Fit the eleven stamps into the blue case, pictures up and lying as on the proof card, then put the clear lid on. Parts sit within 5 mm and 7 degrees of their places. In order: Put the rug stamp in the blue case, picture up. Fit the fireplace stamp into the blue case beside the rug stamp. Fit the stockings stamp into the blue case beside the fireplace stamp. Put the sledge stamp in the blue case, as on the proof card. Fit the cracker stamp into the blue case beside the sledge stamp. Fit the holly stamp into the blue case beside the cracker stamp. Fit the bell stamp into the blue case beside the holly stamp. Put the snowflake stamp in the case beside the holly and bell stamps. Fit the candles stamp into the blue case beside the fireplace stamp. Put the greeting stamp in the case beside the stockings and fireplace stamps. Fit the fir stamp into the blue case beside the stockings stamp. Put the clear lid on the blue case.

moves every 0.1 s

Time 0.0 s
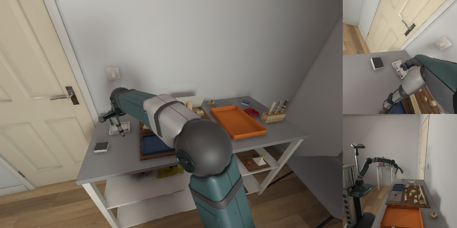C534 R436606379499600500434500575096t515488623i521606624m504606625e516544294

hold
R500499500
R500496500e500496500
R500492500e500491500
R501488500e500487500
R501485500e500484500
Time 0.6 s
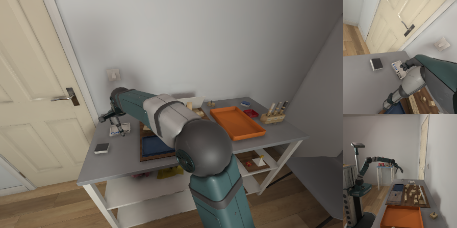C534 R436605379500600500434500575096t515488623i521606624m504606625e516544294

R500481500e500481500
R500477500e500479500
R500474500e500479500
R500475500e500479500
R500478500e500479500
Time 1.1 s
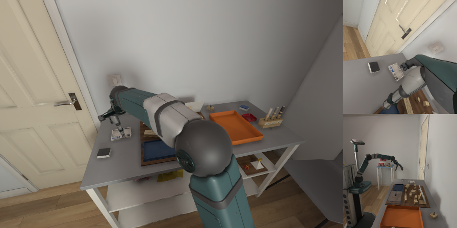C534 R436604379500600500434500575096t515488623i521606624m504606625e516544294

R500478500e500479500
R500478500e500479500
R500480500e500479500
R500480500e500479500
R500479500e500479500
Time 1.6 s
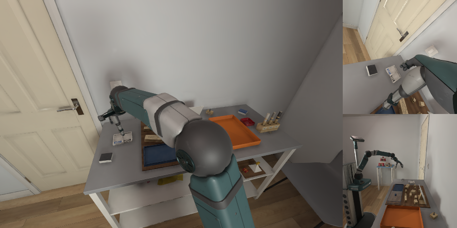C534 R436604379500600500434500575096t515488623i521606624m504606625e516543294

R500478500e500479500
R501480500e500479500
R500479500e500479500
R500479500e500479500
R500480500e500479500
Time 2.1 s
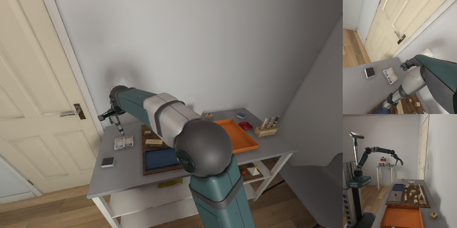C534 R436604379500600500434500575096t515488623i521606624m504606625e516544294

R500479500e500479500
R500479500e500479500
R501478500e500479500
R501479500e500479500
R500479500e500479500
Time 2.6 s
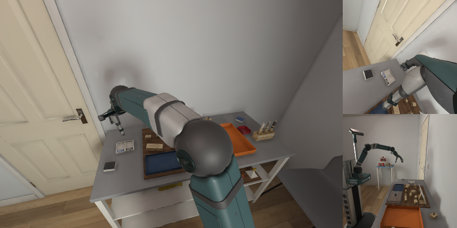C534 R436604379500600500434500575096t515488623i521606624m504606625e516544294

R500480500e500479500
R500480500e500479500
R500480500e500479500
R500478500e500479500
R500479500e500479500
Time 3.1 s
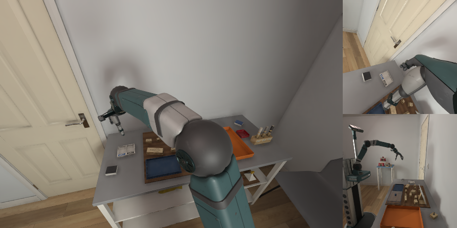C534 R436604379500600500434500575096t515488623i521606624m504606625e516544294

R500479500e500479500
R500479500e500479500
R501479500e500479500
R501479500e500479500
R500480500e500479500
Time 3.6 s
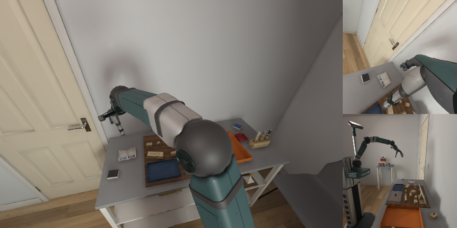C534 R436604379500600500434500575096t515488623i521606624m504606625e516544294

R500482500e500479500
R500486500e500481500
R500490500e500487500
R500495500e500493500
hold
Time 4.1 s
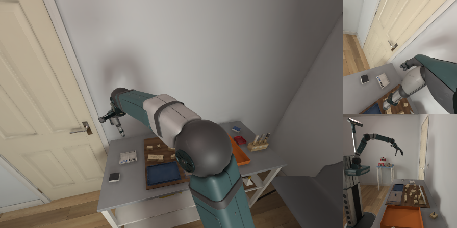C534 R436606379499600500434500575096t515488623i521606624m504606625e516544294

hold
hold
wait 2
Ri498500500m500487500
Ri496500500m500461491
Ri495500500m501443468
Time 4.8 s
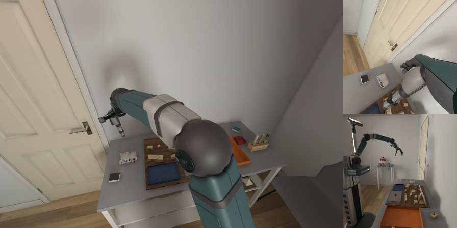C534 R436606379499600500434500575089t515488623i519605624m504580622e516544294

Rm502453453
Ri498500500m502476459
hold
hold
hold
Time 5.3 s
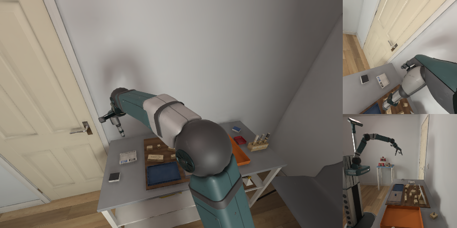C534 R436606379499600500434500575072t515488623i516605624m506544575e516544294

R516511502494513504500t500509501i499491501
R531523504487527509500t500511501i499489501
R539527505485532511500t500514501i500487501
R539526504486533511500t500512500i500487500
R539526502486533510500t500512500i500487500
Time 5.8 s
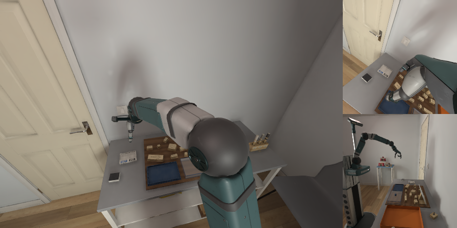C534 R451618380478596483477512597047t515504624i515588625m506544575e521542292

R539526501486533510500t500513500i500488500
R541526500487533510500t500513500i500489500
R542525499488533510500t500510500i500495500
R543525496488534510500t500502500i500495500
R543525494489534510500t500502500i500498500
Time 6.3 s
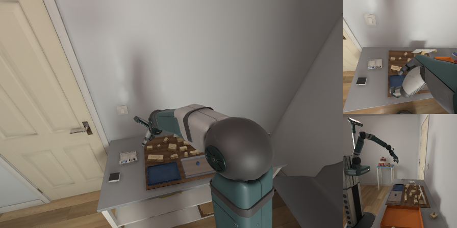C534 R471631378449584485532536588027t515517624i515576625m506544575e528540290

R543525493489534510500i500496500m500500499
R543524492490534509500t500511498i501488498m500500497
R544524489490534509500t500504500i500496500m500500499
R544524486491535509500t500499500i500503500m500500501
R544524482491535509500
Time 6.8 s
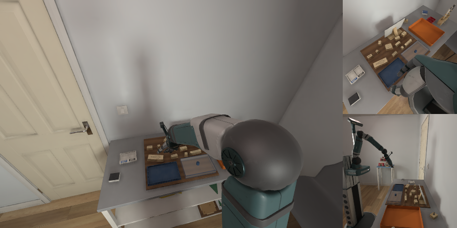C534 R492644373432573510568557546021t515521624i516572625m506544574e534538285

R543523481491534508500m500500501
R543522479491534508500
R540520479492533507500
R526513487496521504500
R510505496
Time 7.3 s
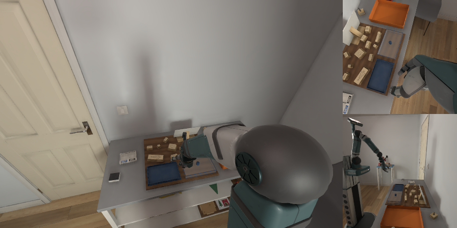C534 R509653364435567536572569502025t515519624i515574625m506544574e537537281

hold
hold
hold
R501499500500500500500
B504500500
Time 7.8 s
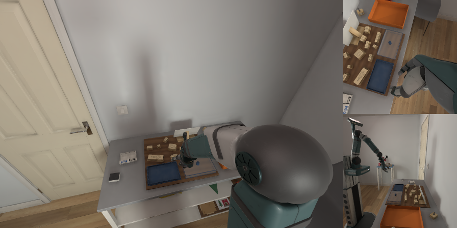C534 R510653365435567536573569502025t515519624i515574625m506544574e537537281

B517500500
B533500501
B544500501
B545500501
B537500500
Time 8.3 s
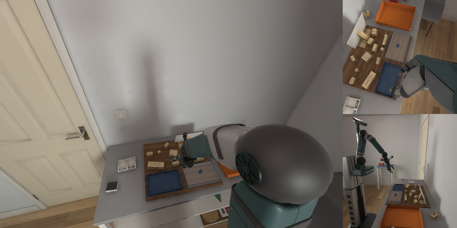C534 R510653364435567536573569502025t515519624i515574625m506544574e538537278

R500499497500500500500 B522500500
hold
hold
hold
hold
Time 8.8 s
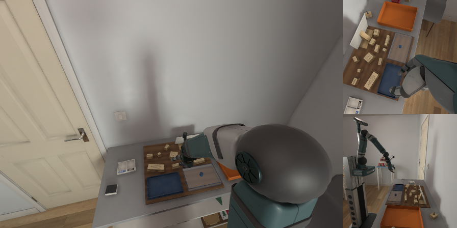C533 R509653365435567536573569502025t515519624i515574625m506544574e537537282

hold
hold
hold
hold
hold
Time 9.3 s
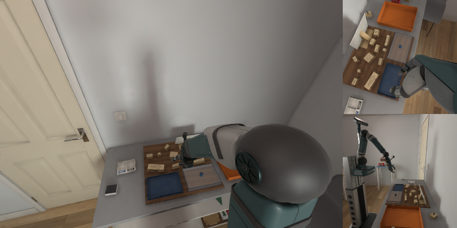C534 R510653365435567536573569502025t515519624i515574625m506544574e537537281

R499496527495501499500
R499493553490503498500
R500494567488504497500
R502494567488504497500
R506494564487504497500
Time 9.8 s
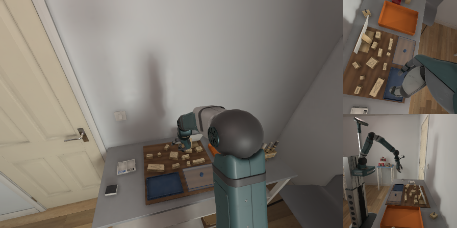C534 R510650392441576525575564484025t515519624i515574625m506544574e534544303

R509495563486504497500
R513498558485504497500
R516500551485504498500
R517501540486504498500
R517502524488504499500
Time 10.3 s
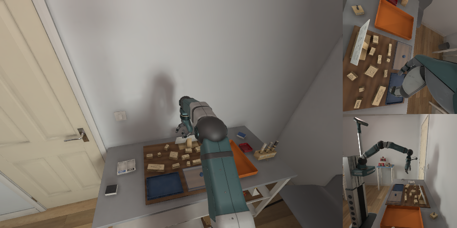C534 R518651418445583506576553462025t515519624i515574625m506544574e533570333

R517503511490504499500
R518502506490503499500
R518503505489503499500
R517505507489503499500
R514505505491502500500
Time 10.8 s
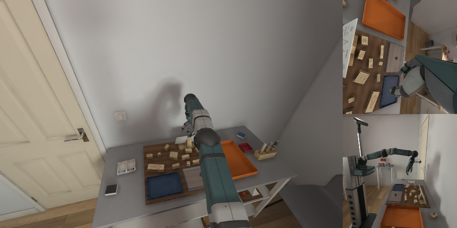C534 R527653421447584493574542448025t515519624i515574625m506544574e537594346

R508503501495501500500
hold
hold
hold
R504507501504493503500t500505500i500496500
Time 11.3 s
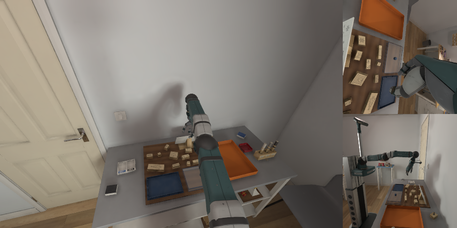C534 R528654421446584491574542448025t515519624i515574625m506544574e538605349

R508514501508486506500
R510516498509483507500t500505500
R511520499511480507500t500504500i500496500
R512525501514474508500
R513528501515470507500t500503500i500497500
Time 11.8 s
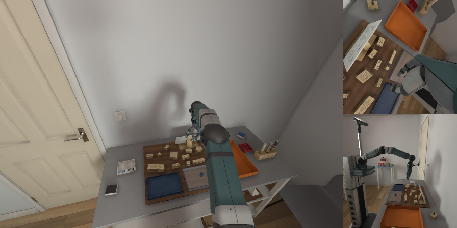C534 R534665420440578484580559489015t515526624i516569625m506544574e542585342

R514528500516469505500t501515496i502486496m500500497
R514528500516469503500t500505499i500495499m500500499
R513528500516469501500t501513496i501487496m500500497
R513527501515469499500t499492502i498507502m500500502
R513527500515468497500
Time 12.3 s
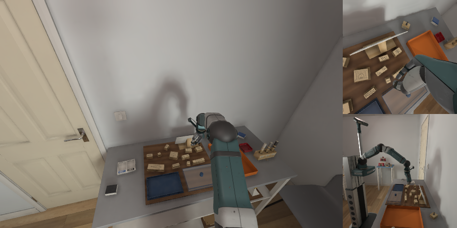C534 R542680420451583473567556550003t516534623i516561624m506544573e546579339

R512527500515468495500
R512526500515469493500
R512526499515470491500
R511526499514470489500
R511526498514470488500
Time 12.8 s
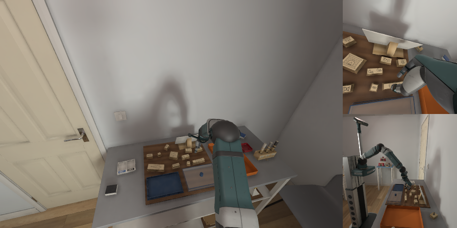C534 R549695420480595476531529590014t515526624i515567625m506544575e548578339

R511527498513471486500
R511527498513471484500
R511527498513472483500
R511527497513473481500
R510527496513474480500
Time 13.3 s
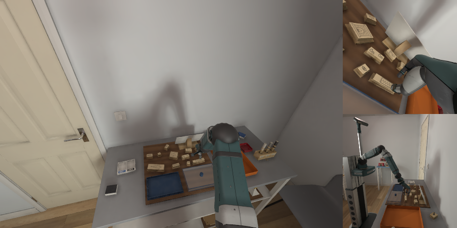C534 R556709419519598499485504599014t515526624i515567625m506544575e549583341

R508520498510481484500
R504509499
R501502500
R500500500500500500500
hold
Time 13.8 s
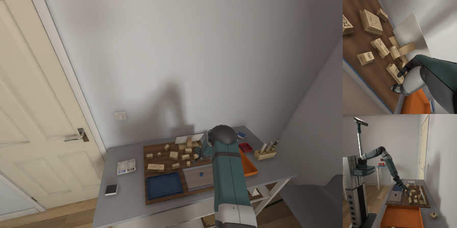C534 R558713419528596508473500596014t515526624i515567625m506544575e550587343

R505500516500499499500
R513499541500499498500
R514499543501499498500
R507500522
R501499504
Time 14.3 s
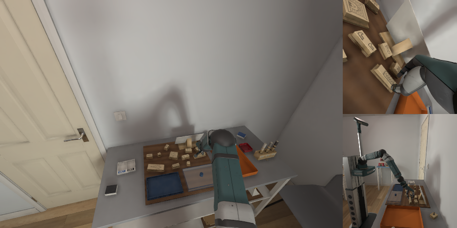C534 R562713433531595509472500596014t515526624i515567625m506544575e551594345

hold
hold
R497505501500499500500
R492512500
R491515499500499500500
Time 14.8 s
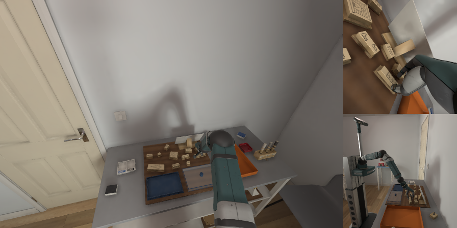C534 R560716433530595509471500596014t515526624i515567625m506544575e551596346

R494513499500499500500
R498509499
R499503500
hold
Rt500505500i500496500
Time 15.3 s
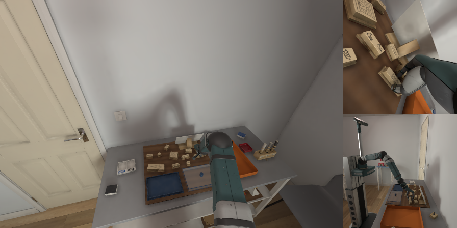C534 R559719433530595510470500596014t515526624i515567625m506544575e550599347

hold
R501501500t500505500
Rt500504500i500496500
Rt500499500i500498500
Rt500503499i500497499m500500499
Rt501507498i501494498m500500497
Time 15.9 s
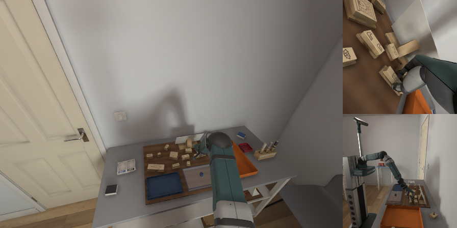C534 R559719433530595510470500596008t515530624i515563625m506544574e550599347

Rt501511497i501491497
Rm500500497
Rm500500497
Rm500500497
Rm500500497
Rm500500497
R500500500499502502500
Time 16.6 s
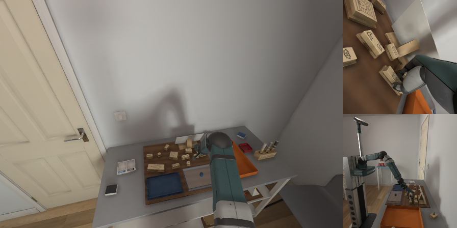C534 R559719433530595509471500596006t515532624i515562625m507544568e550599347

R501500501498510508500t501507498i501493498m500500497
R503500501497518514500t501506498i501494498m500500497
R504500501498522517500t501506499i501495499m500500497
R503500501499523517500t501505499m500501498
R503500500500523517500i500496499
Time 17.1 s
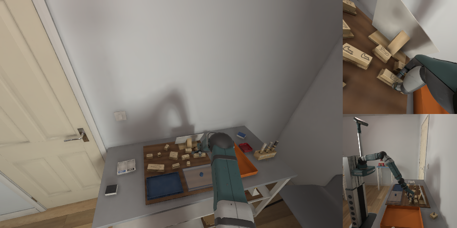C534 R560719433505600500505500600007t514532624i516562625m507545564e552600347

R504500499502523517500m500500501
R504500499504523516500t502505499
R504501498505523516500
R503501498506523516500
R503501498507520515500m500500501
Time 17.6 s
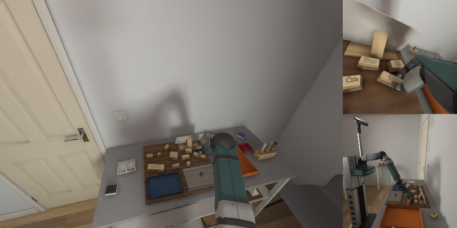C534 R560720433477597512546500589007t515532624i515562625m507544565e554599347

R502501499504512509500i501496499
R501499499
R500493499
R496486497
R482480489500496499500
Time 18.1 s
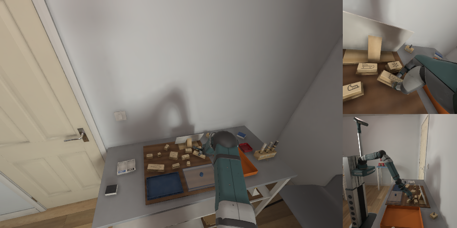C534 R559716431473595516552500586006t515532624i516563625m507544565e554597346

R466477481500493499500
R455480475499491498500
R450484472499489498500
R447489471499488498500
R446492470499488499500
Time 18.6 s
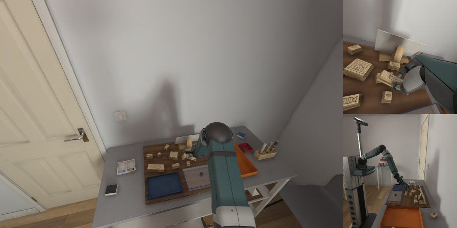C534 R535707417474596510535499594006t516532624i516563625m507544565e543582341

R445495470499488499500
R444497470499487498500
R445499470499487498500
R446500471499487498500
R446501471499486498500
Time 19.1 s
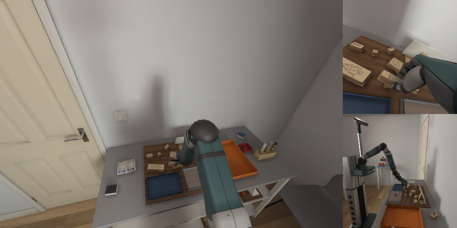C534 R507706401476597503511500599006t516532624i516563625m507544565e529576337

R445501470500486499500
R445502469500486499500
R445504469500485498500
R445507469500485498500
R450508471499486499500
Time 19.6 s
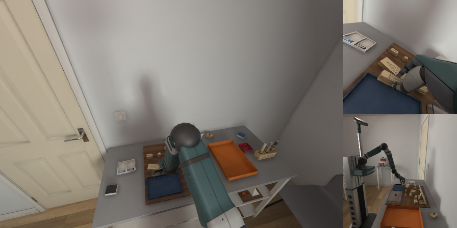C534 R479709385479598497484500599006t516532624i516563625m507544565e513575331

R469505482499492499500
R488501494500497500500
hold
hold
hold
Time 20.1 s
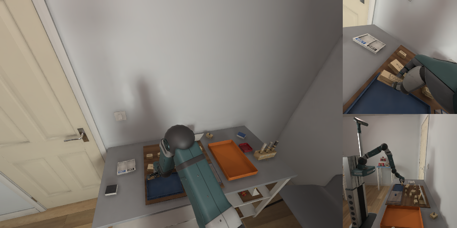C534 R474709382480598496479500598006t516532624i516563625m507544565e508576330

R500501499500501501500
R502506499499507506500
R504511499498512509500
R504514499499509507500
R502513499
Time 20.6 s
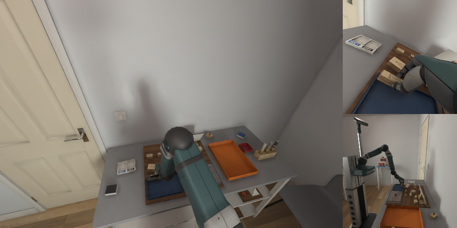C534 R475714381470595497491500600006t516532624i516563625m507544565e508580332

R501511499
R500510500
R498507502
R496503503
R497502502500500501500
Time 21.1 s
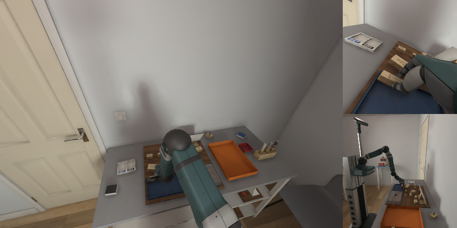C534 R474718382470595497491500600006t516532624i516563625m507544565e507584334

R498503500501500501500t500503499i500497499
Rt500501500i500499500
Rt500499500i500501500
Rt500498500i500502500
Ri500501500
hold
Rt500499500i500499500m500500501
R500499500i500499500m500499505
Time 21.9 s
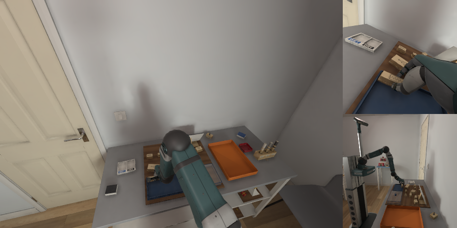C534 R473719382469595498491499600009t515530624i516564625m507544566e506585334

R500494500i499500500
R502488502t500494500i499506500m499500505
R510483512500503500500t500482500i500518500m499499503
R520482525500505499500t500481500i500519500m500500502
R529486538499508499500m500500502
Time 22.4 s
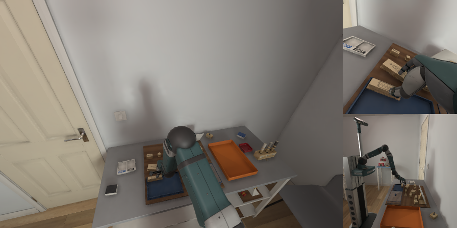C534 R479711390470595500496499600033t515513624i515581625m506543572e510580333

R536491547499509499500m500501502
R538496549500509499500
R539499549500509499500m500500501
R540501550500508499500
R540503550500508499500
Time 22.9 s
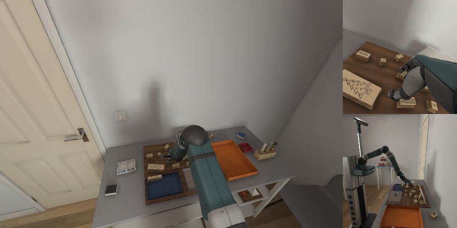C534 R498710416472596503513500599039t515509624i515584625m506544574e522584340

R540507550500507499500
R537509546500506499500
R524507528500504499500
R510503510
R503500501
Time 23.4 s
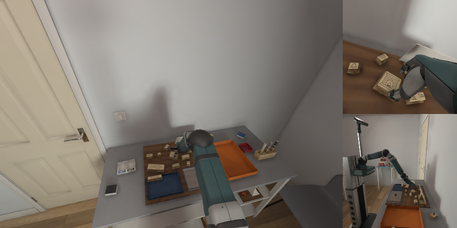C534 R510713431473596505520501598039t515509624i515584625m506543574e530595345

hold
hold
hold
R495507501501499500500
R490515501501498500500
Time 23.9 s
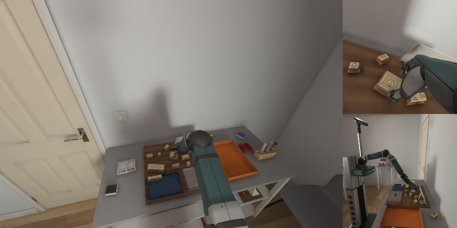C534 R509715432474596505519500598039t515509624i515584625m506543574e530596346

R491516501
R495512501t500505500i500495500
R498506500
R499503500500500500500t500505500i500495500
Rt500504500i500495500
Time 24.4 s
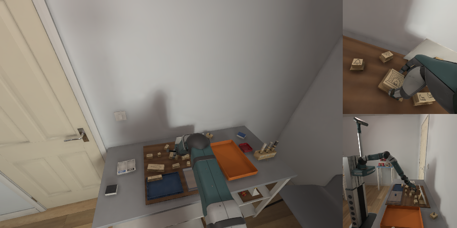C534 R507720432473596505518500598033t515513624i515580625m506543574e528601347

Rt500499500i500499500
Rt500503500i500496500m500500499
Rt501508499i501492499m500500497
R500500500500501501500t501510499i501491499
R501501499502509507500t501508499i501493499m500500497
R503501498504516515500i500492499m500500497
R504502497506519518500i500493499m500500497
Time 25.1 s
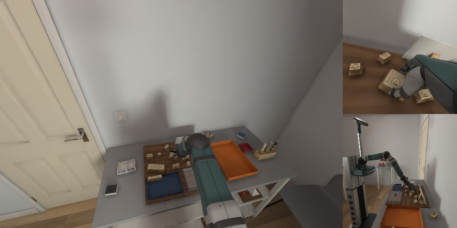C534 R507720432464593512530500595031t515514624i515578625m506544570e529601347

R504502497508519519500t500507500m500500497
R503503497510517520500t500506500m500500497
R502503497511515519500i501494500m500500497
R501502498507509512500m500501498
R501501499t500505500i501496500
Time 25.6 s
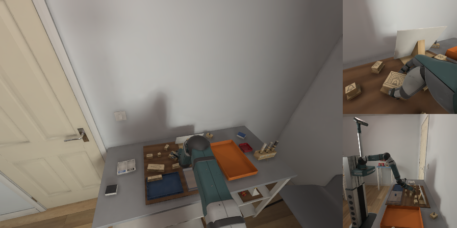C534 R508720431444574537555500583032t515514624i515578625m506544566e529605348

Rt500501500i500498500m500500501
R500500500500500500500t500499500i499501500
Rt500497500i499503500
Rt500497500
hold
Rt500499500i500502500m500500503
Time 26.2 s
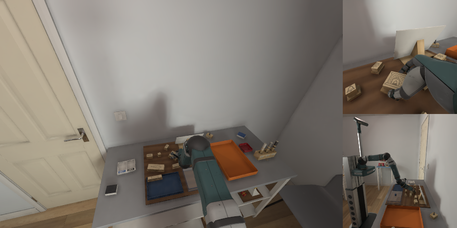C534 R508720431443573538555500583037t515510625i514581625m506544567e529605348

Rm500500505
Ri501501500m500500506
hold
Rt500501500m500500503
hold
hold
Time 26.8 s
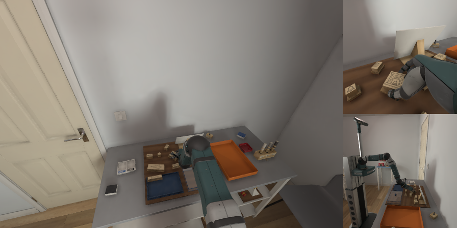C534 R508720431443573538555500583037t515511625i515582626m506544574e529605348

R500494500
R501487500500499498500t500496500i500505500
R500484501502493490500
R499485503504485480500t500496500
R498489504505481474500
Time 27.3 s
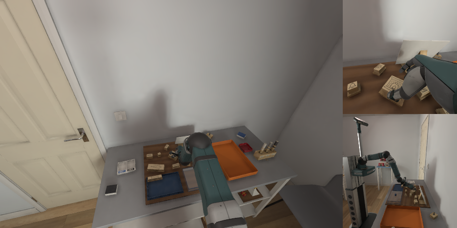C534 R508714432454582533541487590043t515507625i515587626m506544574e529600347

R498490505505479472500
R498492504505479472500
R498493503505479472500
R498495503505479472500
R498496503506479471500
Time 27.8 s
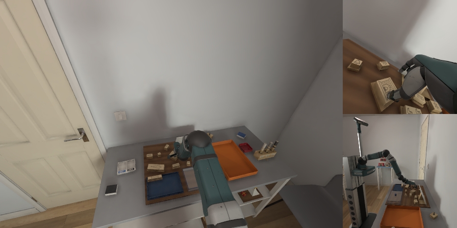C534 R509711434489595531492469595043t515507625i515587626m506544574e528596346

R498498503506478471500
R498500502506479472500
R498503502506479472500
R498504502506479472500
R499505502507479471500
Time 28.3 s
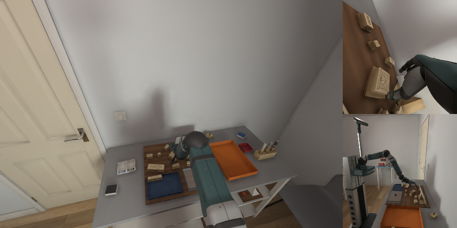C534 R509712436524587544442476578043t515507625i515587626m506544574e526597345

R499506501507479472500
R499506501506481474500
R499505501505484478500
R500503500504489484500
R501502500503493491500
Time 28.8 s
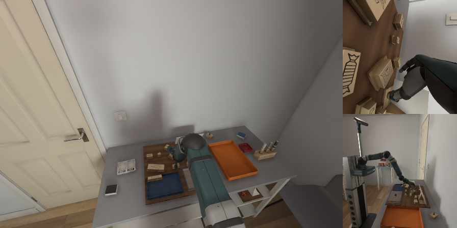C534 R510713437540569561417498556043t515507625i515587626m506544574e524600346

R501501500501497496500
hold
R500499500500500500500
hold
R499501499
R495507492498500501500
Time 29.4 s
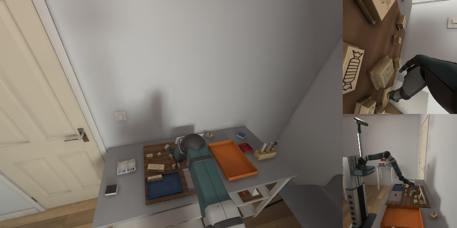C534 R509714436540568562416500555043t515507625i515587626m506544574e524600346

R490512485496500502500
R491514485497500502500
R494512491
R497508496
hold
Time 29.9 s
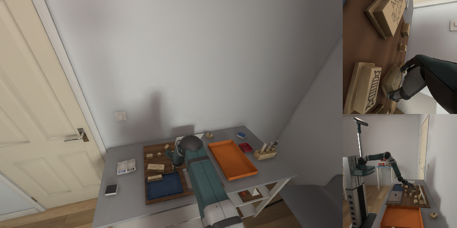C534 R506720431538571560416500554043t515507625i515587626m506544574e522602346

R500500500500500500500
R500499500t500504500i500496500
R500500500
Rt500504500i500496500
Rt501504500i500495500
Ri500495500
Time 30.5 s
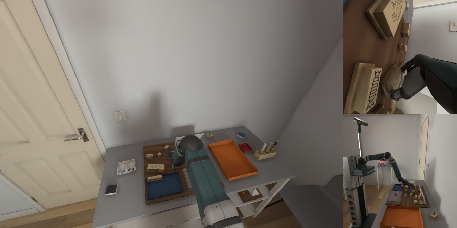C534 R506720431538571560416500554037t515510625i515582626m506544574e522602346

Rt501500500i500499500
Rt500504500i500496500m500500499
Rt500509499i501492499m500500497
Rt500510499i501490499
Rt500511499i501489499m500500497
Rt500511499m500500497
Rm500500497
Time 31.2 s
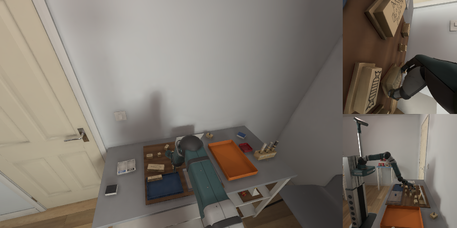C534 R506720431538571560416500554036t515512624i515581625m506544570e522602346

Ri500489499m500500497
R500500500499501501500
R501499502492506506500t500509499i501491499m500500497
R501498504484513512500t500508500i501492500m500500497
R501498504482517515500t501507500m500500497
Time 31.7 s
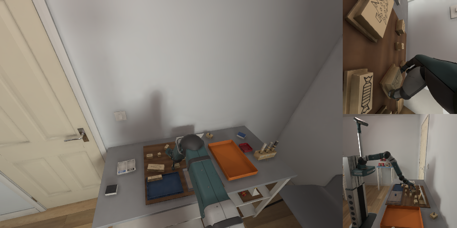C534 R506720432536583543424499564036t514511624i515581625m506544565e522601346

R501498504483519516500i500493500m500501498
R502499504485521516500t501506500
R502499503487522516500t502506500
R503499503489523516500i501494500m500500501
R503499503491523516500
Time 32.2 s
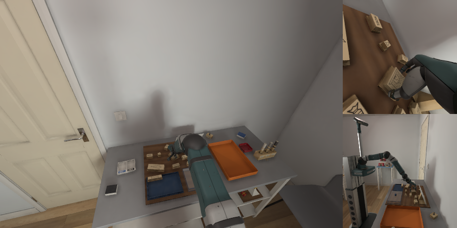C534 R506720432518598510455500589037t515511624i515581626m506545564e525601346

R503500502493524516500m500500502
R504500501495524517500
R504500501496524517500
R504500500498524517500
R504501500499524518500
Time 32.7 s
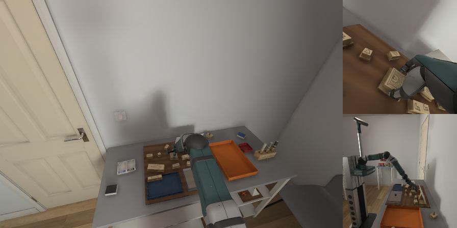C534 R507720432488599500498499600037t515511625i516581626m506545566e527601347

R504501499501524518500
R504501498503523519500
R504501498504523519500
R504502498506521520500
R504502497508520521500
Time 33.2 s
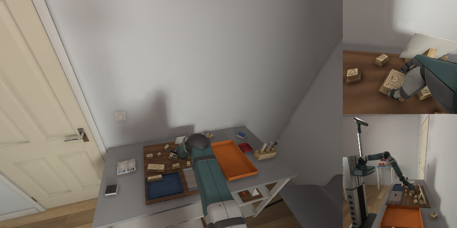C534 R507720432457588519539499592037t515511625i516581626m506545566e529601347

R503502496510519521500
R503503496511516520500
R502502498507509513500
R501501500503503505500t500505500i500496500
R500500500t500502500i500499500
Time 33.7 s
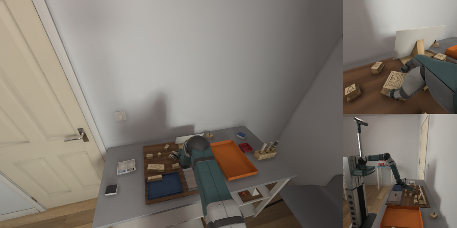C534 R508720431443573538556500583037t515511625i516582626m506545566e529605348

R500500500500500500500t500499500i500501500
Rt500497500i500503500
Rt500497500
hold
Rt500499500i500501500m500499503
Ri500501500m500499505
Rm500500506
Rm500500505
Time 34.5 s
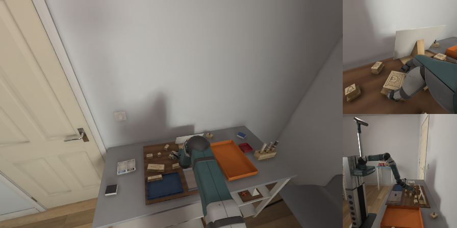C534 R508720431443573538556500583042t515508625i515585626m506544570e529605348

hold
R500499500m500500502
R500493500
R500487500t500499500i500502500m500500501
R500482500500498498500t500504500i500497500m500500499
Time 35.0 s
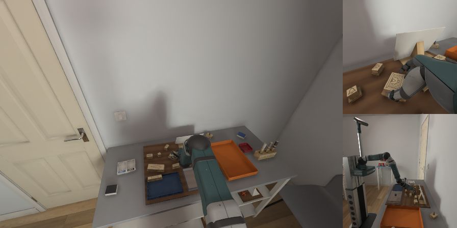C534 R508718431443573538556500583042t515507625i515586626m506544574e529603347

R500480501501495494500t500502500i500499500m500500501
R499486502503490486500t500503500i500498500m500499500
R499492503504485479500t500499500i500501500m500500501
R498496504504481475500t500503500i500497500m500500499
R498498504505480473500t500504500i500496500m500500497
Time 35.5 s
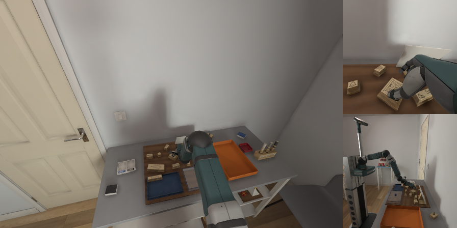C534 R508712432459586532534482592039t515510625i515584626m506544574e529597346

R498499504505479472500
R498499503505479472500t500498500i500502500m500500501
R498499503506479472500
R498500503506479473500
R498501502506479472500
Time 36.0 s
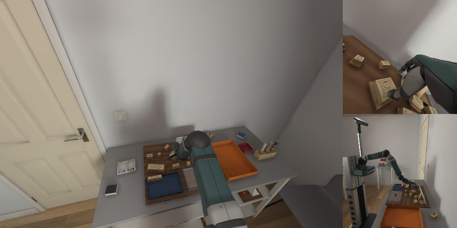C534 R509712434495595532484468593038t515510625i515584626m506544574e528596346

R498501502506479472500
R498501502506479472500
R498501501506480472500
R499502501506480473500
R499503502507480473500
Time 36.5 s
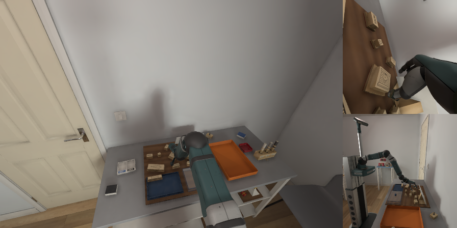C534 R509712436527584547436479574039t515510625i515584626m506544574e525597345

R499504502506482475500
R500504501505485479500
R500504500504489485500
R500503500502494491500
R501501500501497496500
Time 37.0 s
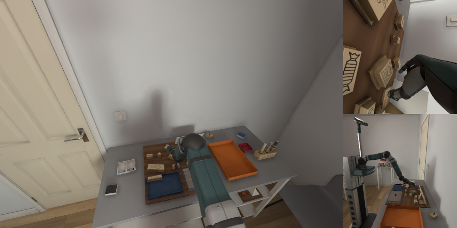C534 R509713437540568562417499555039t515510625i515584626m506544574e524600346

hold
hold
hold
R494507491501498499500
R489514483502496498500
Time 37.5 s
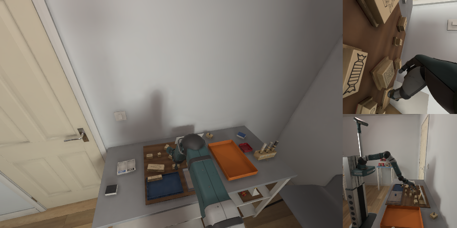C534 R508715434540566564415500553039t515510625i515584626m506544574e523600346

R490515485
R494512491501499500500t500505500i500497500
R498509496
R500504499500500500500
Rt500499500i499496500
Ri499495500
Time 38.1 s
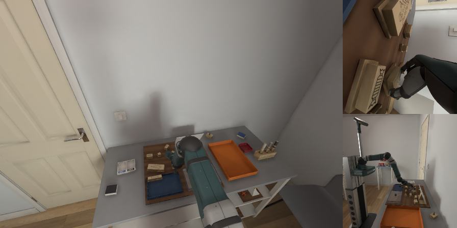C534 R506720431539565565414500551034t515513625i515581626m506544574e521604346

Ri500499500
Rt501504499i501498499
R500500500498501501500t501509499i501494499m500500497
R500499501491506507500t501511499i501492499
R500498503483512512500t500508499m500500497
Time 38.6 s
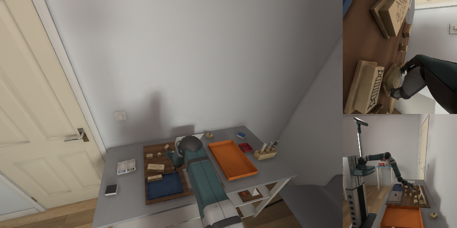C534 R506720431538570560416499554032t515514624i515578625m506544572e522603346

R501497505480517515500t501507500m500500497
R501498505481519516500i500494500m500500497
R501498504483521517500t501506500m500500497
R502498503485522517500m500500497
R503498503488524517500m500500497
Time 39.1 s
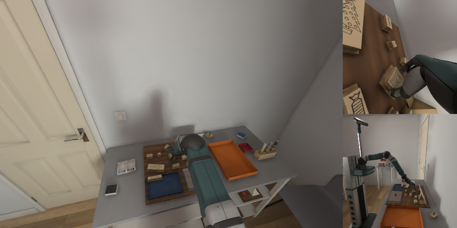C534 R506720432527594521440500580032t515514624i515579626m506544567e524601346

R503499503490525517500
R503500503492525517500
R503500502494525517500t501505499
R504500501496526518500i501495499
R505500500497526518500
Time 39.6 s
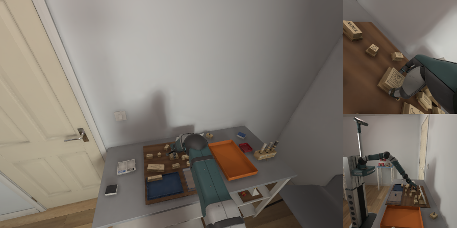C534 R506720432502600501478500598032t515514624i515579626m506544565e526601347

R505500500499525519500
R504500499501525519500
R504501498503525520500
R503501498504522519500
R502500499503514512500
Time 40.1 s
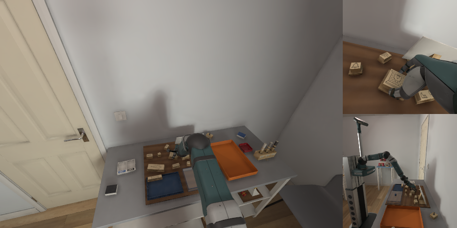C534 R507720432466593511528500596032t515514624i516579625m506544565e529601347

R501499500
R500493500
R499486497500499499500
R492478484499497499500
R483475470499494498500
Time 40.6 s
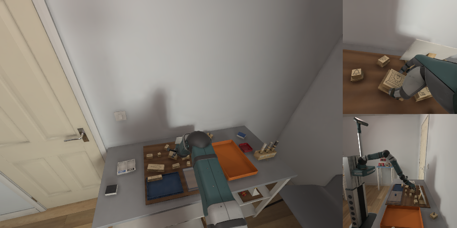C534 R506714429463592512531500595032t515514624i516579625m506544565e528595345

R476477458499491497500
R473483451499490496500
R470489448499489496500
R469494448499488496500
R469497448499488496500
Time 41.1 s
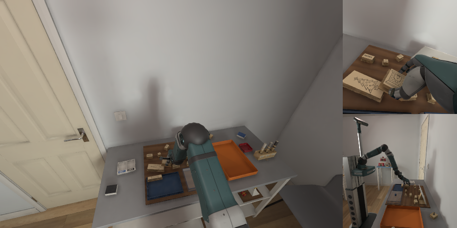C534 R494706407467594506515499599032t515514624i516579625m506544565e521579336

R470500448499487497500
R470502448499487497500
R469504447500486497500
R468507448500485496500
R470509451499486497500
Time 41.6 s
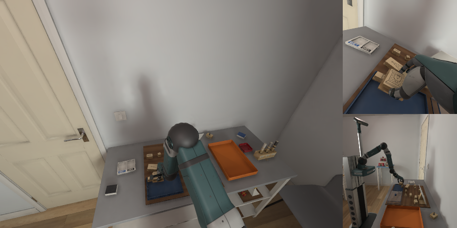C534 R478708377473596497488499599032t515514624i516579625m506544565e510574329

R481506469499491498500
R492503488
hold
R499500500
hold
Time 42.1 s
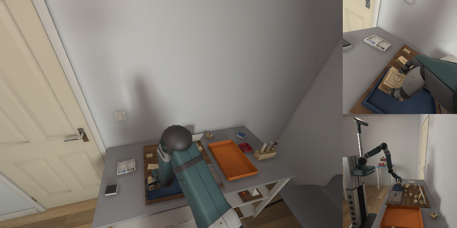C534 R473710369475597495480500598032t515514624i516579625m506544565e506574327

hold
R501507499500503503500
R502514499500505505500
R502516499500504503500
R501513500
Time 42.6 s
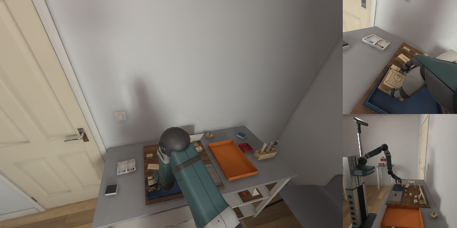C534 R473713368471596496484500599032t515514624i516579625m506544565e505578329

R501510500
R501507499
R499504500
R497502499500500501500
R497502499
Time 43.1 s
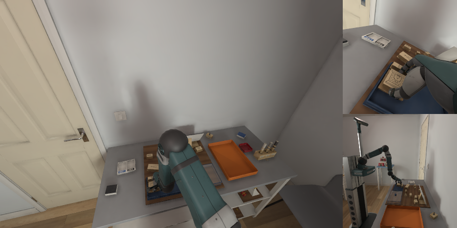C534 R473718368470595496485500599032t515514624i516579625m506544565e503582331

R499503500t501504500i500496500m500500501
Rt500501500i500499500m500500501
R500501500t500499500i500501500m500500499
Rt500498500i500503500m500500499
Rt500498500
hold
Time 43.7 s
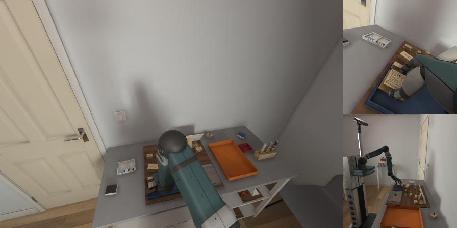C534 R473719368470595496485499599035t515512624i515581625m506544565e503583331

R501499500501500500500m500500502
R501495498508497502500m500500505
R500493496516495504500m500500506
R501496495519496507500m500500506
R501500496518498508500m500500504
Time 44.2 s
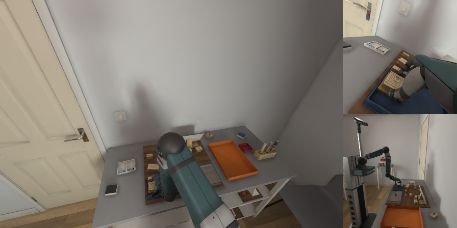C534 R473716368463592515480477595036t515511624i515582625m506544572e502586332

R500501500511499505500m500500503
R499501505
R498501507
R499501505
R500500503500500500500
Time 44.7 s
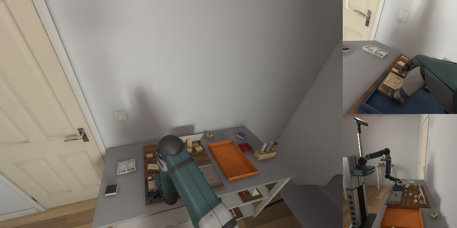C534 R472717370461590521481470594037t515511624i515582625m506544574e501591334

R500499500t500501501
R501498497
R502497494t500501500
R501497496
hold
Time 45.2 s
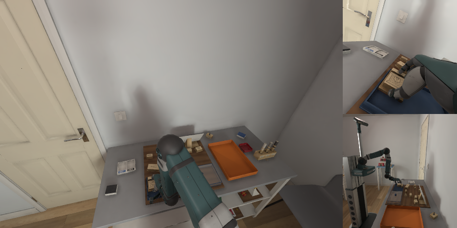C534 R473716368461590520481470593036t515512624i515582625m506544574e501590334

hold
hold
R500494500
R502487501t500506500i500494500
R511480510500502497500t500512500i500488500
R522477522500503493500i500488500
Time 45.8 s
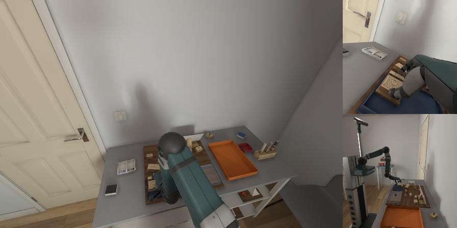C534 R475711370462590521481471594028t515516624i515576625m506544574e504585332

R534479534499503489500t499500500i500499500
R542484541499504487500t500504499i500496499m500500499
R545490545498504487500t500502500i500497500m500500501
R546494546497503486500
R546496546497502487500t500503500m500500501
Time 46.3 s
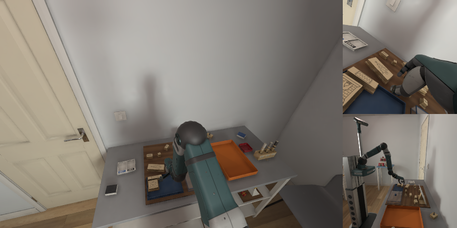C534 R496704391485597520481478596018t515523624i516569625m506543574e520574333

R546498545497501488500t500503500i500497500m500500499
R547501545496500488500t500502500i499500500m500500499
R547504545495500488500t500503499i500496499
R547507546495499489500t499500500i500501500m500500501
R546511545495498489500i500501500
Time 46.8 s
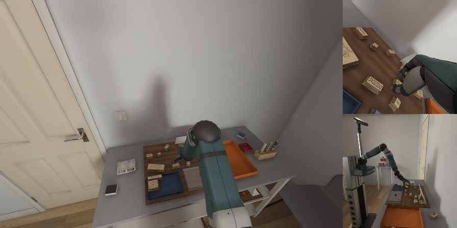C534 R520705415506599511478490597013t515527624i515566625m506543574e532579339

R545519543495497490500t500499501
R541523539495497491500
R526516524497498495500
R509506508
R501500500
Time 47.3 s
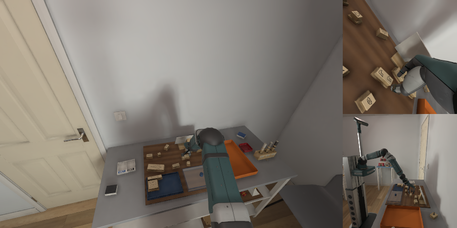C534 R536713430518598504473501596015t515526625i515568625m506543575e539592345

hold
R499501500
R491508497500498500500
R482513494500497500500
R483514494500497500500
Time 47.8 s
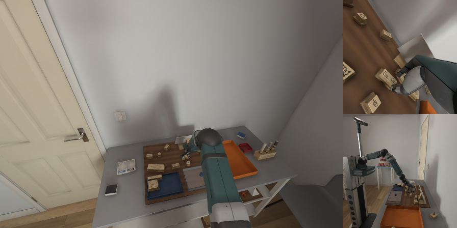C534 R533716429518598505471500596015t515526625i515568625m506543575e538594346

R489513496t500506500i500496500
R495508498
R498503500t500506500i500495500
Rt500505500i500495500
Rt500502499i500499499
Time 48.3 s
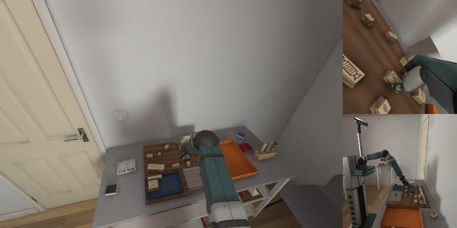C534 R530719428518598506470500595008t515531625i515564626m506543575e536596347

Rt501506498i501495498m500500498
Rt501510497i501492497m500500497
R500500500500501501500i501491498
R502500500499510507500t501508498i501493498m500500497
R504500501498520514500t500506498m500500497
R504500501498525518500i501494498m500500497
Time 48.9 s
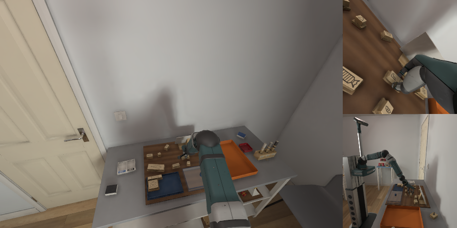C534 R530720428508600502484499599007t515532624i516564625m507544571e537597347

R504501500499526519500t500505499i500495499m500500497
R504501499501526519500m500500497
R504501498503525519500t501505499m500500497
R504501498505524519500t502505499
R504501498506524519500m500501498
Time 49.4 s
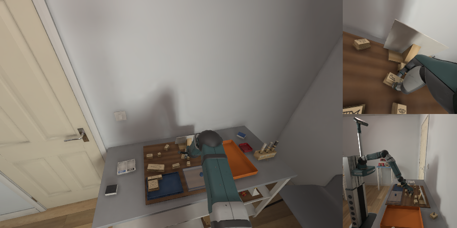C534 R531720428475596509531499595007t515531624i515564625m507544566e540597347

R503502497508523520500i501495499
R503503496511521520500
R503503496514519520500i501496499m500500501
R502503496514517520500
R501502498509510513500
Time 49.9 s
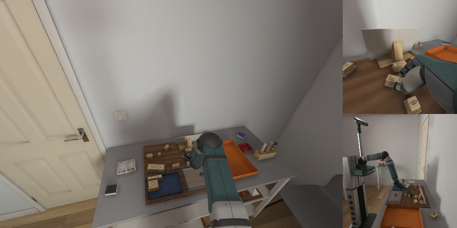C534 R531720428451577541564500577008t515531624i516564625m507545566e541601348

Rt500503499i500497499
Rt500501500i500499500
R500500500500500500500t500499500i500501500
Rt500497500i500503500
Rm500500499
hold
Rt500498500i500499500m500500502
Ri500499500m500499505
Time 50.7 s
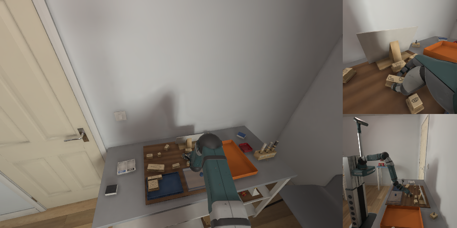C534 R531720428449573545566500575012t515528624i515567625m507544566e541602348

Rm499499507
Rm500499504
Rm500499503
R500498500m500500502
R501493500
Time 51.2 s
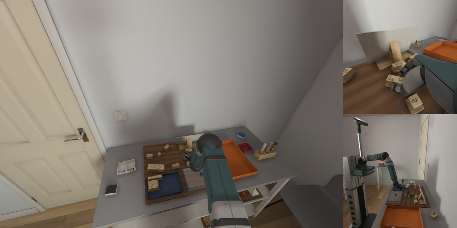C534 R531720428449573545566500575012t515527624i515566625m507543573e541602348

R501487500t500494500i500506500m500501502
R500482500501498498500t500482500i500518500
R500481501501496494500t500480500i500520500
R499486502500490486500
R499492503500485479500
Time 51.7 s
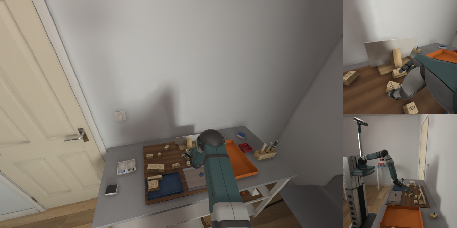C534 R532712428454578542560493579040t515509625i515586625m507544574e541595346

R499496504501481475500
R499498504501480473500
R498499504501479472500
R498499504502479472500
R498499503502479472500
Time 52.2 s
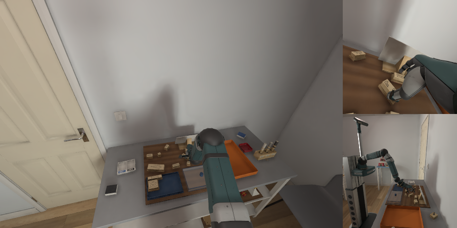C534 R532712430484593532518471594044t515506624i515587625m507544574e540593346

R499499503502479472500
R499500503502479471500
R499501502502479471500
R498501502502480472500
R498501502502480472500
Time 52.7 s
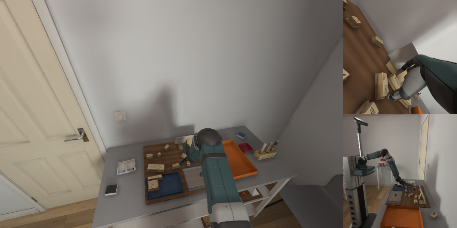C534 R533712431521591537466471589044t515506624i515587625m507544574e538593346

R499502502502480471500
R500504501502480472500
R500505501502482475500
R500505501502485479500
R500503501502489485500
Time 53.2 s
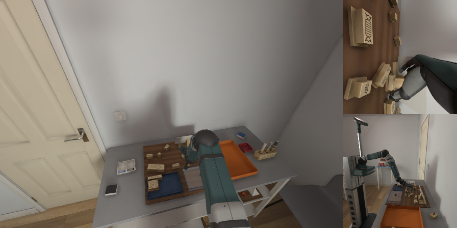C534 R534713432545573552429494570044t515506624i515587625m507544574e536596346

R500501500501493490500
R500501500
hold
R500500500
hold
R499501498501499500500
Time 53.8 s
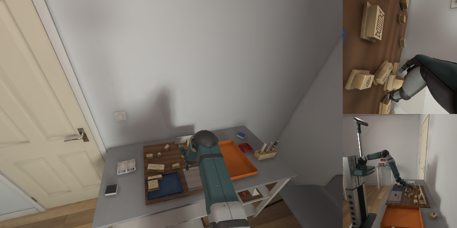C534 R534713433548568555425500566044t515506624i515587625m507544574e535596346

R492506490503497498500
R486513482505494496500
R489515485504495497500
R495514494t500506500i500494500
R499509500
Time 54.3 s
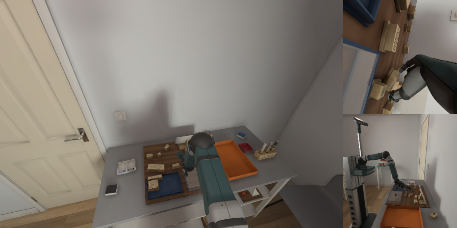C534 R530719428548563562421500561042t515507624i515586625m507544574e533601348

R500504501500500500500
Rt500499500i499499500
Rt501503500i500496500m500500499
Rt501507500i501492500m500500497
Rt501511499i501489499
R500500500499501501500t501509499i501491499m500500497
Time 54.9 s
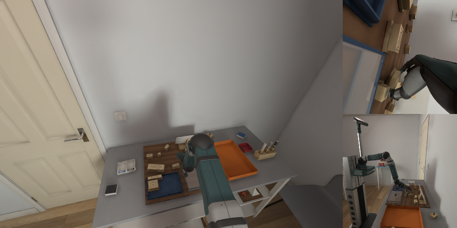C534 R530720428548563562421500561036t515511624i515581625m507544572e532602348

R500499501492505507500m500500497
R500498502484511514500t500507500m500500497
R500497503482515517500i501493500m500500497
R500498504483517518500t501506500i500494500m500500497
R500498504485519518500m500500497
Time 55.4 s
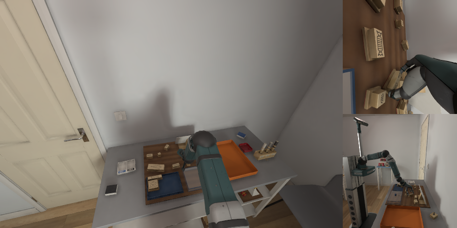C534 R529720428540585535435499576036t514511624i516581625m507544568e534597347

R500498503487521518500m500500497
R501499503490522518500m500501498
R502499503492523518500t501506500
R502500502493523518500i501495500
R502500501495523517500m500500501
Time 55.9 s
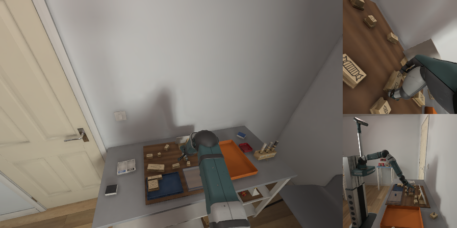C534 R529720428516598506471499596037t515511624i515581625m507545565e536596347

R502500501497524517500
R502500500498524518500
R503501500500524518500
R503501499501524518500
R503501498503524518500
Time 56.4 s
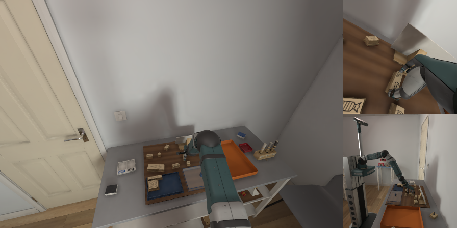C534 R529720428485599503516499599037t515511625i516582625m507545566e538597347

R502501498504522517500
R501501499503513511500
R501500499501505504500
R500494499
R498486497500499500500
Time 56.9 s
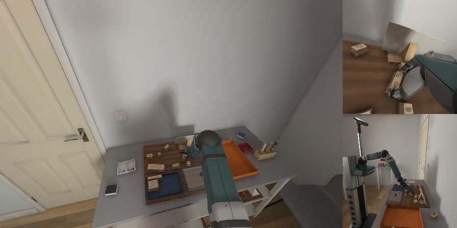C534 R529719428470595512536500593037t515511625i516582625m507545566e539596346

R489479486500496499500
R480475474500493498500
R471477463499491497500
R466482457499489497500
R463489454499488496500
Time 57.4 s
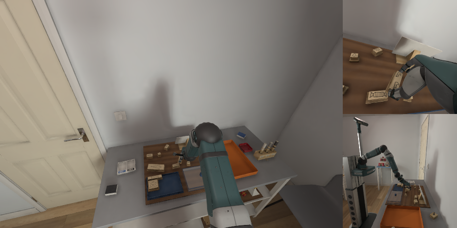C534 R518708413473596508524499597037t515511625i516582625m507545566e533581340

R462494453499487496500
R462498454499487497500
R462500454499486497500
R462502454499486497500
R461504453499485497500
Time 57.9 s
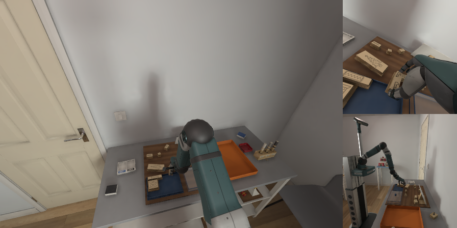C534 R499707388478598501500499600037t515511625i516582625m507545566e522573333

R461507453499484497500
R465509457500485497500
R477507472500490498500
hold
hold
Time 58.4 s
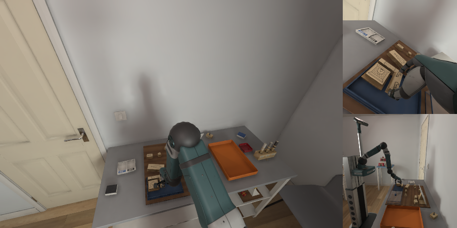C534 R486710371483599497479500598037t515511625i516582625m507545566e512573329

R499500500
hold
hold
R500508499500503502500
R501515499500505504500
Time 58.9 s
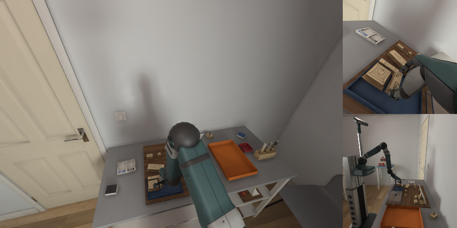C534 R486711371482598497481500598037t515511625i516582625m507545566e512574330

R501516500
R500513500501501501500
R500510500
R500506500
R499504500
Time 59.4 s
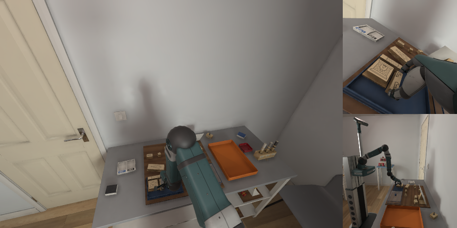C534 R486718371479598498484499599037t515511625i516582625m507545566e510580333

R497502499500500501500
R498502499
R499503500t501504500i500496500
Rt500501500i500499500
Rt500499500i500501500
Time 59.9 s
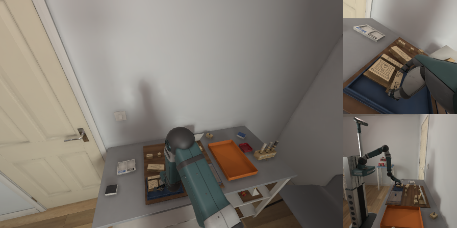C534 R485719371478598498484498599037t515511625i515582625m507545566e509581334

R500501500t500498500i500502500
Ri500502500
hold
R501499500501500500500
R501495498507498501500
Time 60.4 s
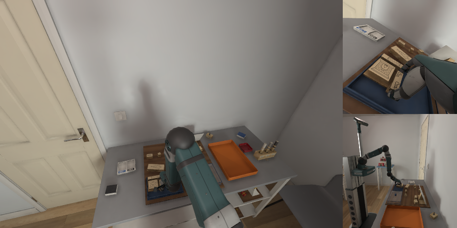C534 R485719371478598500483497599040t515509625i515584625m507545566e509582334

R501492496514496503500
R501495495517497505500m500500502
R501499497516498506500m500499505
R500501501510499504500m500500506
R499501505m500500505
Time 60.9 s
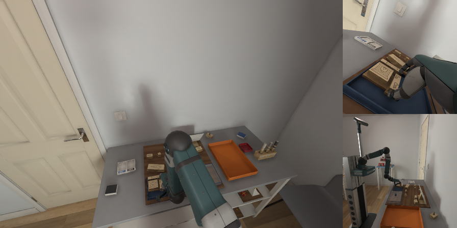C534 R485717370471593521481473594040t515509625i515584625m507544571e508588336

R499500507501500500500m500500504
R499500505
hold
hold
R501498497
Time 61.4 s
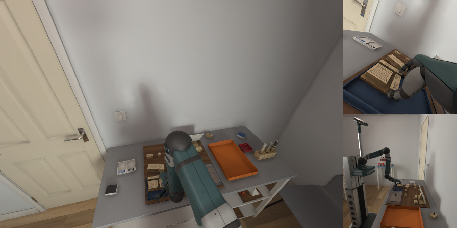C534 R485717372471593522481472594040t515509625i515584625m507544574e508588337

R501496495
R501497496
hold
hold
hold
R500494500
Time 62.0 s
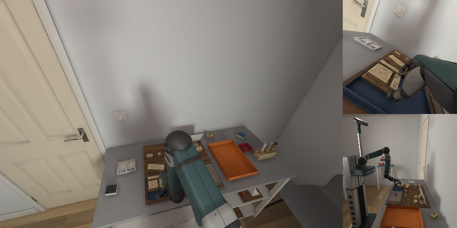C534 R485716371471593522480472594040t515509625i515584625m507544574e508587336

R502488501t500505500i500494500
R514484510500503498500t500511500i500488500
R528484520500506497500t500511500i500488500
R539487529500507495500t500510500i500493500
R545490535501508494500t500504500i500495500
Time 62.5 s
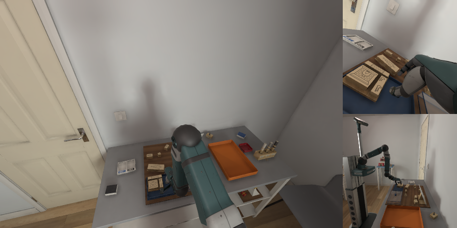C534 R495709378477594523486473595023t515519625i515572625m507544574e516580336

R546493540501508494500t500501499i500495499
R546495543500507493500t500503500i499498500
R544497545500506493500t500503499i500497499
R542500547500505493500t500505499i500496499m500500497
R539503550499504493500t500501500i500498500m499500500
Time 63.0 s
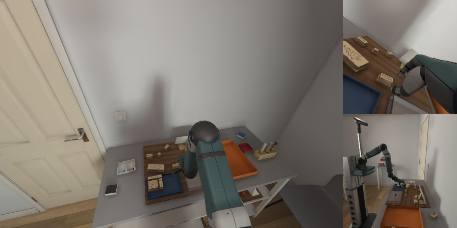C534 R518707401491596526494474596016t515524624i515568625m507544573e531579339

R536505552499503493500t500503500i500497500m500500499
R533508553499502494500t500500501i500501500m500500502
R530510555499501494500t500499500i500503500
R527512556499500494500
R523512552500499494500t500499500
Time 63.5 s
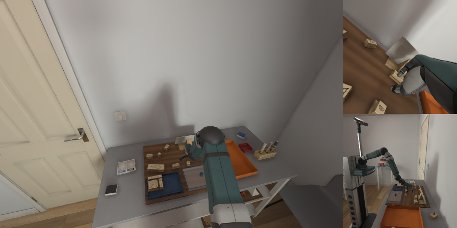C534 R535712430503597523494477597017t515524624i515569625m507544574e540591345

R514508533500499496500
hold
hold
R500499499
R500501501
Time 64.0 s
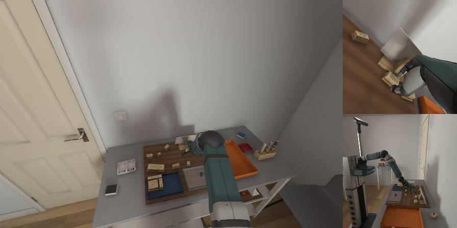C534 R539713438506597523492478597017t515524624i515569625m507544574e542597347

R500506507
R499510513
R499510513
R499507509
R499505505
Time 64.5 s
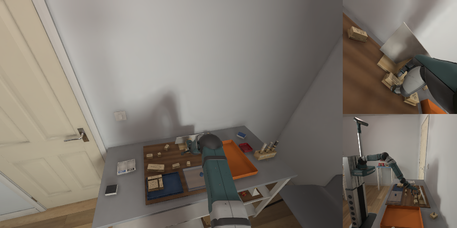C534 R539717443506597523492478597017t515524624i515569625m507544574e542604348

R499504504
R500505502
R500505501t500505500i500497500
R500503500
R500502500
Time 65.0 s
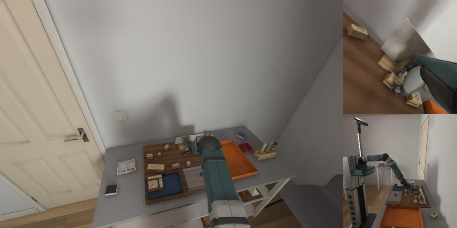C534 R538720444506597523492478597013t515527624i515568625m507544574e541606349

Rt500504500i500497500
Rt500504500i500497500
Rt500501500
Rt500502499
R500500499500501501500t501506498i501494498m500500498
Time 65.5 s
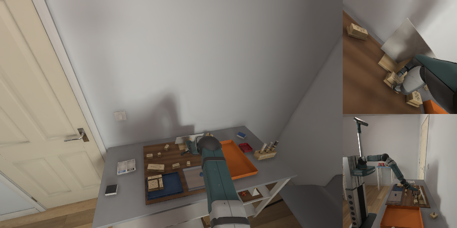C534 R538720444506597523492478597010t515530624i515566625m507544574e542607349

R499501497501508509500t501508498i501493498m500500497
R499501494501515517500t501506499i501494499m500500497
R499501492502518521500m500500497
R499501492504518522500t501505499i500495499m500500497
R499502491506518523500t501504499m500500497
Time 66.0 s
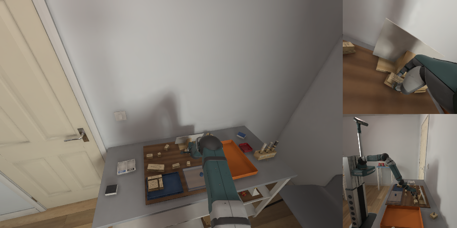C534 R537720441481594529527476593009t515531624i516566625m507544569e542606349

R498502490508517523500i500495499m500500497
R497503489510515523500m500500497
R497503489512514522500
R497504489514512522500t500503499
R497504489515510521500
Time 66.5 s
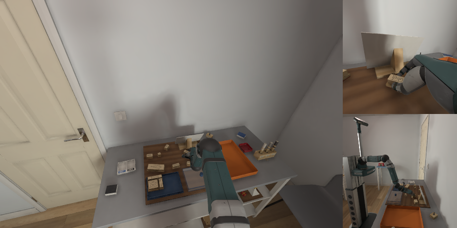C534 R535720437458574552557477579009t515531624i515566625m507544566e542610350

R498503493510506513500i501496499
Ri500497499
R499500500t500501500i500499500
R499500500500500500500t500499500i500501500
R500500500t500497500i500502500
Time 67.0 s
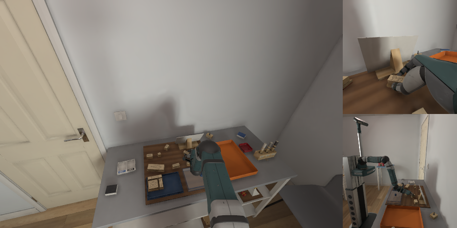C534 R534721435453564561564477574010t515530624i515567625m507544566e542614350

Rt500498500i500502500
hold
Rt500499500i500499500m500500501
Rt500498500i500499500m500500504
Rm500500506
Rm500500502
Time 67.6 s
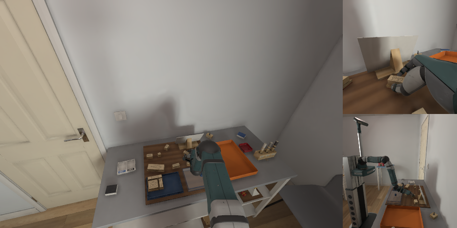C534 R534721435453564561564477574013t515527624i515568625m507544569e542614350

Rt500499500m500500502
R500499500m499500502
R500494500
R500488500500499498500t500493501i500506500m500500502
R499485501499496489500t500484501i500516500m500500502
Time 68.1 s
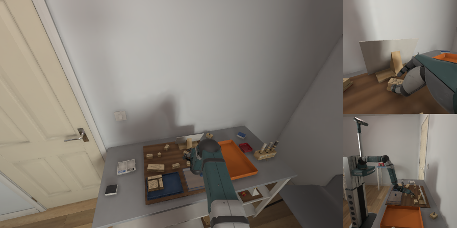C534 R534717435454565560562476574018t515523624i515570625m506543573e542611350

R499485502497491480500t500485500m500500502
R498487503496488474500
R498489503496486471500
R497491503496485470500
R497492503496484470500
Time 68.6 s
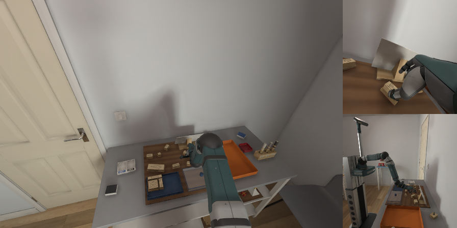C534 R534712436480586547525458587037t515511624i515583625m506543574e541601348

R497494502496484470500
R497495502496483471500
R497498502496483471500
R497500502497482471500
R498502501497482472500
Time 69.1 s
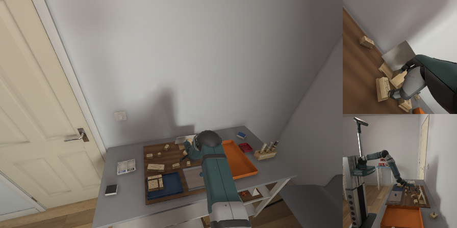C534 R534711437512591541479462590038t515511624i515583625m506543574e539597347

R498503501497482472500
R497504501497481472500
R497505501498481472500
R498505501498482475500
R499504501498485479500
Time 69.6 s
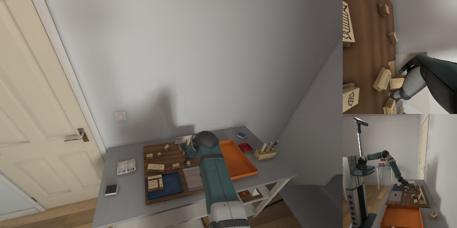C534 R534713438543577547434491575038t515511624i515583625m506543574e536598347

R500503500499489485500
R500502500499493491500
hold
R500500500500499499500
hold
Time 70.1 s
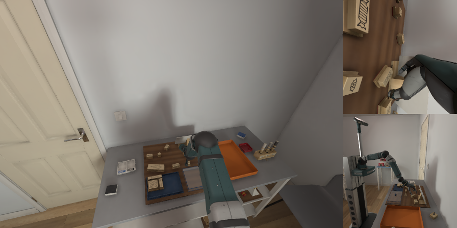C534 R534713438548572550427500569038t515511624i515583625m506543574e536598347

hold
R496507495500499500500
R493514491
R495516493501499500500
R498512498
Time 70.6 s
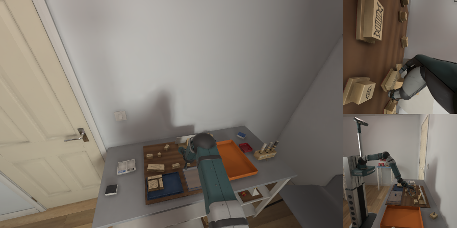C534 R533719436547572552426500568038t515511624i515583625m506543574e535601348

R500507500
hold
hold
Rt500506500i500495500
R500500500
Rt500506500i500495500
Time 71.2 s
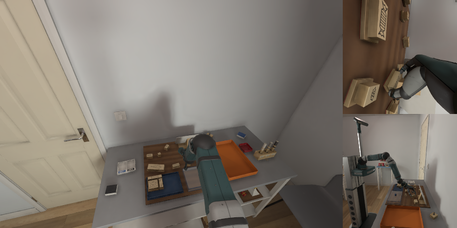C534 R532720436547572552426499568032t515514624i515580625m506543574e535603348

Rt500504500i500495500
Rt500502500i500497500
Rt501505499i501493499m500500498
Rt501510499i501490499m500500497
Rm500500497
Rt501512499i501489499m500500497
Rm500500497
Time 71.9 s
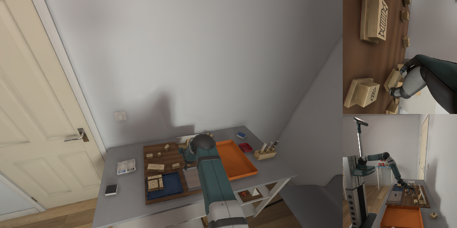C534 R532720436547572552426499568029t515516624i515578626m506544570e535603348

Rm500500497
Rm500500497
hold
R500500500498501501500t500510499m500500497
R501500502493506507500t500508499i500491499m500500497
R502499504487513514500t500507499i500492499
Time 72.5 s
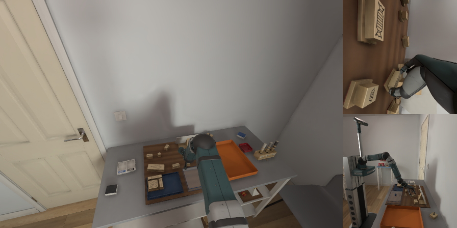C534 R532720436546576547429499570029t515516624i515578626m506544565e535602348

R502499504485517518500m500501498
R502499503486519518500t502506499i501493499
R502499503488520518500m500501500
R503499503490522518500t502506500i501494500
R503500503492523518500m500500501
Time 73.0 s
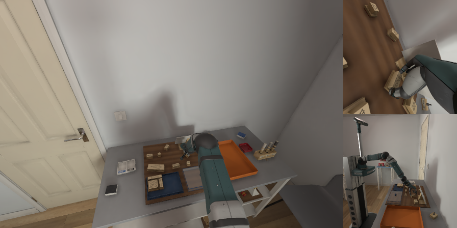C534 R533720437527595513458499591031t515515624i515578625m506545564e537602348

R503500502494523517500
R503500501496523517500m500500501
R504501501497524517500i500494499
R504501501499524517500
R504501500501524517500
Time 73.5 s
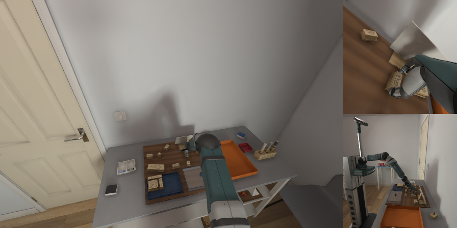C534 R533720437497600500501500600031t515515625i515578625m506545565e540603348

R504501499502524517500
R504501498504524518500
R504501498506523518500
R503502498507522518500
R503502497509521518500
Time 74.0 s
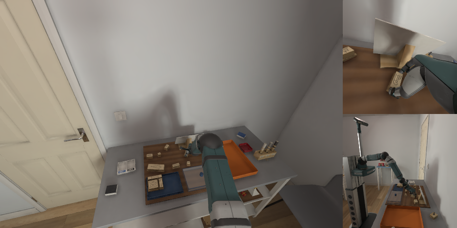C534 R534720437468593516543500590031t515515625i515578625m506545565e542602348

R503503496511520519500
R503503496513518519500
R502503496514516518500t500506499m500499501
R501502498509509511500
R500501499504503504500t500504500i501496500
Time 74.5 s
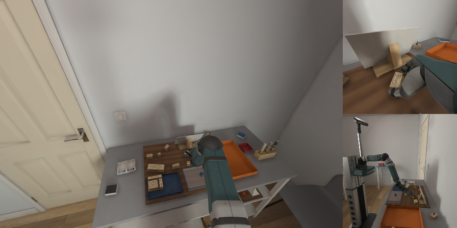C534 R534721436450574545567500574030t515515624i515578625m506544566e543606349

R500500500t500501500i500499500m500501500
Rt500499500i500501500m500501499
Rt500497500i500503500
Rt500497500i500503500
hold
Rm500499503
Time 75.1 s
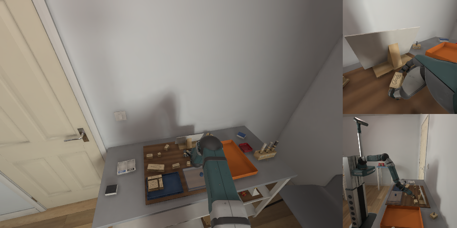C534 R534721436450573546568500574036t515512625i515581625m506545565e543606349

Rm500499505
Rm500500506
Rm500500506
hold
R500499500
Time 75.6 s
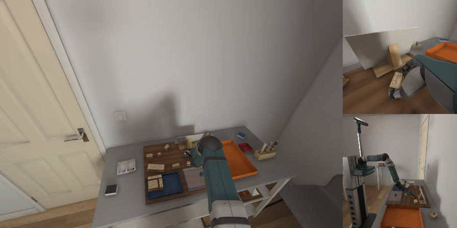C534 R534721436450573546568500574036t515512625i515581625m506544573e543606349

R500494500m500500501
R500487500t500506500i500494500m500500501
R500482501500498498500t500512500i500488500
R500482501500495494500
R500486503500489485500t500502500i500497500
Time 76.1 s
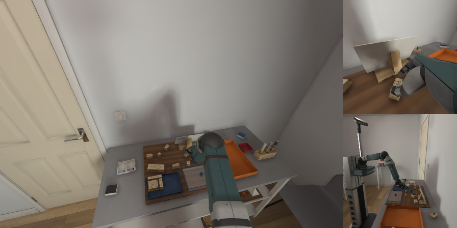C534 R535713436453576544564495577021t515522625i515571626m506544574e543600348

R500492504500483477500t500505499i500495499m500500497
R499496504501480473500t500499500i500498500m500499500
R498498504501480472500t500504499i500494499m500500499
R498499504501479472500t500502500i500500501m500500502
R499500503501479472500t500504500i500497500m500501500
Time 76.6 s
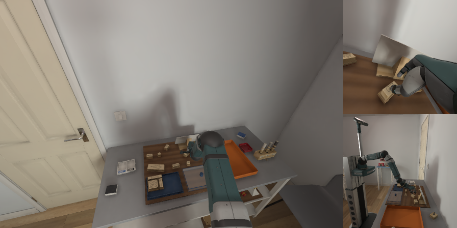C534 R535712438483593533523471593016t515524624i515568626m506543573e542598347

R499500503501480472500t500501500i500502500m500500501
R498500503502480472500
R498501503502479472500t500499500
R498501502502480472500
R498501502502480472500
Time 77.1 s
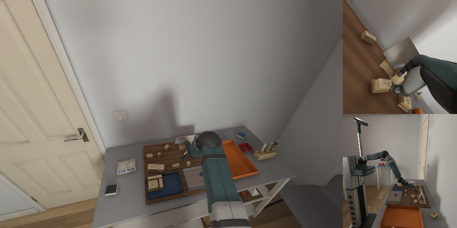C534 R536713439519591537471469591016t515525624i515569625m506543574e540598347

R499502502502480471500
R499503502502480471500
R499503501502481472500
R499502501502483474500
R500502501502485478500
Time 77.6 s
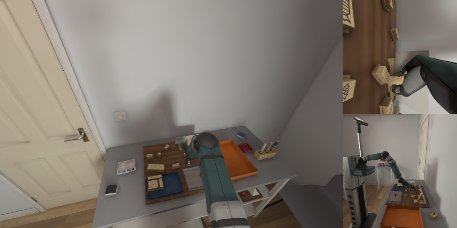C534 R537713441546573551432492572017t515525624i515569625m506543574e537600348

R500501501501489484500
R500501500501494490500
R501500500501497496500
R501500500500499499500
R500500500
hold
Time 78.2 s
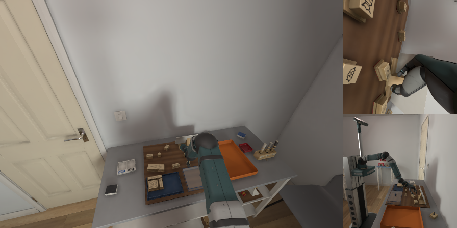C534 R537713441550566556425500566017t515525624i515569625m506543574e537601348

R499501498
R492505490497500503500
R486510483495501505500
R489513487
R495514495
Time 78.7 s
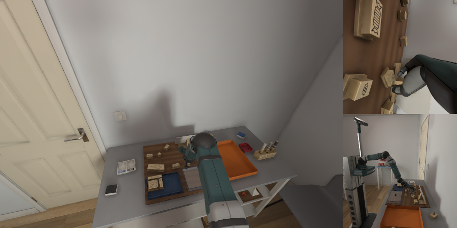C534 R533717436547570553426500567017t515525624i515569625m506543574e535601348

R499509500499500500500
hold
hold
Rt500504500i500496500
R500500500
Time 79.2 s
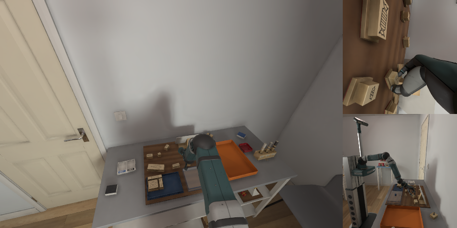C534 R533719436547571552426500567016t515525624i515569625m506543574e535603348

R500501500t500504500i500496500
Rt500504500i500496500
Ri500496500
Rt500499500i500498500
Rt500502499i500497499
Rt501507498i501493498m500500497
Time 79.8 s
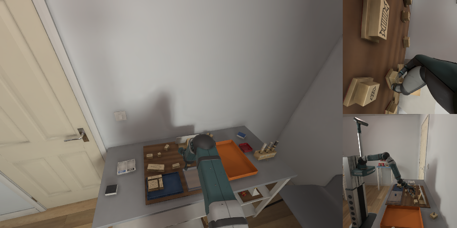C534 R532720436547571552426500567011t515528624i515564625m506543574e535603348

Rt501511497i501491497
Rm500500497
Ri501491498m500500497
Rm500500497
Rm500500497
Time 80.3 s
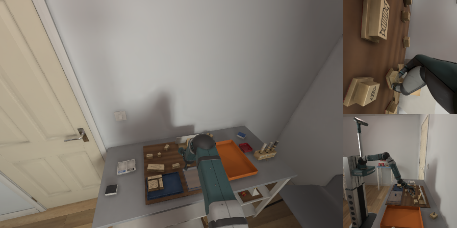C534 R532720436547571552426500567008t516530624i515564625m506544569e535603348

R500500500499501501500t500508498m500500497
R501499501494506507500t500507499i501493498m500500497
R501498503488512514500t500506499i501494498m500500497
R502498504485516517500i501495498m500500497
R502498503486518517500t501505499m500501498
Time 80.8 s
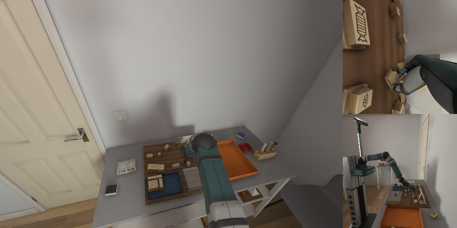C534 R533720437541584534437499577009t515529624i515564625m507544565e536601348

R502498503488519517500i501495499
R502499503490520517500m500501500
R503499503492521517500i500496499m500500501
R503499502493522517500
R503500501495522516500m500500501
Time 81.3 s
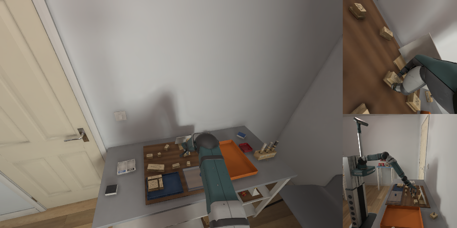C534 R533720437519598506470500595010t515529624i515564625m507544564e538602348

R503500501497522516500m500500501
R503500501498523516500
R504500500499523517500t500504499m500500501
R504500499501523516500
R504500499502521515500
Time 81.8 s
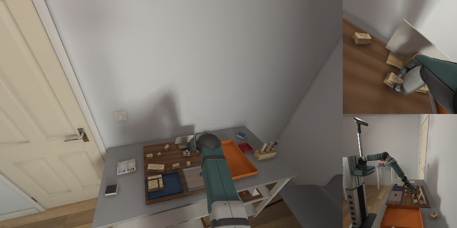C534 R534720437490599501512500599010t515530624i515564625m507544565e540602348

R502500500502513510500
R500499500
R499493498
R497486494500499499500
R486481477499495498500
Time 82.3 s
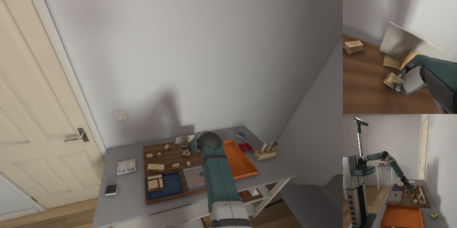C534 R533717436482598505523500597010t515529624i515564625m507544565e541599347

R475480458499491496500
R469481447499488496500
R466485443499487496500
R465491442499486496500
R465497442499486495500
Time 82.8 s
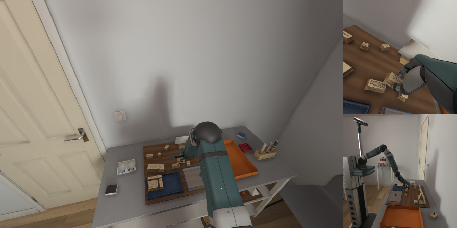C534 R518708409488599501503499600010t515529624i515564625m507544565e532579339

R464501442499485495500
R466504446500485496500
R478504465500490498500
R491502487
hold
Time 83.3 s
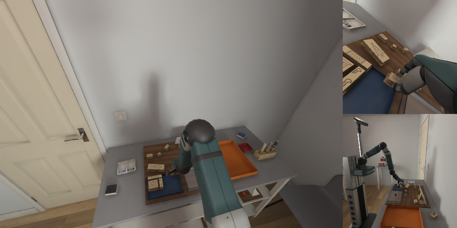C534 R507709388494600500483499599010t515529624i515564625m507544565e525573334

R499500500499500500500
hold
hold
R500508500500501501500
R500515499500503502500
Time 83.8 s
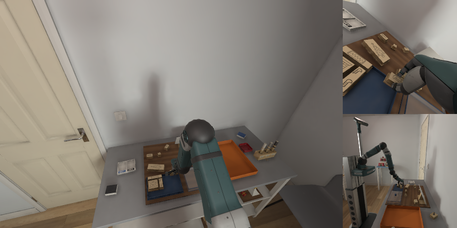C534 R506711388494600499484500599010t515529624i515564625m507544565e524574335

R500517499
R500513500
R500510499
R500507500
R501504502
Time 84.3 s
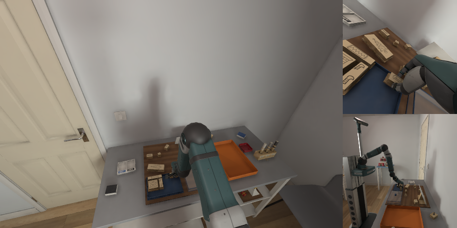C534 R506717388492600499486500599010t515529624i515564625m507544565e523580338

R503502504
R502502503
R501503501t500503499i501497499
Rt500501500i500499500
Rt500499500i500501500
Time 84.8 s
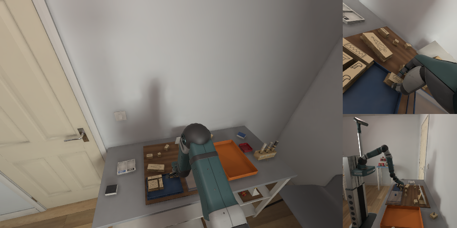C534 R507718389493600499486500599011t515528624i515565625m507544566e524581339

Rt500499500i500502500
Rt500499500i500501500
hold
Ri500499500
R500499500
R500495500
R500490501
R502487505500499499500
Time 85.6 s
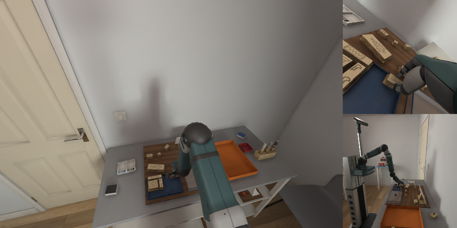C534 R507716389493600499486500599012t515528624i515565625m507544566e524580338

R506487512501498497500m500500501
R512491525501496495500t500499500i500501500m500500502
R517496536501494492500m500501504
R520499542502493491500m500499506
R520500540502494492500
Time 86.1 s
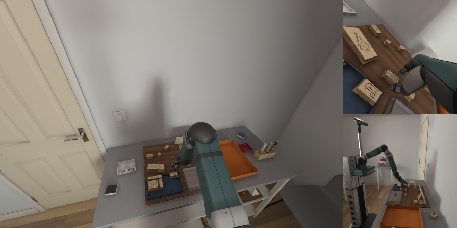C534 R515713405505600501477500597013t515527624i515567625m507544571e528580339

R513500525501496495500m500499504
hold
Rm500500502
R501500500
R500501500
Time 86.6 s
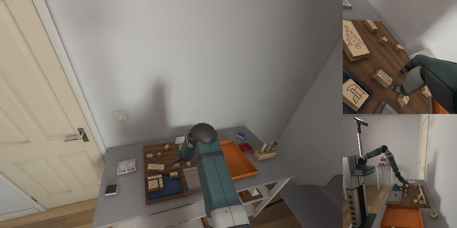C534 R517713410508600502474500597013t515527624i515567625m507543574e530582340

R491507497500498500500
R482513494500496500500
R483514495
R489512497500498500500t500505500i500496500
R495508498
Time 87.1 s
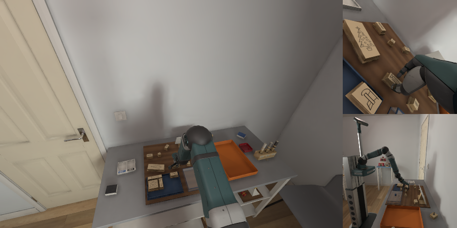C534 R511719408508600502470500595010t515529624i515565625m507543574e527587342

hold
Rt500504500i500496500
Rt500501500i500499500
R500500500t501505499i501495499m500500499
Rt501508497i501492497m500500497
R500500500500501501500t501509497
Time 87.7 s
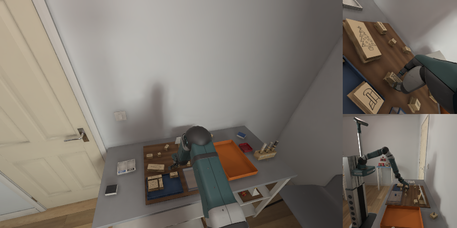C534 R510719408508600502470500595005t515532624i516562625m507543572e526587342

R501501500499509506500t501508498i501492498m500500497
R503501501498517511500t501507499i501493499m500500497
R504501501498520514500t501506499i501494499m500500497
R504501500498519514500m500500497
R502501499499513509500m500500497
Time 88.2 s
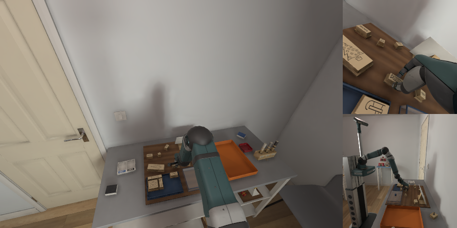C534 R511719408487599500499500600006t515532624i516562625m507543568e528588343

R501500500t501506498i500495498m500500497
R501494500t501505499m500501498
R500486498
R499475489500497499500i501495499
R497468477500495497500
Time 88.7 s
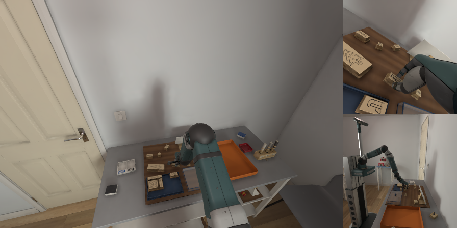C534 R511712404487599500498500600006t515532624i515562625m507544565e528582340

R495474463500492496500
R493486453500490495500
R492501450500489495500
R493510453500489495500
R495509470500493497500
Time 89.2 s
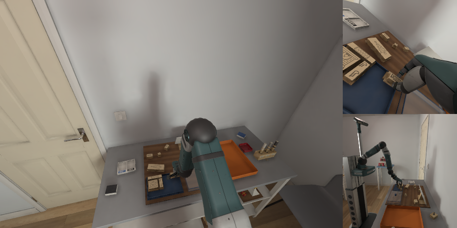C534 R508709381496600500481500598006t515532624i516562625m507544565e525571333

R498503489
hold
hold
R501507500499504502500
R502514499498507504500
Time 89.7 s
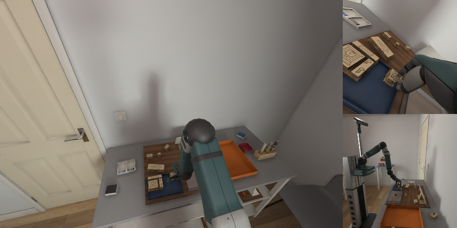C534 R508711380494600499483500599006t515532624i516562625m507544565e524572333

R502516499499506504500
R501513500
R501511500500500500500
R501508500
R502505500
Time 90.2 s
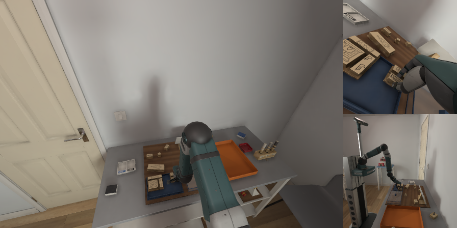C534 R508717379492600498487501599006t515532624i516562625m507544565e524578337

R503502501
R502502500
R500503500t501504499i500496499
Rt500501500i500499500
R500502500500500500500t500499500i500501500
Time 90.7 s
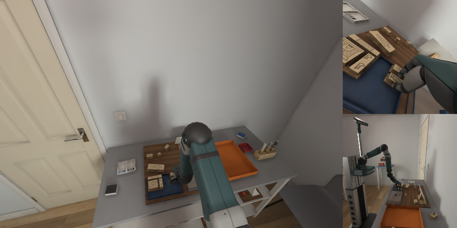C534 R509718380492600499487500599007t515531625i516562625m507544565e524579338

Rt500498500i500503500
hold
hold
R500501499503499500500
R500498496517496501500i500504501
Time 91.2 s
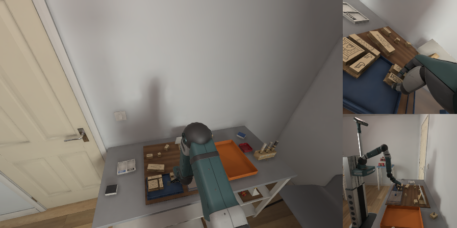C534 R509718380492600504486495599009t515529625i516563625m507544566e524580338

R499495493532494503500t500497500i500507501
R499496492536496504500
R500500494530498505500t500497500i500502500m500499504
R500502500518499504500m499499506
R499501505508500502500i499499500m499500506
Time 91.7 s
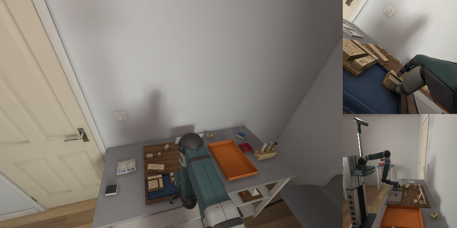C534 R508717379485587548482450585015t515526625i516569626m506543570e521598345

R499500506m500500505
R499500505m500500502
Rm500500502
hold
R501498497
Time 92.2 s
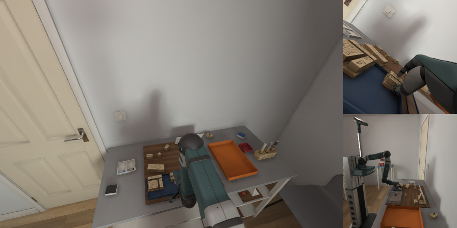C534 R508717381485586549483449584015t515526625i515568626m506543574e521599345

R501496495
R501497496
hold
hold
R500494500
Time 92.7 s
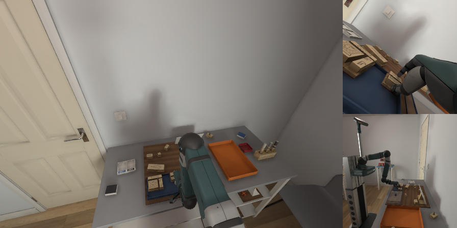C534 R508716380485586549483449584015t515526625i515568626m506543574e521598345

R502488502499500500500
R509484511495503499500
R519485522490505497500
R529489534485508496500
R536494542482509496500
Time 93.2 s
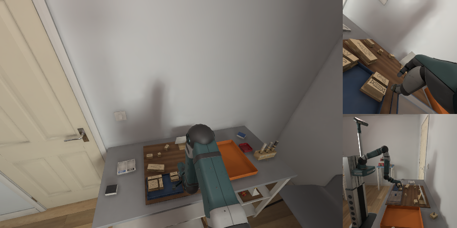C534 R518710390492593535489465593015t515526625i515568626m506543574e528584341

R539499546480509497500
R541503546480509497500
R542507545480508498500
R539510541481507499500
R525507525488504499500
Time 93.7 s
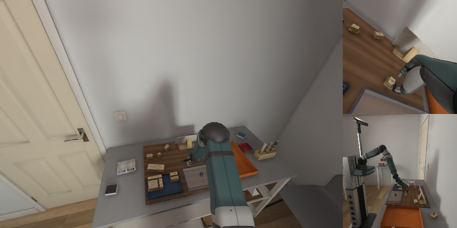C534 R537713412498600501502499600015t515526625i515568626m506543574e541582341

R510503508
hold
hold
hold
R501500500
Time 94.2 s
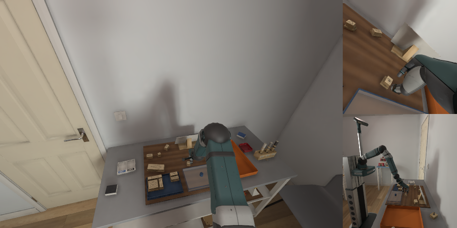C534 R538713413499600500502500600015t515526625i515568626m506543574e542583342

hold
R501500500
hold
hold
hold
R494508500
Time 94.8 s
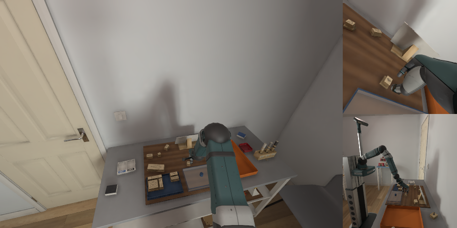C534 R539713413499600500502500600015t515526625i515568626m506543574e542583342

R489515500500499501500
R490516500
R494511500500499500500
R498506499
hold
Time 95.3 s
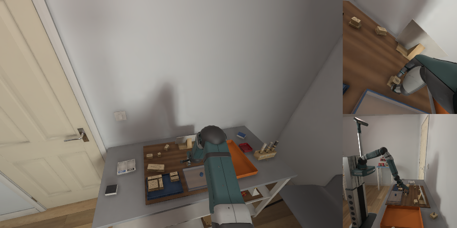C534 R535719413498600500501500600015t515526625i515568626m506543574e540588344

hold
Rt500506500i500493500
R500500500
Rt500506500i500493500
R500501500t500501499
Rt501505498i501494498
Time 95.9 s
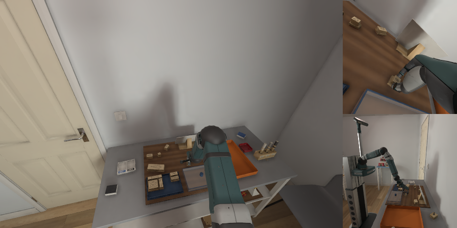C534 R535719413498600500501500600008t515530625i515563626m506544574e540589344

Rt501509497i502490496m500500497
Rt501512497i502488496
Rm500500497
Ri501490497m500500497
Rm500500497
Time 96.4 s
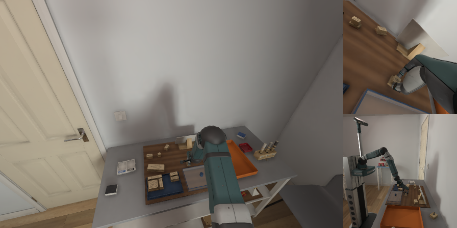C534 R535720413498600500501500600007t515530624i515562625m506544570e540589344

Rm500500497
R500500500500501501500t501510497m500500497
R501500500501509506500t501508498i501491498m500500497
R501501500502518513500i501492498m500500497
R501501500503522516500t501507498i501493498m500500497
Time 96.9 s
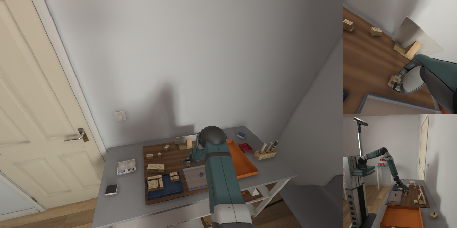C534 R535720413489599502514500599007t515530624i515562626m507544566e541589344

R502501500504522517500t501506499m500501498
R502502499506522517500
R501502498507521517500
R501502498509520518500i501495499m500500501
R501503498511518518500
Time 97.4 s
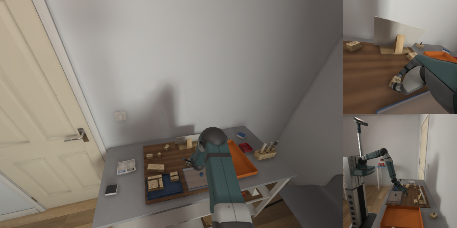C534 R534720413462590523551500586008t515530625i515562625m507545564e542592345

R500503498513517518500
R500503498514514517500m500500501
R500502499509509511500t500506498
Rt500504499i500495499
Rt500501500i500498500
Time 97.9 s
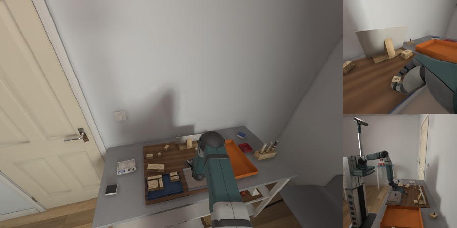C534 R534720413450573546568500574008t515530624i515563626m507545565e542598347

Rt500499500i500501500m500500499
Rt500497500i500503500
Rt500496500i500504500
hold
Rt500499500m500499503
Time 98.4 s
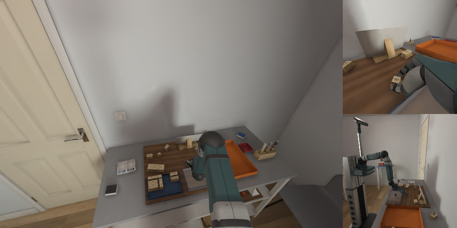C534 R534720413450573546568500574014t515526625i515566626m507545564e542598347

Ri500501499m500498504
Rt500501500i500500499m500498505
Rm500500506
hold
Rm499501504
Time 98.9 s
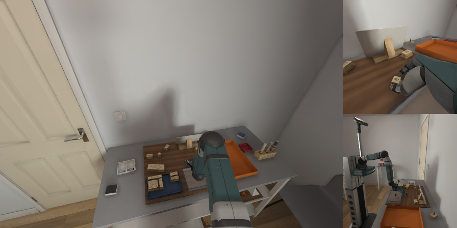C534 R534720413450573546568500574013t515527625i515567625m507543572e542598347

hold
Rm500500502
hold
R500499500
R500493500
R500487500501499498500t500499500i500501500
R500485502501493490500
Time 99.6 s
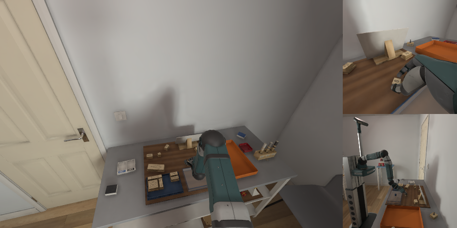C534 R534718413450574546567499574013t515527625i515567625m507543574e542596346

R499486503500486481500
R499489504500482475500
R499493504501480473500
R499497504501479471500
R498498504501478471500
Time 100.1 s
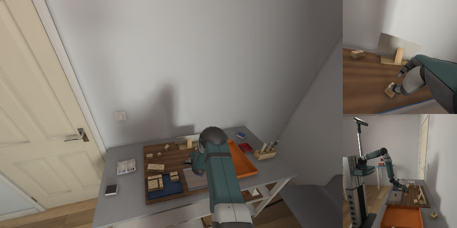C534 R535713415475590534534475591015t515526625i516568625m507543574e542590345

R498499504501478471500
R498499503501478471500
R498500503501479471500
R498500503501478471500
R498501502501479471500
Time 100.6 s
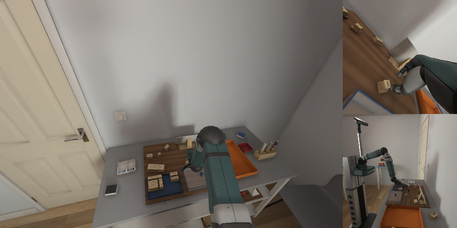C534 R535713417512593533480469593015t515526625i516568625m507543574e539589344

R499501502502479471500
R499502502502479471500
R499502502502479471500
R499501501502481474500
R500501501502484478500
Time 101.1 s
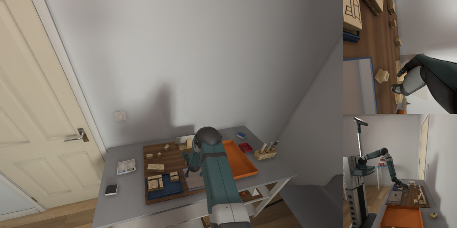C534 R536714418541579546438487577015t515526625i516568625m507543574e537590345

R500501501501489485500
R500501501501493491500
R500500500500497495500
hold
R500500500500500500500
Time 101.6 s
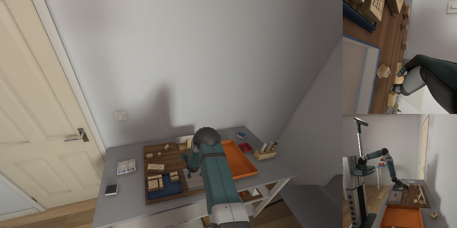C534 R536713419549569554426500567015t515526625i516568625m507543574e536591345

hold
R499501498
R493507492501498499500
R488513486502496498500
R489515487
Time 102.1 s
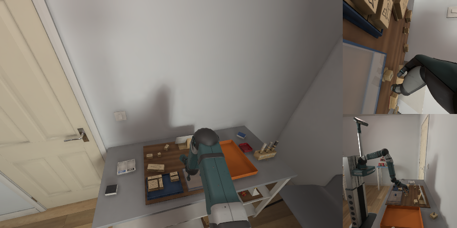C534 R534716416548567556424500565015t515526625i516568625m507543574e534593345

R493513492501498500500
R497508496
hold
hold
Rt500506500i500496500
hold
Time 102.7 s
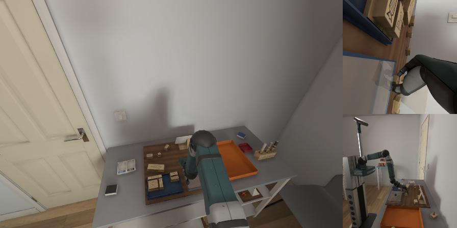C534 R532720414547567558423500564014t515527625i516568625m507543574e533596346

R500501500t500506500i500496500
Rt500506500i500495500
Rt500502499i500498499
Rt501506498i501494498m500500499
Rt501509497i501491497m500500497
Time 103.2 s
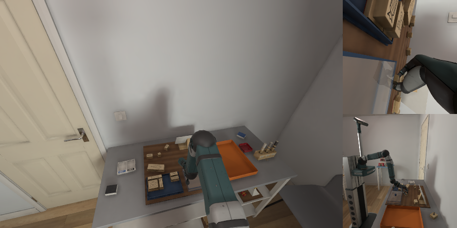C534 R532720413547567558423500564007t515531625i516564625m507543574e533596346

Rt501511497i501490498
Rm500500497
Rm500500497
Ri501490497m500500497
Rm500500497
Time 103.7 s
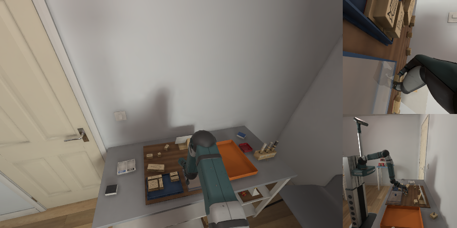C534 R532720413547567558423500564006t515532624i515563625m507543569e533596346

hold
R500499501498501501500t501509497i501492497m500500497
R501499502492506508500t501508498i501493498m500500497
R502498504485513514500t501507498i501494498m500500497
R502497504483517518500m500501498
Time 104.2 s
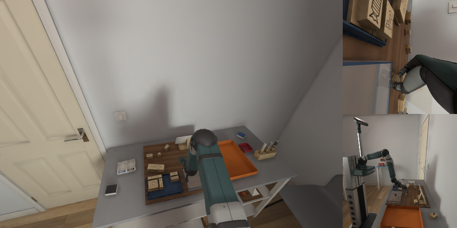C534 R532720414544578545429499570006t515532624i515564625m507544565e534593345

R502498504484519518500t501506499i501495499
R502498504487521518500
R502499504489522518500t501505499
R502499503491523518500m500500501
R503499503493524518500
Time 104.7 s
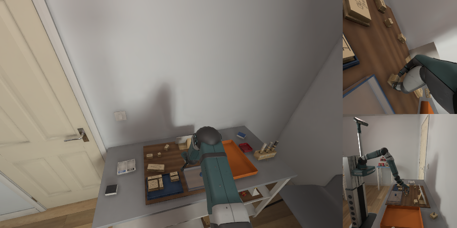C534 R532720414524596511461499592007t515532625i515564625m507544564e537590344

R504500502495525518500
R504500501496525518500
R504500500498525518500m500500501
R504500500500525518500
R504501499502525518500
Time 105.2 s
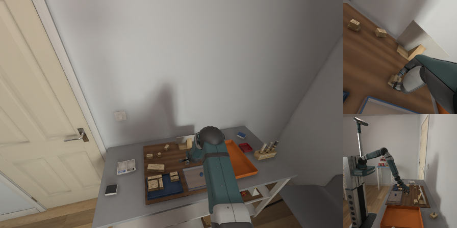C534 R533720415496600501502499600007t515532625i515564625m507544565e540590345

R504501498503524518500
R503501498505524518500
R503502498507523519500
R503502497509522519500
R503503496511521520500
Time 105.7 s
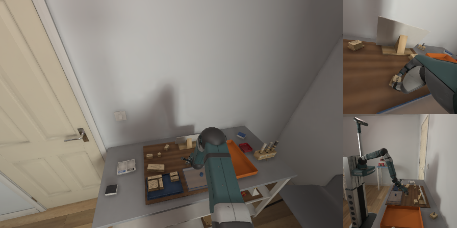C534 R533720414463591521549500587007t515532625i515564625m507544566e542592345

R503504496514519520500
R503503496515516519500
R502502497509510512500
Rt500503499i501496499
Rt500501500i500499500
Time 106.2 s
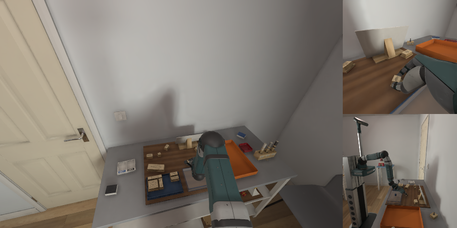C534 R534721414450573546568500573007t515532625i516564625m507544566e542598347

Rt500499500i500501500
Rt500497500i500503500
Ri500503500
hold
Rt500497500i500499500m500499503
Rt500498500i500499500m500499505
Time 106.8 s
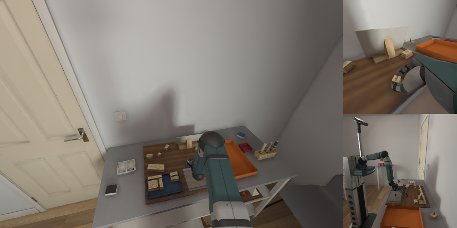C534 R534721414450573546568500574012t515528625i516567626m507544566e542598347

Rm499500506
Rm499500502
Rm500500502
R500499500m500500502
R500494500
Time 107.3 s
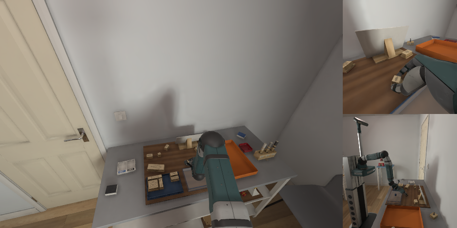C534 R534721414450573546568500574013t515527625i516567625m506543572e542598347

R500487500501499498500t500498500i499501500m500500502
R499483501501493490500m500500502
R499484502500486481500t500499500
R498488503500482475500
R497493503501479472500
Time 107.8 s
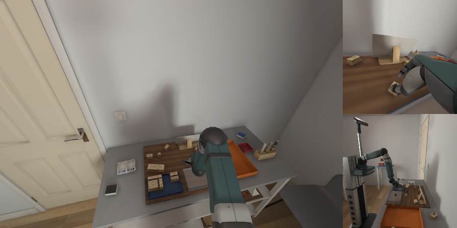C534 R534714414464586537548482586015t515525625i515568626m506543574e542591345

R497497503501478471500
R497497503501478471500
R497498502501478471500
R496500501501478471500
R496501501501478471500
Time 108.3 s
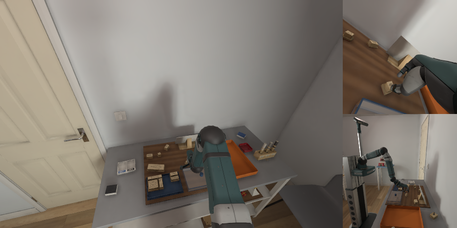C534 R534713415501595532495468595015t515525625i515568626m506543574e540589344

R497500501501478471500
R497500501502478471500
R497501501502478471500
R497502500502478471500
R498502500503479472500
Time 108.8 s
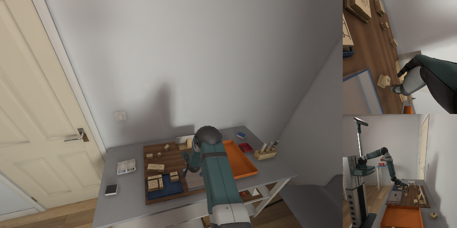C534 R534713416535583543444482581015t515525625i515568626m506543574e537589344

R499502499503481474500
R499501500502484478500
R499501500501489484500
R500500500501493490500
R500500500
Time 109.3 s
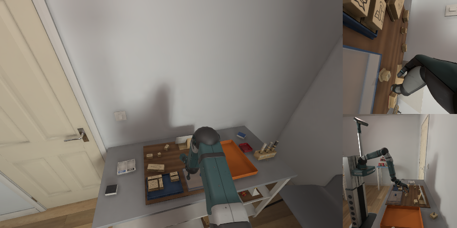C534 R534713416548569555425500566015t515525625i515568626m506543574e535590344

hold
R500500500500500500500
hold
R500501499
R497507497
R494514494499499501500
R495515495
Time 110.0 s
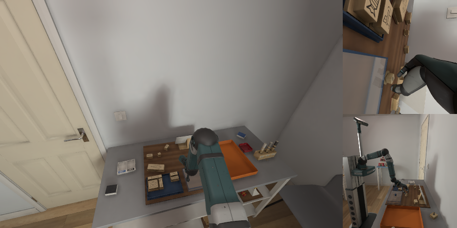C534 R533717415547570554424500565015t515525625i515568626m506543574e534592345

R497512497
R499506498
hold
R500500500
Rt500506500i500494500
R500501500
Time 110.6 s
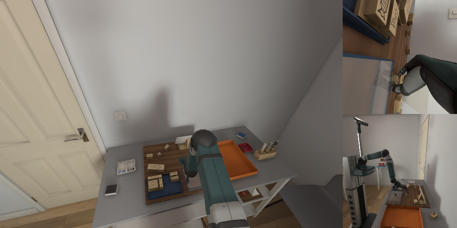C534 R532719414547570555424500565014t515526625i515567626m506543574e534595346

Rt500506500i500494500
Rt500503500i500496500
Rt501504499i501495499m500500499
Rt501508497i501491497m500500497
Rt501511496i502489496
Rm500500497
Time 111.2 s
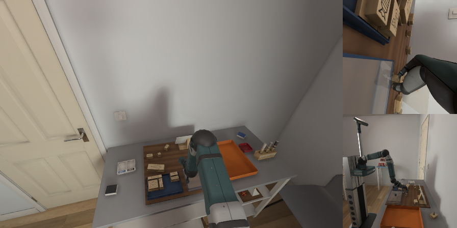C534 R532720414547570555424500565007t515530624i515562625m506544572e534595346

Rt501512497i502489497m500500497
Rm500500497
Rm500500497
R500500500499501501500t501510498i501490497m500500497
R501500502493506507500t501509498i501491497m500500497
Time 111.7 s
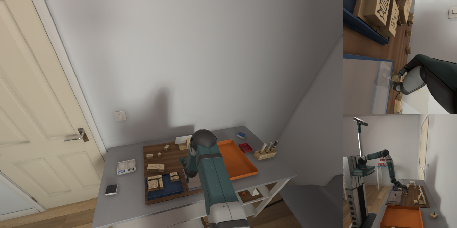C534 R532720414546571553425500566007t515531624i515562626m507544567e534595346

R501499504487512513500t501508498i501492498m500500497
R502498504485516516500t501508498i501493498m500500497
R502498504486517517500t501507498m500501498
R502499503487519517500i501493498
R502499503489520517500
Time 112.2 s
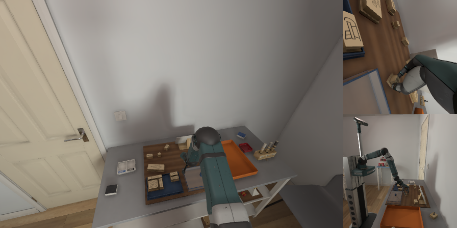C534 R533720415532593519449499586008t515530624i515562625m507545564e536590345

R502499503491521517500i501494499m500500501
R502499503493521516500t501507499
R503500502495522516500
R504500501496523516500t501506499i501493498
R504501500498523516500m500500501
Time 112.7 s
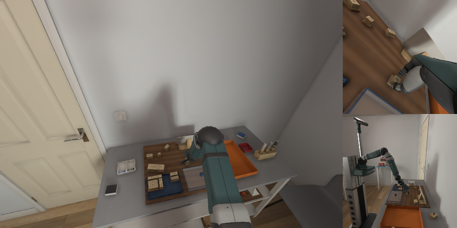C534 R533720415506600501488500599008t515531625i515563626m507544565e538590344

R503500501499523516500
R503501500500523516500
R503501499501521515500
R503501499501513509500
R501499500501505503500
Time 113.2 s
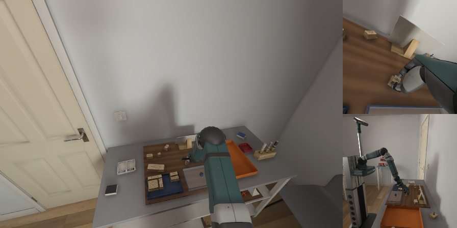C534 R533720415483598503521500598008t515530625i515562626m507544566e540590345

R500494500
R500488500
R500484500
R499482497500499500500
R492478486499496498500
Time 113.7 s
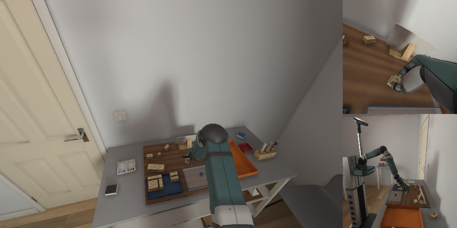C534 R533712414483599504520500598008t515530625i515562626m507544566e540585342

R485476472499492497500
R478482457500489495500
R473492449500486494500
R472498447499485494500
R472502448499485495500
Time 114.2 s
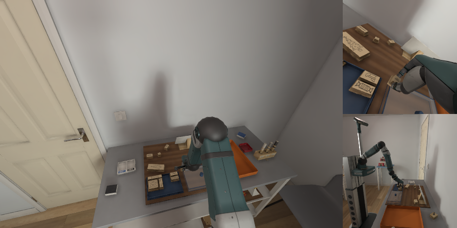C534 R521706390493600501497499600008t515530625i515562626m507544566e534571334

R471507448500484495500
R473511451500485495500
R483509469499490497500
R493504489
hold
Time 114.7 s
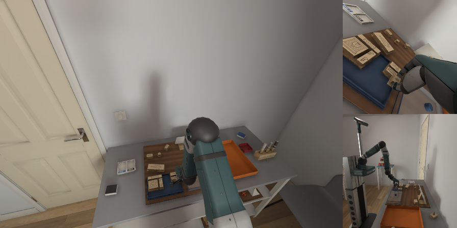C534 R513710373499600500480500598008t515530625i515562626m507544566e527570332

hold
hold
hold
R499500500
hold
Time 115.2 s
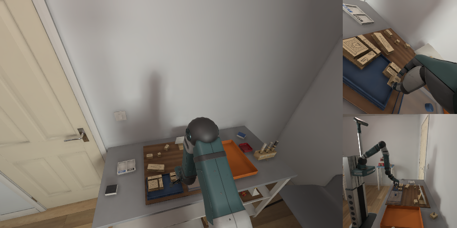C534 R513710373498600499480500598008t515530625i515562626m507544566e526570332

R499500500
hold
hold
R501507500
R501514500500501501500
R501516500
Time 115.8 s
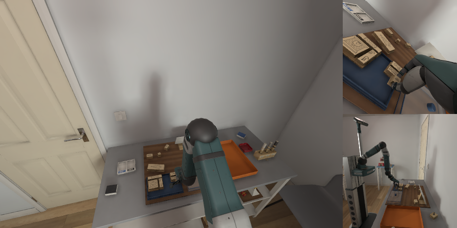C534 R513712374498600499480500598008t515530625i515562626m507544566e526573334

R501513500
R500510500
R500507500
R502504500500500500500
R504502500
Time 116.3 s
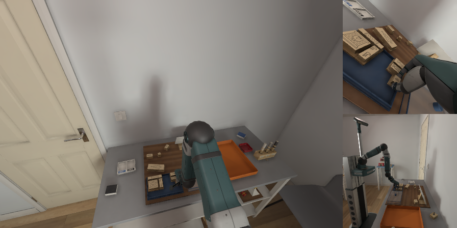C534 R513718374498600500481500598008t515530625i515562626m507544566e526578337

R503503500
R501503501500500500500t501505499i501495499
R500502501t500502500i500498500
Rt500499500i500501500
Rt500497500i500504500
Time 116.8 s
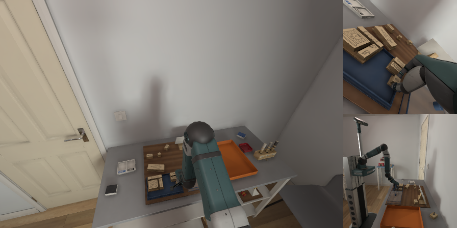C534 R514719374498600500481500598009t515529625i515562626m507544566e526578338

Rt500497500i500504500
hold
Ri499505500
Ri499505500
Ri499506501
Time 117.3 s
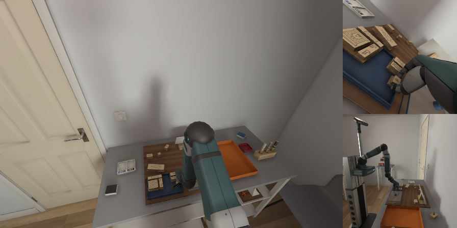C534 R514719374498600500481500598012t515526625i516563625m507544566e526579338

Ri499507501
R500500500503500501500i499507501
R500497497516499503500i499508501
R500495493530499506500t500498500i499510501m500500501
R501496492534499507500t500499499i500503500m500500502
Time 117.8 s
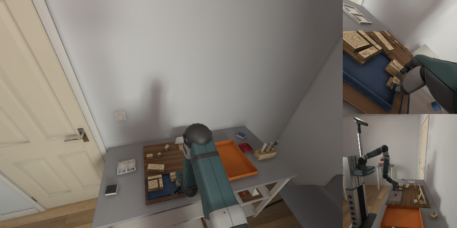C534 R514717373494597522481477595016t515526625i515571626m507544566e525584340

R501500493531499506500i500498500m500500506
R500502498519500504500i500496500
R499501504508500502500m499499505
R498500506i500498499m499499503
R499500505m500500502
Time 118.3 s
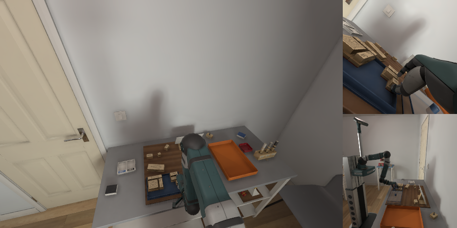C534 R513717374488586549482449584015t515525624i515569626m506543573e524600346

hold
Rm500500501
R501498497
R501496494
hold
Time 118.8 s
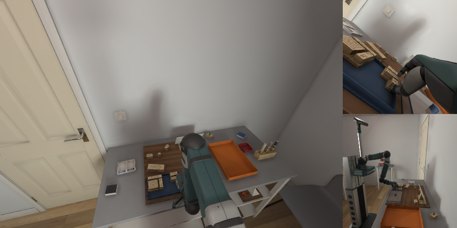C534 R513716374488586549482449584015t515525624i515568625m506543574e524599346

R500499498
hold
hold
R500494500
R499489501499500500500
R494488506495498497500t501504499i501496499m500500498
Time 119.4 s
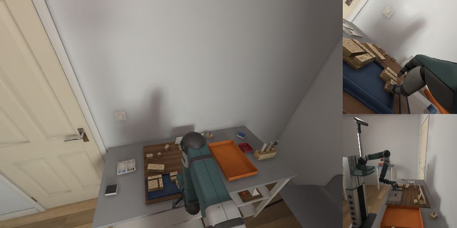C534 R513713373488586549482450585015t515525624i515568625m506543574e524596345

R487490514490496494500t500501500i500499500m500501500
R478493532487494493500t500504500i500497500m500500498
R472496548486494492500t500503500i500498500m500500497
R470498554487494493500t500498501i500502501m500500501
R470498554488495493500
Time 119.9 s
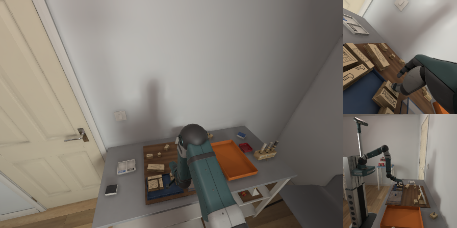C534 R502711391495596529469471591010t515529624i515565625m506543571e521581338

R470499555488495494500m500500502
R470501556489495494500m500500501
R471503556490495494500
R472503557491496495500
R473504557493497496500
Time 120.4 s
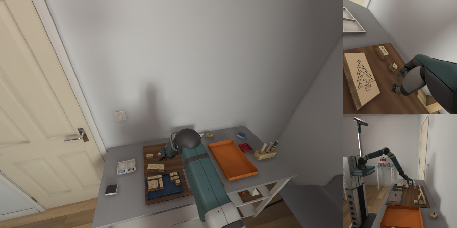C534 R487711421505599509459494591015t515526625i515569626m506543574e516591341

R475505553494497497500
R484504533
hold
hold
R501501499
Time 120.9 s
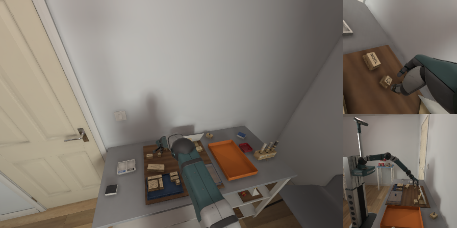C534 R480712436508600504457500590015t515526625i515569626m506543574e514605344

R500501501500500500500
hold
hold
R501500499
hold
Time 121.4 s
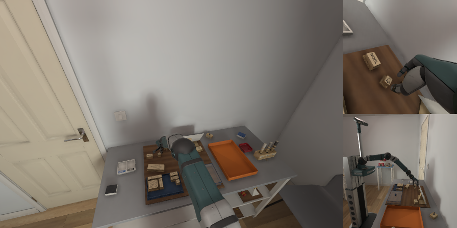C534 R480713436508600504457500590015t515526625i515569626m506543574e514605344

R498505499
R493512496500499500500
R491515495500498500500
R494514497
R497509499t500507500i500493500
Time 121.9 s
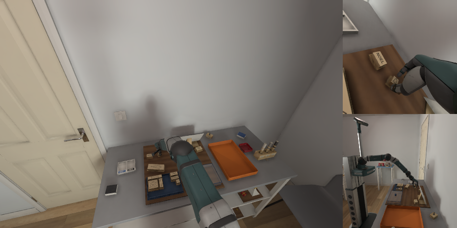C534 R477718434508600504455500589015t515526625i515569626m506543574e513609344

R499504499
R500502499i500493500
Rt500501499i500497499
Rt500505498i501493498
Rt501509497i502490497m500500497
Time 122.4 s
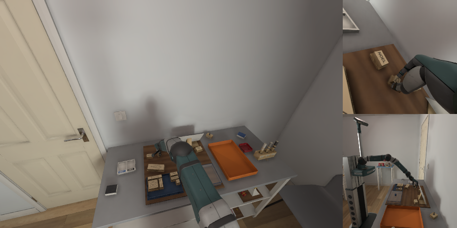C534 R477719434508600504455500589008t515530625i515563626m506543574e512610344

R500500500t501513497i502488497
R499500499502494496500t501510497i501490497m500500497
R498501498507484490500t501509498i501492498m500500497
R497502498511477486500t501508498m500500497
R498502497513476484500t500507498i501493498m500500497
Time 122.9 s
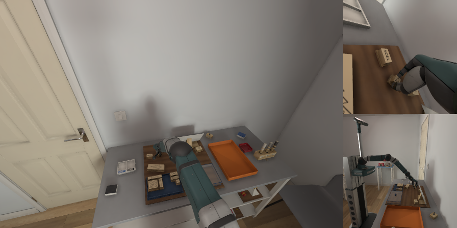C534 R476720434518597515438499579007t515531624i516562626m507544569e511609344

R498502496514476485500m500500497
R499502496516478485500m500500497
R499502496519479486500t501507498i501494498
R499503495521481487500m500501498
R500503496518486490500t501506499m500501499
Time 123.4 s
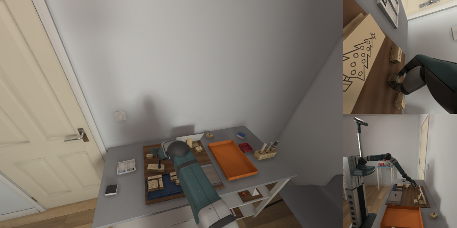C534 R476720433529579554412499548007t515531624i515563626m507544566e509608343

R501502498509493495500
Rt500503499i500497499
Rt500501500i500501500m500499501
Rt500498500i500502500
Rt500497500i500503500
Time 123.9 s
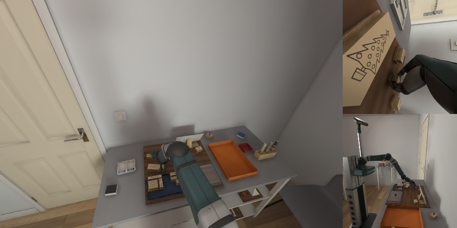C534 R476720433529573562409500542009t515530624i515564626m507544566e509608343

R500500500500500500500
Ri500502500
Rm500500502
Rm500501504
Rm500500504
Rm500501504
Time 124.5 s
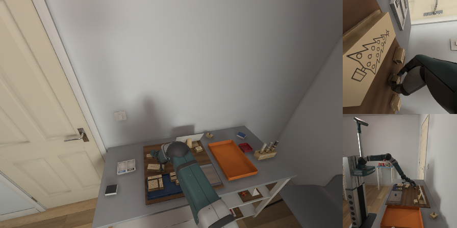C534 R476720433529573562409500542013t515527624i515567626m507544570e509608343

hold
Rm499500502
Rm499500502
R500496500
R500491500m500500502
R501488500498504504500t500498500i499501500
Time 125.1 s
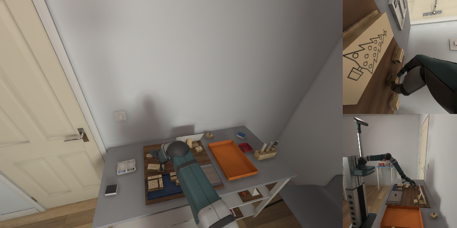C534 R476718433529573562409500542013t515527624i516567626m506544573e509607342

R503488500495510512500
R504490501493515518500
R505494501492518522500
R506496501492520524500
R506498500492520525500
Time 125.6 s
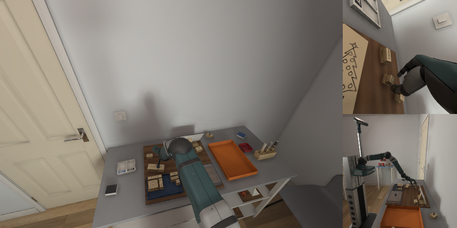C534 R478715432517587546428479566015t515525624i515568626m506544574e511602343

R507498500492520525500
R507498500492520525500
R507499500492520525500
R507500499492520525500
R507500499492520525500
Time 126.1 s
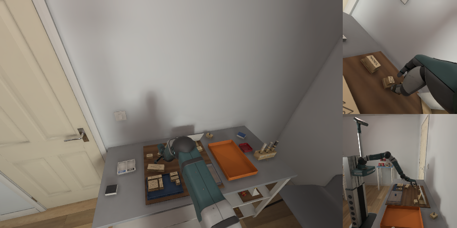C534 R480714432488594531471467590015t515525624i515568626m506544574e515602344

R507499499493519525500
R507499499493519525500
R508500499493519526500
R508501499493519526500
R508501498493519526500
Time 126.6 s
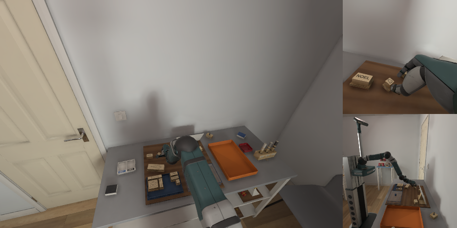C534 R482714431455585529519478596015t515525624i515568626m506544574e517602345

R506501498494518525500
R506501498495516523500
R505501498496512517500
R503500499497508511500
R502500500498504506500
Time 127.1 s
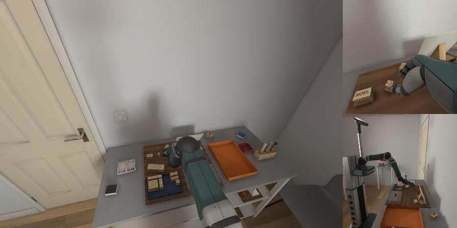C534 R484714430435567536547498588015t515525624i515568626m506544574e518603345

R501500500
hold
R500500500500500500500
hold
R495503503499499499500
R485509509498496495500
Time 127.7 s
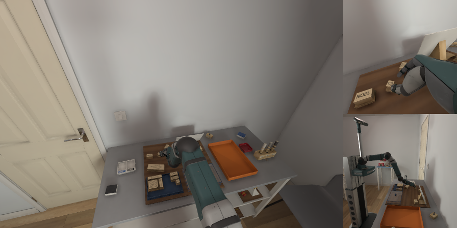C534 R483715431435567534547500588015t515525624i515568626m506544574e518604345

R482514510497495494500
R486514507498497497500
R493510503500499499500
hold
hold
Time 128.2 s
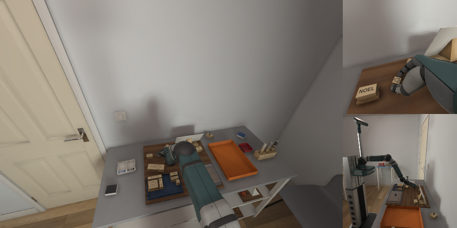C534 R478720434436571530543500590015t515525624i515568626m506544574e516611346

R501499500500500500500
R500500500t500505500i500494500
hold
R500501500t501505500i501494500
Rt500505500i501494500
Rt501502499i501496499
Rt501506498i501493497m500500498
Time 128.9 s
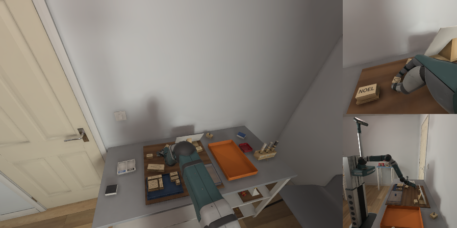C534 R478720434436571530543500590009t515529625i516562626m506544574e516611346

Rt501510497i502489496m500500497
Ri501490497
Rm500500497
Rm500500497
Rm500500497
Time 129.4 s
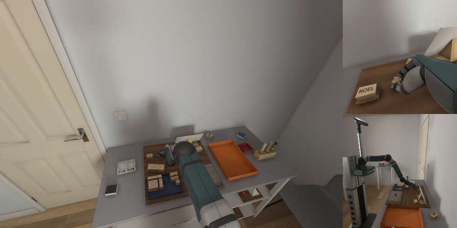C534 R478720434436571530543500590008t515529624i515561625m506544569e516611346

Rt501511497m500500497
hold
R500499501498497495500t500509498i501492498m500500497
R498498502494490485500t500507498i501493498m500500497
R497498503492484478500i501494498
R497498503493481476500t500506499m500500498
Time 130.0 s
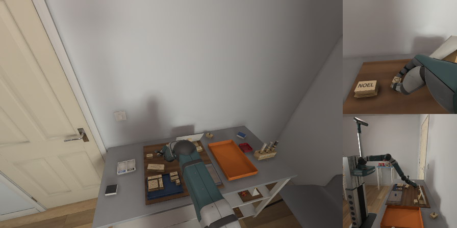C534 R477720434448584517531499595008t515530624i515561625m506544565e515609345

R497498503495479477500
R496498502497478478500t500505499i501495499
R496499501499477479500m500500501
R496499501500476480500
R496500500502475481500
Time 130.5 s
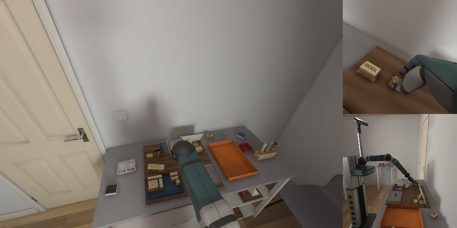C534 R477720434483598499489499599009t515529624i516562626m506544564e514610345

R496500500504475482500m500500501
R496500499506474482500
R497501498507474483500
R497501498509475484500m500500501
R497501497511475484500
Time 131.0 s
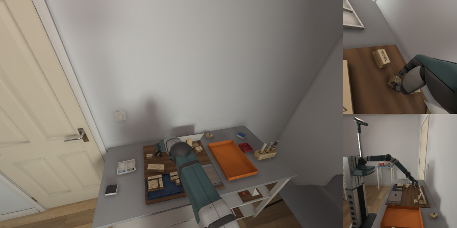C534 R476720434514599510445499583008t515529624i516562626m506544565e512610344

R497501496513476485500
R498502496515477485500
R499502496516478486500
R499502496518480486500
R500503495521481487500
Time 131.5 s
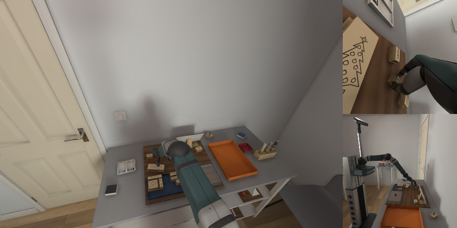C534 R476720434528584546415499553008t515529624i516562626m506544566e509608343

R500504495523483488500
R500503496519488491500
R501502499509494495500
R501501500t501502499i500497499
R501501500500500500500t501500500i500499500
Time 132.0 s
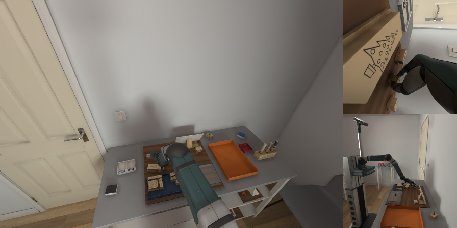C534 R476720433528566570407500537009t515529624i516562626m506544566e508610343

Rt500498500i500502500
Rt500497500i500504500
hold
Ri500503500m500500501
R500499500t500501500m500500502
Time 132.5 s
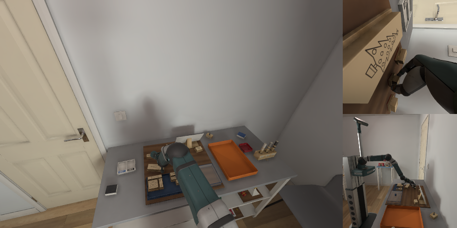C534 R476721433528566570407500537014t515526624i516566626m506544566e508610343

Rt500501500
Rm500500502
Ri499500500m500500502
Rm500500502
Rm500500502
Rm500500502
R500497500m500500502
R500492500m500500502
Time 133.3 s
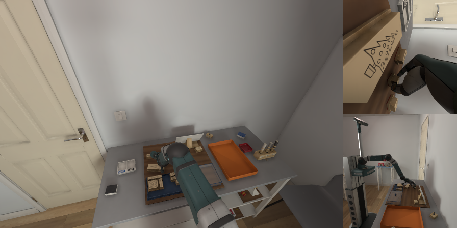C534 R476720433528566570407500537013t515527624i515567626m507544571e508609343

R501488500498503504500t500499500i500501499m500500502
R503487501495509512500m500500502
R504489502492514519500i500501500
R505493501489517522500t500499500m500500502
R505496501489519524500
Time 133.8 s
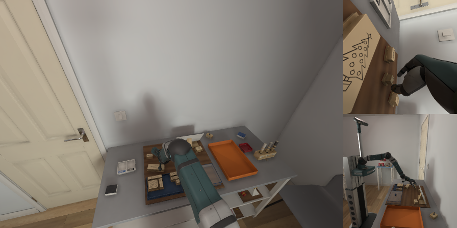C534 R477715433522579557418484554015t515526624i515568625m507544573e510604342

R506497500489519524500
R506497501490519524500
R507497501490520524500
R507498500490520525500
R507498500490520525500
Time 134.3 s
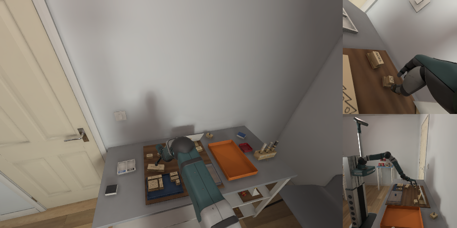C534 R479714432499593536455467583015t515526624i515568626m507544574e514602343

R507499500490520524500
R507499500490519524500
R507499500491520524500
R507500499491520525500
R507500499491520524500
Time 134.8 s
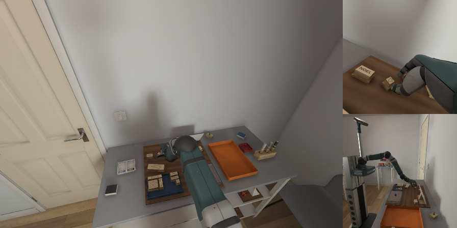C534 R482714432467591525503474597015t515526624i515568626m507544574e517601344

R508500499491520524500
R507500499492519523500
R506500499493517521500
R505500499495513516500
R503500499496509511500
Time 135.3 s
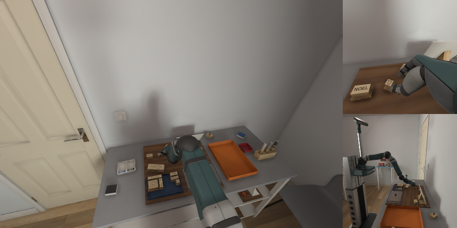C534 R484713431443578528537494593015t515526624i515568626m507544574e518601345

R502500499498505506500
hold
hold
R500500500500500500500
hold
R495504503500499500500
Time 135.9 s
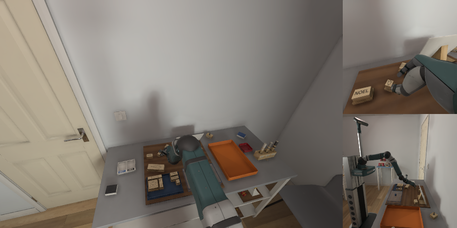C534 R484713431439574529543500590015t515526624i515568626m507544574e519601345

R486510508499498499500
R483515509499497499500
R487514506
R494509503
R498504501
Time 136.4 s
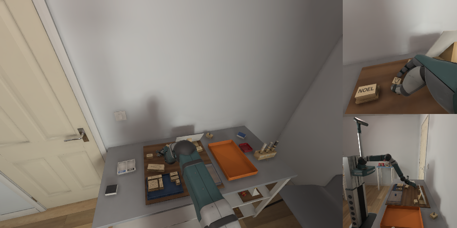C534 R478719434439574527540500591015t515526624i515568626m507544574e516609345

R500501500
hold
Rt500505500i500494500
R501501500
Ri500494500
Rt500504500i501494500
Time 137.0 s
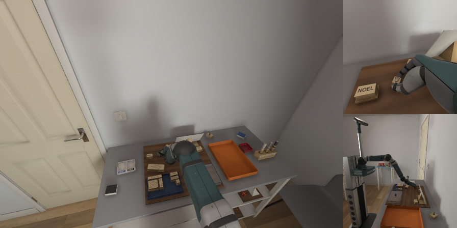C534 R478720434439574527541500591009t515529624i515564626m507544574e516610346

Rt500502500i500496499
Rt501506498i501493497m500500498
Rt501510497i502490496m500500497
hold
Rt501511497m500500497
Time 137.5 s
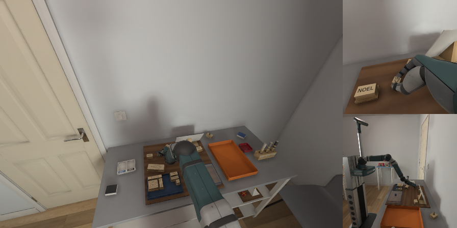C534 R478720434439574527541500591008t515530624i516561625m507544572e516610346

Rt501510497m500500497
Rm500500497
Ri501490497m500500497
hold
R499499501499497495500t501508498i501492498m500500497
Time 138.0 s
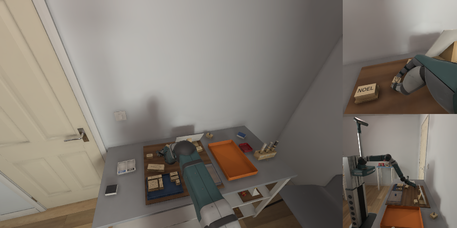C534 R478720434439575526540500592008t515530624i516562625m507544568e516610346

R498499502496490487500t501507498i501493498m500500497
R497498502494486481500t501506499
R497498502494483479500i501494499m500500497
R497498502495481480500t500505499m500500499
R497499502497481481500
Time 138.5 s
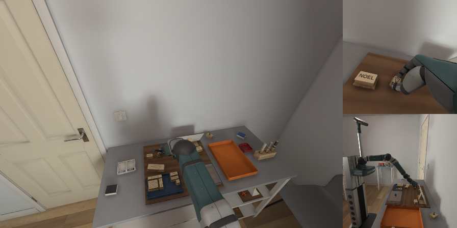C534 R477720434464593505512499599008t516530624i516562626m507544564e515608345

R496499502499480482500
R496499501500479482500t500505499i500495498m500500501
R496500500501478483500
R497500499502478483500
R497500499504478484500
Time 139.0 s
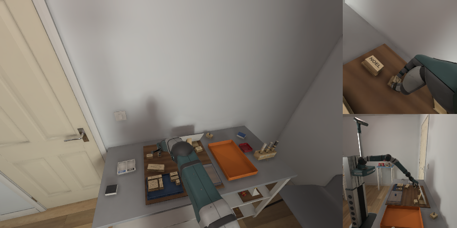C534 R477720434496600499472500596008t516530624i515562625m507544565e514610345

R497500499505478485500i501495499m499500501
R497500499505483488500
R498500500503491494500
R500496499
R501490498
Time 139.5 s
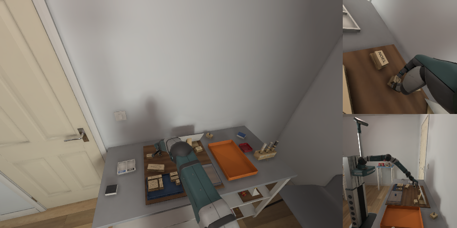C534 R477719434509599505453500588008t516530624i516562625m506544566e512610344

R507484486499502501500
R516483466498505503500
R524483450498506504500
R527485444498507504500
R528489443498507504500
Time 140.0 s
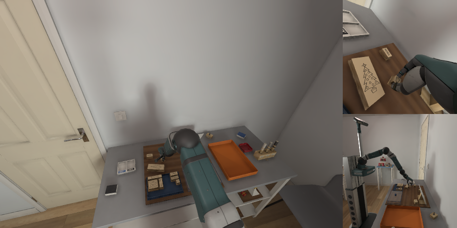C534 R486710413503600503462499592008t515530624i516562625m506544566e515588339

R529492441498507504500
R529495441498508504500
R529498441497508504500
R528502441497508504500
R528505441498508504500
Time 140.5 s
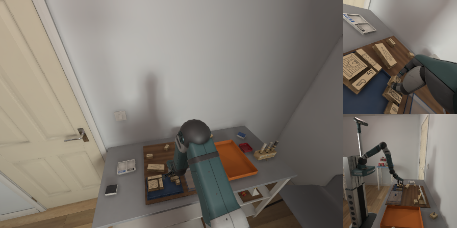C534 R501709381496600500475499597008t515530624i516562625m506544566e520572332

R523504454498507503500
R512502478
hold
hold
hold
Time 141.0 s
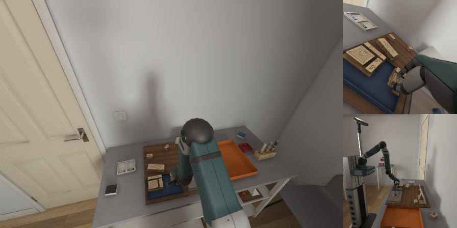C534 R506710372494600499480500598008t515530624i516562625m506544566e522571331

hold
R500500500
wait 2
R501507499501500500500
R502515499
R501516499
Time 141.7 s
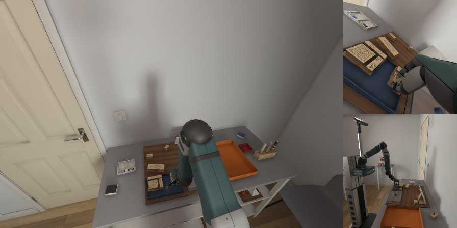C534 R506713372494600499480499598008t515530624i516562625m506544566e522573333

R500513500
R500510500
R501507500
R503505500
R504503501501500499500
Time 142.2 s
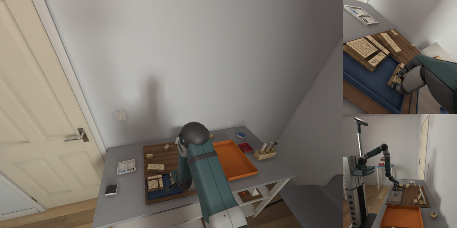C534 R506718372494600500480499598008t515530624i516562625m506544566e521578336

R502502501
R500502500t500504499i500497499
R500502500500500500500t500501500i500499500
R500502500t500499500i500501500
Rt500498500i500503500
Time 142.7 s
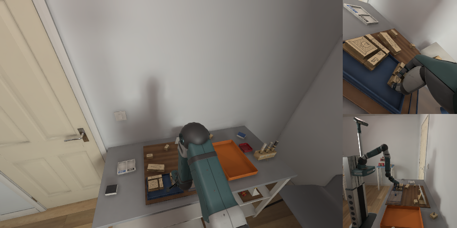C534 R507719372495600500480498598009t516529624i516562625m506544566e521579337

hold
hold
R500500500502500501500
R501497496516500505500
R501495492530500509500t500498500i499505501
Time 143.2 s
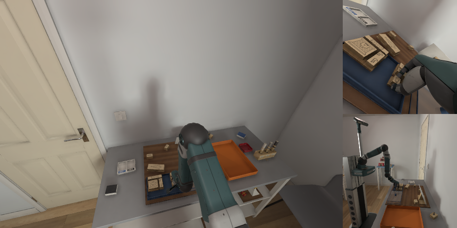C534 R507718372492599510480489597012t516527624i516564625m506544566e521581338

R501496491533499509500t500499500i500503500
R501500494529499508500i500503500m500500501
R500502500518500505500i500501500m500500502
R499501505m500501504
R499500506502500500500m500501504
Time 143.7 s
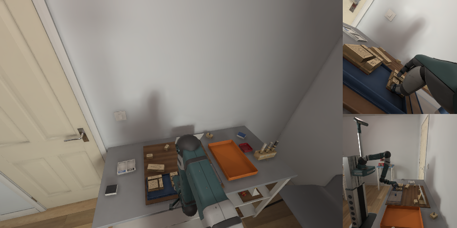C534 R506717372481586547483450585015t515526624i516568626m506544568e519600345

R499500505m500500502
Rm500500502
R500499500m500500502
R501498496
R501496495m500500502
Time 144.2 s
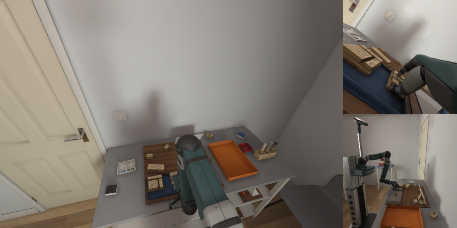C534 R506717373482586548482449584015t515526624i516568626m506545571e519600345

R501497496m500499502
hold
hold
Rm500500501
R500499500
R500494500
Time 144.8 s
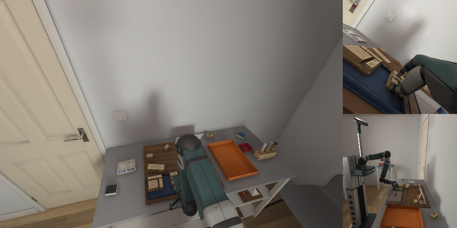C534 R507715372482586548482449584015t515526624i516568626m506544574e519599344

R501487502t500494500i500506500
R508480514499501496500
R517477528498502491500
R526480541497502486500
R532485549497501484500t500499500
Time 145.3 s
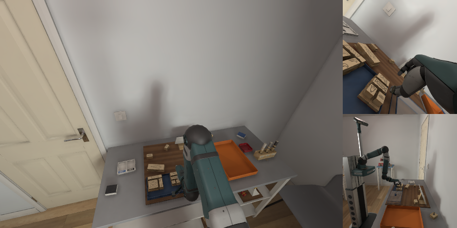C534 R515706385496589545477455586023t515520624i516574626m506544574e526585341

R535490554496500483500
R536493555495500483500
R536496554494499483500
R535498553494497484500
R535501554494496484500
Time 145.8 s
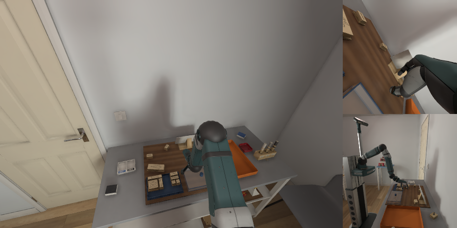C534 R534704414522590537463473589024t515520624i516574626m506544574e537579340

R536504554494496484500
R536508554493495485500
R536512553493494486500
R534519551493494487500
R530524546494494488500
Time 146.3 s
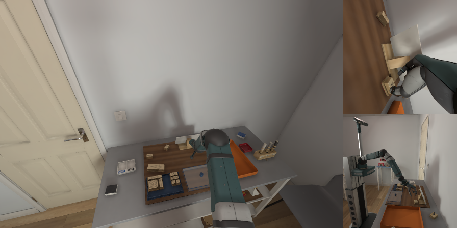C534 R554710442542586529450496587024t515520624i516574626m506544574e545594346

R519518528496496493500
R506507510499498497500
hold
hold
hold
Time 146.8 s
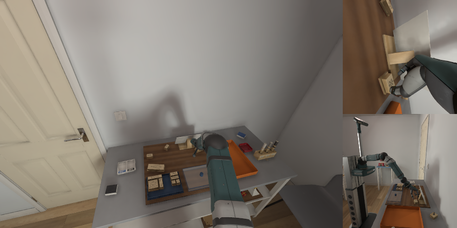C534 R557713447546584528447500585024t515520624i516574626m506544574e547603348

R500501500
R500501499
R499501500
hold
hold
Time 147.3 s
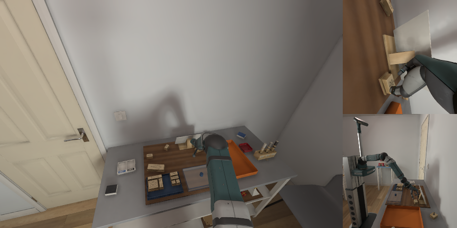C534 R557713447546584528447500585024t515520624i516574626m506544574e547603348

hold
R506507503500501500500
R511514506500502500500
R509516505
R503512502
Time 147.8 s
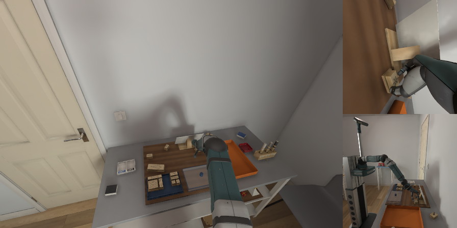C534 R560719448546585527449500586024t515520624i516574626m506544574e548609349

R500506500
hold
hold
Rt500505500i500494500
hold
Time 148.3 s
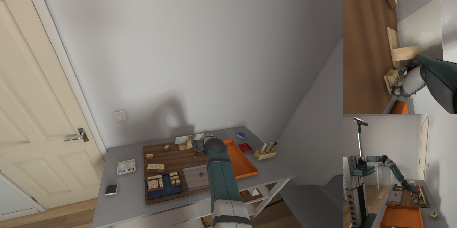C534 R560720448546584527449500586021t515522624i516571626m506544574e548610349

R499501500t500505500
Rt500504500i500494500
Rt500501500i500497500
Rt500504499i500494498m500500499
Rt501509498i501491497m500500497
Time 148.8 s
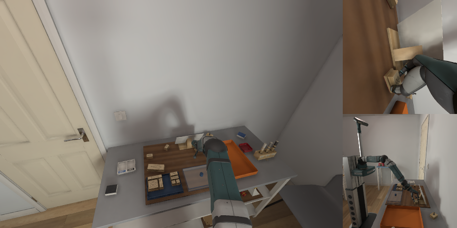C534 R560720449546584527449500586016t515524625i516567625m506544573e548611349

Rt501511497i501490497
Rt501512498i501490498m500500497
Rm500500497
Rt501511498m500500497
Rm500500497
hold
Rm500500497
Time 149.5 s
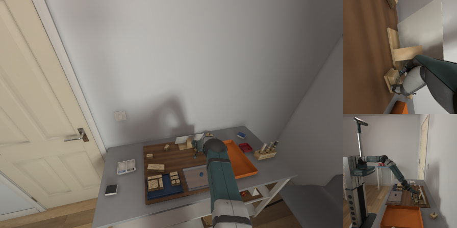C534 R560720449546584527449500586015t515525624i515567625m506544567e548611349

hold
R500499499
Rm500500497
hold
hold
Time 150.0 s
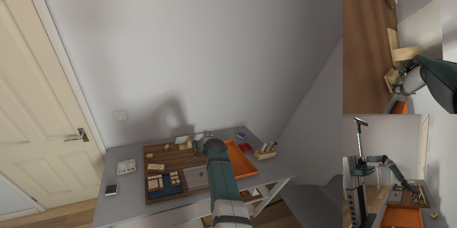C534 R560720448546584527449500586015t515525624i515567625m506544563e548610349

R503499496496509509500t500508498i501491498m500501499
R505499492492518517500t500507498i501492498
R506498491492522520500i501493498
R506499491493523520500t501506499m500500501
R506499490495524519500i501494499
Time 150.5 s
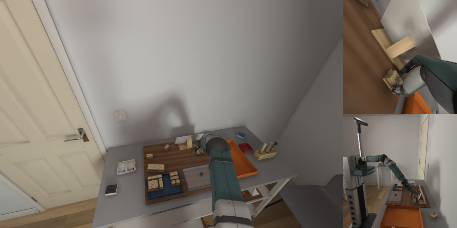C534 R561720443523597505481500598016t514525624i515567625m506545563e551608349

R506499490498525519500t501506499m500500502
R506499490500525518500t501506499i500495499
R506500491500524517500
R504500494500515510500m500500501
R502499497i501495499
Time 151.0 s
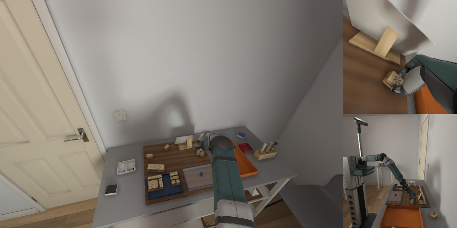C534 R563720439498600500517500598016t515525624i515567625m506545565e554605348

R500493499
R497487496t501505499
R486482480502497499500m500499501
R474480464504495498500
R468481454504494498500
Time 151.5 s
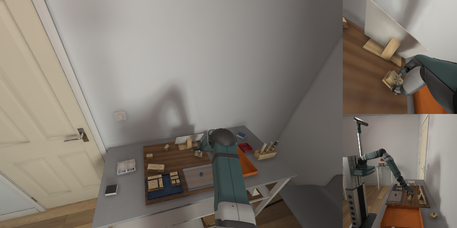C534 R556712429499600504513496599016t515525624i515567625m506544566e551593345

R466483451503493498500
R464486450504492498500
R463488449504492498500
R463491448504491498500
R463494448504490498500
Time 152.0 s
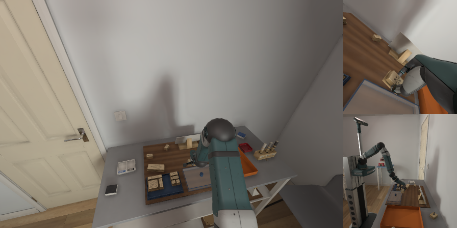C534 R538705402502599513497487599016t515525624i515567625m506544566e542575337

R462497449504490499500
R462500449504490499500
R462504448504489499500
R463506448504488499500
R463508449505487499500
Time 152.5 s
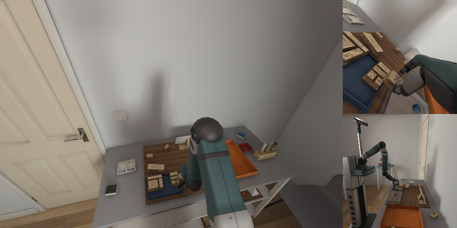C534 R519706375501598521477479595016t515525624i515567625m506544566e531572334

R465508453504487499500
R478506469502491500500
R491503489
hold
hold
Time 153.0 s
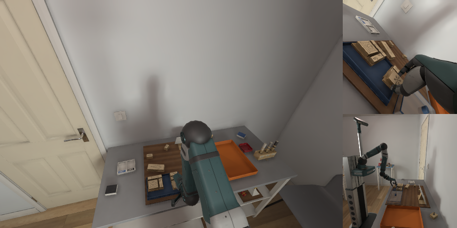C534 R511708364499597524467477591016t515525624i515567625m506544566e522576335

R499499500
hold
R501504500499502502500
R503511500498505505500
R503515500498505505500
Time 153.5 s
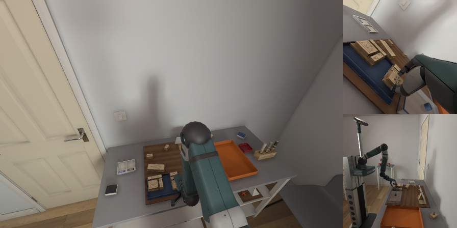C534 R511711364496597523472477593016t515525624i515567625m506544566e522578336

R501514500
R500512500
R500510500
R502507499500500500500
R504503498
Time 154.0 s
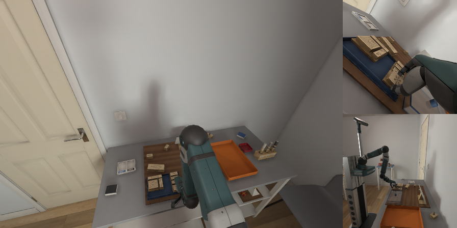C534 R512716364495597522474477594016t515525624i515567625m506544566e522584339

R503502498
R500503499
R499504500499500500500t500502500i500497500
Rt500499500i500499500
Rt500497500i500501500
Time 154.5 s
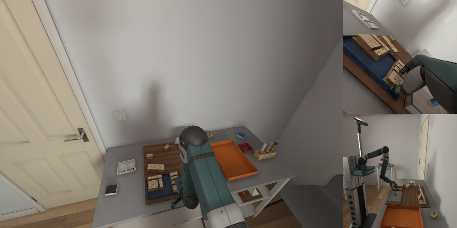C534 R512717364495597522474478594016t515525624i515569626m506544566e522585340

Rt500497500i500501500
hold
hold
R500499500i500500499
R500497500
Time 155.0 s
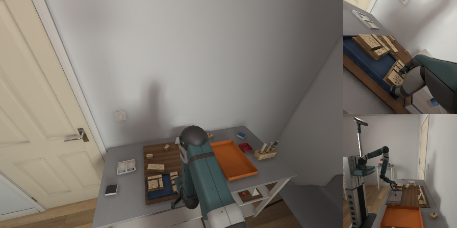C534 R512717364495597522474478594019t515522624i515570625m506544566e522585340

R500494500
R500491500
R500489500
R500486500i500501500m500500503
R500488500m500500506
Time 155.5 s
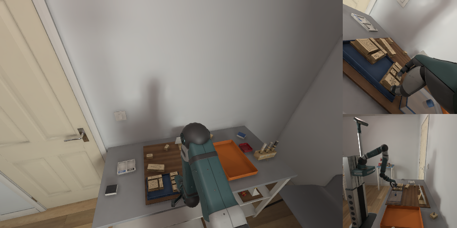C534 R512712364495597522474478594019t515522624i515571625m506544567e523580338

Rm500500506
Rm500500505
Rm500500502
Rm500500502
R497500514502497497500t500503500i500498500
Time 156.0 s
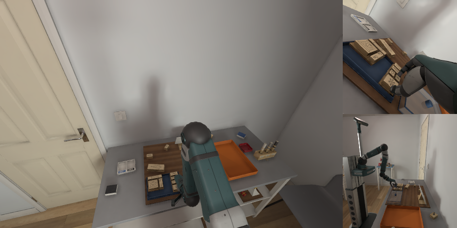C534 R512711364496597522473478594020t515522624i515571625m506543573e523578337

R492500539505491491500t500506499i500496499m500500498
R488500557507488486500t500502500i500499500m500500501
R487499562507487485500t500499500
R486499562507487485500
R486499561508487485500
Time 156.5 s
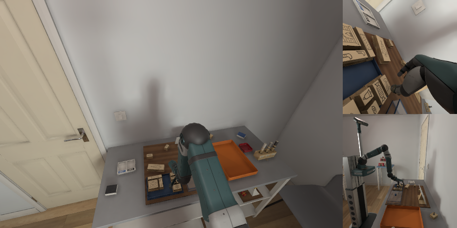C534 R506711395513593535448477582017t515524624i515570625m507543574e522580338

R486499562508487485500
R487500562508487484500
R487500562508487484500
R487500561508488484500
R486500562508488485500
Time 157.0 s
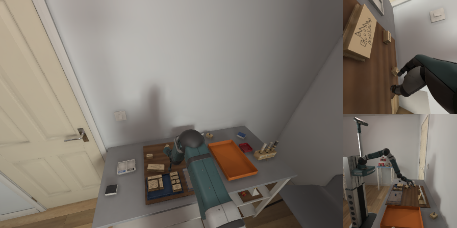C534 R500710429529580552425486564018t515524624i515570625m507543574e520592342

R486501562509488484500
R486501562509488484500
R487501561508489484500
R490501547507492488500
R494501522504496494500
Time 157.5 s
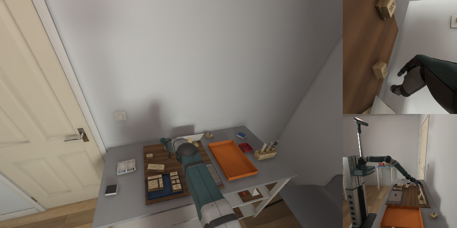C534 R494710459537564567413500549018t515524624i515570625m507543574e519615347

R497500505
hold
hold
R497509494500499500500
R495516488
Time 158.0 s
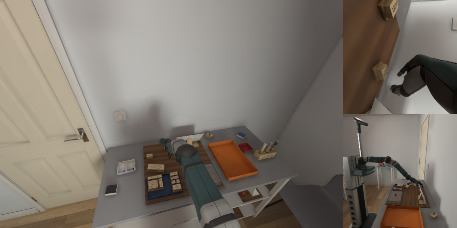C534 R493712457537563568412500547018t515524624i515570625m507543574e518617347

R494518487500499500500
R495516489500499500500
R496513492
R497510494500499500500
R498505496
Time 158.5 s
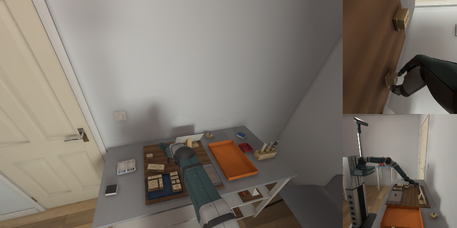C534 R491719453536563569411500546018t515524624i515570625m507543574e517620347

hold
R500500500
Rt500504500i500496500
hold
R500501500t500504500
Rt500504500i500496500
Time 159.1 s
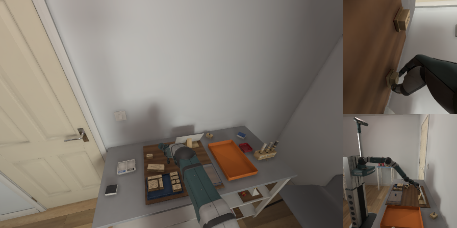C534 R491720453536563569411500546012t515527624i515567625m507543574e517620347

Rt500504500i500496500
Rt500499500i500499500
Rt500503499i500497499m500500499
Rt501507498i501494498m500500497
Rt501511497i501491497
Ri501492498m500500497
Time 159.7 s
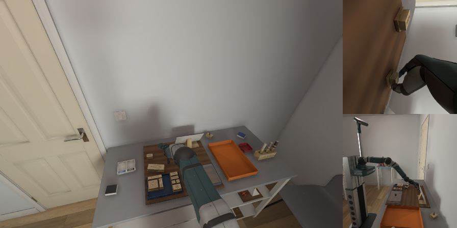C534 R491720453536563569411500546010t515529624i515565625m507543572e517620347

Ri501492498m500500497
Rm500500497
Ri501491498m500500497
R500499500499501501500t500508498i501492498m500500497
R500499501491506506500t500507499i501493499m500500497
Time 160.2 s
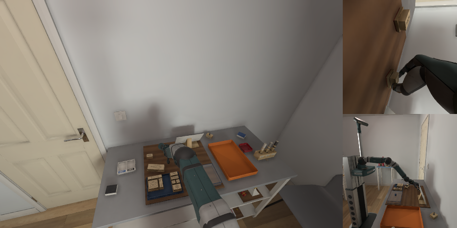C534 R491720453535564568411500546010t515529624i515565625m507543568e517620347

R499498501482512511500t500506499i501494499m500500497
R499497502478516514500t501505499m500500497
R499498502479518515500i501495499m500501498
R500498501482520516500
R500498501484521516500t501505499m500501500
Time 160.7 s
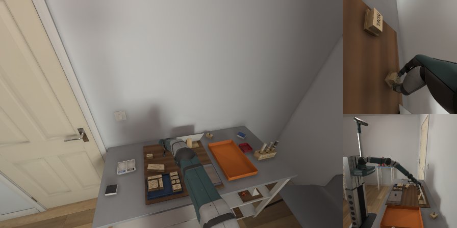C534 R490719452530590532428499570011t515529624i516565625m507544564e518622347

R501499501486523516500m500500501
R501499501488524517500t501504499i500496499
R501499501491524517500m500500501
R502499500492525517500
R502500499494525518500m500500501
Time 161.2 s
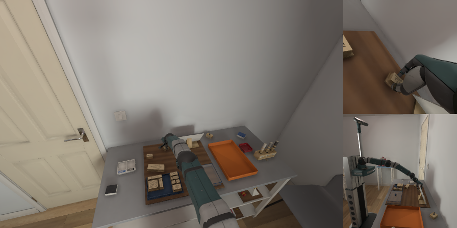C534 R490719451507600503465500594011t515529624i515566625m507544565e520628347

R502500499496525518500
R503500499498525519500
R503501498499525519500
R503501496500524520500
R503501496502523520500
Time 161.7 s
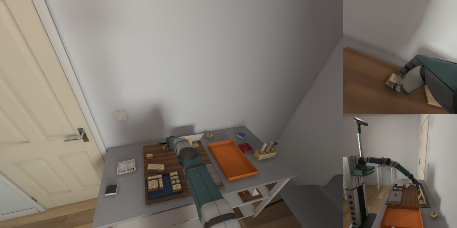C534 R490720450472596504511499599011t515529624i515566625m507544565e522621348

R502502495505522521500
R502502495506520521500
R501501497504512513500
R500500498501504505500
R500494498
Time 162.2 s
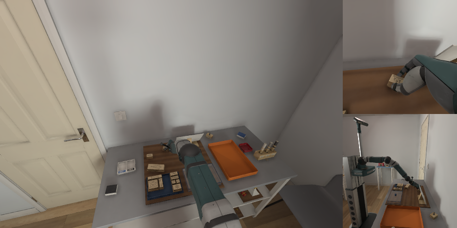C534 R489720449450584520538500593011t515529624i515566625m507544565e522617348

R499487494500499499500
R495484475502496498500
R491485454503493497500
R489486442503492496500
R489487439503491496500
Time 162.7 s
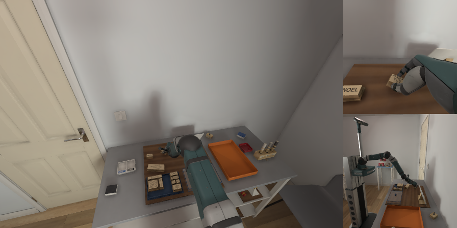C534 R487712432452585520530495595011t515529624i515566625m507544565e520599345

R487489438503490495500
R487491437503490495500
R486493436503490496500
R486495436503489496500
R486497437504489496500
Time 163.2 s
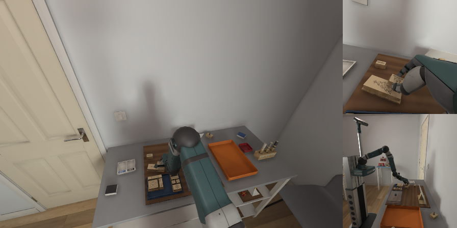C534 R481708399456588518512487598011t515529624i515566625m507544565e514583337

R486499436504488496500
R486501436504487496500
R486502436504487496500t499504499
R486503436504486497500
R486504440504486497500
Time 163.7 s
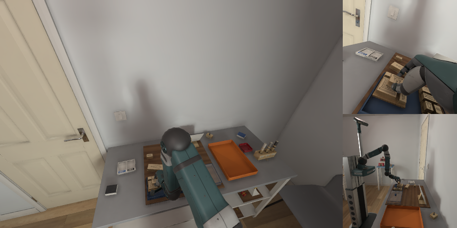C534 R476708366458590515489478597011t515529624i515566625m507544565e504580330

R491503462502491498500
R495502486
hold
hold
R499500499
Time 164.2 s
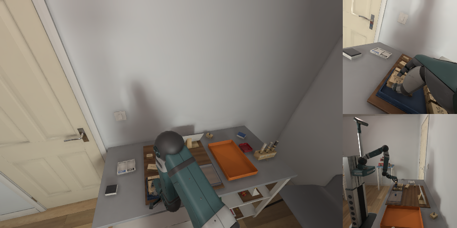C534 R473709356459590514480477595011t514529624i515566625m507544565e500581328

hold
R500504499499501502500
R500512498497504506500
R500517498497505506500
R500515499
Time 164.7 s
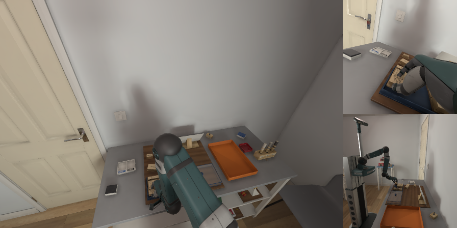C534 R473713355454588513486479597011t514529624i515566625m507544565e499587330

R500511500
R500508500
R499505499500500501500
R498502497
R499502497
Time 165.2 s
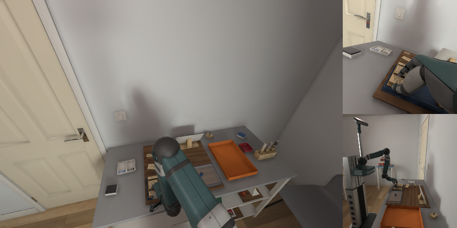C534 R472717354453587513487479597011t514529624i515566625m507544565e497591331

R500503499
R500504500t501501500i501497499
Rt500499500i500499500
Rt500497500i500501500
hold
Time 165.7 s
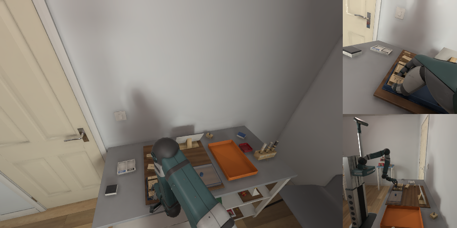C534 R472718354453587513487479597012t514528624i515568626m507544566e497592332

R500499499
R500497500
R500494500
R500492500
R500489500
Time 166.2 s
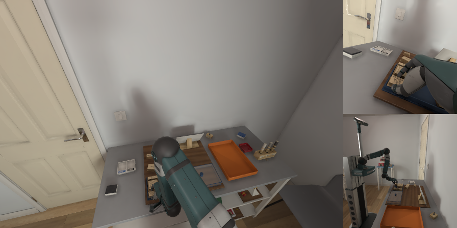C534 R472716354453587513487479597014t514527624i515568625m507544566e497590331

R500486500
R500489500m500499504
R500494500m500500506
Rt501499501m500500506
Rm499500505
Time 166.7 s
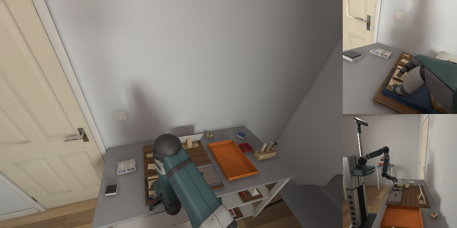C534 R472711354453587512487479597014t514526624i515568625m507544571e498586330

Rm499500502
R498500513499501499500t500498500i500502500m500500502
R496501537498503496500
R494501555497504495500m500500501
R494500560496503494500
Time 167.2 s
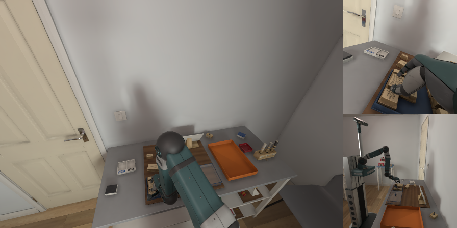C534 R471712367457589512489482598017t515524625i515570626m507544574e502584331

R494500560496503494500
R495499560496503494500
R496500561496502494500
R496501561496502495500
R496501561496501495500
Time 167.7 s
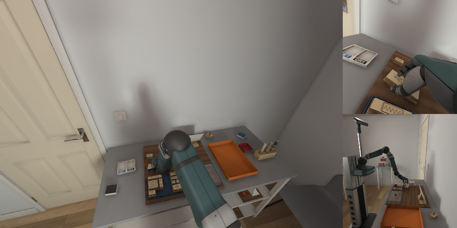C534 R467713399466594506492491599018t515524625i515570626m506543574e507587335

R496500560496501495500
R495500560496501495500
R496501561496500495500
R497501546497500496500
R499500522
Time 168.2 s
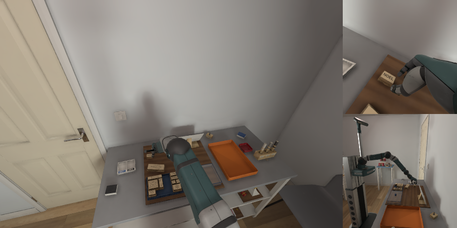C534 R464713429475597498492500600018t515524625i515570626m506543574e509603341

R501500505
hold
hold
hold
R490507499500499500500
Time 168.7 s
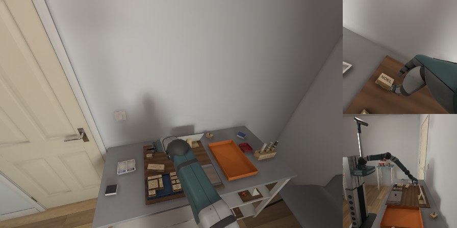C534 R465713430475597498492500600018t515524625i515570626m506543574e509605342

R480513498500497500500
R482516498
R489513499500498500500t501506500i500495500
R495507499
R498502500t500506500i500494500
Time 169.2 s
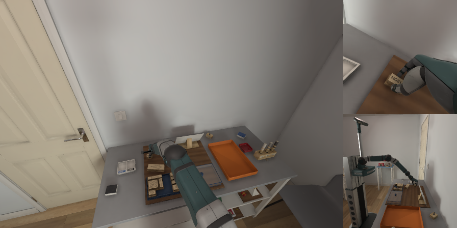C534 R458719430476597497488500599012t515527625i515567626m506543574e506613342

R500501500t500505500i500494500
Rt500503499i500496499
Rt501507498i501492498m500500498
Rt501511496i502489496m500500497
R500501500500499499500t501510497i502491497m500500497
R499501500502490493500i501491498m500500497
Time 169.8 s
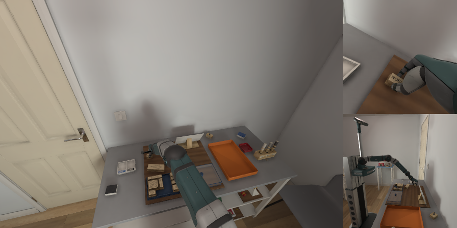C534 R458720430476597497488500599010t515529624i516564625m506544571e506613342

R497500500504480485500t501508498i501492498m500500497
R496500499505476482500t500508498m500500497
R496501499506475483500t500507499i501493498m500500497
R496501498508475484500t499507499m500500497
R497501497510474484500m500500497
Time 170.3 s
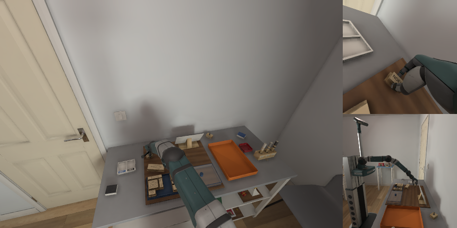C534 R457720430505600504448499586010t516529624i515565625m506544567e504615341

R497501496512475485500t499507499m500501498
R498501496513475486500
R498501496515476486500i501494499
R499502496517477487500m500500501
R499502496519479488500
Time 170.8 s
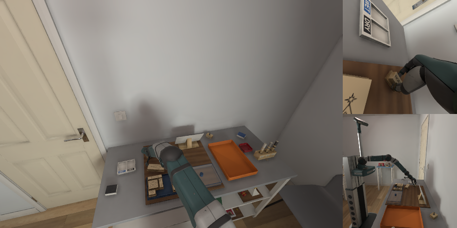C534 R457720429523591536416499554011t515529625i516565626m506545565e502612340

R500503495521480489500t501506498
R500503496523482490500
R501503496523485491500
R501502497515491494500
R501501499506497498500t500504499i500495499
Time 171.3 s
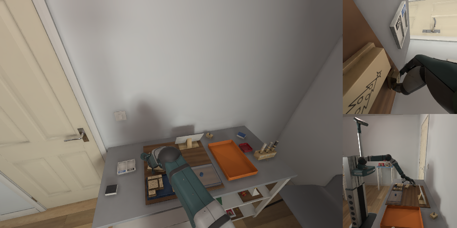C534 R457720428521566572404500528011t515529624i516565626m506544566e500612339

Rt500501500i500498500
Rt500499500i500501500
Rt500497500i500503500
Rt500497500i500504500
hold
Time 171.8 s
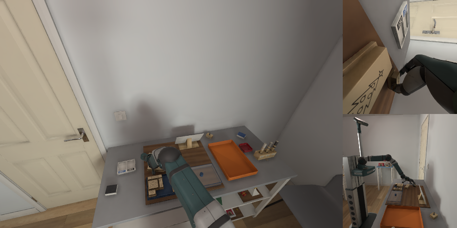C534 R457720428520565573404500527014t515527624i515568626m506544566e500612339

Ri500501500m500500502
Rt500499500m500499505
Rm500500506
Ri500499499m500500505
Rm500499503
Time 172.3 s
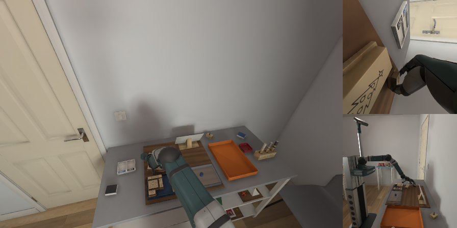C534 R457720428520566573404500527016t515525624i515569626m506544572e500612339

Rm500500502
Rm500500502
R500499500
R500494500
R500488500499501501500t500493500i499506500
R501486501495506507500t500488500i499511500
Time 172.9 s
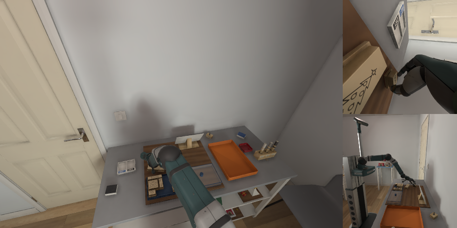C534 R457717428520567572404498529020t515522624i515572625m507544574e500610339

R503488501491512515500i500510500
R505492501488516520500
R506495502487518522500
R506497502487519523500
R506498501487519523500
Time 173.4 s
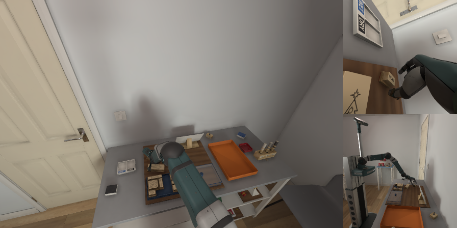C534 R459715428509587549424474559033t515513624i515580625m507544574e503606339

R506498501487519523500
R506498501487519523500
R507498502487520523500
R507499501488520523500
R507499501488520524500
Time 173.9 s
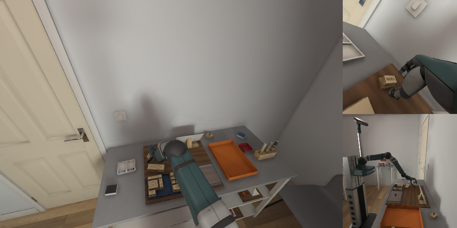C534 R461714428483594528464468587033t515513624i515580625m507544574e506604341

R507500500488520523500
R508500500488520523500
R507500500489520523500
R507500500489520524500
R507500499489520523500
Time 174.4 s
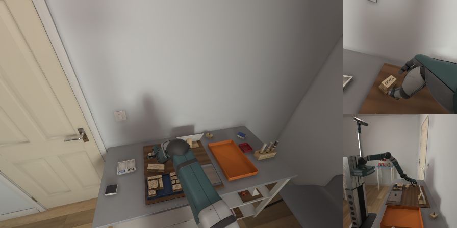C534 R463714428455587520506480598033t515513624i515580625m507544574e509604342

R507501499490518521500
R506500500492515518500
R504501500494511513500
R503500500496507508500
hold
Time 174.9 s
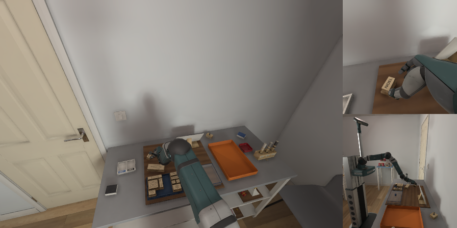C534 R465714427436574523534500594033t515513624i515580625m507544574e510604342

hold
R500500500500500500500
hold
R498501500500500501500
R490508503502501504500
R482514505503501507500
R483516505502501505500
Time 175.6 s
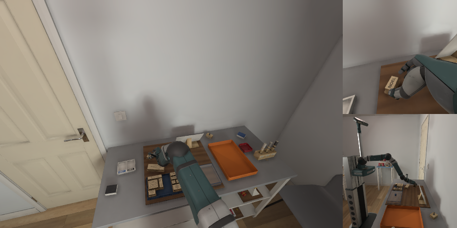C534 R461717429433569525535500594033t515513624i515580625m507544574e508609343

R490512504501500502500
R496507502
hold
hold
Rt500506500i500495500
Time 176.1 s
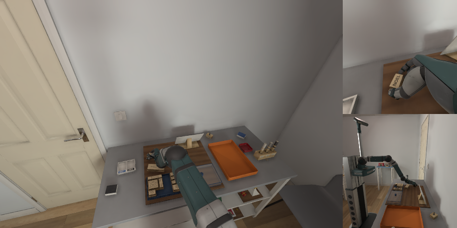C534 R458720430431568525534500594033t515513624i515580625m507544574e507615343

hold
hold
R500501500t500504500i500496500
Rt500502500i500498500
Rt500506499i500494499m500500498
Rt501510498i501490498m500500497
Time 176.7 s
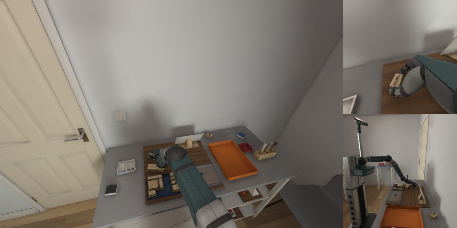C534 R458720430431568525534500594026t515518625i515575625m507544574e507615343

Rm500500497
Rt500511498i501489498m500500497
Ri501490499m500500497
Rm500500497
Rm500500497
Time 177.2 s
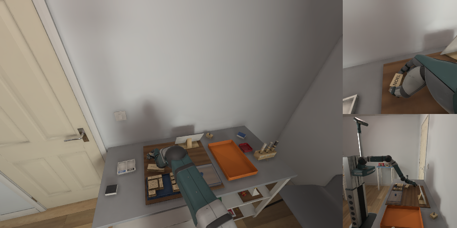C534 R458720430431568525534500594025t515519624i515575625m507544569e507615343

hold
R500500500499499499500t501509499m500500497
R499499501497494490500t501508499i501492499m500500497
R497498502494488480500t501507499m500500497
R496498502494484476500t500507499i501493499m500501498
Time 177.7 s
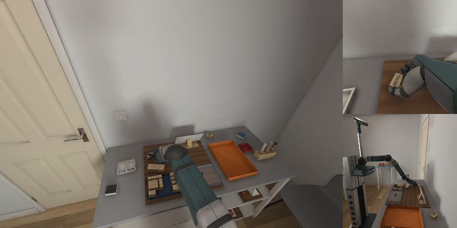C534 R458720430443581514523499597025t516519624i516575625m507544564e507613343

R496498502495481476500t499506499i500494499
R496498502497480477500
R496498502499479478500m500500501
R496499501501477480500t500505499
R496499501503477481500
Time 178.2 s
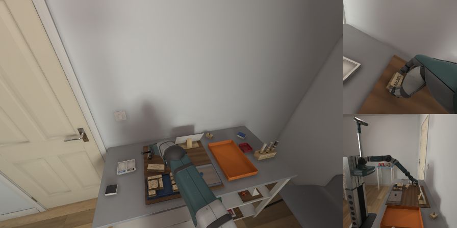C534 R457720430479598497484500599026t515518624i515575625m507545564e506613342

R497499500504476482500i501495499m500500501
R497500499506476483500
R496501498507475484500
R496500498508475484500
R497500498510475485500
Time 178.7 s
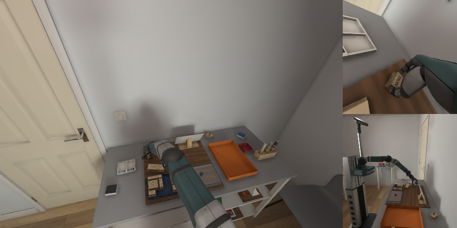C534 R457720430509599507442500582026t515518624i515575625m507545565e504616341

R498500498512476486500
R498501497513477487500
R498502496515477487500
R499502495517478487500
R500502495519479488500
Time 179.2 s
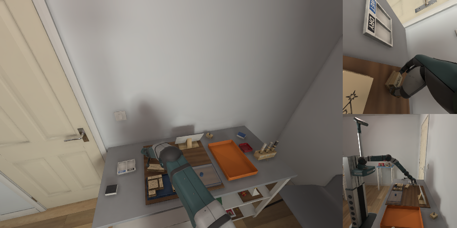C534 R456720429523588541413499550026t515518624i515575625m507545565e502612340

R500503496520481489500
R500503496520484491500
R500502497513490494500
R501501499t500504500i500496500m500500501
R501500500501500500500t500501500i500499500m500500501
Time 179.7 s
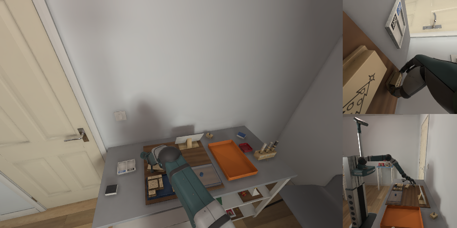C534 R456721429522573564405500532026t515518624i515575625m507545566e500612339

Rt500499500i500501500m500500499
Rt500498500i500502500m500500499
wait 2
Rt500499500m500500502
Ri500501500m500499505
Rm500499507
Rt500499500i500501500
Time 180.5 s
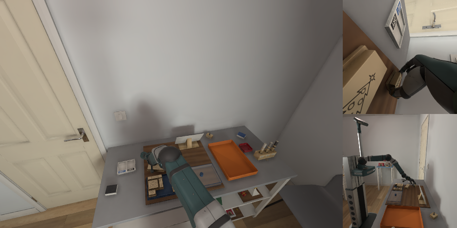C534 R456721429522573564405500533029t515516624i515577625m507544568e501612339

Rm500500504
R500499500i500501500m500500503
R500494500
R500489500499501501500t500505500i500495500
R502487501496506507500i500495500
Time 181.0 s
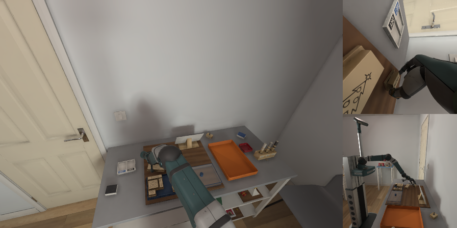C534 R456718429522574564406499533029t515516624i515578625m507543574e501610339

R505488501493513515500
R507492501490518520500t500504500i500496500
R507495500489520522500t500504500i500496500
R507497500489520523500t500499500i500499500
R508498500490520524500t500504499i500496499m500500498
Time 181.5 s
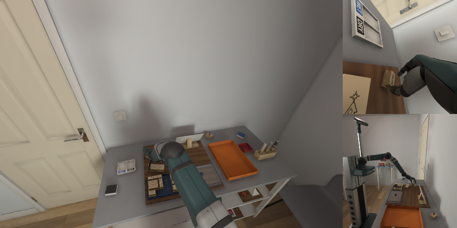C534 R459715428510589545425477562020t515522624i515571625m507543574e503605340

R509498500490520524500t500502500i500499500m499500500
R509498500489520524500t500503500i500497500m500500499
R508499500489520524500t500503500i500497500m500500497
R509499500490520524500t500499500i500501500m500500501
R510499499490520525500t500499500
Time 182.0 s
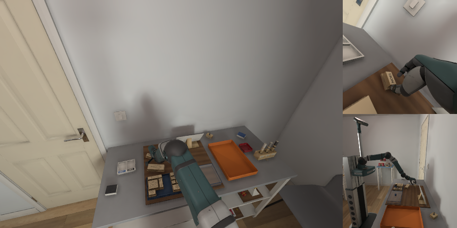C534 R462714427482594528467467588016t515525624i515568625m506543572e507604341

R509499499490520525500
R509500499491519525500
R509500499491519525500
R509500498490519525500
R509500498491519525500
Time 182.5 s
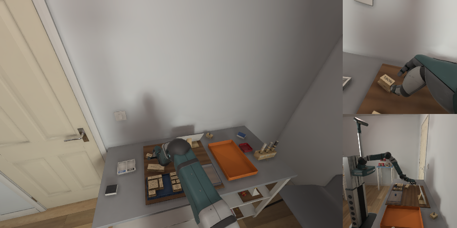C534 R465714426449582524514480597018t515524624i515571625m506543574e510604342

R508501498492517523500
R507501499493514520500
R505501499495510514500
R504501499497506509500
hold
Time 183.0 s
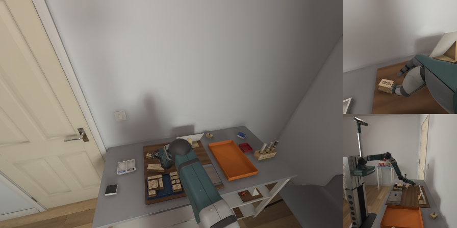C534 R468713426431566530539499592018t515524624i515571625m506543574e511605343

hold
R500500500500500500500
hold
R498500501
R490504504500499500500
R482508507500498500500
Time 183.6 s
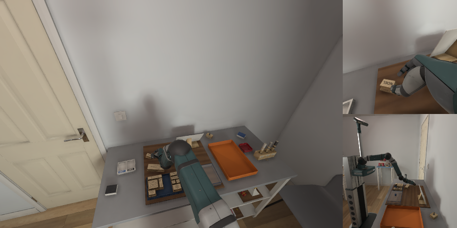C534 R465715427430565529539500592018t515524624i515571625m506543574e510606343

R480510508500498500500
R483510507500498501500
R489509505
R492508503500499500500t500504500i499497500
R496506501
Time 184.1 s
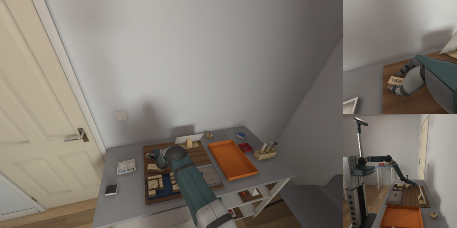C534 R458720430429565527536501593016t515525624i515570625m506543574e507615343

Rt500504500i500496500
Rt500503500i500496500
Rt500503500i500496500
Rt500503500i500496500
Rt500501500i500498500
R499500500500499498500t500505499i501495499m500500498
R498499502497494489500t500507498i501493498m500500497
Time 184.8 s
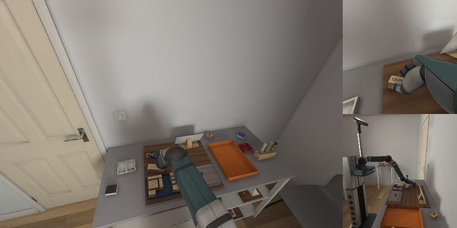C534 R458720430430566527536500593011t515528624i515566626m506543574e507615343

R497498503494488479500m500500497
R497497503493483474500i501493498m500500497
R497497502495481474500i501494499m500500497
R496498502497479476500m500500497
R496498502499478477500t500506499m500500497
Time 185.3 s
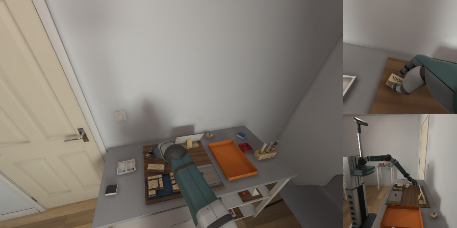C534 R457720430460591503506499600010t515529624i516565625m506544569e506612342

R496498501501476478500m500500497
R496499501502477481500t501505499
R498499500501485488500i500495499m500501498
R499498500
R500493499
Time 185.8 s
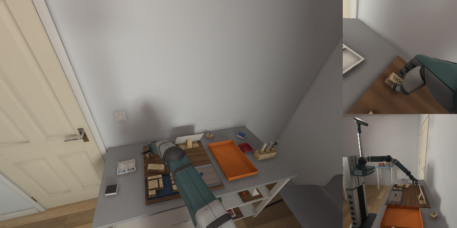C534 R457719430486599496475500597011t515529624i515565626m506544565e505615342

R502485496501500501500
R508477481502501502500
R515473464503501503500
R520475450504501503500
R522482443504501503500
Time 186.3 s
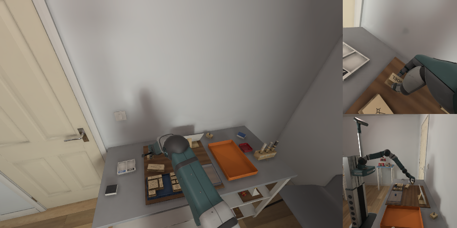C534 R462708417482598501476495597011t515529624i515565626m506545565e507592338

R523490440504501504500
R523495440504501504500
R523498440504501504500
R523501441504501504500
R523503441504501504500
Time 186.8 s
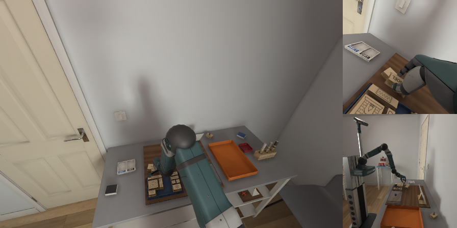C534 R475705386475596510479484596011t515529624i515565626m506545565e509576330

R523505440503500504500
R523508440504500504500
R521511444504500504500
R513508465502500503500
R504504487
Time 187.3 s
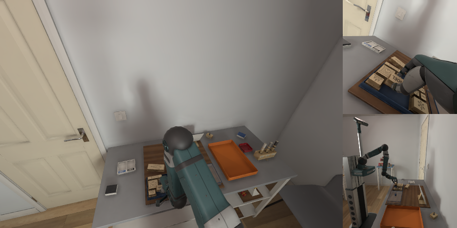C534 R486708359469594517480476595011t515529624i515565626m506545565e507579331

R500501498
hold
R500501500
R500508499500499499500
R500515498501498498500
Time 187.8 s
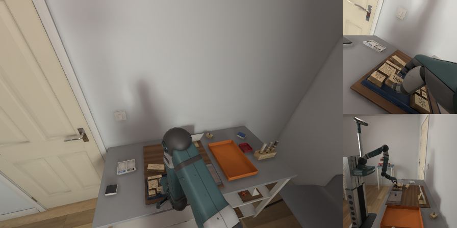C534 R486711358469594516479477595011t515529624i515565626m506545565e507581332

R500516498
R500514499
R500510500
R500507500
R499504498500500501500
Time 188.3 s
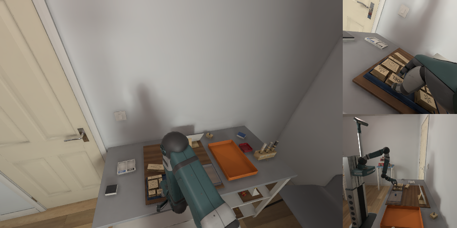C534 R486717358470594517478476595011t515529624i515565626m506545565e505588335

R497501496
R498502497
R499504499t500503500i501496499m500500501
R500503500t500501500i500498500m500500501
Rt500498500i500501500m500500499
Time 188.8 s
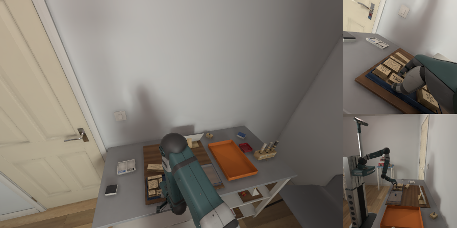C534 R485718357469594517478476595011t515529624i515567626m506544566e504589335

Rt500496500i500502500m500500499
Rt500497500
R500500500500500500500
hold
R500498500
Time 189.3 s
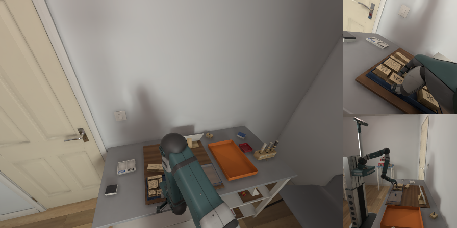C534 R485718357469594517478476595015t515526624i515569626m506545565e504589335

R500496500
R500493500
R500490500
R500487500
R500487500m500499504
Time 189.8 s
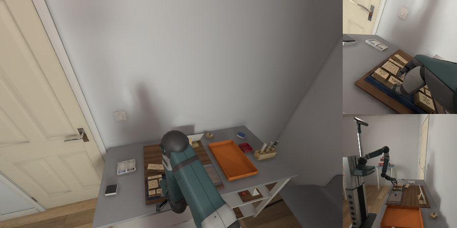C534 R485713357469594517478476595015t515526624i515569626m506544565e505585333

R500491500m500500506
Rm500500503
Rm500500502
Ri500499499m500500502
R500500504499501500500t500494500i500504499
R498501523496505501500t500488500i500510500m500500502
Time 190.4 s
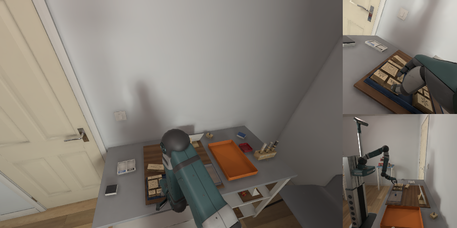C534 R485712357469594516479476595016t515525624i515569625m507544571e506582332

R497502544493508502500i500510500m500500502
R496502554492510503500m500500503
R497501555492510503500
R497501555492510503500
R497501555492510503500
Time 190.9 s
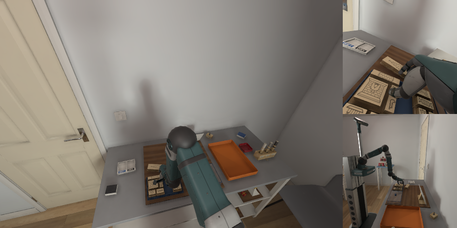C534 R482713384466594508496490599031t515515624i515579625m507544574e511581334

R497501555492510503500
R498501551493509503500
R499501532496506502500
hold
R502499501
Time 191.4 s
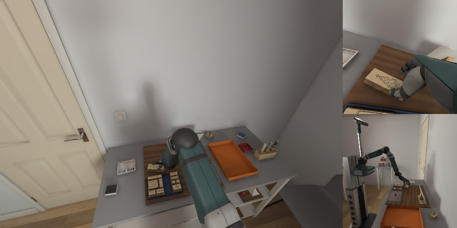C534 R480713403463593503509500600032t515514624i515579625m507544574e514586338

hold
hold
hold
R490507500500498500500
R481514501500496500500
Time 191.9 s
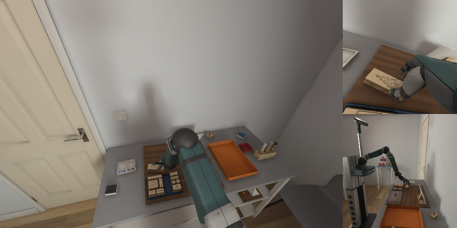C534 R479714403463593503508500600032t515514624i515579625m507544574e513587338

R482516501
R489513500500498500500
R495507500
R499502500
hold
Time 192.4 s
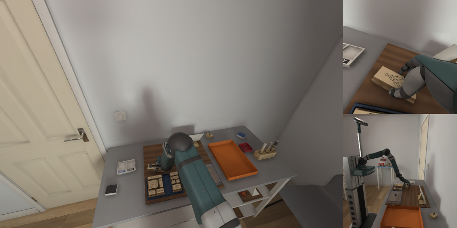C534 R474720403463593502505500600032t515514624i515579625m507544574e510593339

Rt500506500i500495500
hold
R500500500i500495500
Rt500499500i500496500
Rt500502500i500498500
Rt501506499i501494499m500500498
Rt501511498i501491498m500500497
Rt501511498m500500497
Rt501511498i501490498m500500497
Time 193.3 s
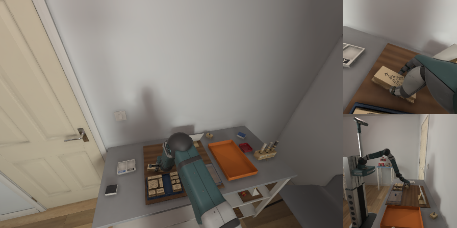C534 R474720403463593502505500600024t515520624i515573625m507544571e510593339

Ri501490499m500500497
Rm500500497
Rm500500497
hold
R500500501500499499500t500509499i501491498m500500497
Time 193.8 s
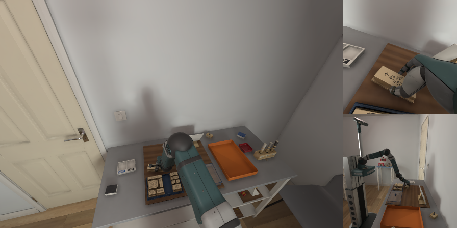C534 R474720403463593502505500600024t515520624i515573625m507544567e510593339

R498500502500491492500t500508499i501492498m500500497
R496500503500482484500t500507499i501493499m500500497
R495500503502477481500t500507499i501494499m500501498
R495500503504475481500i500495499
R495500502505475482500t499506499
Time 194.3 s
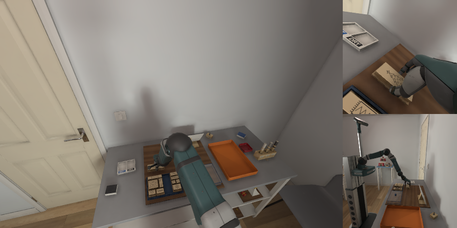C534 R473720405492600498469499595025t516519624i515574625m507545564e509592338

R495500501507475483500m500500501
R496500500508475484500i501495500
R496500500510475485500
R496501500512475486500m500500501
R497501499513476486500t499505499
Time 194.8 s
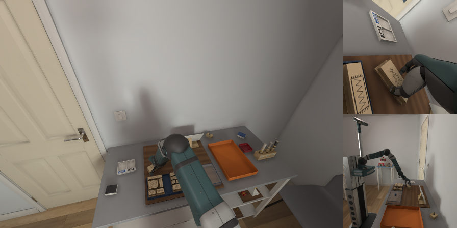C534 R472720406517597519430499571025t516520624i515574626m507545565e506593338

R498501499514477486500
R498502499516478487500
R498502499519479488500
R499502499521480489500
R499503499523483490500
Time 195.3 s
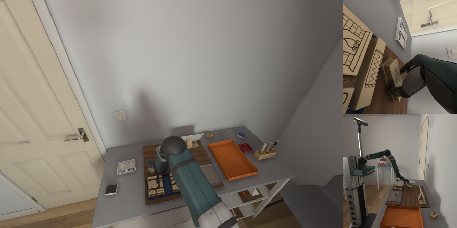C534 R471720407524579557408499539025t515519624i515574626m507545565e504595337

R500503499522485491500
R500502499515491494500
Rt499504500i500496499
Rt500501500i500499500
Rt500499500i500501500
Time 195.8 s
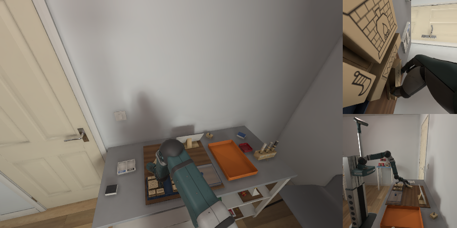C534 R471720407522566572404500529025t515519624i515574625m507545565e502600338

Rt500497500i500503500
hold
Ri500502500
Rm500499503
Rm500499505
Rm500500506
Rm500500506
hold
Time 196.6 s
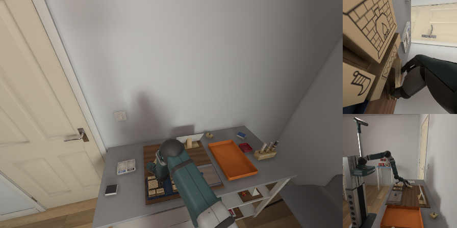C534 R471720408522566572404500529029t515516624i515577626m507544571e502600338

R500499500
R500494500
R500489500499501501500m500500501
R501486501495506508500
R502486502491512516500
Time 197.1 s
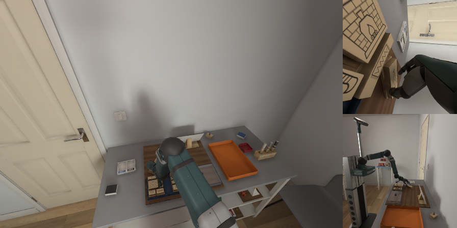C534 R471716408521569570405496532029t515516624i515577626m507544574e503596337

R503489502489516521500
R503491502488518523500
R504494501487519524500
R504494502487519524500
R504495502487519524500
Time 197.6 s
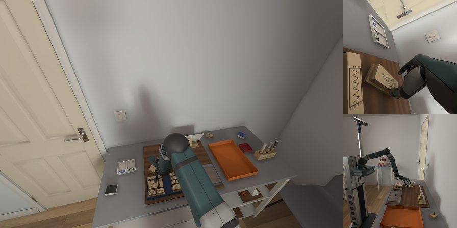C534 R472713408509587549425473561029t515516624i515577626m507544574e506591337

R504496502488520525500
R504497501488520525500
R505498501488519524500
R505500501489519524500
R505502501489520525500
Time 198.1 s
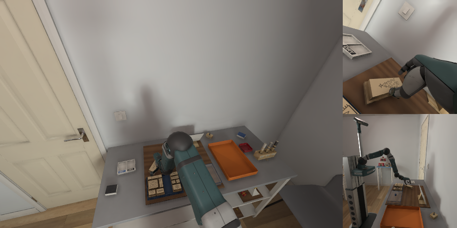C534 R473712407479593528472466590029t515516624i515577626m507544574e509591338

R505504501489520525500
R505505500489520525500
R505505500489519525500
R505504500489519524500
R505504500490517522500
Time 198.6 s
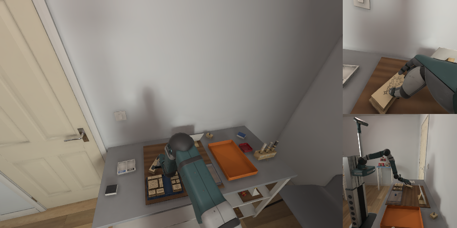C534 R474713407446581524519484597029t515516624i515577626m507544574e511594340

R504505499492515519500
R503504499494511514500
R502502500497507509500
R501500500499503504500
hold
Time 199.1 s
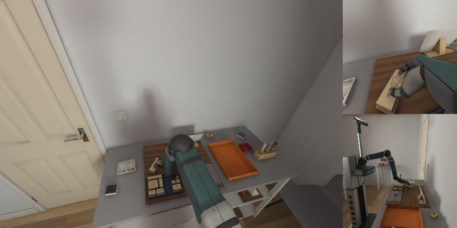C534 R475714407433569527537500593029t515516624i515577626m507544574e511596341

hold
hold
Rt500498501i500503500m500500501
Rt500486501i501517498m499503511
Rt498469497i503535492m498527534
Rt499458488i505542486m497564538
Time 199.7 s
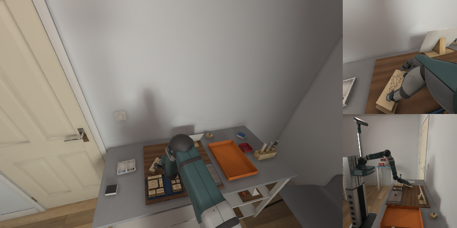C534 R475714407433570527537500593067t514496624i517601622m505555598e511596341

Rt501463483i505536483m499579521
Rt501475484m500559503
Rt501488490m500528494
Ri501503498m500512495
hold
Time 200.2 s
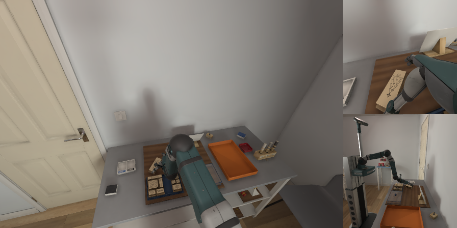C534 R475714407433570527537500593096t515464607i521630607m504628610e511596341

R496504502499499499500t500505504i500495504m500497503
R489511504498497496500m500495504
R488514504498496496500i500495504m500495504
R493513503t500503503i500496504m500496504
R499509501t500503502i500497503m500496503
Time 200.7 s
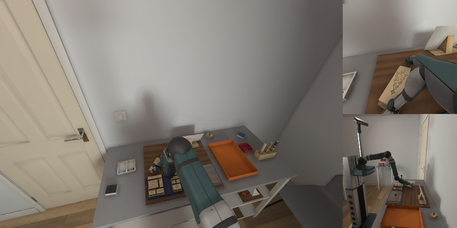C534 R471720409435573523533500594096t515469612i521624612m504623614e510601341

R501504500t500503502i500496503
Rt500503502
Rt500500501i500499500
Rt500501501i500497502m500499501
Rt500503502i500496503m500496504
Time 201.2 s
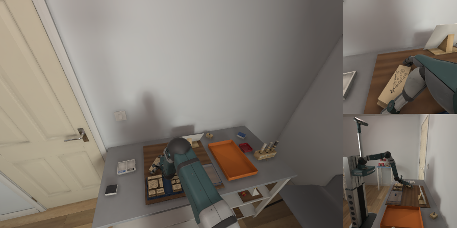C534 R471721409435573523533500594096t515472614i521620615m504620616e509602342

R500501500t500504502i500497503
Rt500504503i500496503m500495504
Rt500503502i500496503m500494503
Rt500503501i500495503m500494503
Rt500503501i500495503m500499500
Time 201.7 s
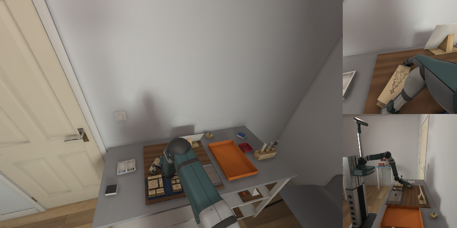C534 R471721409435573523533500594096t515477617i521614620m504614621e509602342

Rt500499499i500494503
Rt500502501i500499501m500498501
R500500500t500506502i500496501m500496501
Rt500512505i500494502m500495502
Rt500511504i500493502m500495501
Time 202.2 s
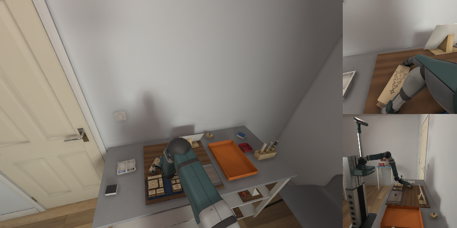C534 R471721409435573523533500594096t515479618i521612621m505613622e509602342

Rt500511504i499491503m500494502
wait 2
R499500501497494491500
R498500502495488482500
R496500502495485479500
R496500501496483480500
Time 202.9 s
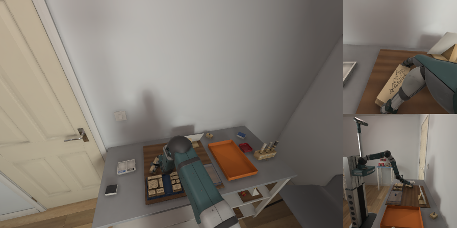C534 R471721409449585511520499598096t517480619i521613620m505612622e510598341

R496500500497482480500t497509503i500489504
R496500500498481481500
R496500500500480482500
R496501500501481484500
R497501500500488490500
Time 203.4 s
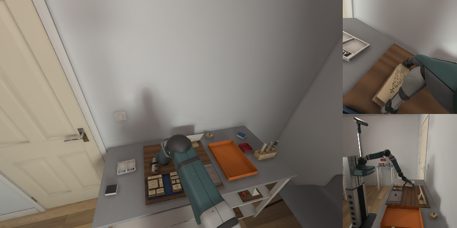C534 R471721409479598498485499599096t517480619i520613620m505612622e509596340

R498500499500495496500
R499495499t497509503i501489504
R500487497
R507475491500499499500
R515467481500498497500
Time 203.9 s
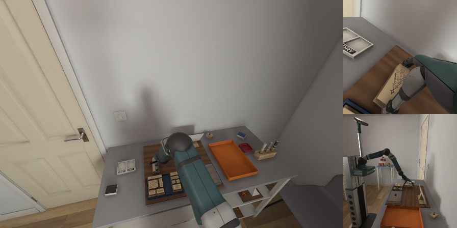C534 R473716407484599497480500598096t514479619i521612621m505612623e510590338

R522468470500497497500
R527475460500497496500t501510503
R529489454500498497500
R529501452500498497500
R529509451499498497500
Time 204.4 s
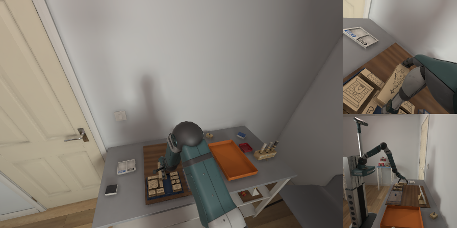C534 R487706386489599497476500597096t515480619i521612620m505612622e515573330

R526511454499499498500
R516508471
R506503490
hold
hold
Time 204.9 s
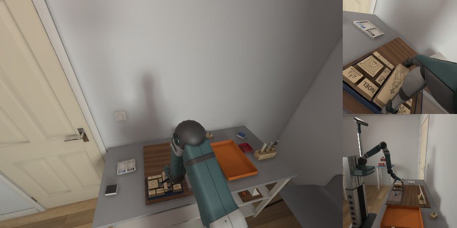C534 R494710373491600497475501597096t515480619i521613620m505612622e516571330

hold
hold
R501507501500499499500
R502514501t501509503i499489504m499496501
R501516500500499499500
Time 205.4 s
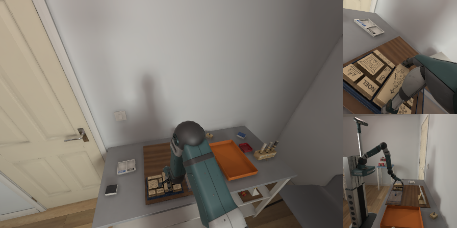C534 R494713373492600496474502597096t515480619i521613620m505612623e516574332

R500513500
R500509499
R500506500
R499504500
R498502500501500501500
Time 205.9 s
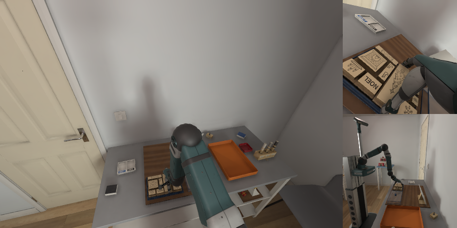C534 R494718373493600496474502596096t516480619i521613621m504612623e515578334

R499502500
R501504500
R503505500501500500500
R504505500t499506502i500491503m500497500
R503505500t500502501i500497501m500499500
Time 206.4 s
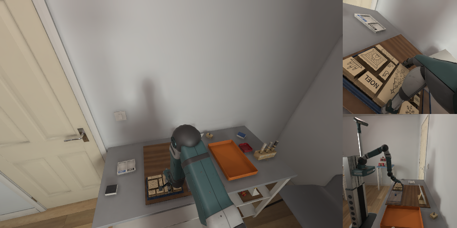C534 R494719374492600498474499597096t515480619i520613620m504612623e514580335

Rt500499499i500501499m500501499
Rt500497498i500503498m500503498
Rt502495497i500504497m500504497
Rt504496498
Rt500499499m500504498
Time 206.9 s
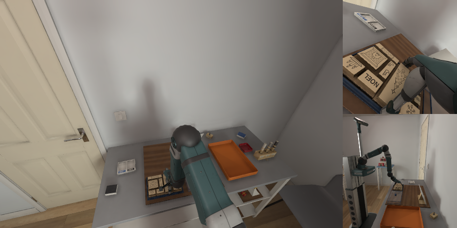C534 R495720374492600498474500597096t517475616i520617617m504616620e515581336

Ri501501500m500502499
Ri501500500
Rt499501501
hold
hold
R500493500
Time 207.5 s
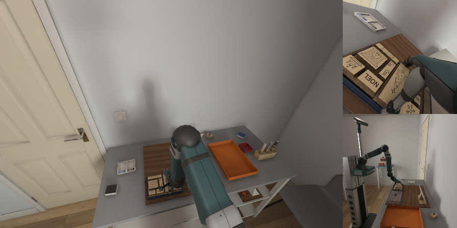C534 R495720373492600498474500597096t515476617i521618617m504618619e515581335

R501487501t500503502i500494504m500494504
R508486502501499498500t500512506i500488507m500488506
R516489503502498497500t500512506i500488507m500488506
R522492504502498496500i500487505m500488503
R526495505503498495500t500512503i500488502m500489501
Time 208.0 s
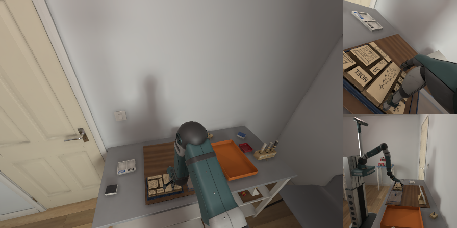C534 R502714375498600501472498596096t515488623i521603625m504603625e519575334

R528496505503498494500t500511502i500490501m500487500
R528497505503498494500i500488500m500487500
R529497506503498494500t500502500i500487500m500487500
R529497506503498494500t500510500i500488500m500488500
R529496506503498494500t500511500i500488500m500488500
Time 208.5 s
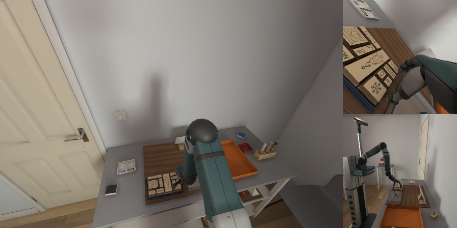C534 R517712378509599507468496595067t515501625i521584625m504584625e527574335

R528496505502498493500t500511500i500488500m500488500
R529497505502498493500t500510500i500493500m500494500
R529497506502498493500t500510500i500495500m500495500
R529497506502499493500t500511500i500497500m500497500
R529496505502499493500t501500500i500499500m500499500
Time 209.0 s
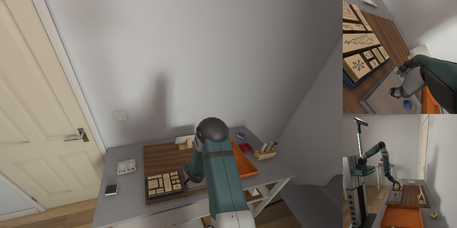C534 R532710381521597511464497593041t515517625i521573625m504573625e535572335

R529497505502498493500t501503500i500495500m500497500
R528497506502498493500t500501500i500499500m500500501
R528497506502498493500t500508499i500496499m500498500
R529496505502498493500t500504500i500501500m500501500
R529497505501498493500
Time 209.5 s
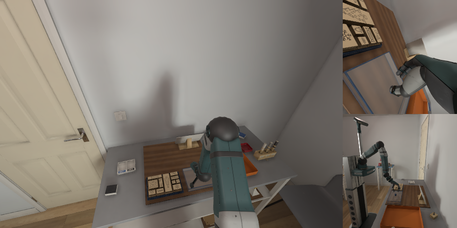C534 R546709384531594515461498592035t515521624i521570625m504572625e543572335

R527497505501498493500
R517498503i500501500
R507499501m500499500
hold
R501500500500500500500
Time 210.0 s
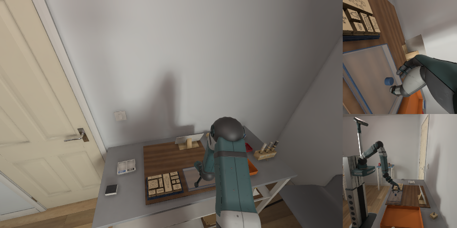C534 R553708385537591516460500592036t515521625i521572625m504572625e547572335

hold
hold
R500508500
R500515500
R500516500
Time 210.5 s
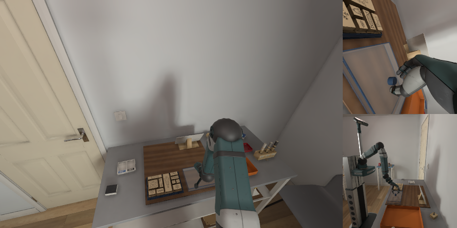C534 R554712385537591516460500592036t515521625i521572625m504572625e548575337

R500511500
R500506499
hold
R500500500
Rt500506500i500496500m500495500
hold
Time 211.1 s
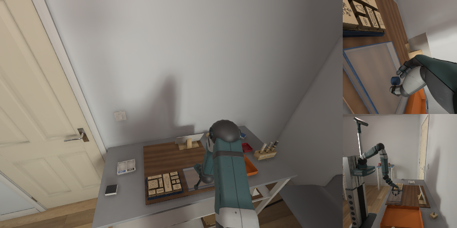C534 R554714385537591516460500592034t515522625i521571625m504571625e548577338

R500501500t500506500i500496500m500495500
Rt500505500i500496500m500495500
Rt500505500i500496500m500495500
Rt500505500i500496500m500495500
Rt499500500i500495500m500495500
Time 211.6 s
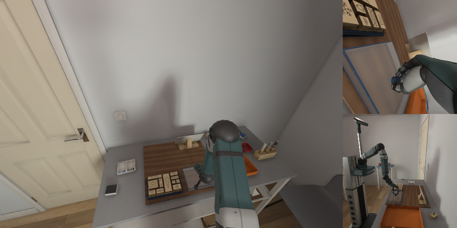C534 R554714385537591516460500592019t515530625i521565625m504564626e548578338

Ri500495500m500500499
Rt500507498i500498499m500498499
R500500500t501515496i500496498m500498499
Rt502517495i500495498m500496499
Rt501512496
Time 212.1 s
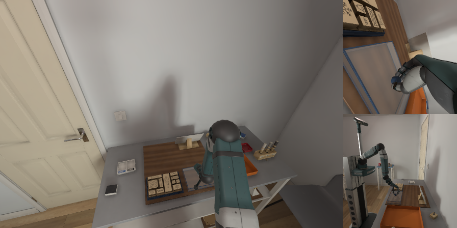C534 R554714385537591516460500592017t515532624i521564625m504563625e548578338

Rt501511497
Rt501510497m501495498
hold
hold
hold
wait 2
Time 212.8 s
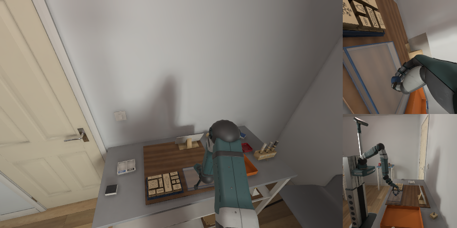C534 R553714385537591516460500592017t516532624i522564625m504563625e548578338

R502498501498506505500
R503496502496513511500
R504496502496516513500
R505498502497517513500
R505498502498517513500
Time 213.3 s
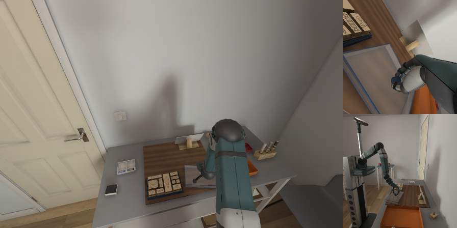C534 R555714386521598504484500599016t516532624i522563625m504563625e549576337

R505498502498517512500
R504499501499517512500
R504500500500517512500
R505499500501518512500
R505499500502518512500t500512497i499493498m500495498
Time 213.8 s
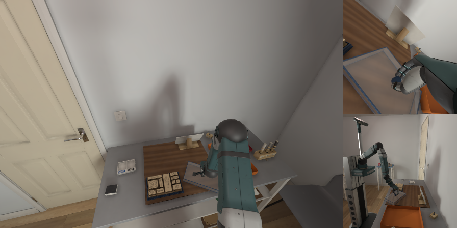C534 R556713386499600500516500599016t516532624i522563625m504562625e552575336

R504499500502517511500t500514496i499492497
R504500499503517511500t501515495i499491497m500494498
R504500499504517511500
R504500499504516511500
R502499500503510507500
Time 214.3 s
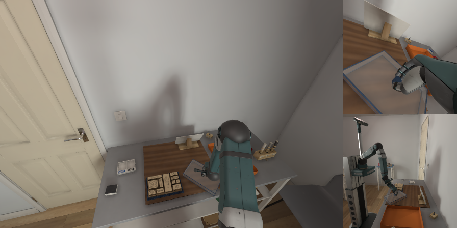C534 R557713386480598509545500589015t515532624i521563625m504562624e555576337

R501498500
R500494500
R498488500
R489482497500497499500
R477479494500492498500
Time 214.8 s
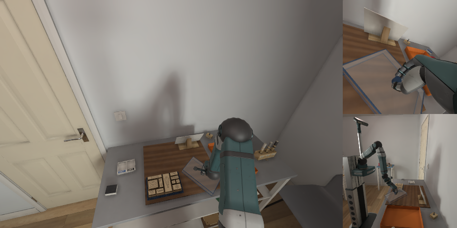C534 R554707385480598510543500590015t516532624i521563625m504562625e553572334

R461478491501487497500
R448479488501482495500
R442482486501479495500
R439485486501478495500
R437489485501478495500
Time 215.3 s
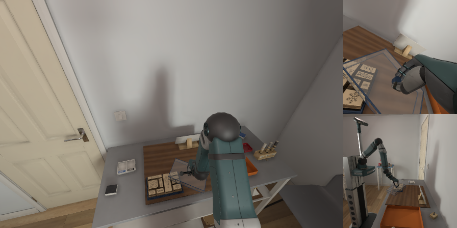C534 R528698379487599506509495599015t516532624i521563625m504562625e539563328

R437492485502477495500
R437496485502477495500
R436499484502477495500
R436502484503477496500
R439503485503479496500
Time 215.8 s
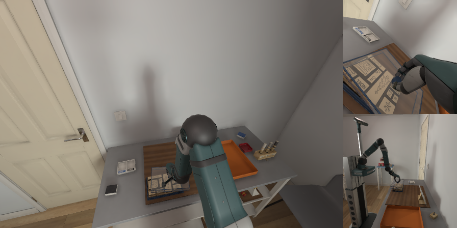C534 R496697371494600507468492594015t516532624i521563625m504562625e521561323

R460502490502486498500
R484501495
hold
hold
hold
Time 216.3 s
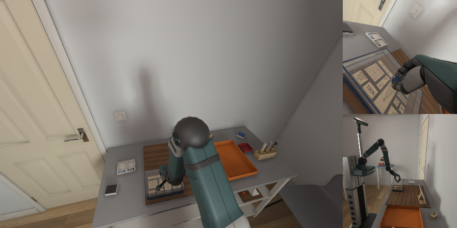C534 R489698369495600507460491591015t516532624i521563625m504562625e516562322

hold
R502513499502500501500
R504525499505499501500
R503525500
R501517501
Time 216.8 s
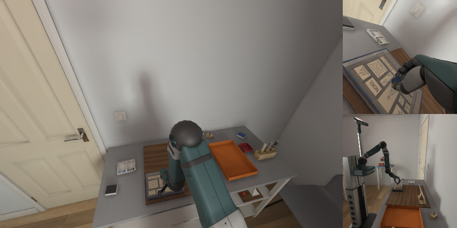C534 R490707369494599511459487591015t516532624i521563625m504562625e513570327

R501510501
R501508502
R499507504
R498507505499500500500
R498505505497500499500
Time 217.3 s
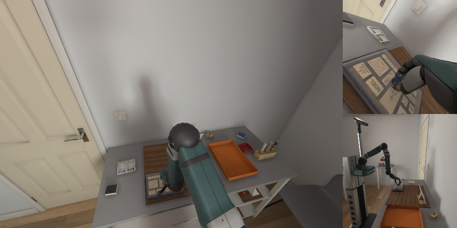C534 R490711371495599511460488591015t516532624i521563625m504562625e512575330

R499504504495500498500
R499504504494500497500
R500504503494500497500
R500502502
hold
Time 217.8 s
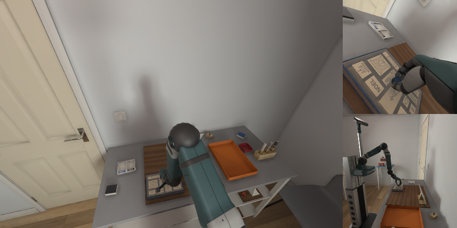C534 R489713372499600502459498591015t516532624i521563625m504562625e512575331

hold
Rt500507499i500496499m500497499
Rt500501500i500500501m500500501
Rt500498500i500502500m500502500
Rt500496500i500504500m500504500
Rt500493499i500507499m500508499
Rt499493500i500507500
Rt499496500i500503500
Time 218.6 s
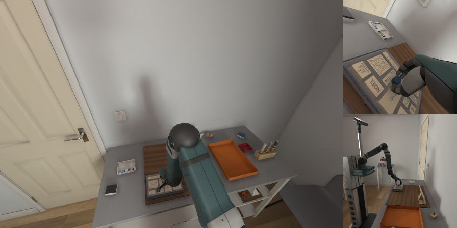C534 R489713372499600502459497591031t515524624i522571625m504570625e512575331

Rm500501500
hold
R500499500
R500496500
R500491500
R505481496499501499500t500488500i500512500m500512500
R514469489497502498500t500486500i500514500m500514500
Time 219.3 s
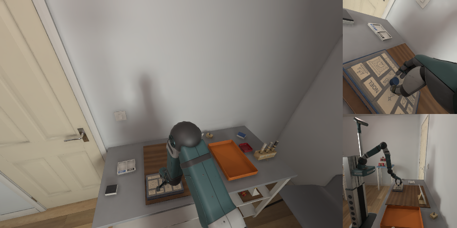C534 R490709371499600502460498591035t515522624i522572625m504572625e514571328

R522460483495503498500
R529456478493504497500
R532454476491505497500
R533453475491506497500
R527463480493505497500
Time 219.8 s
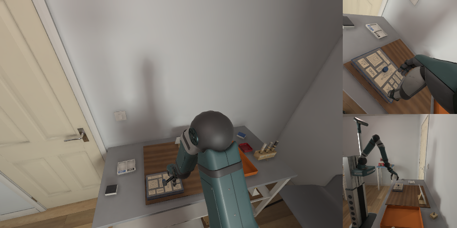C534 R504686360503599490467511594059t515510624i522584625m504584625e527548308

R515482490
hold
hold
hold
hold
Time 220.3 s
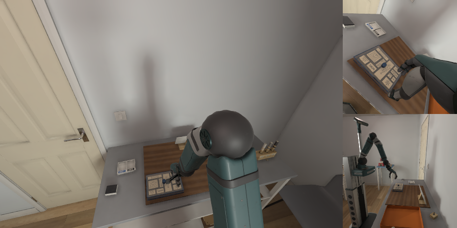C534 R508681357505599486469514594059t515510624i522584625m504584625e530545303

hold
hold
hold
hold
hold
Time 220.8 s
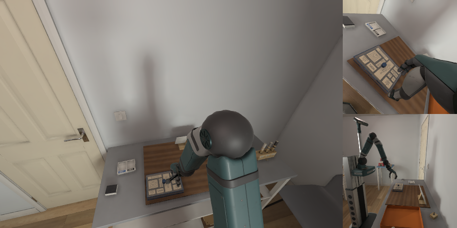C534 R508681357505599486469514594059t515510624i522584625m504584625e529545303

hold
hold
hold
hold
hold
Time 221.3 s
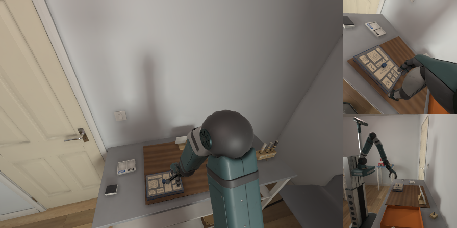C534 R508681357505599486469514594059t515510624i522584625m504584625e529545303

done
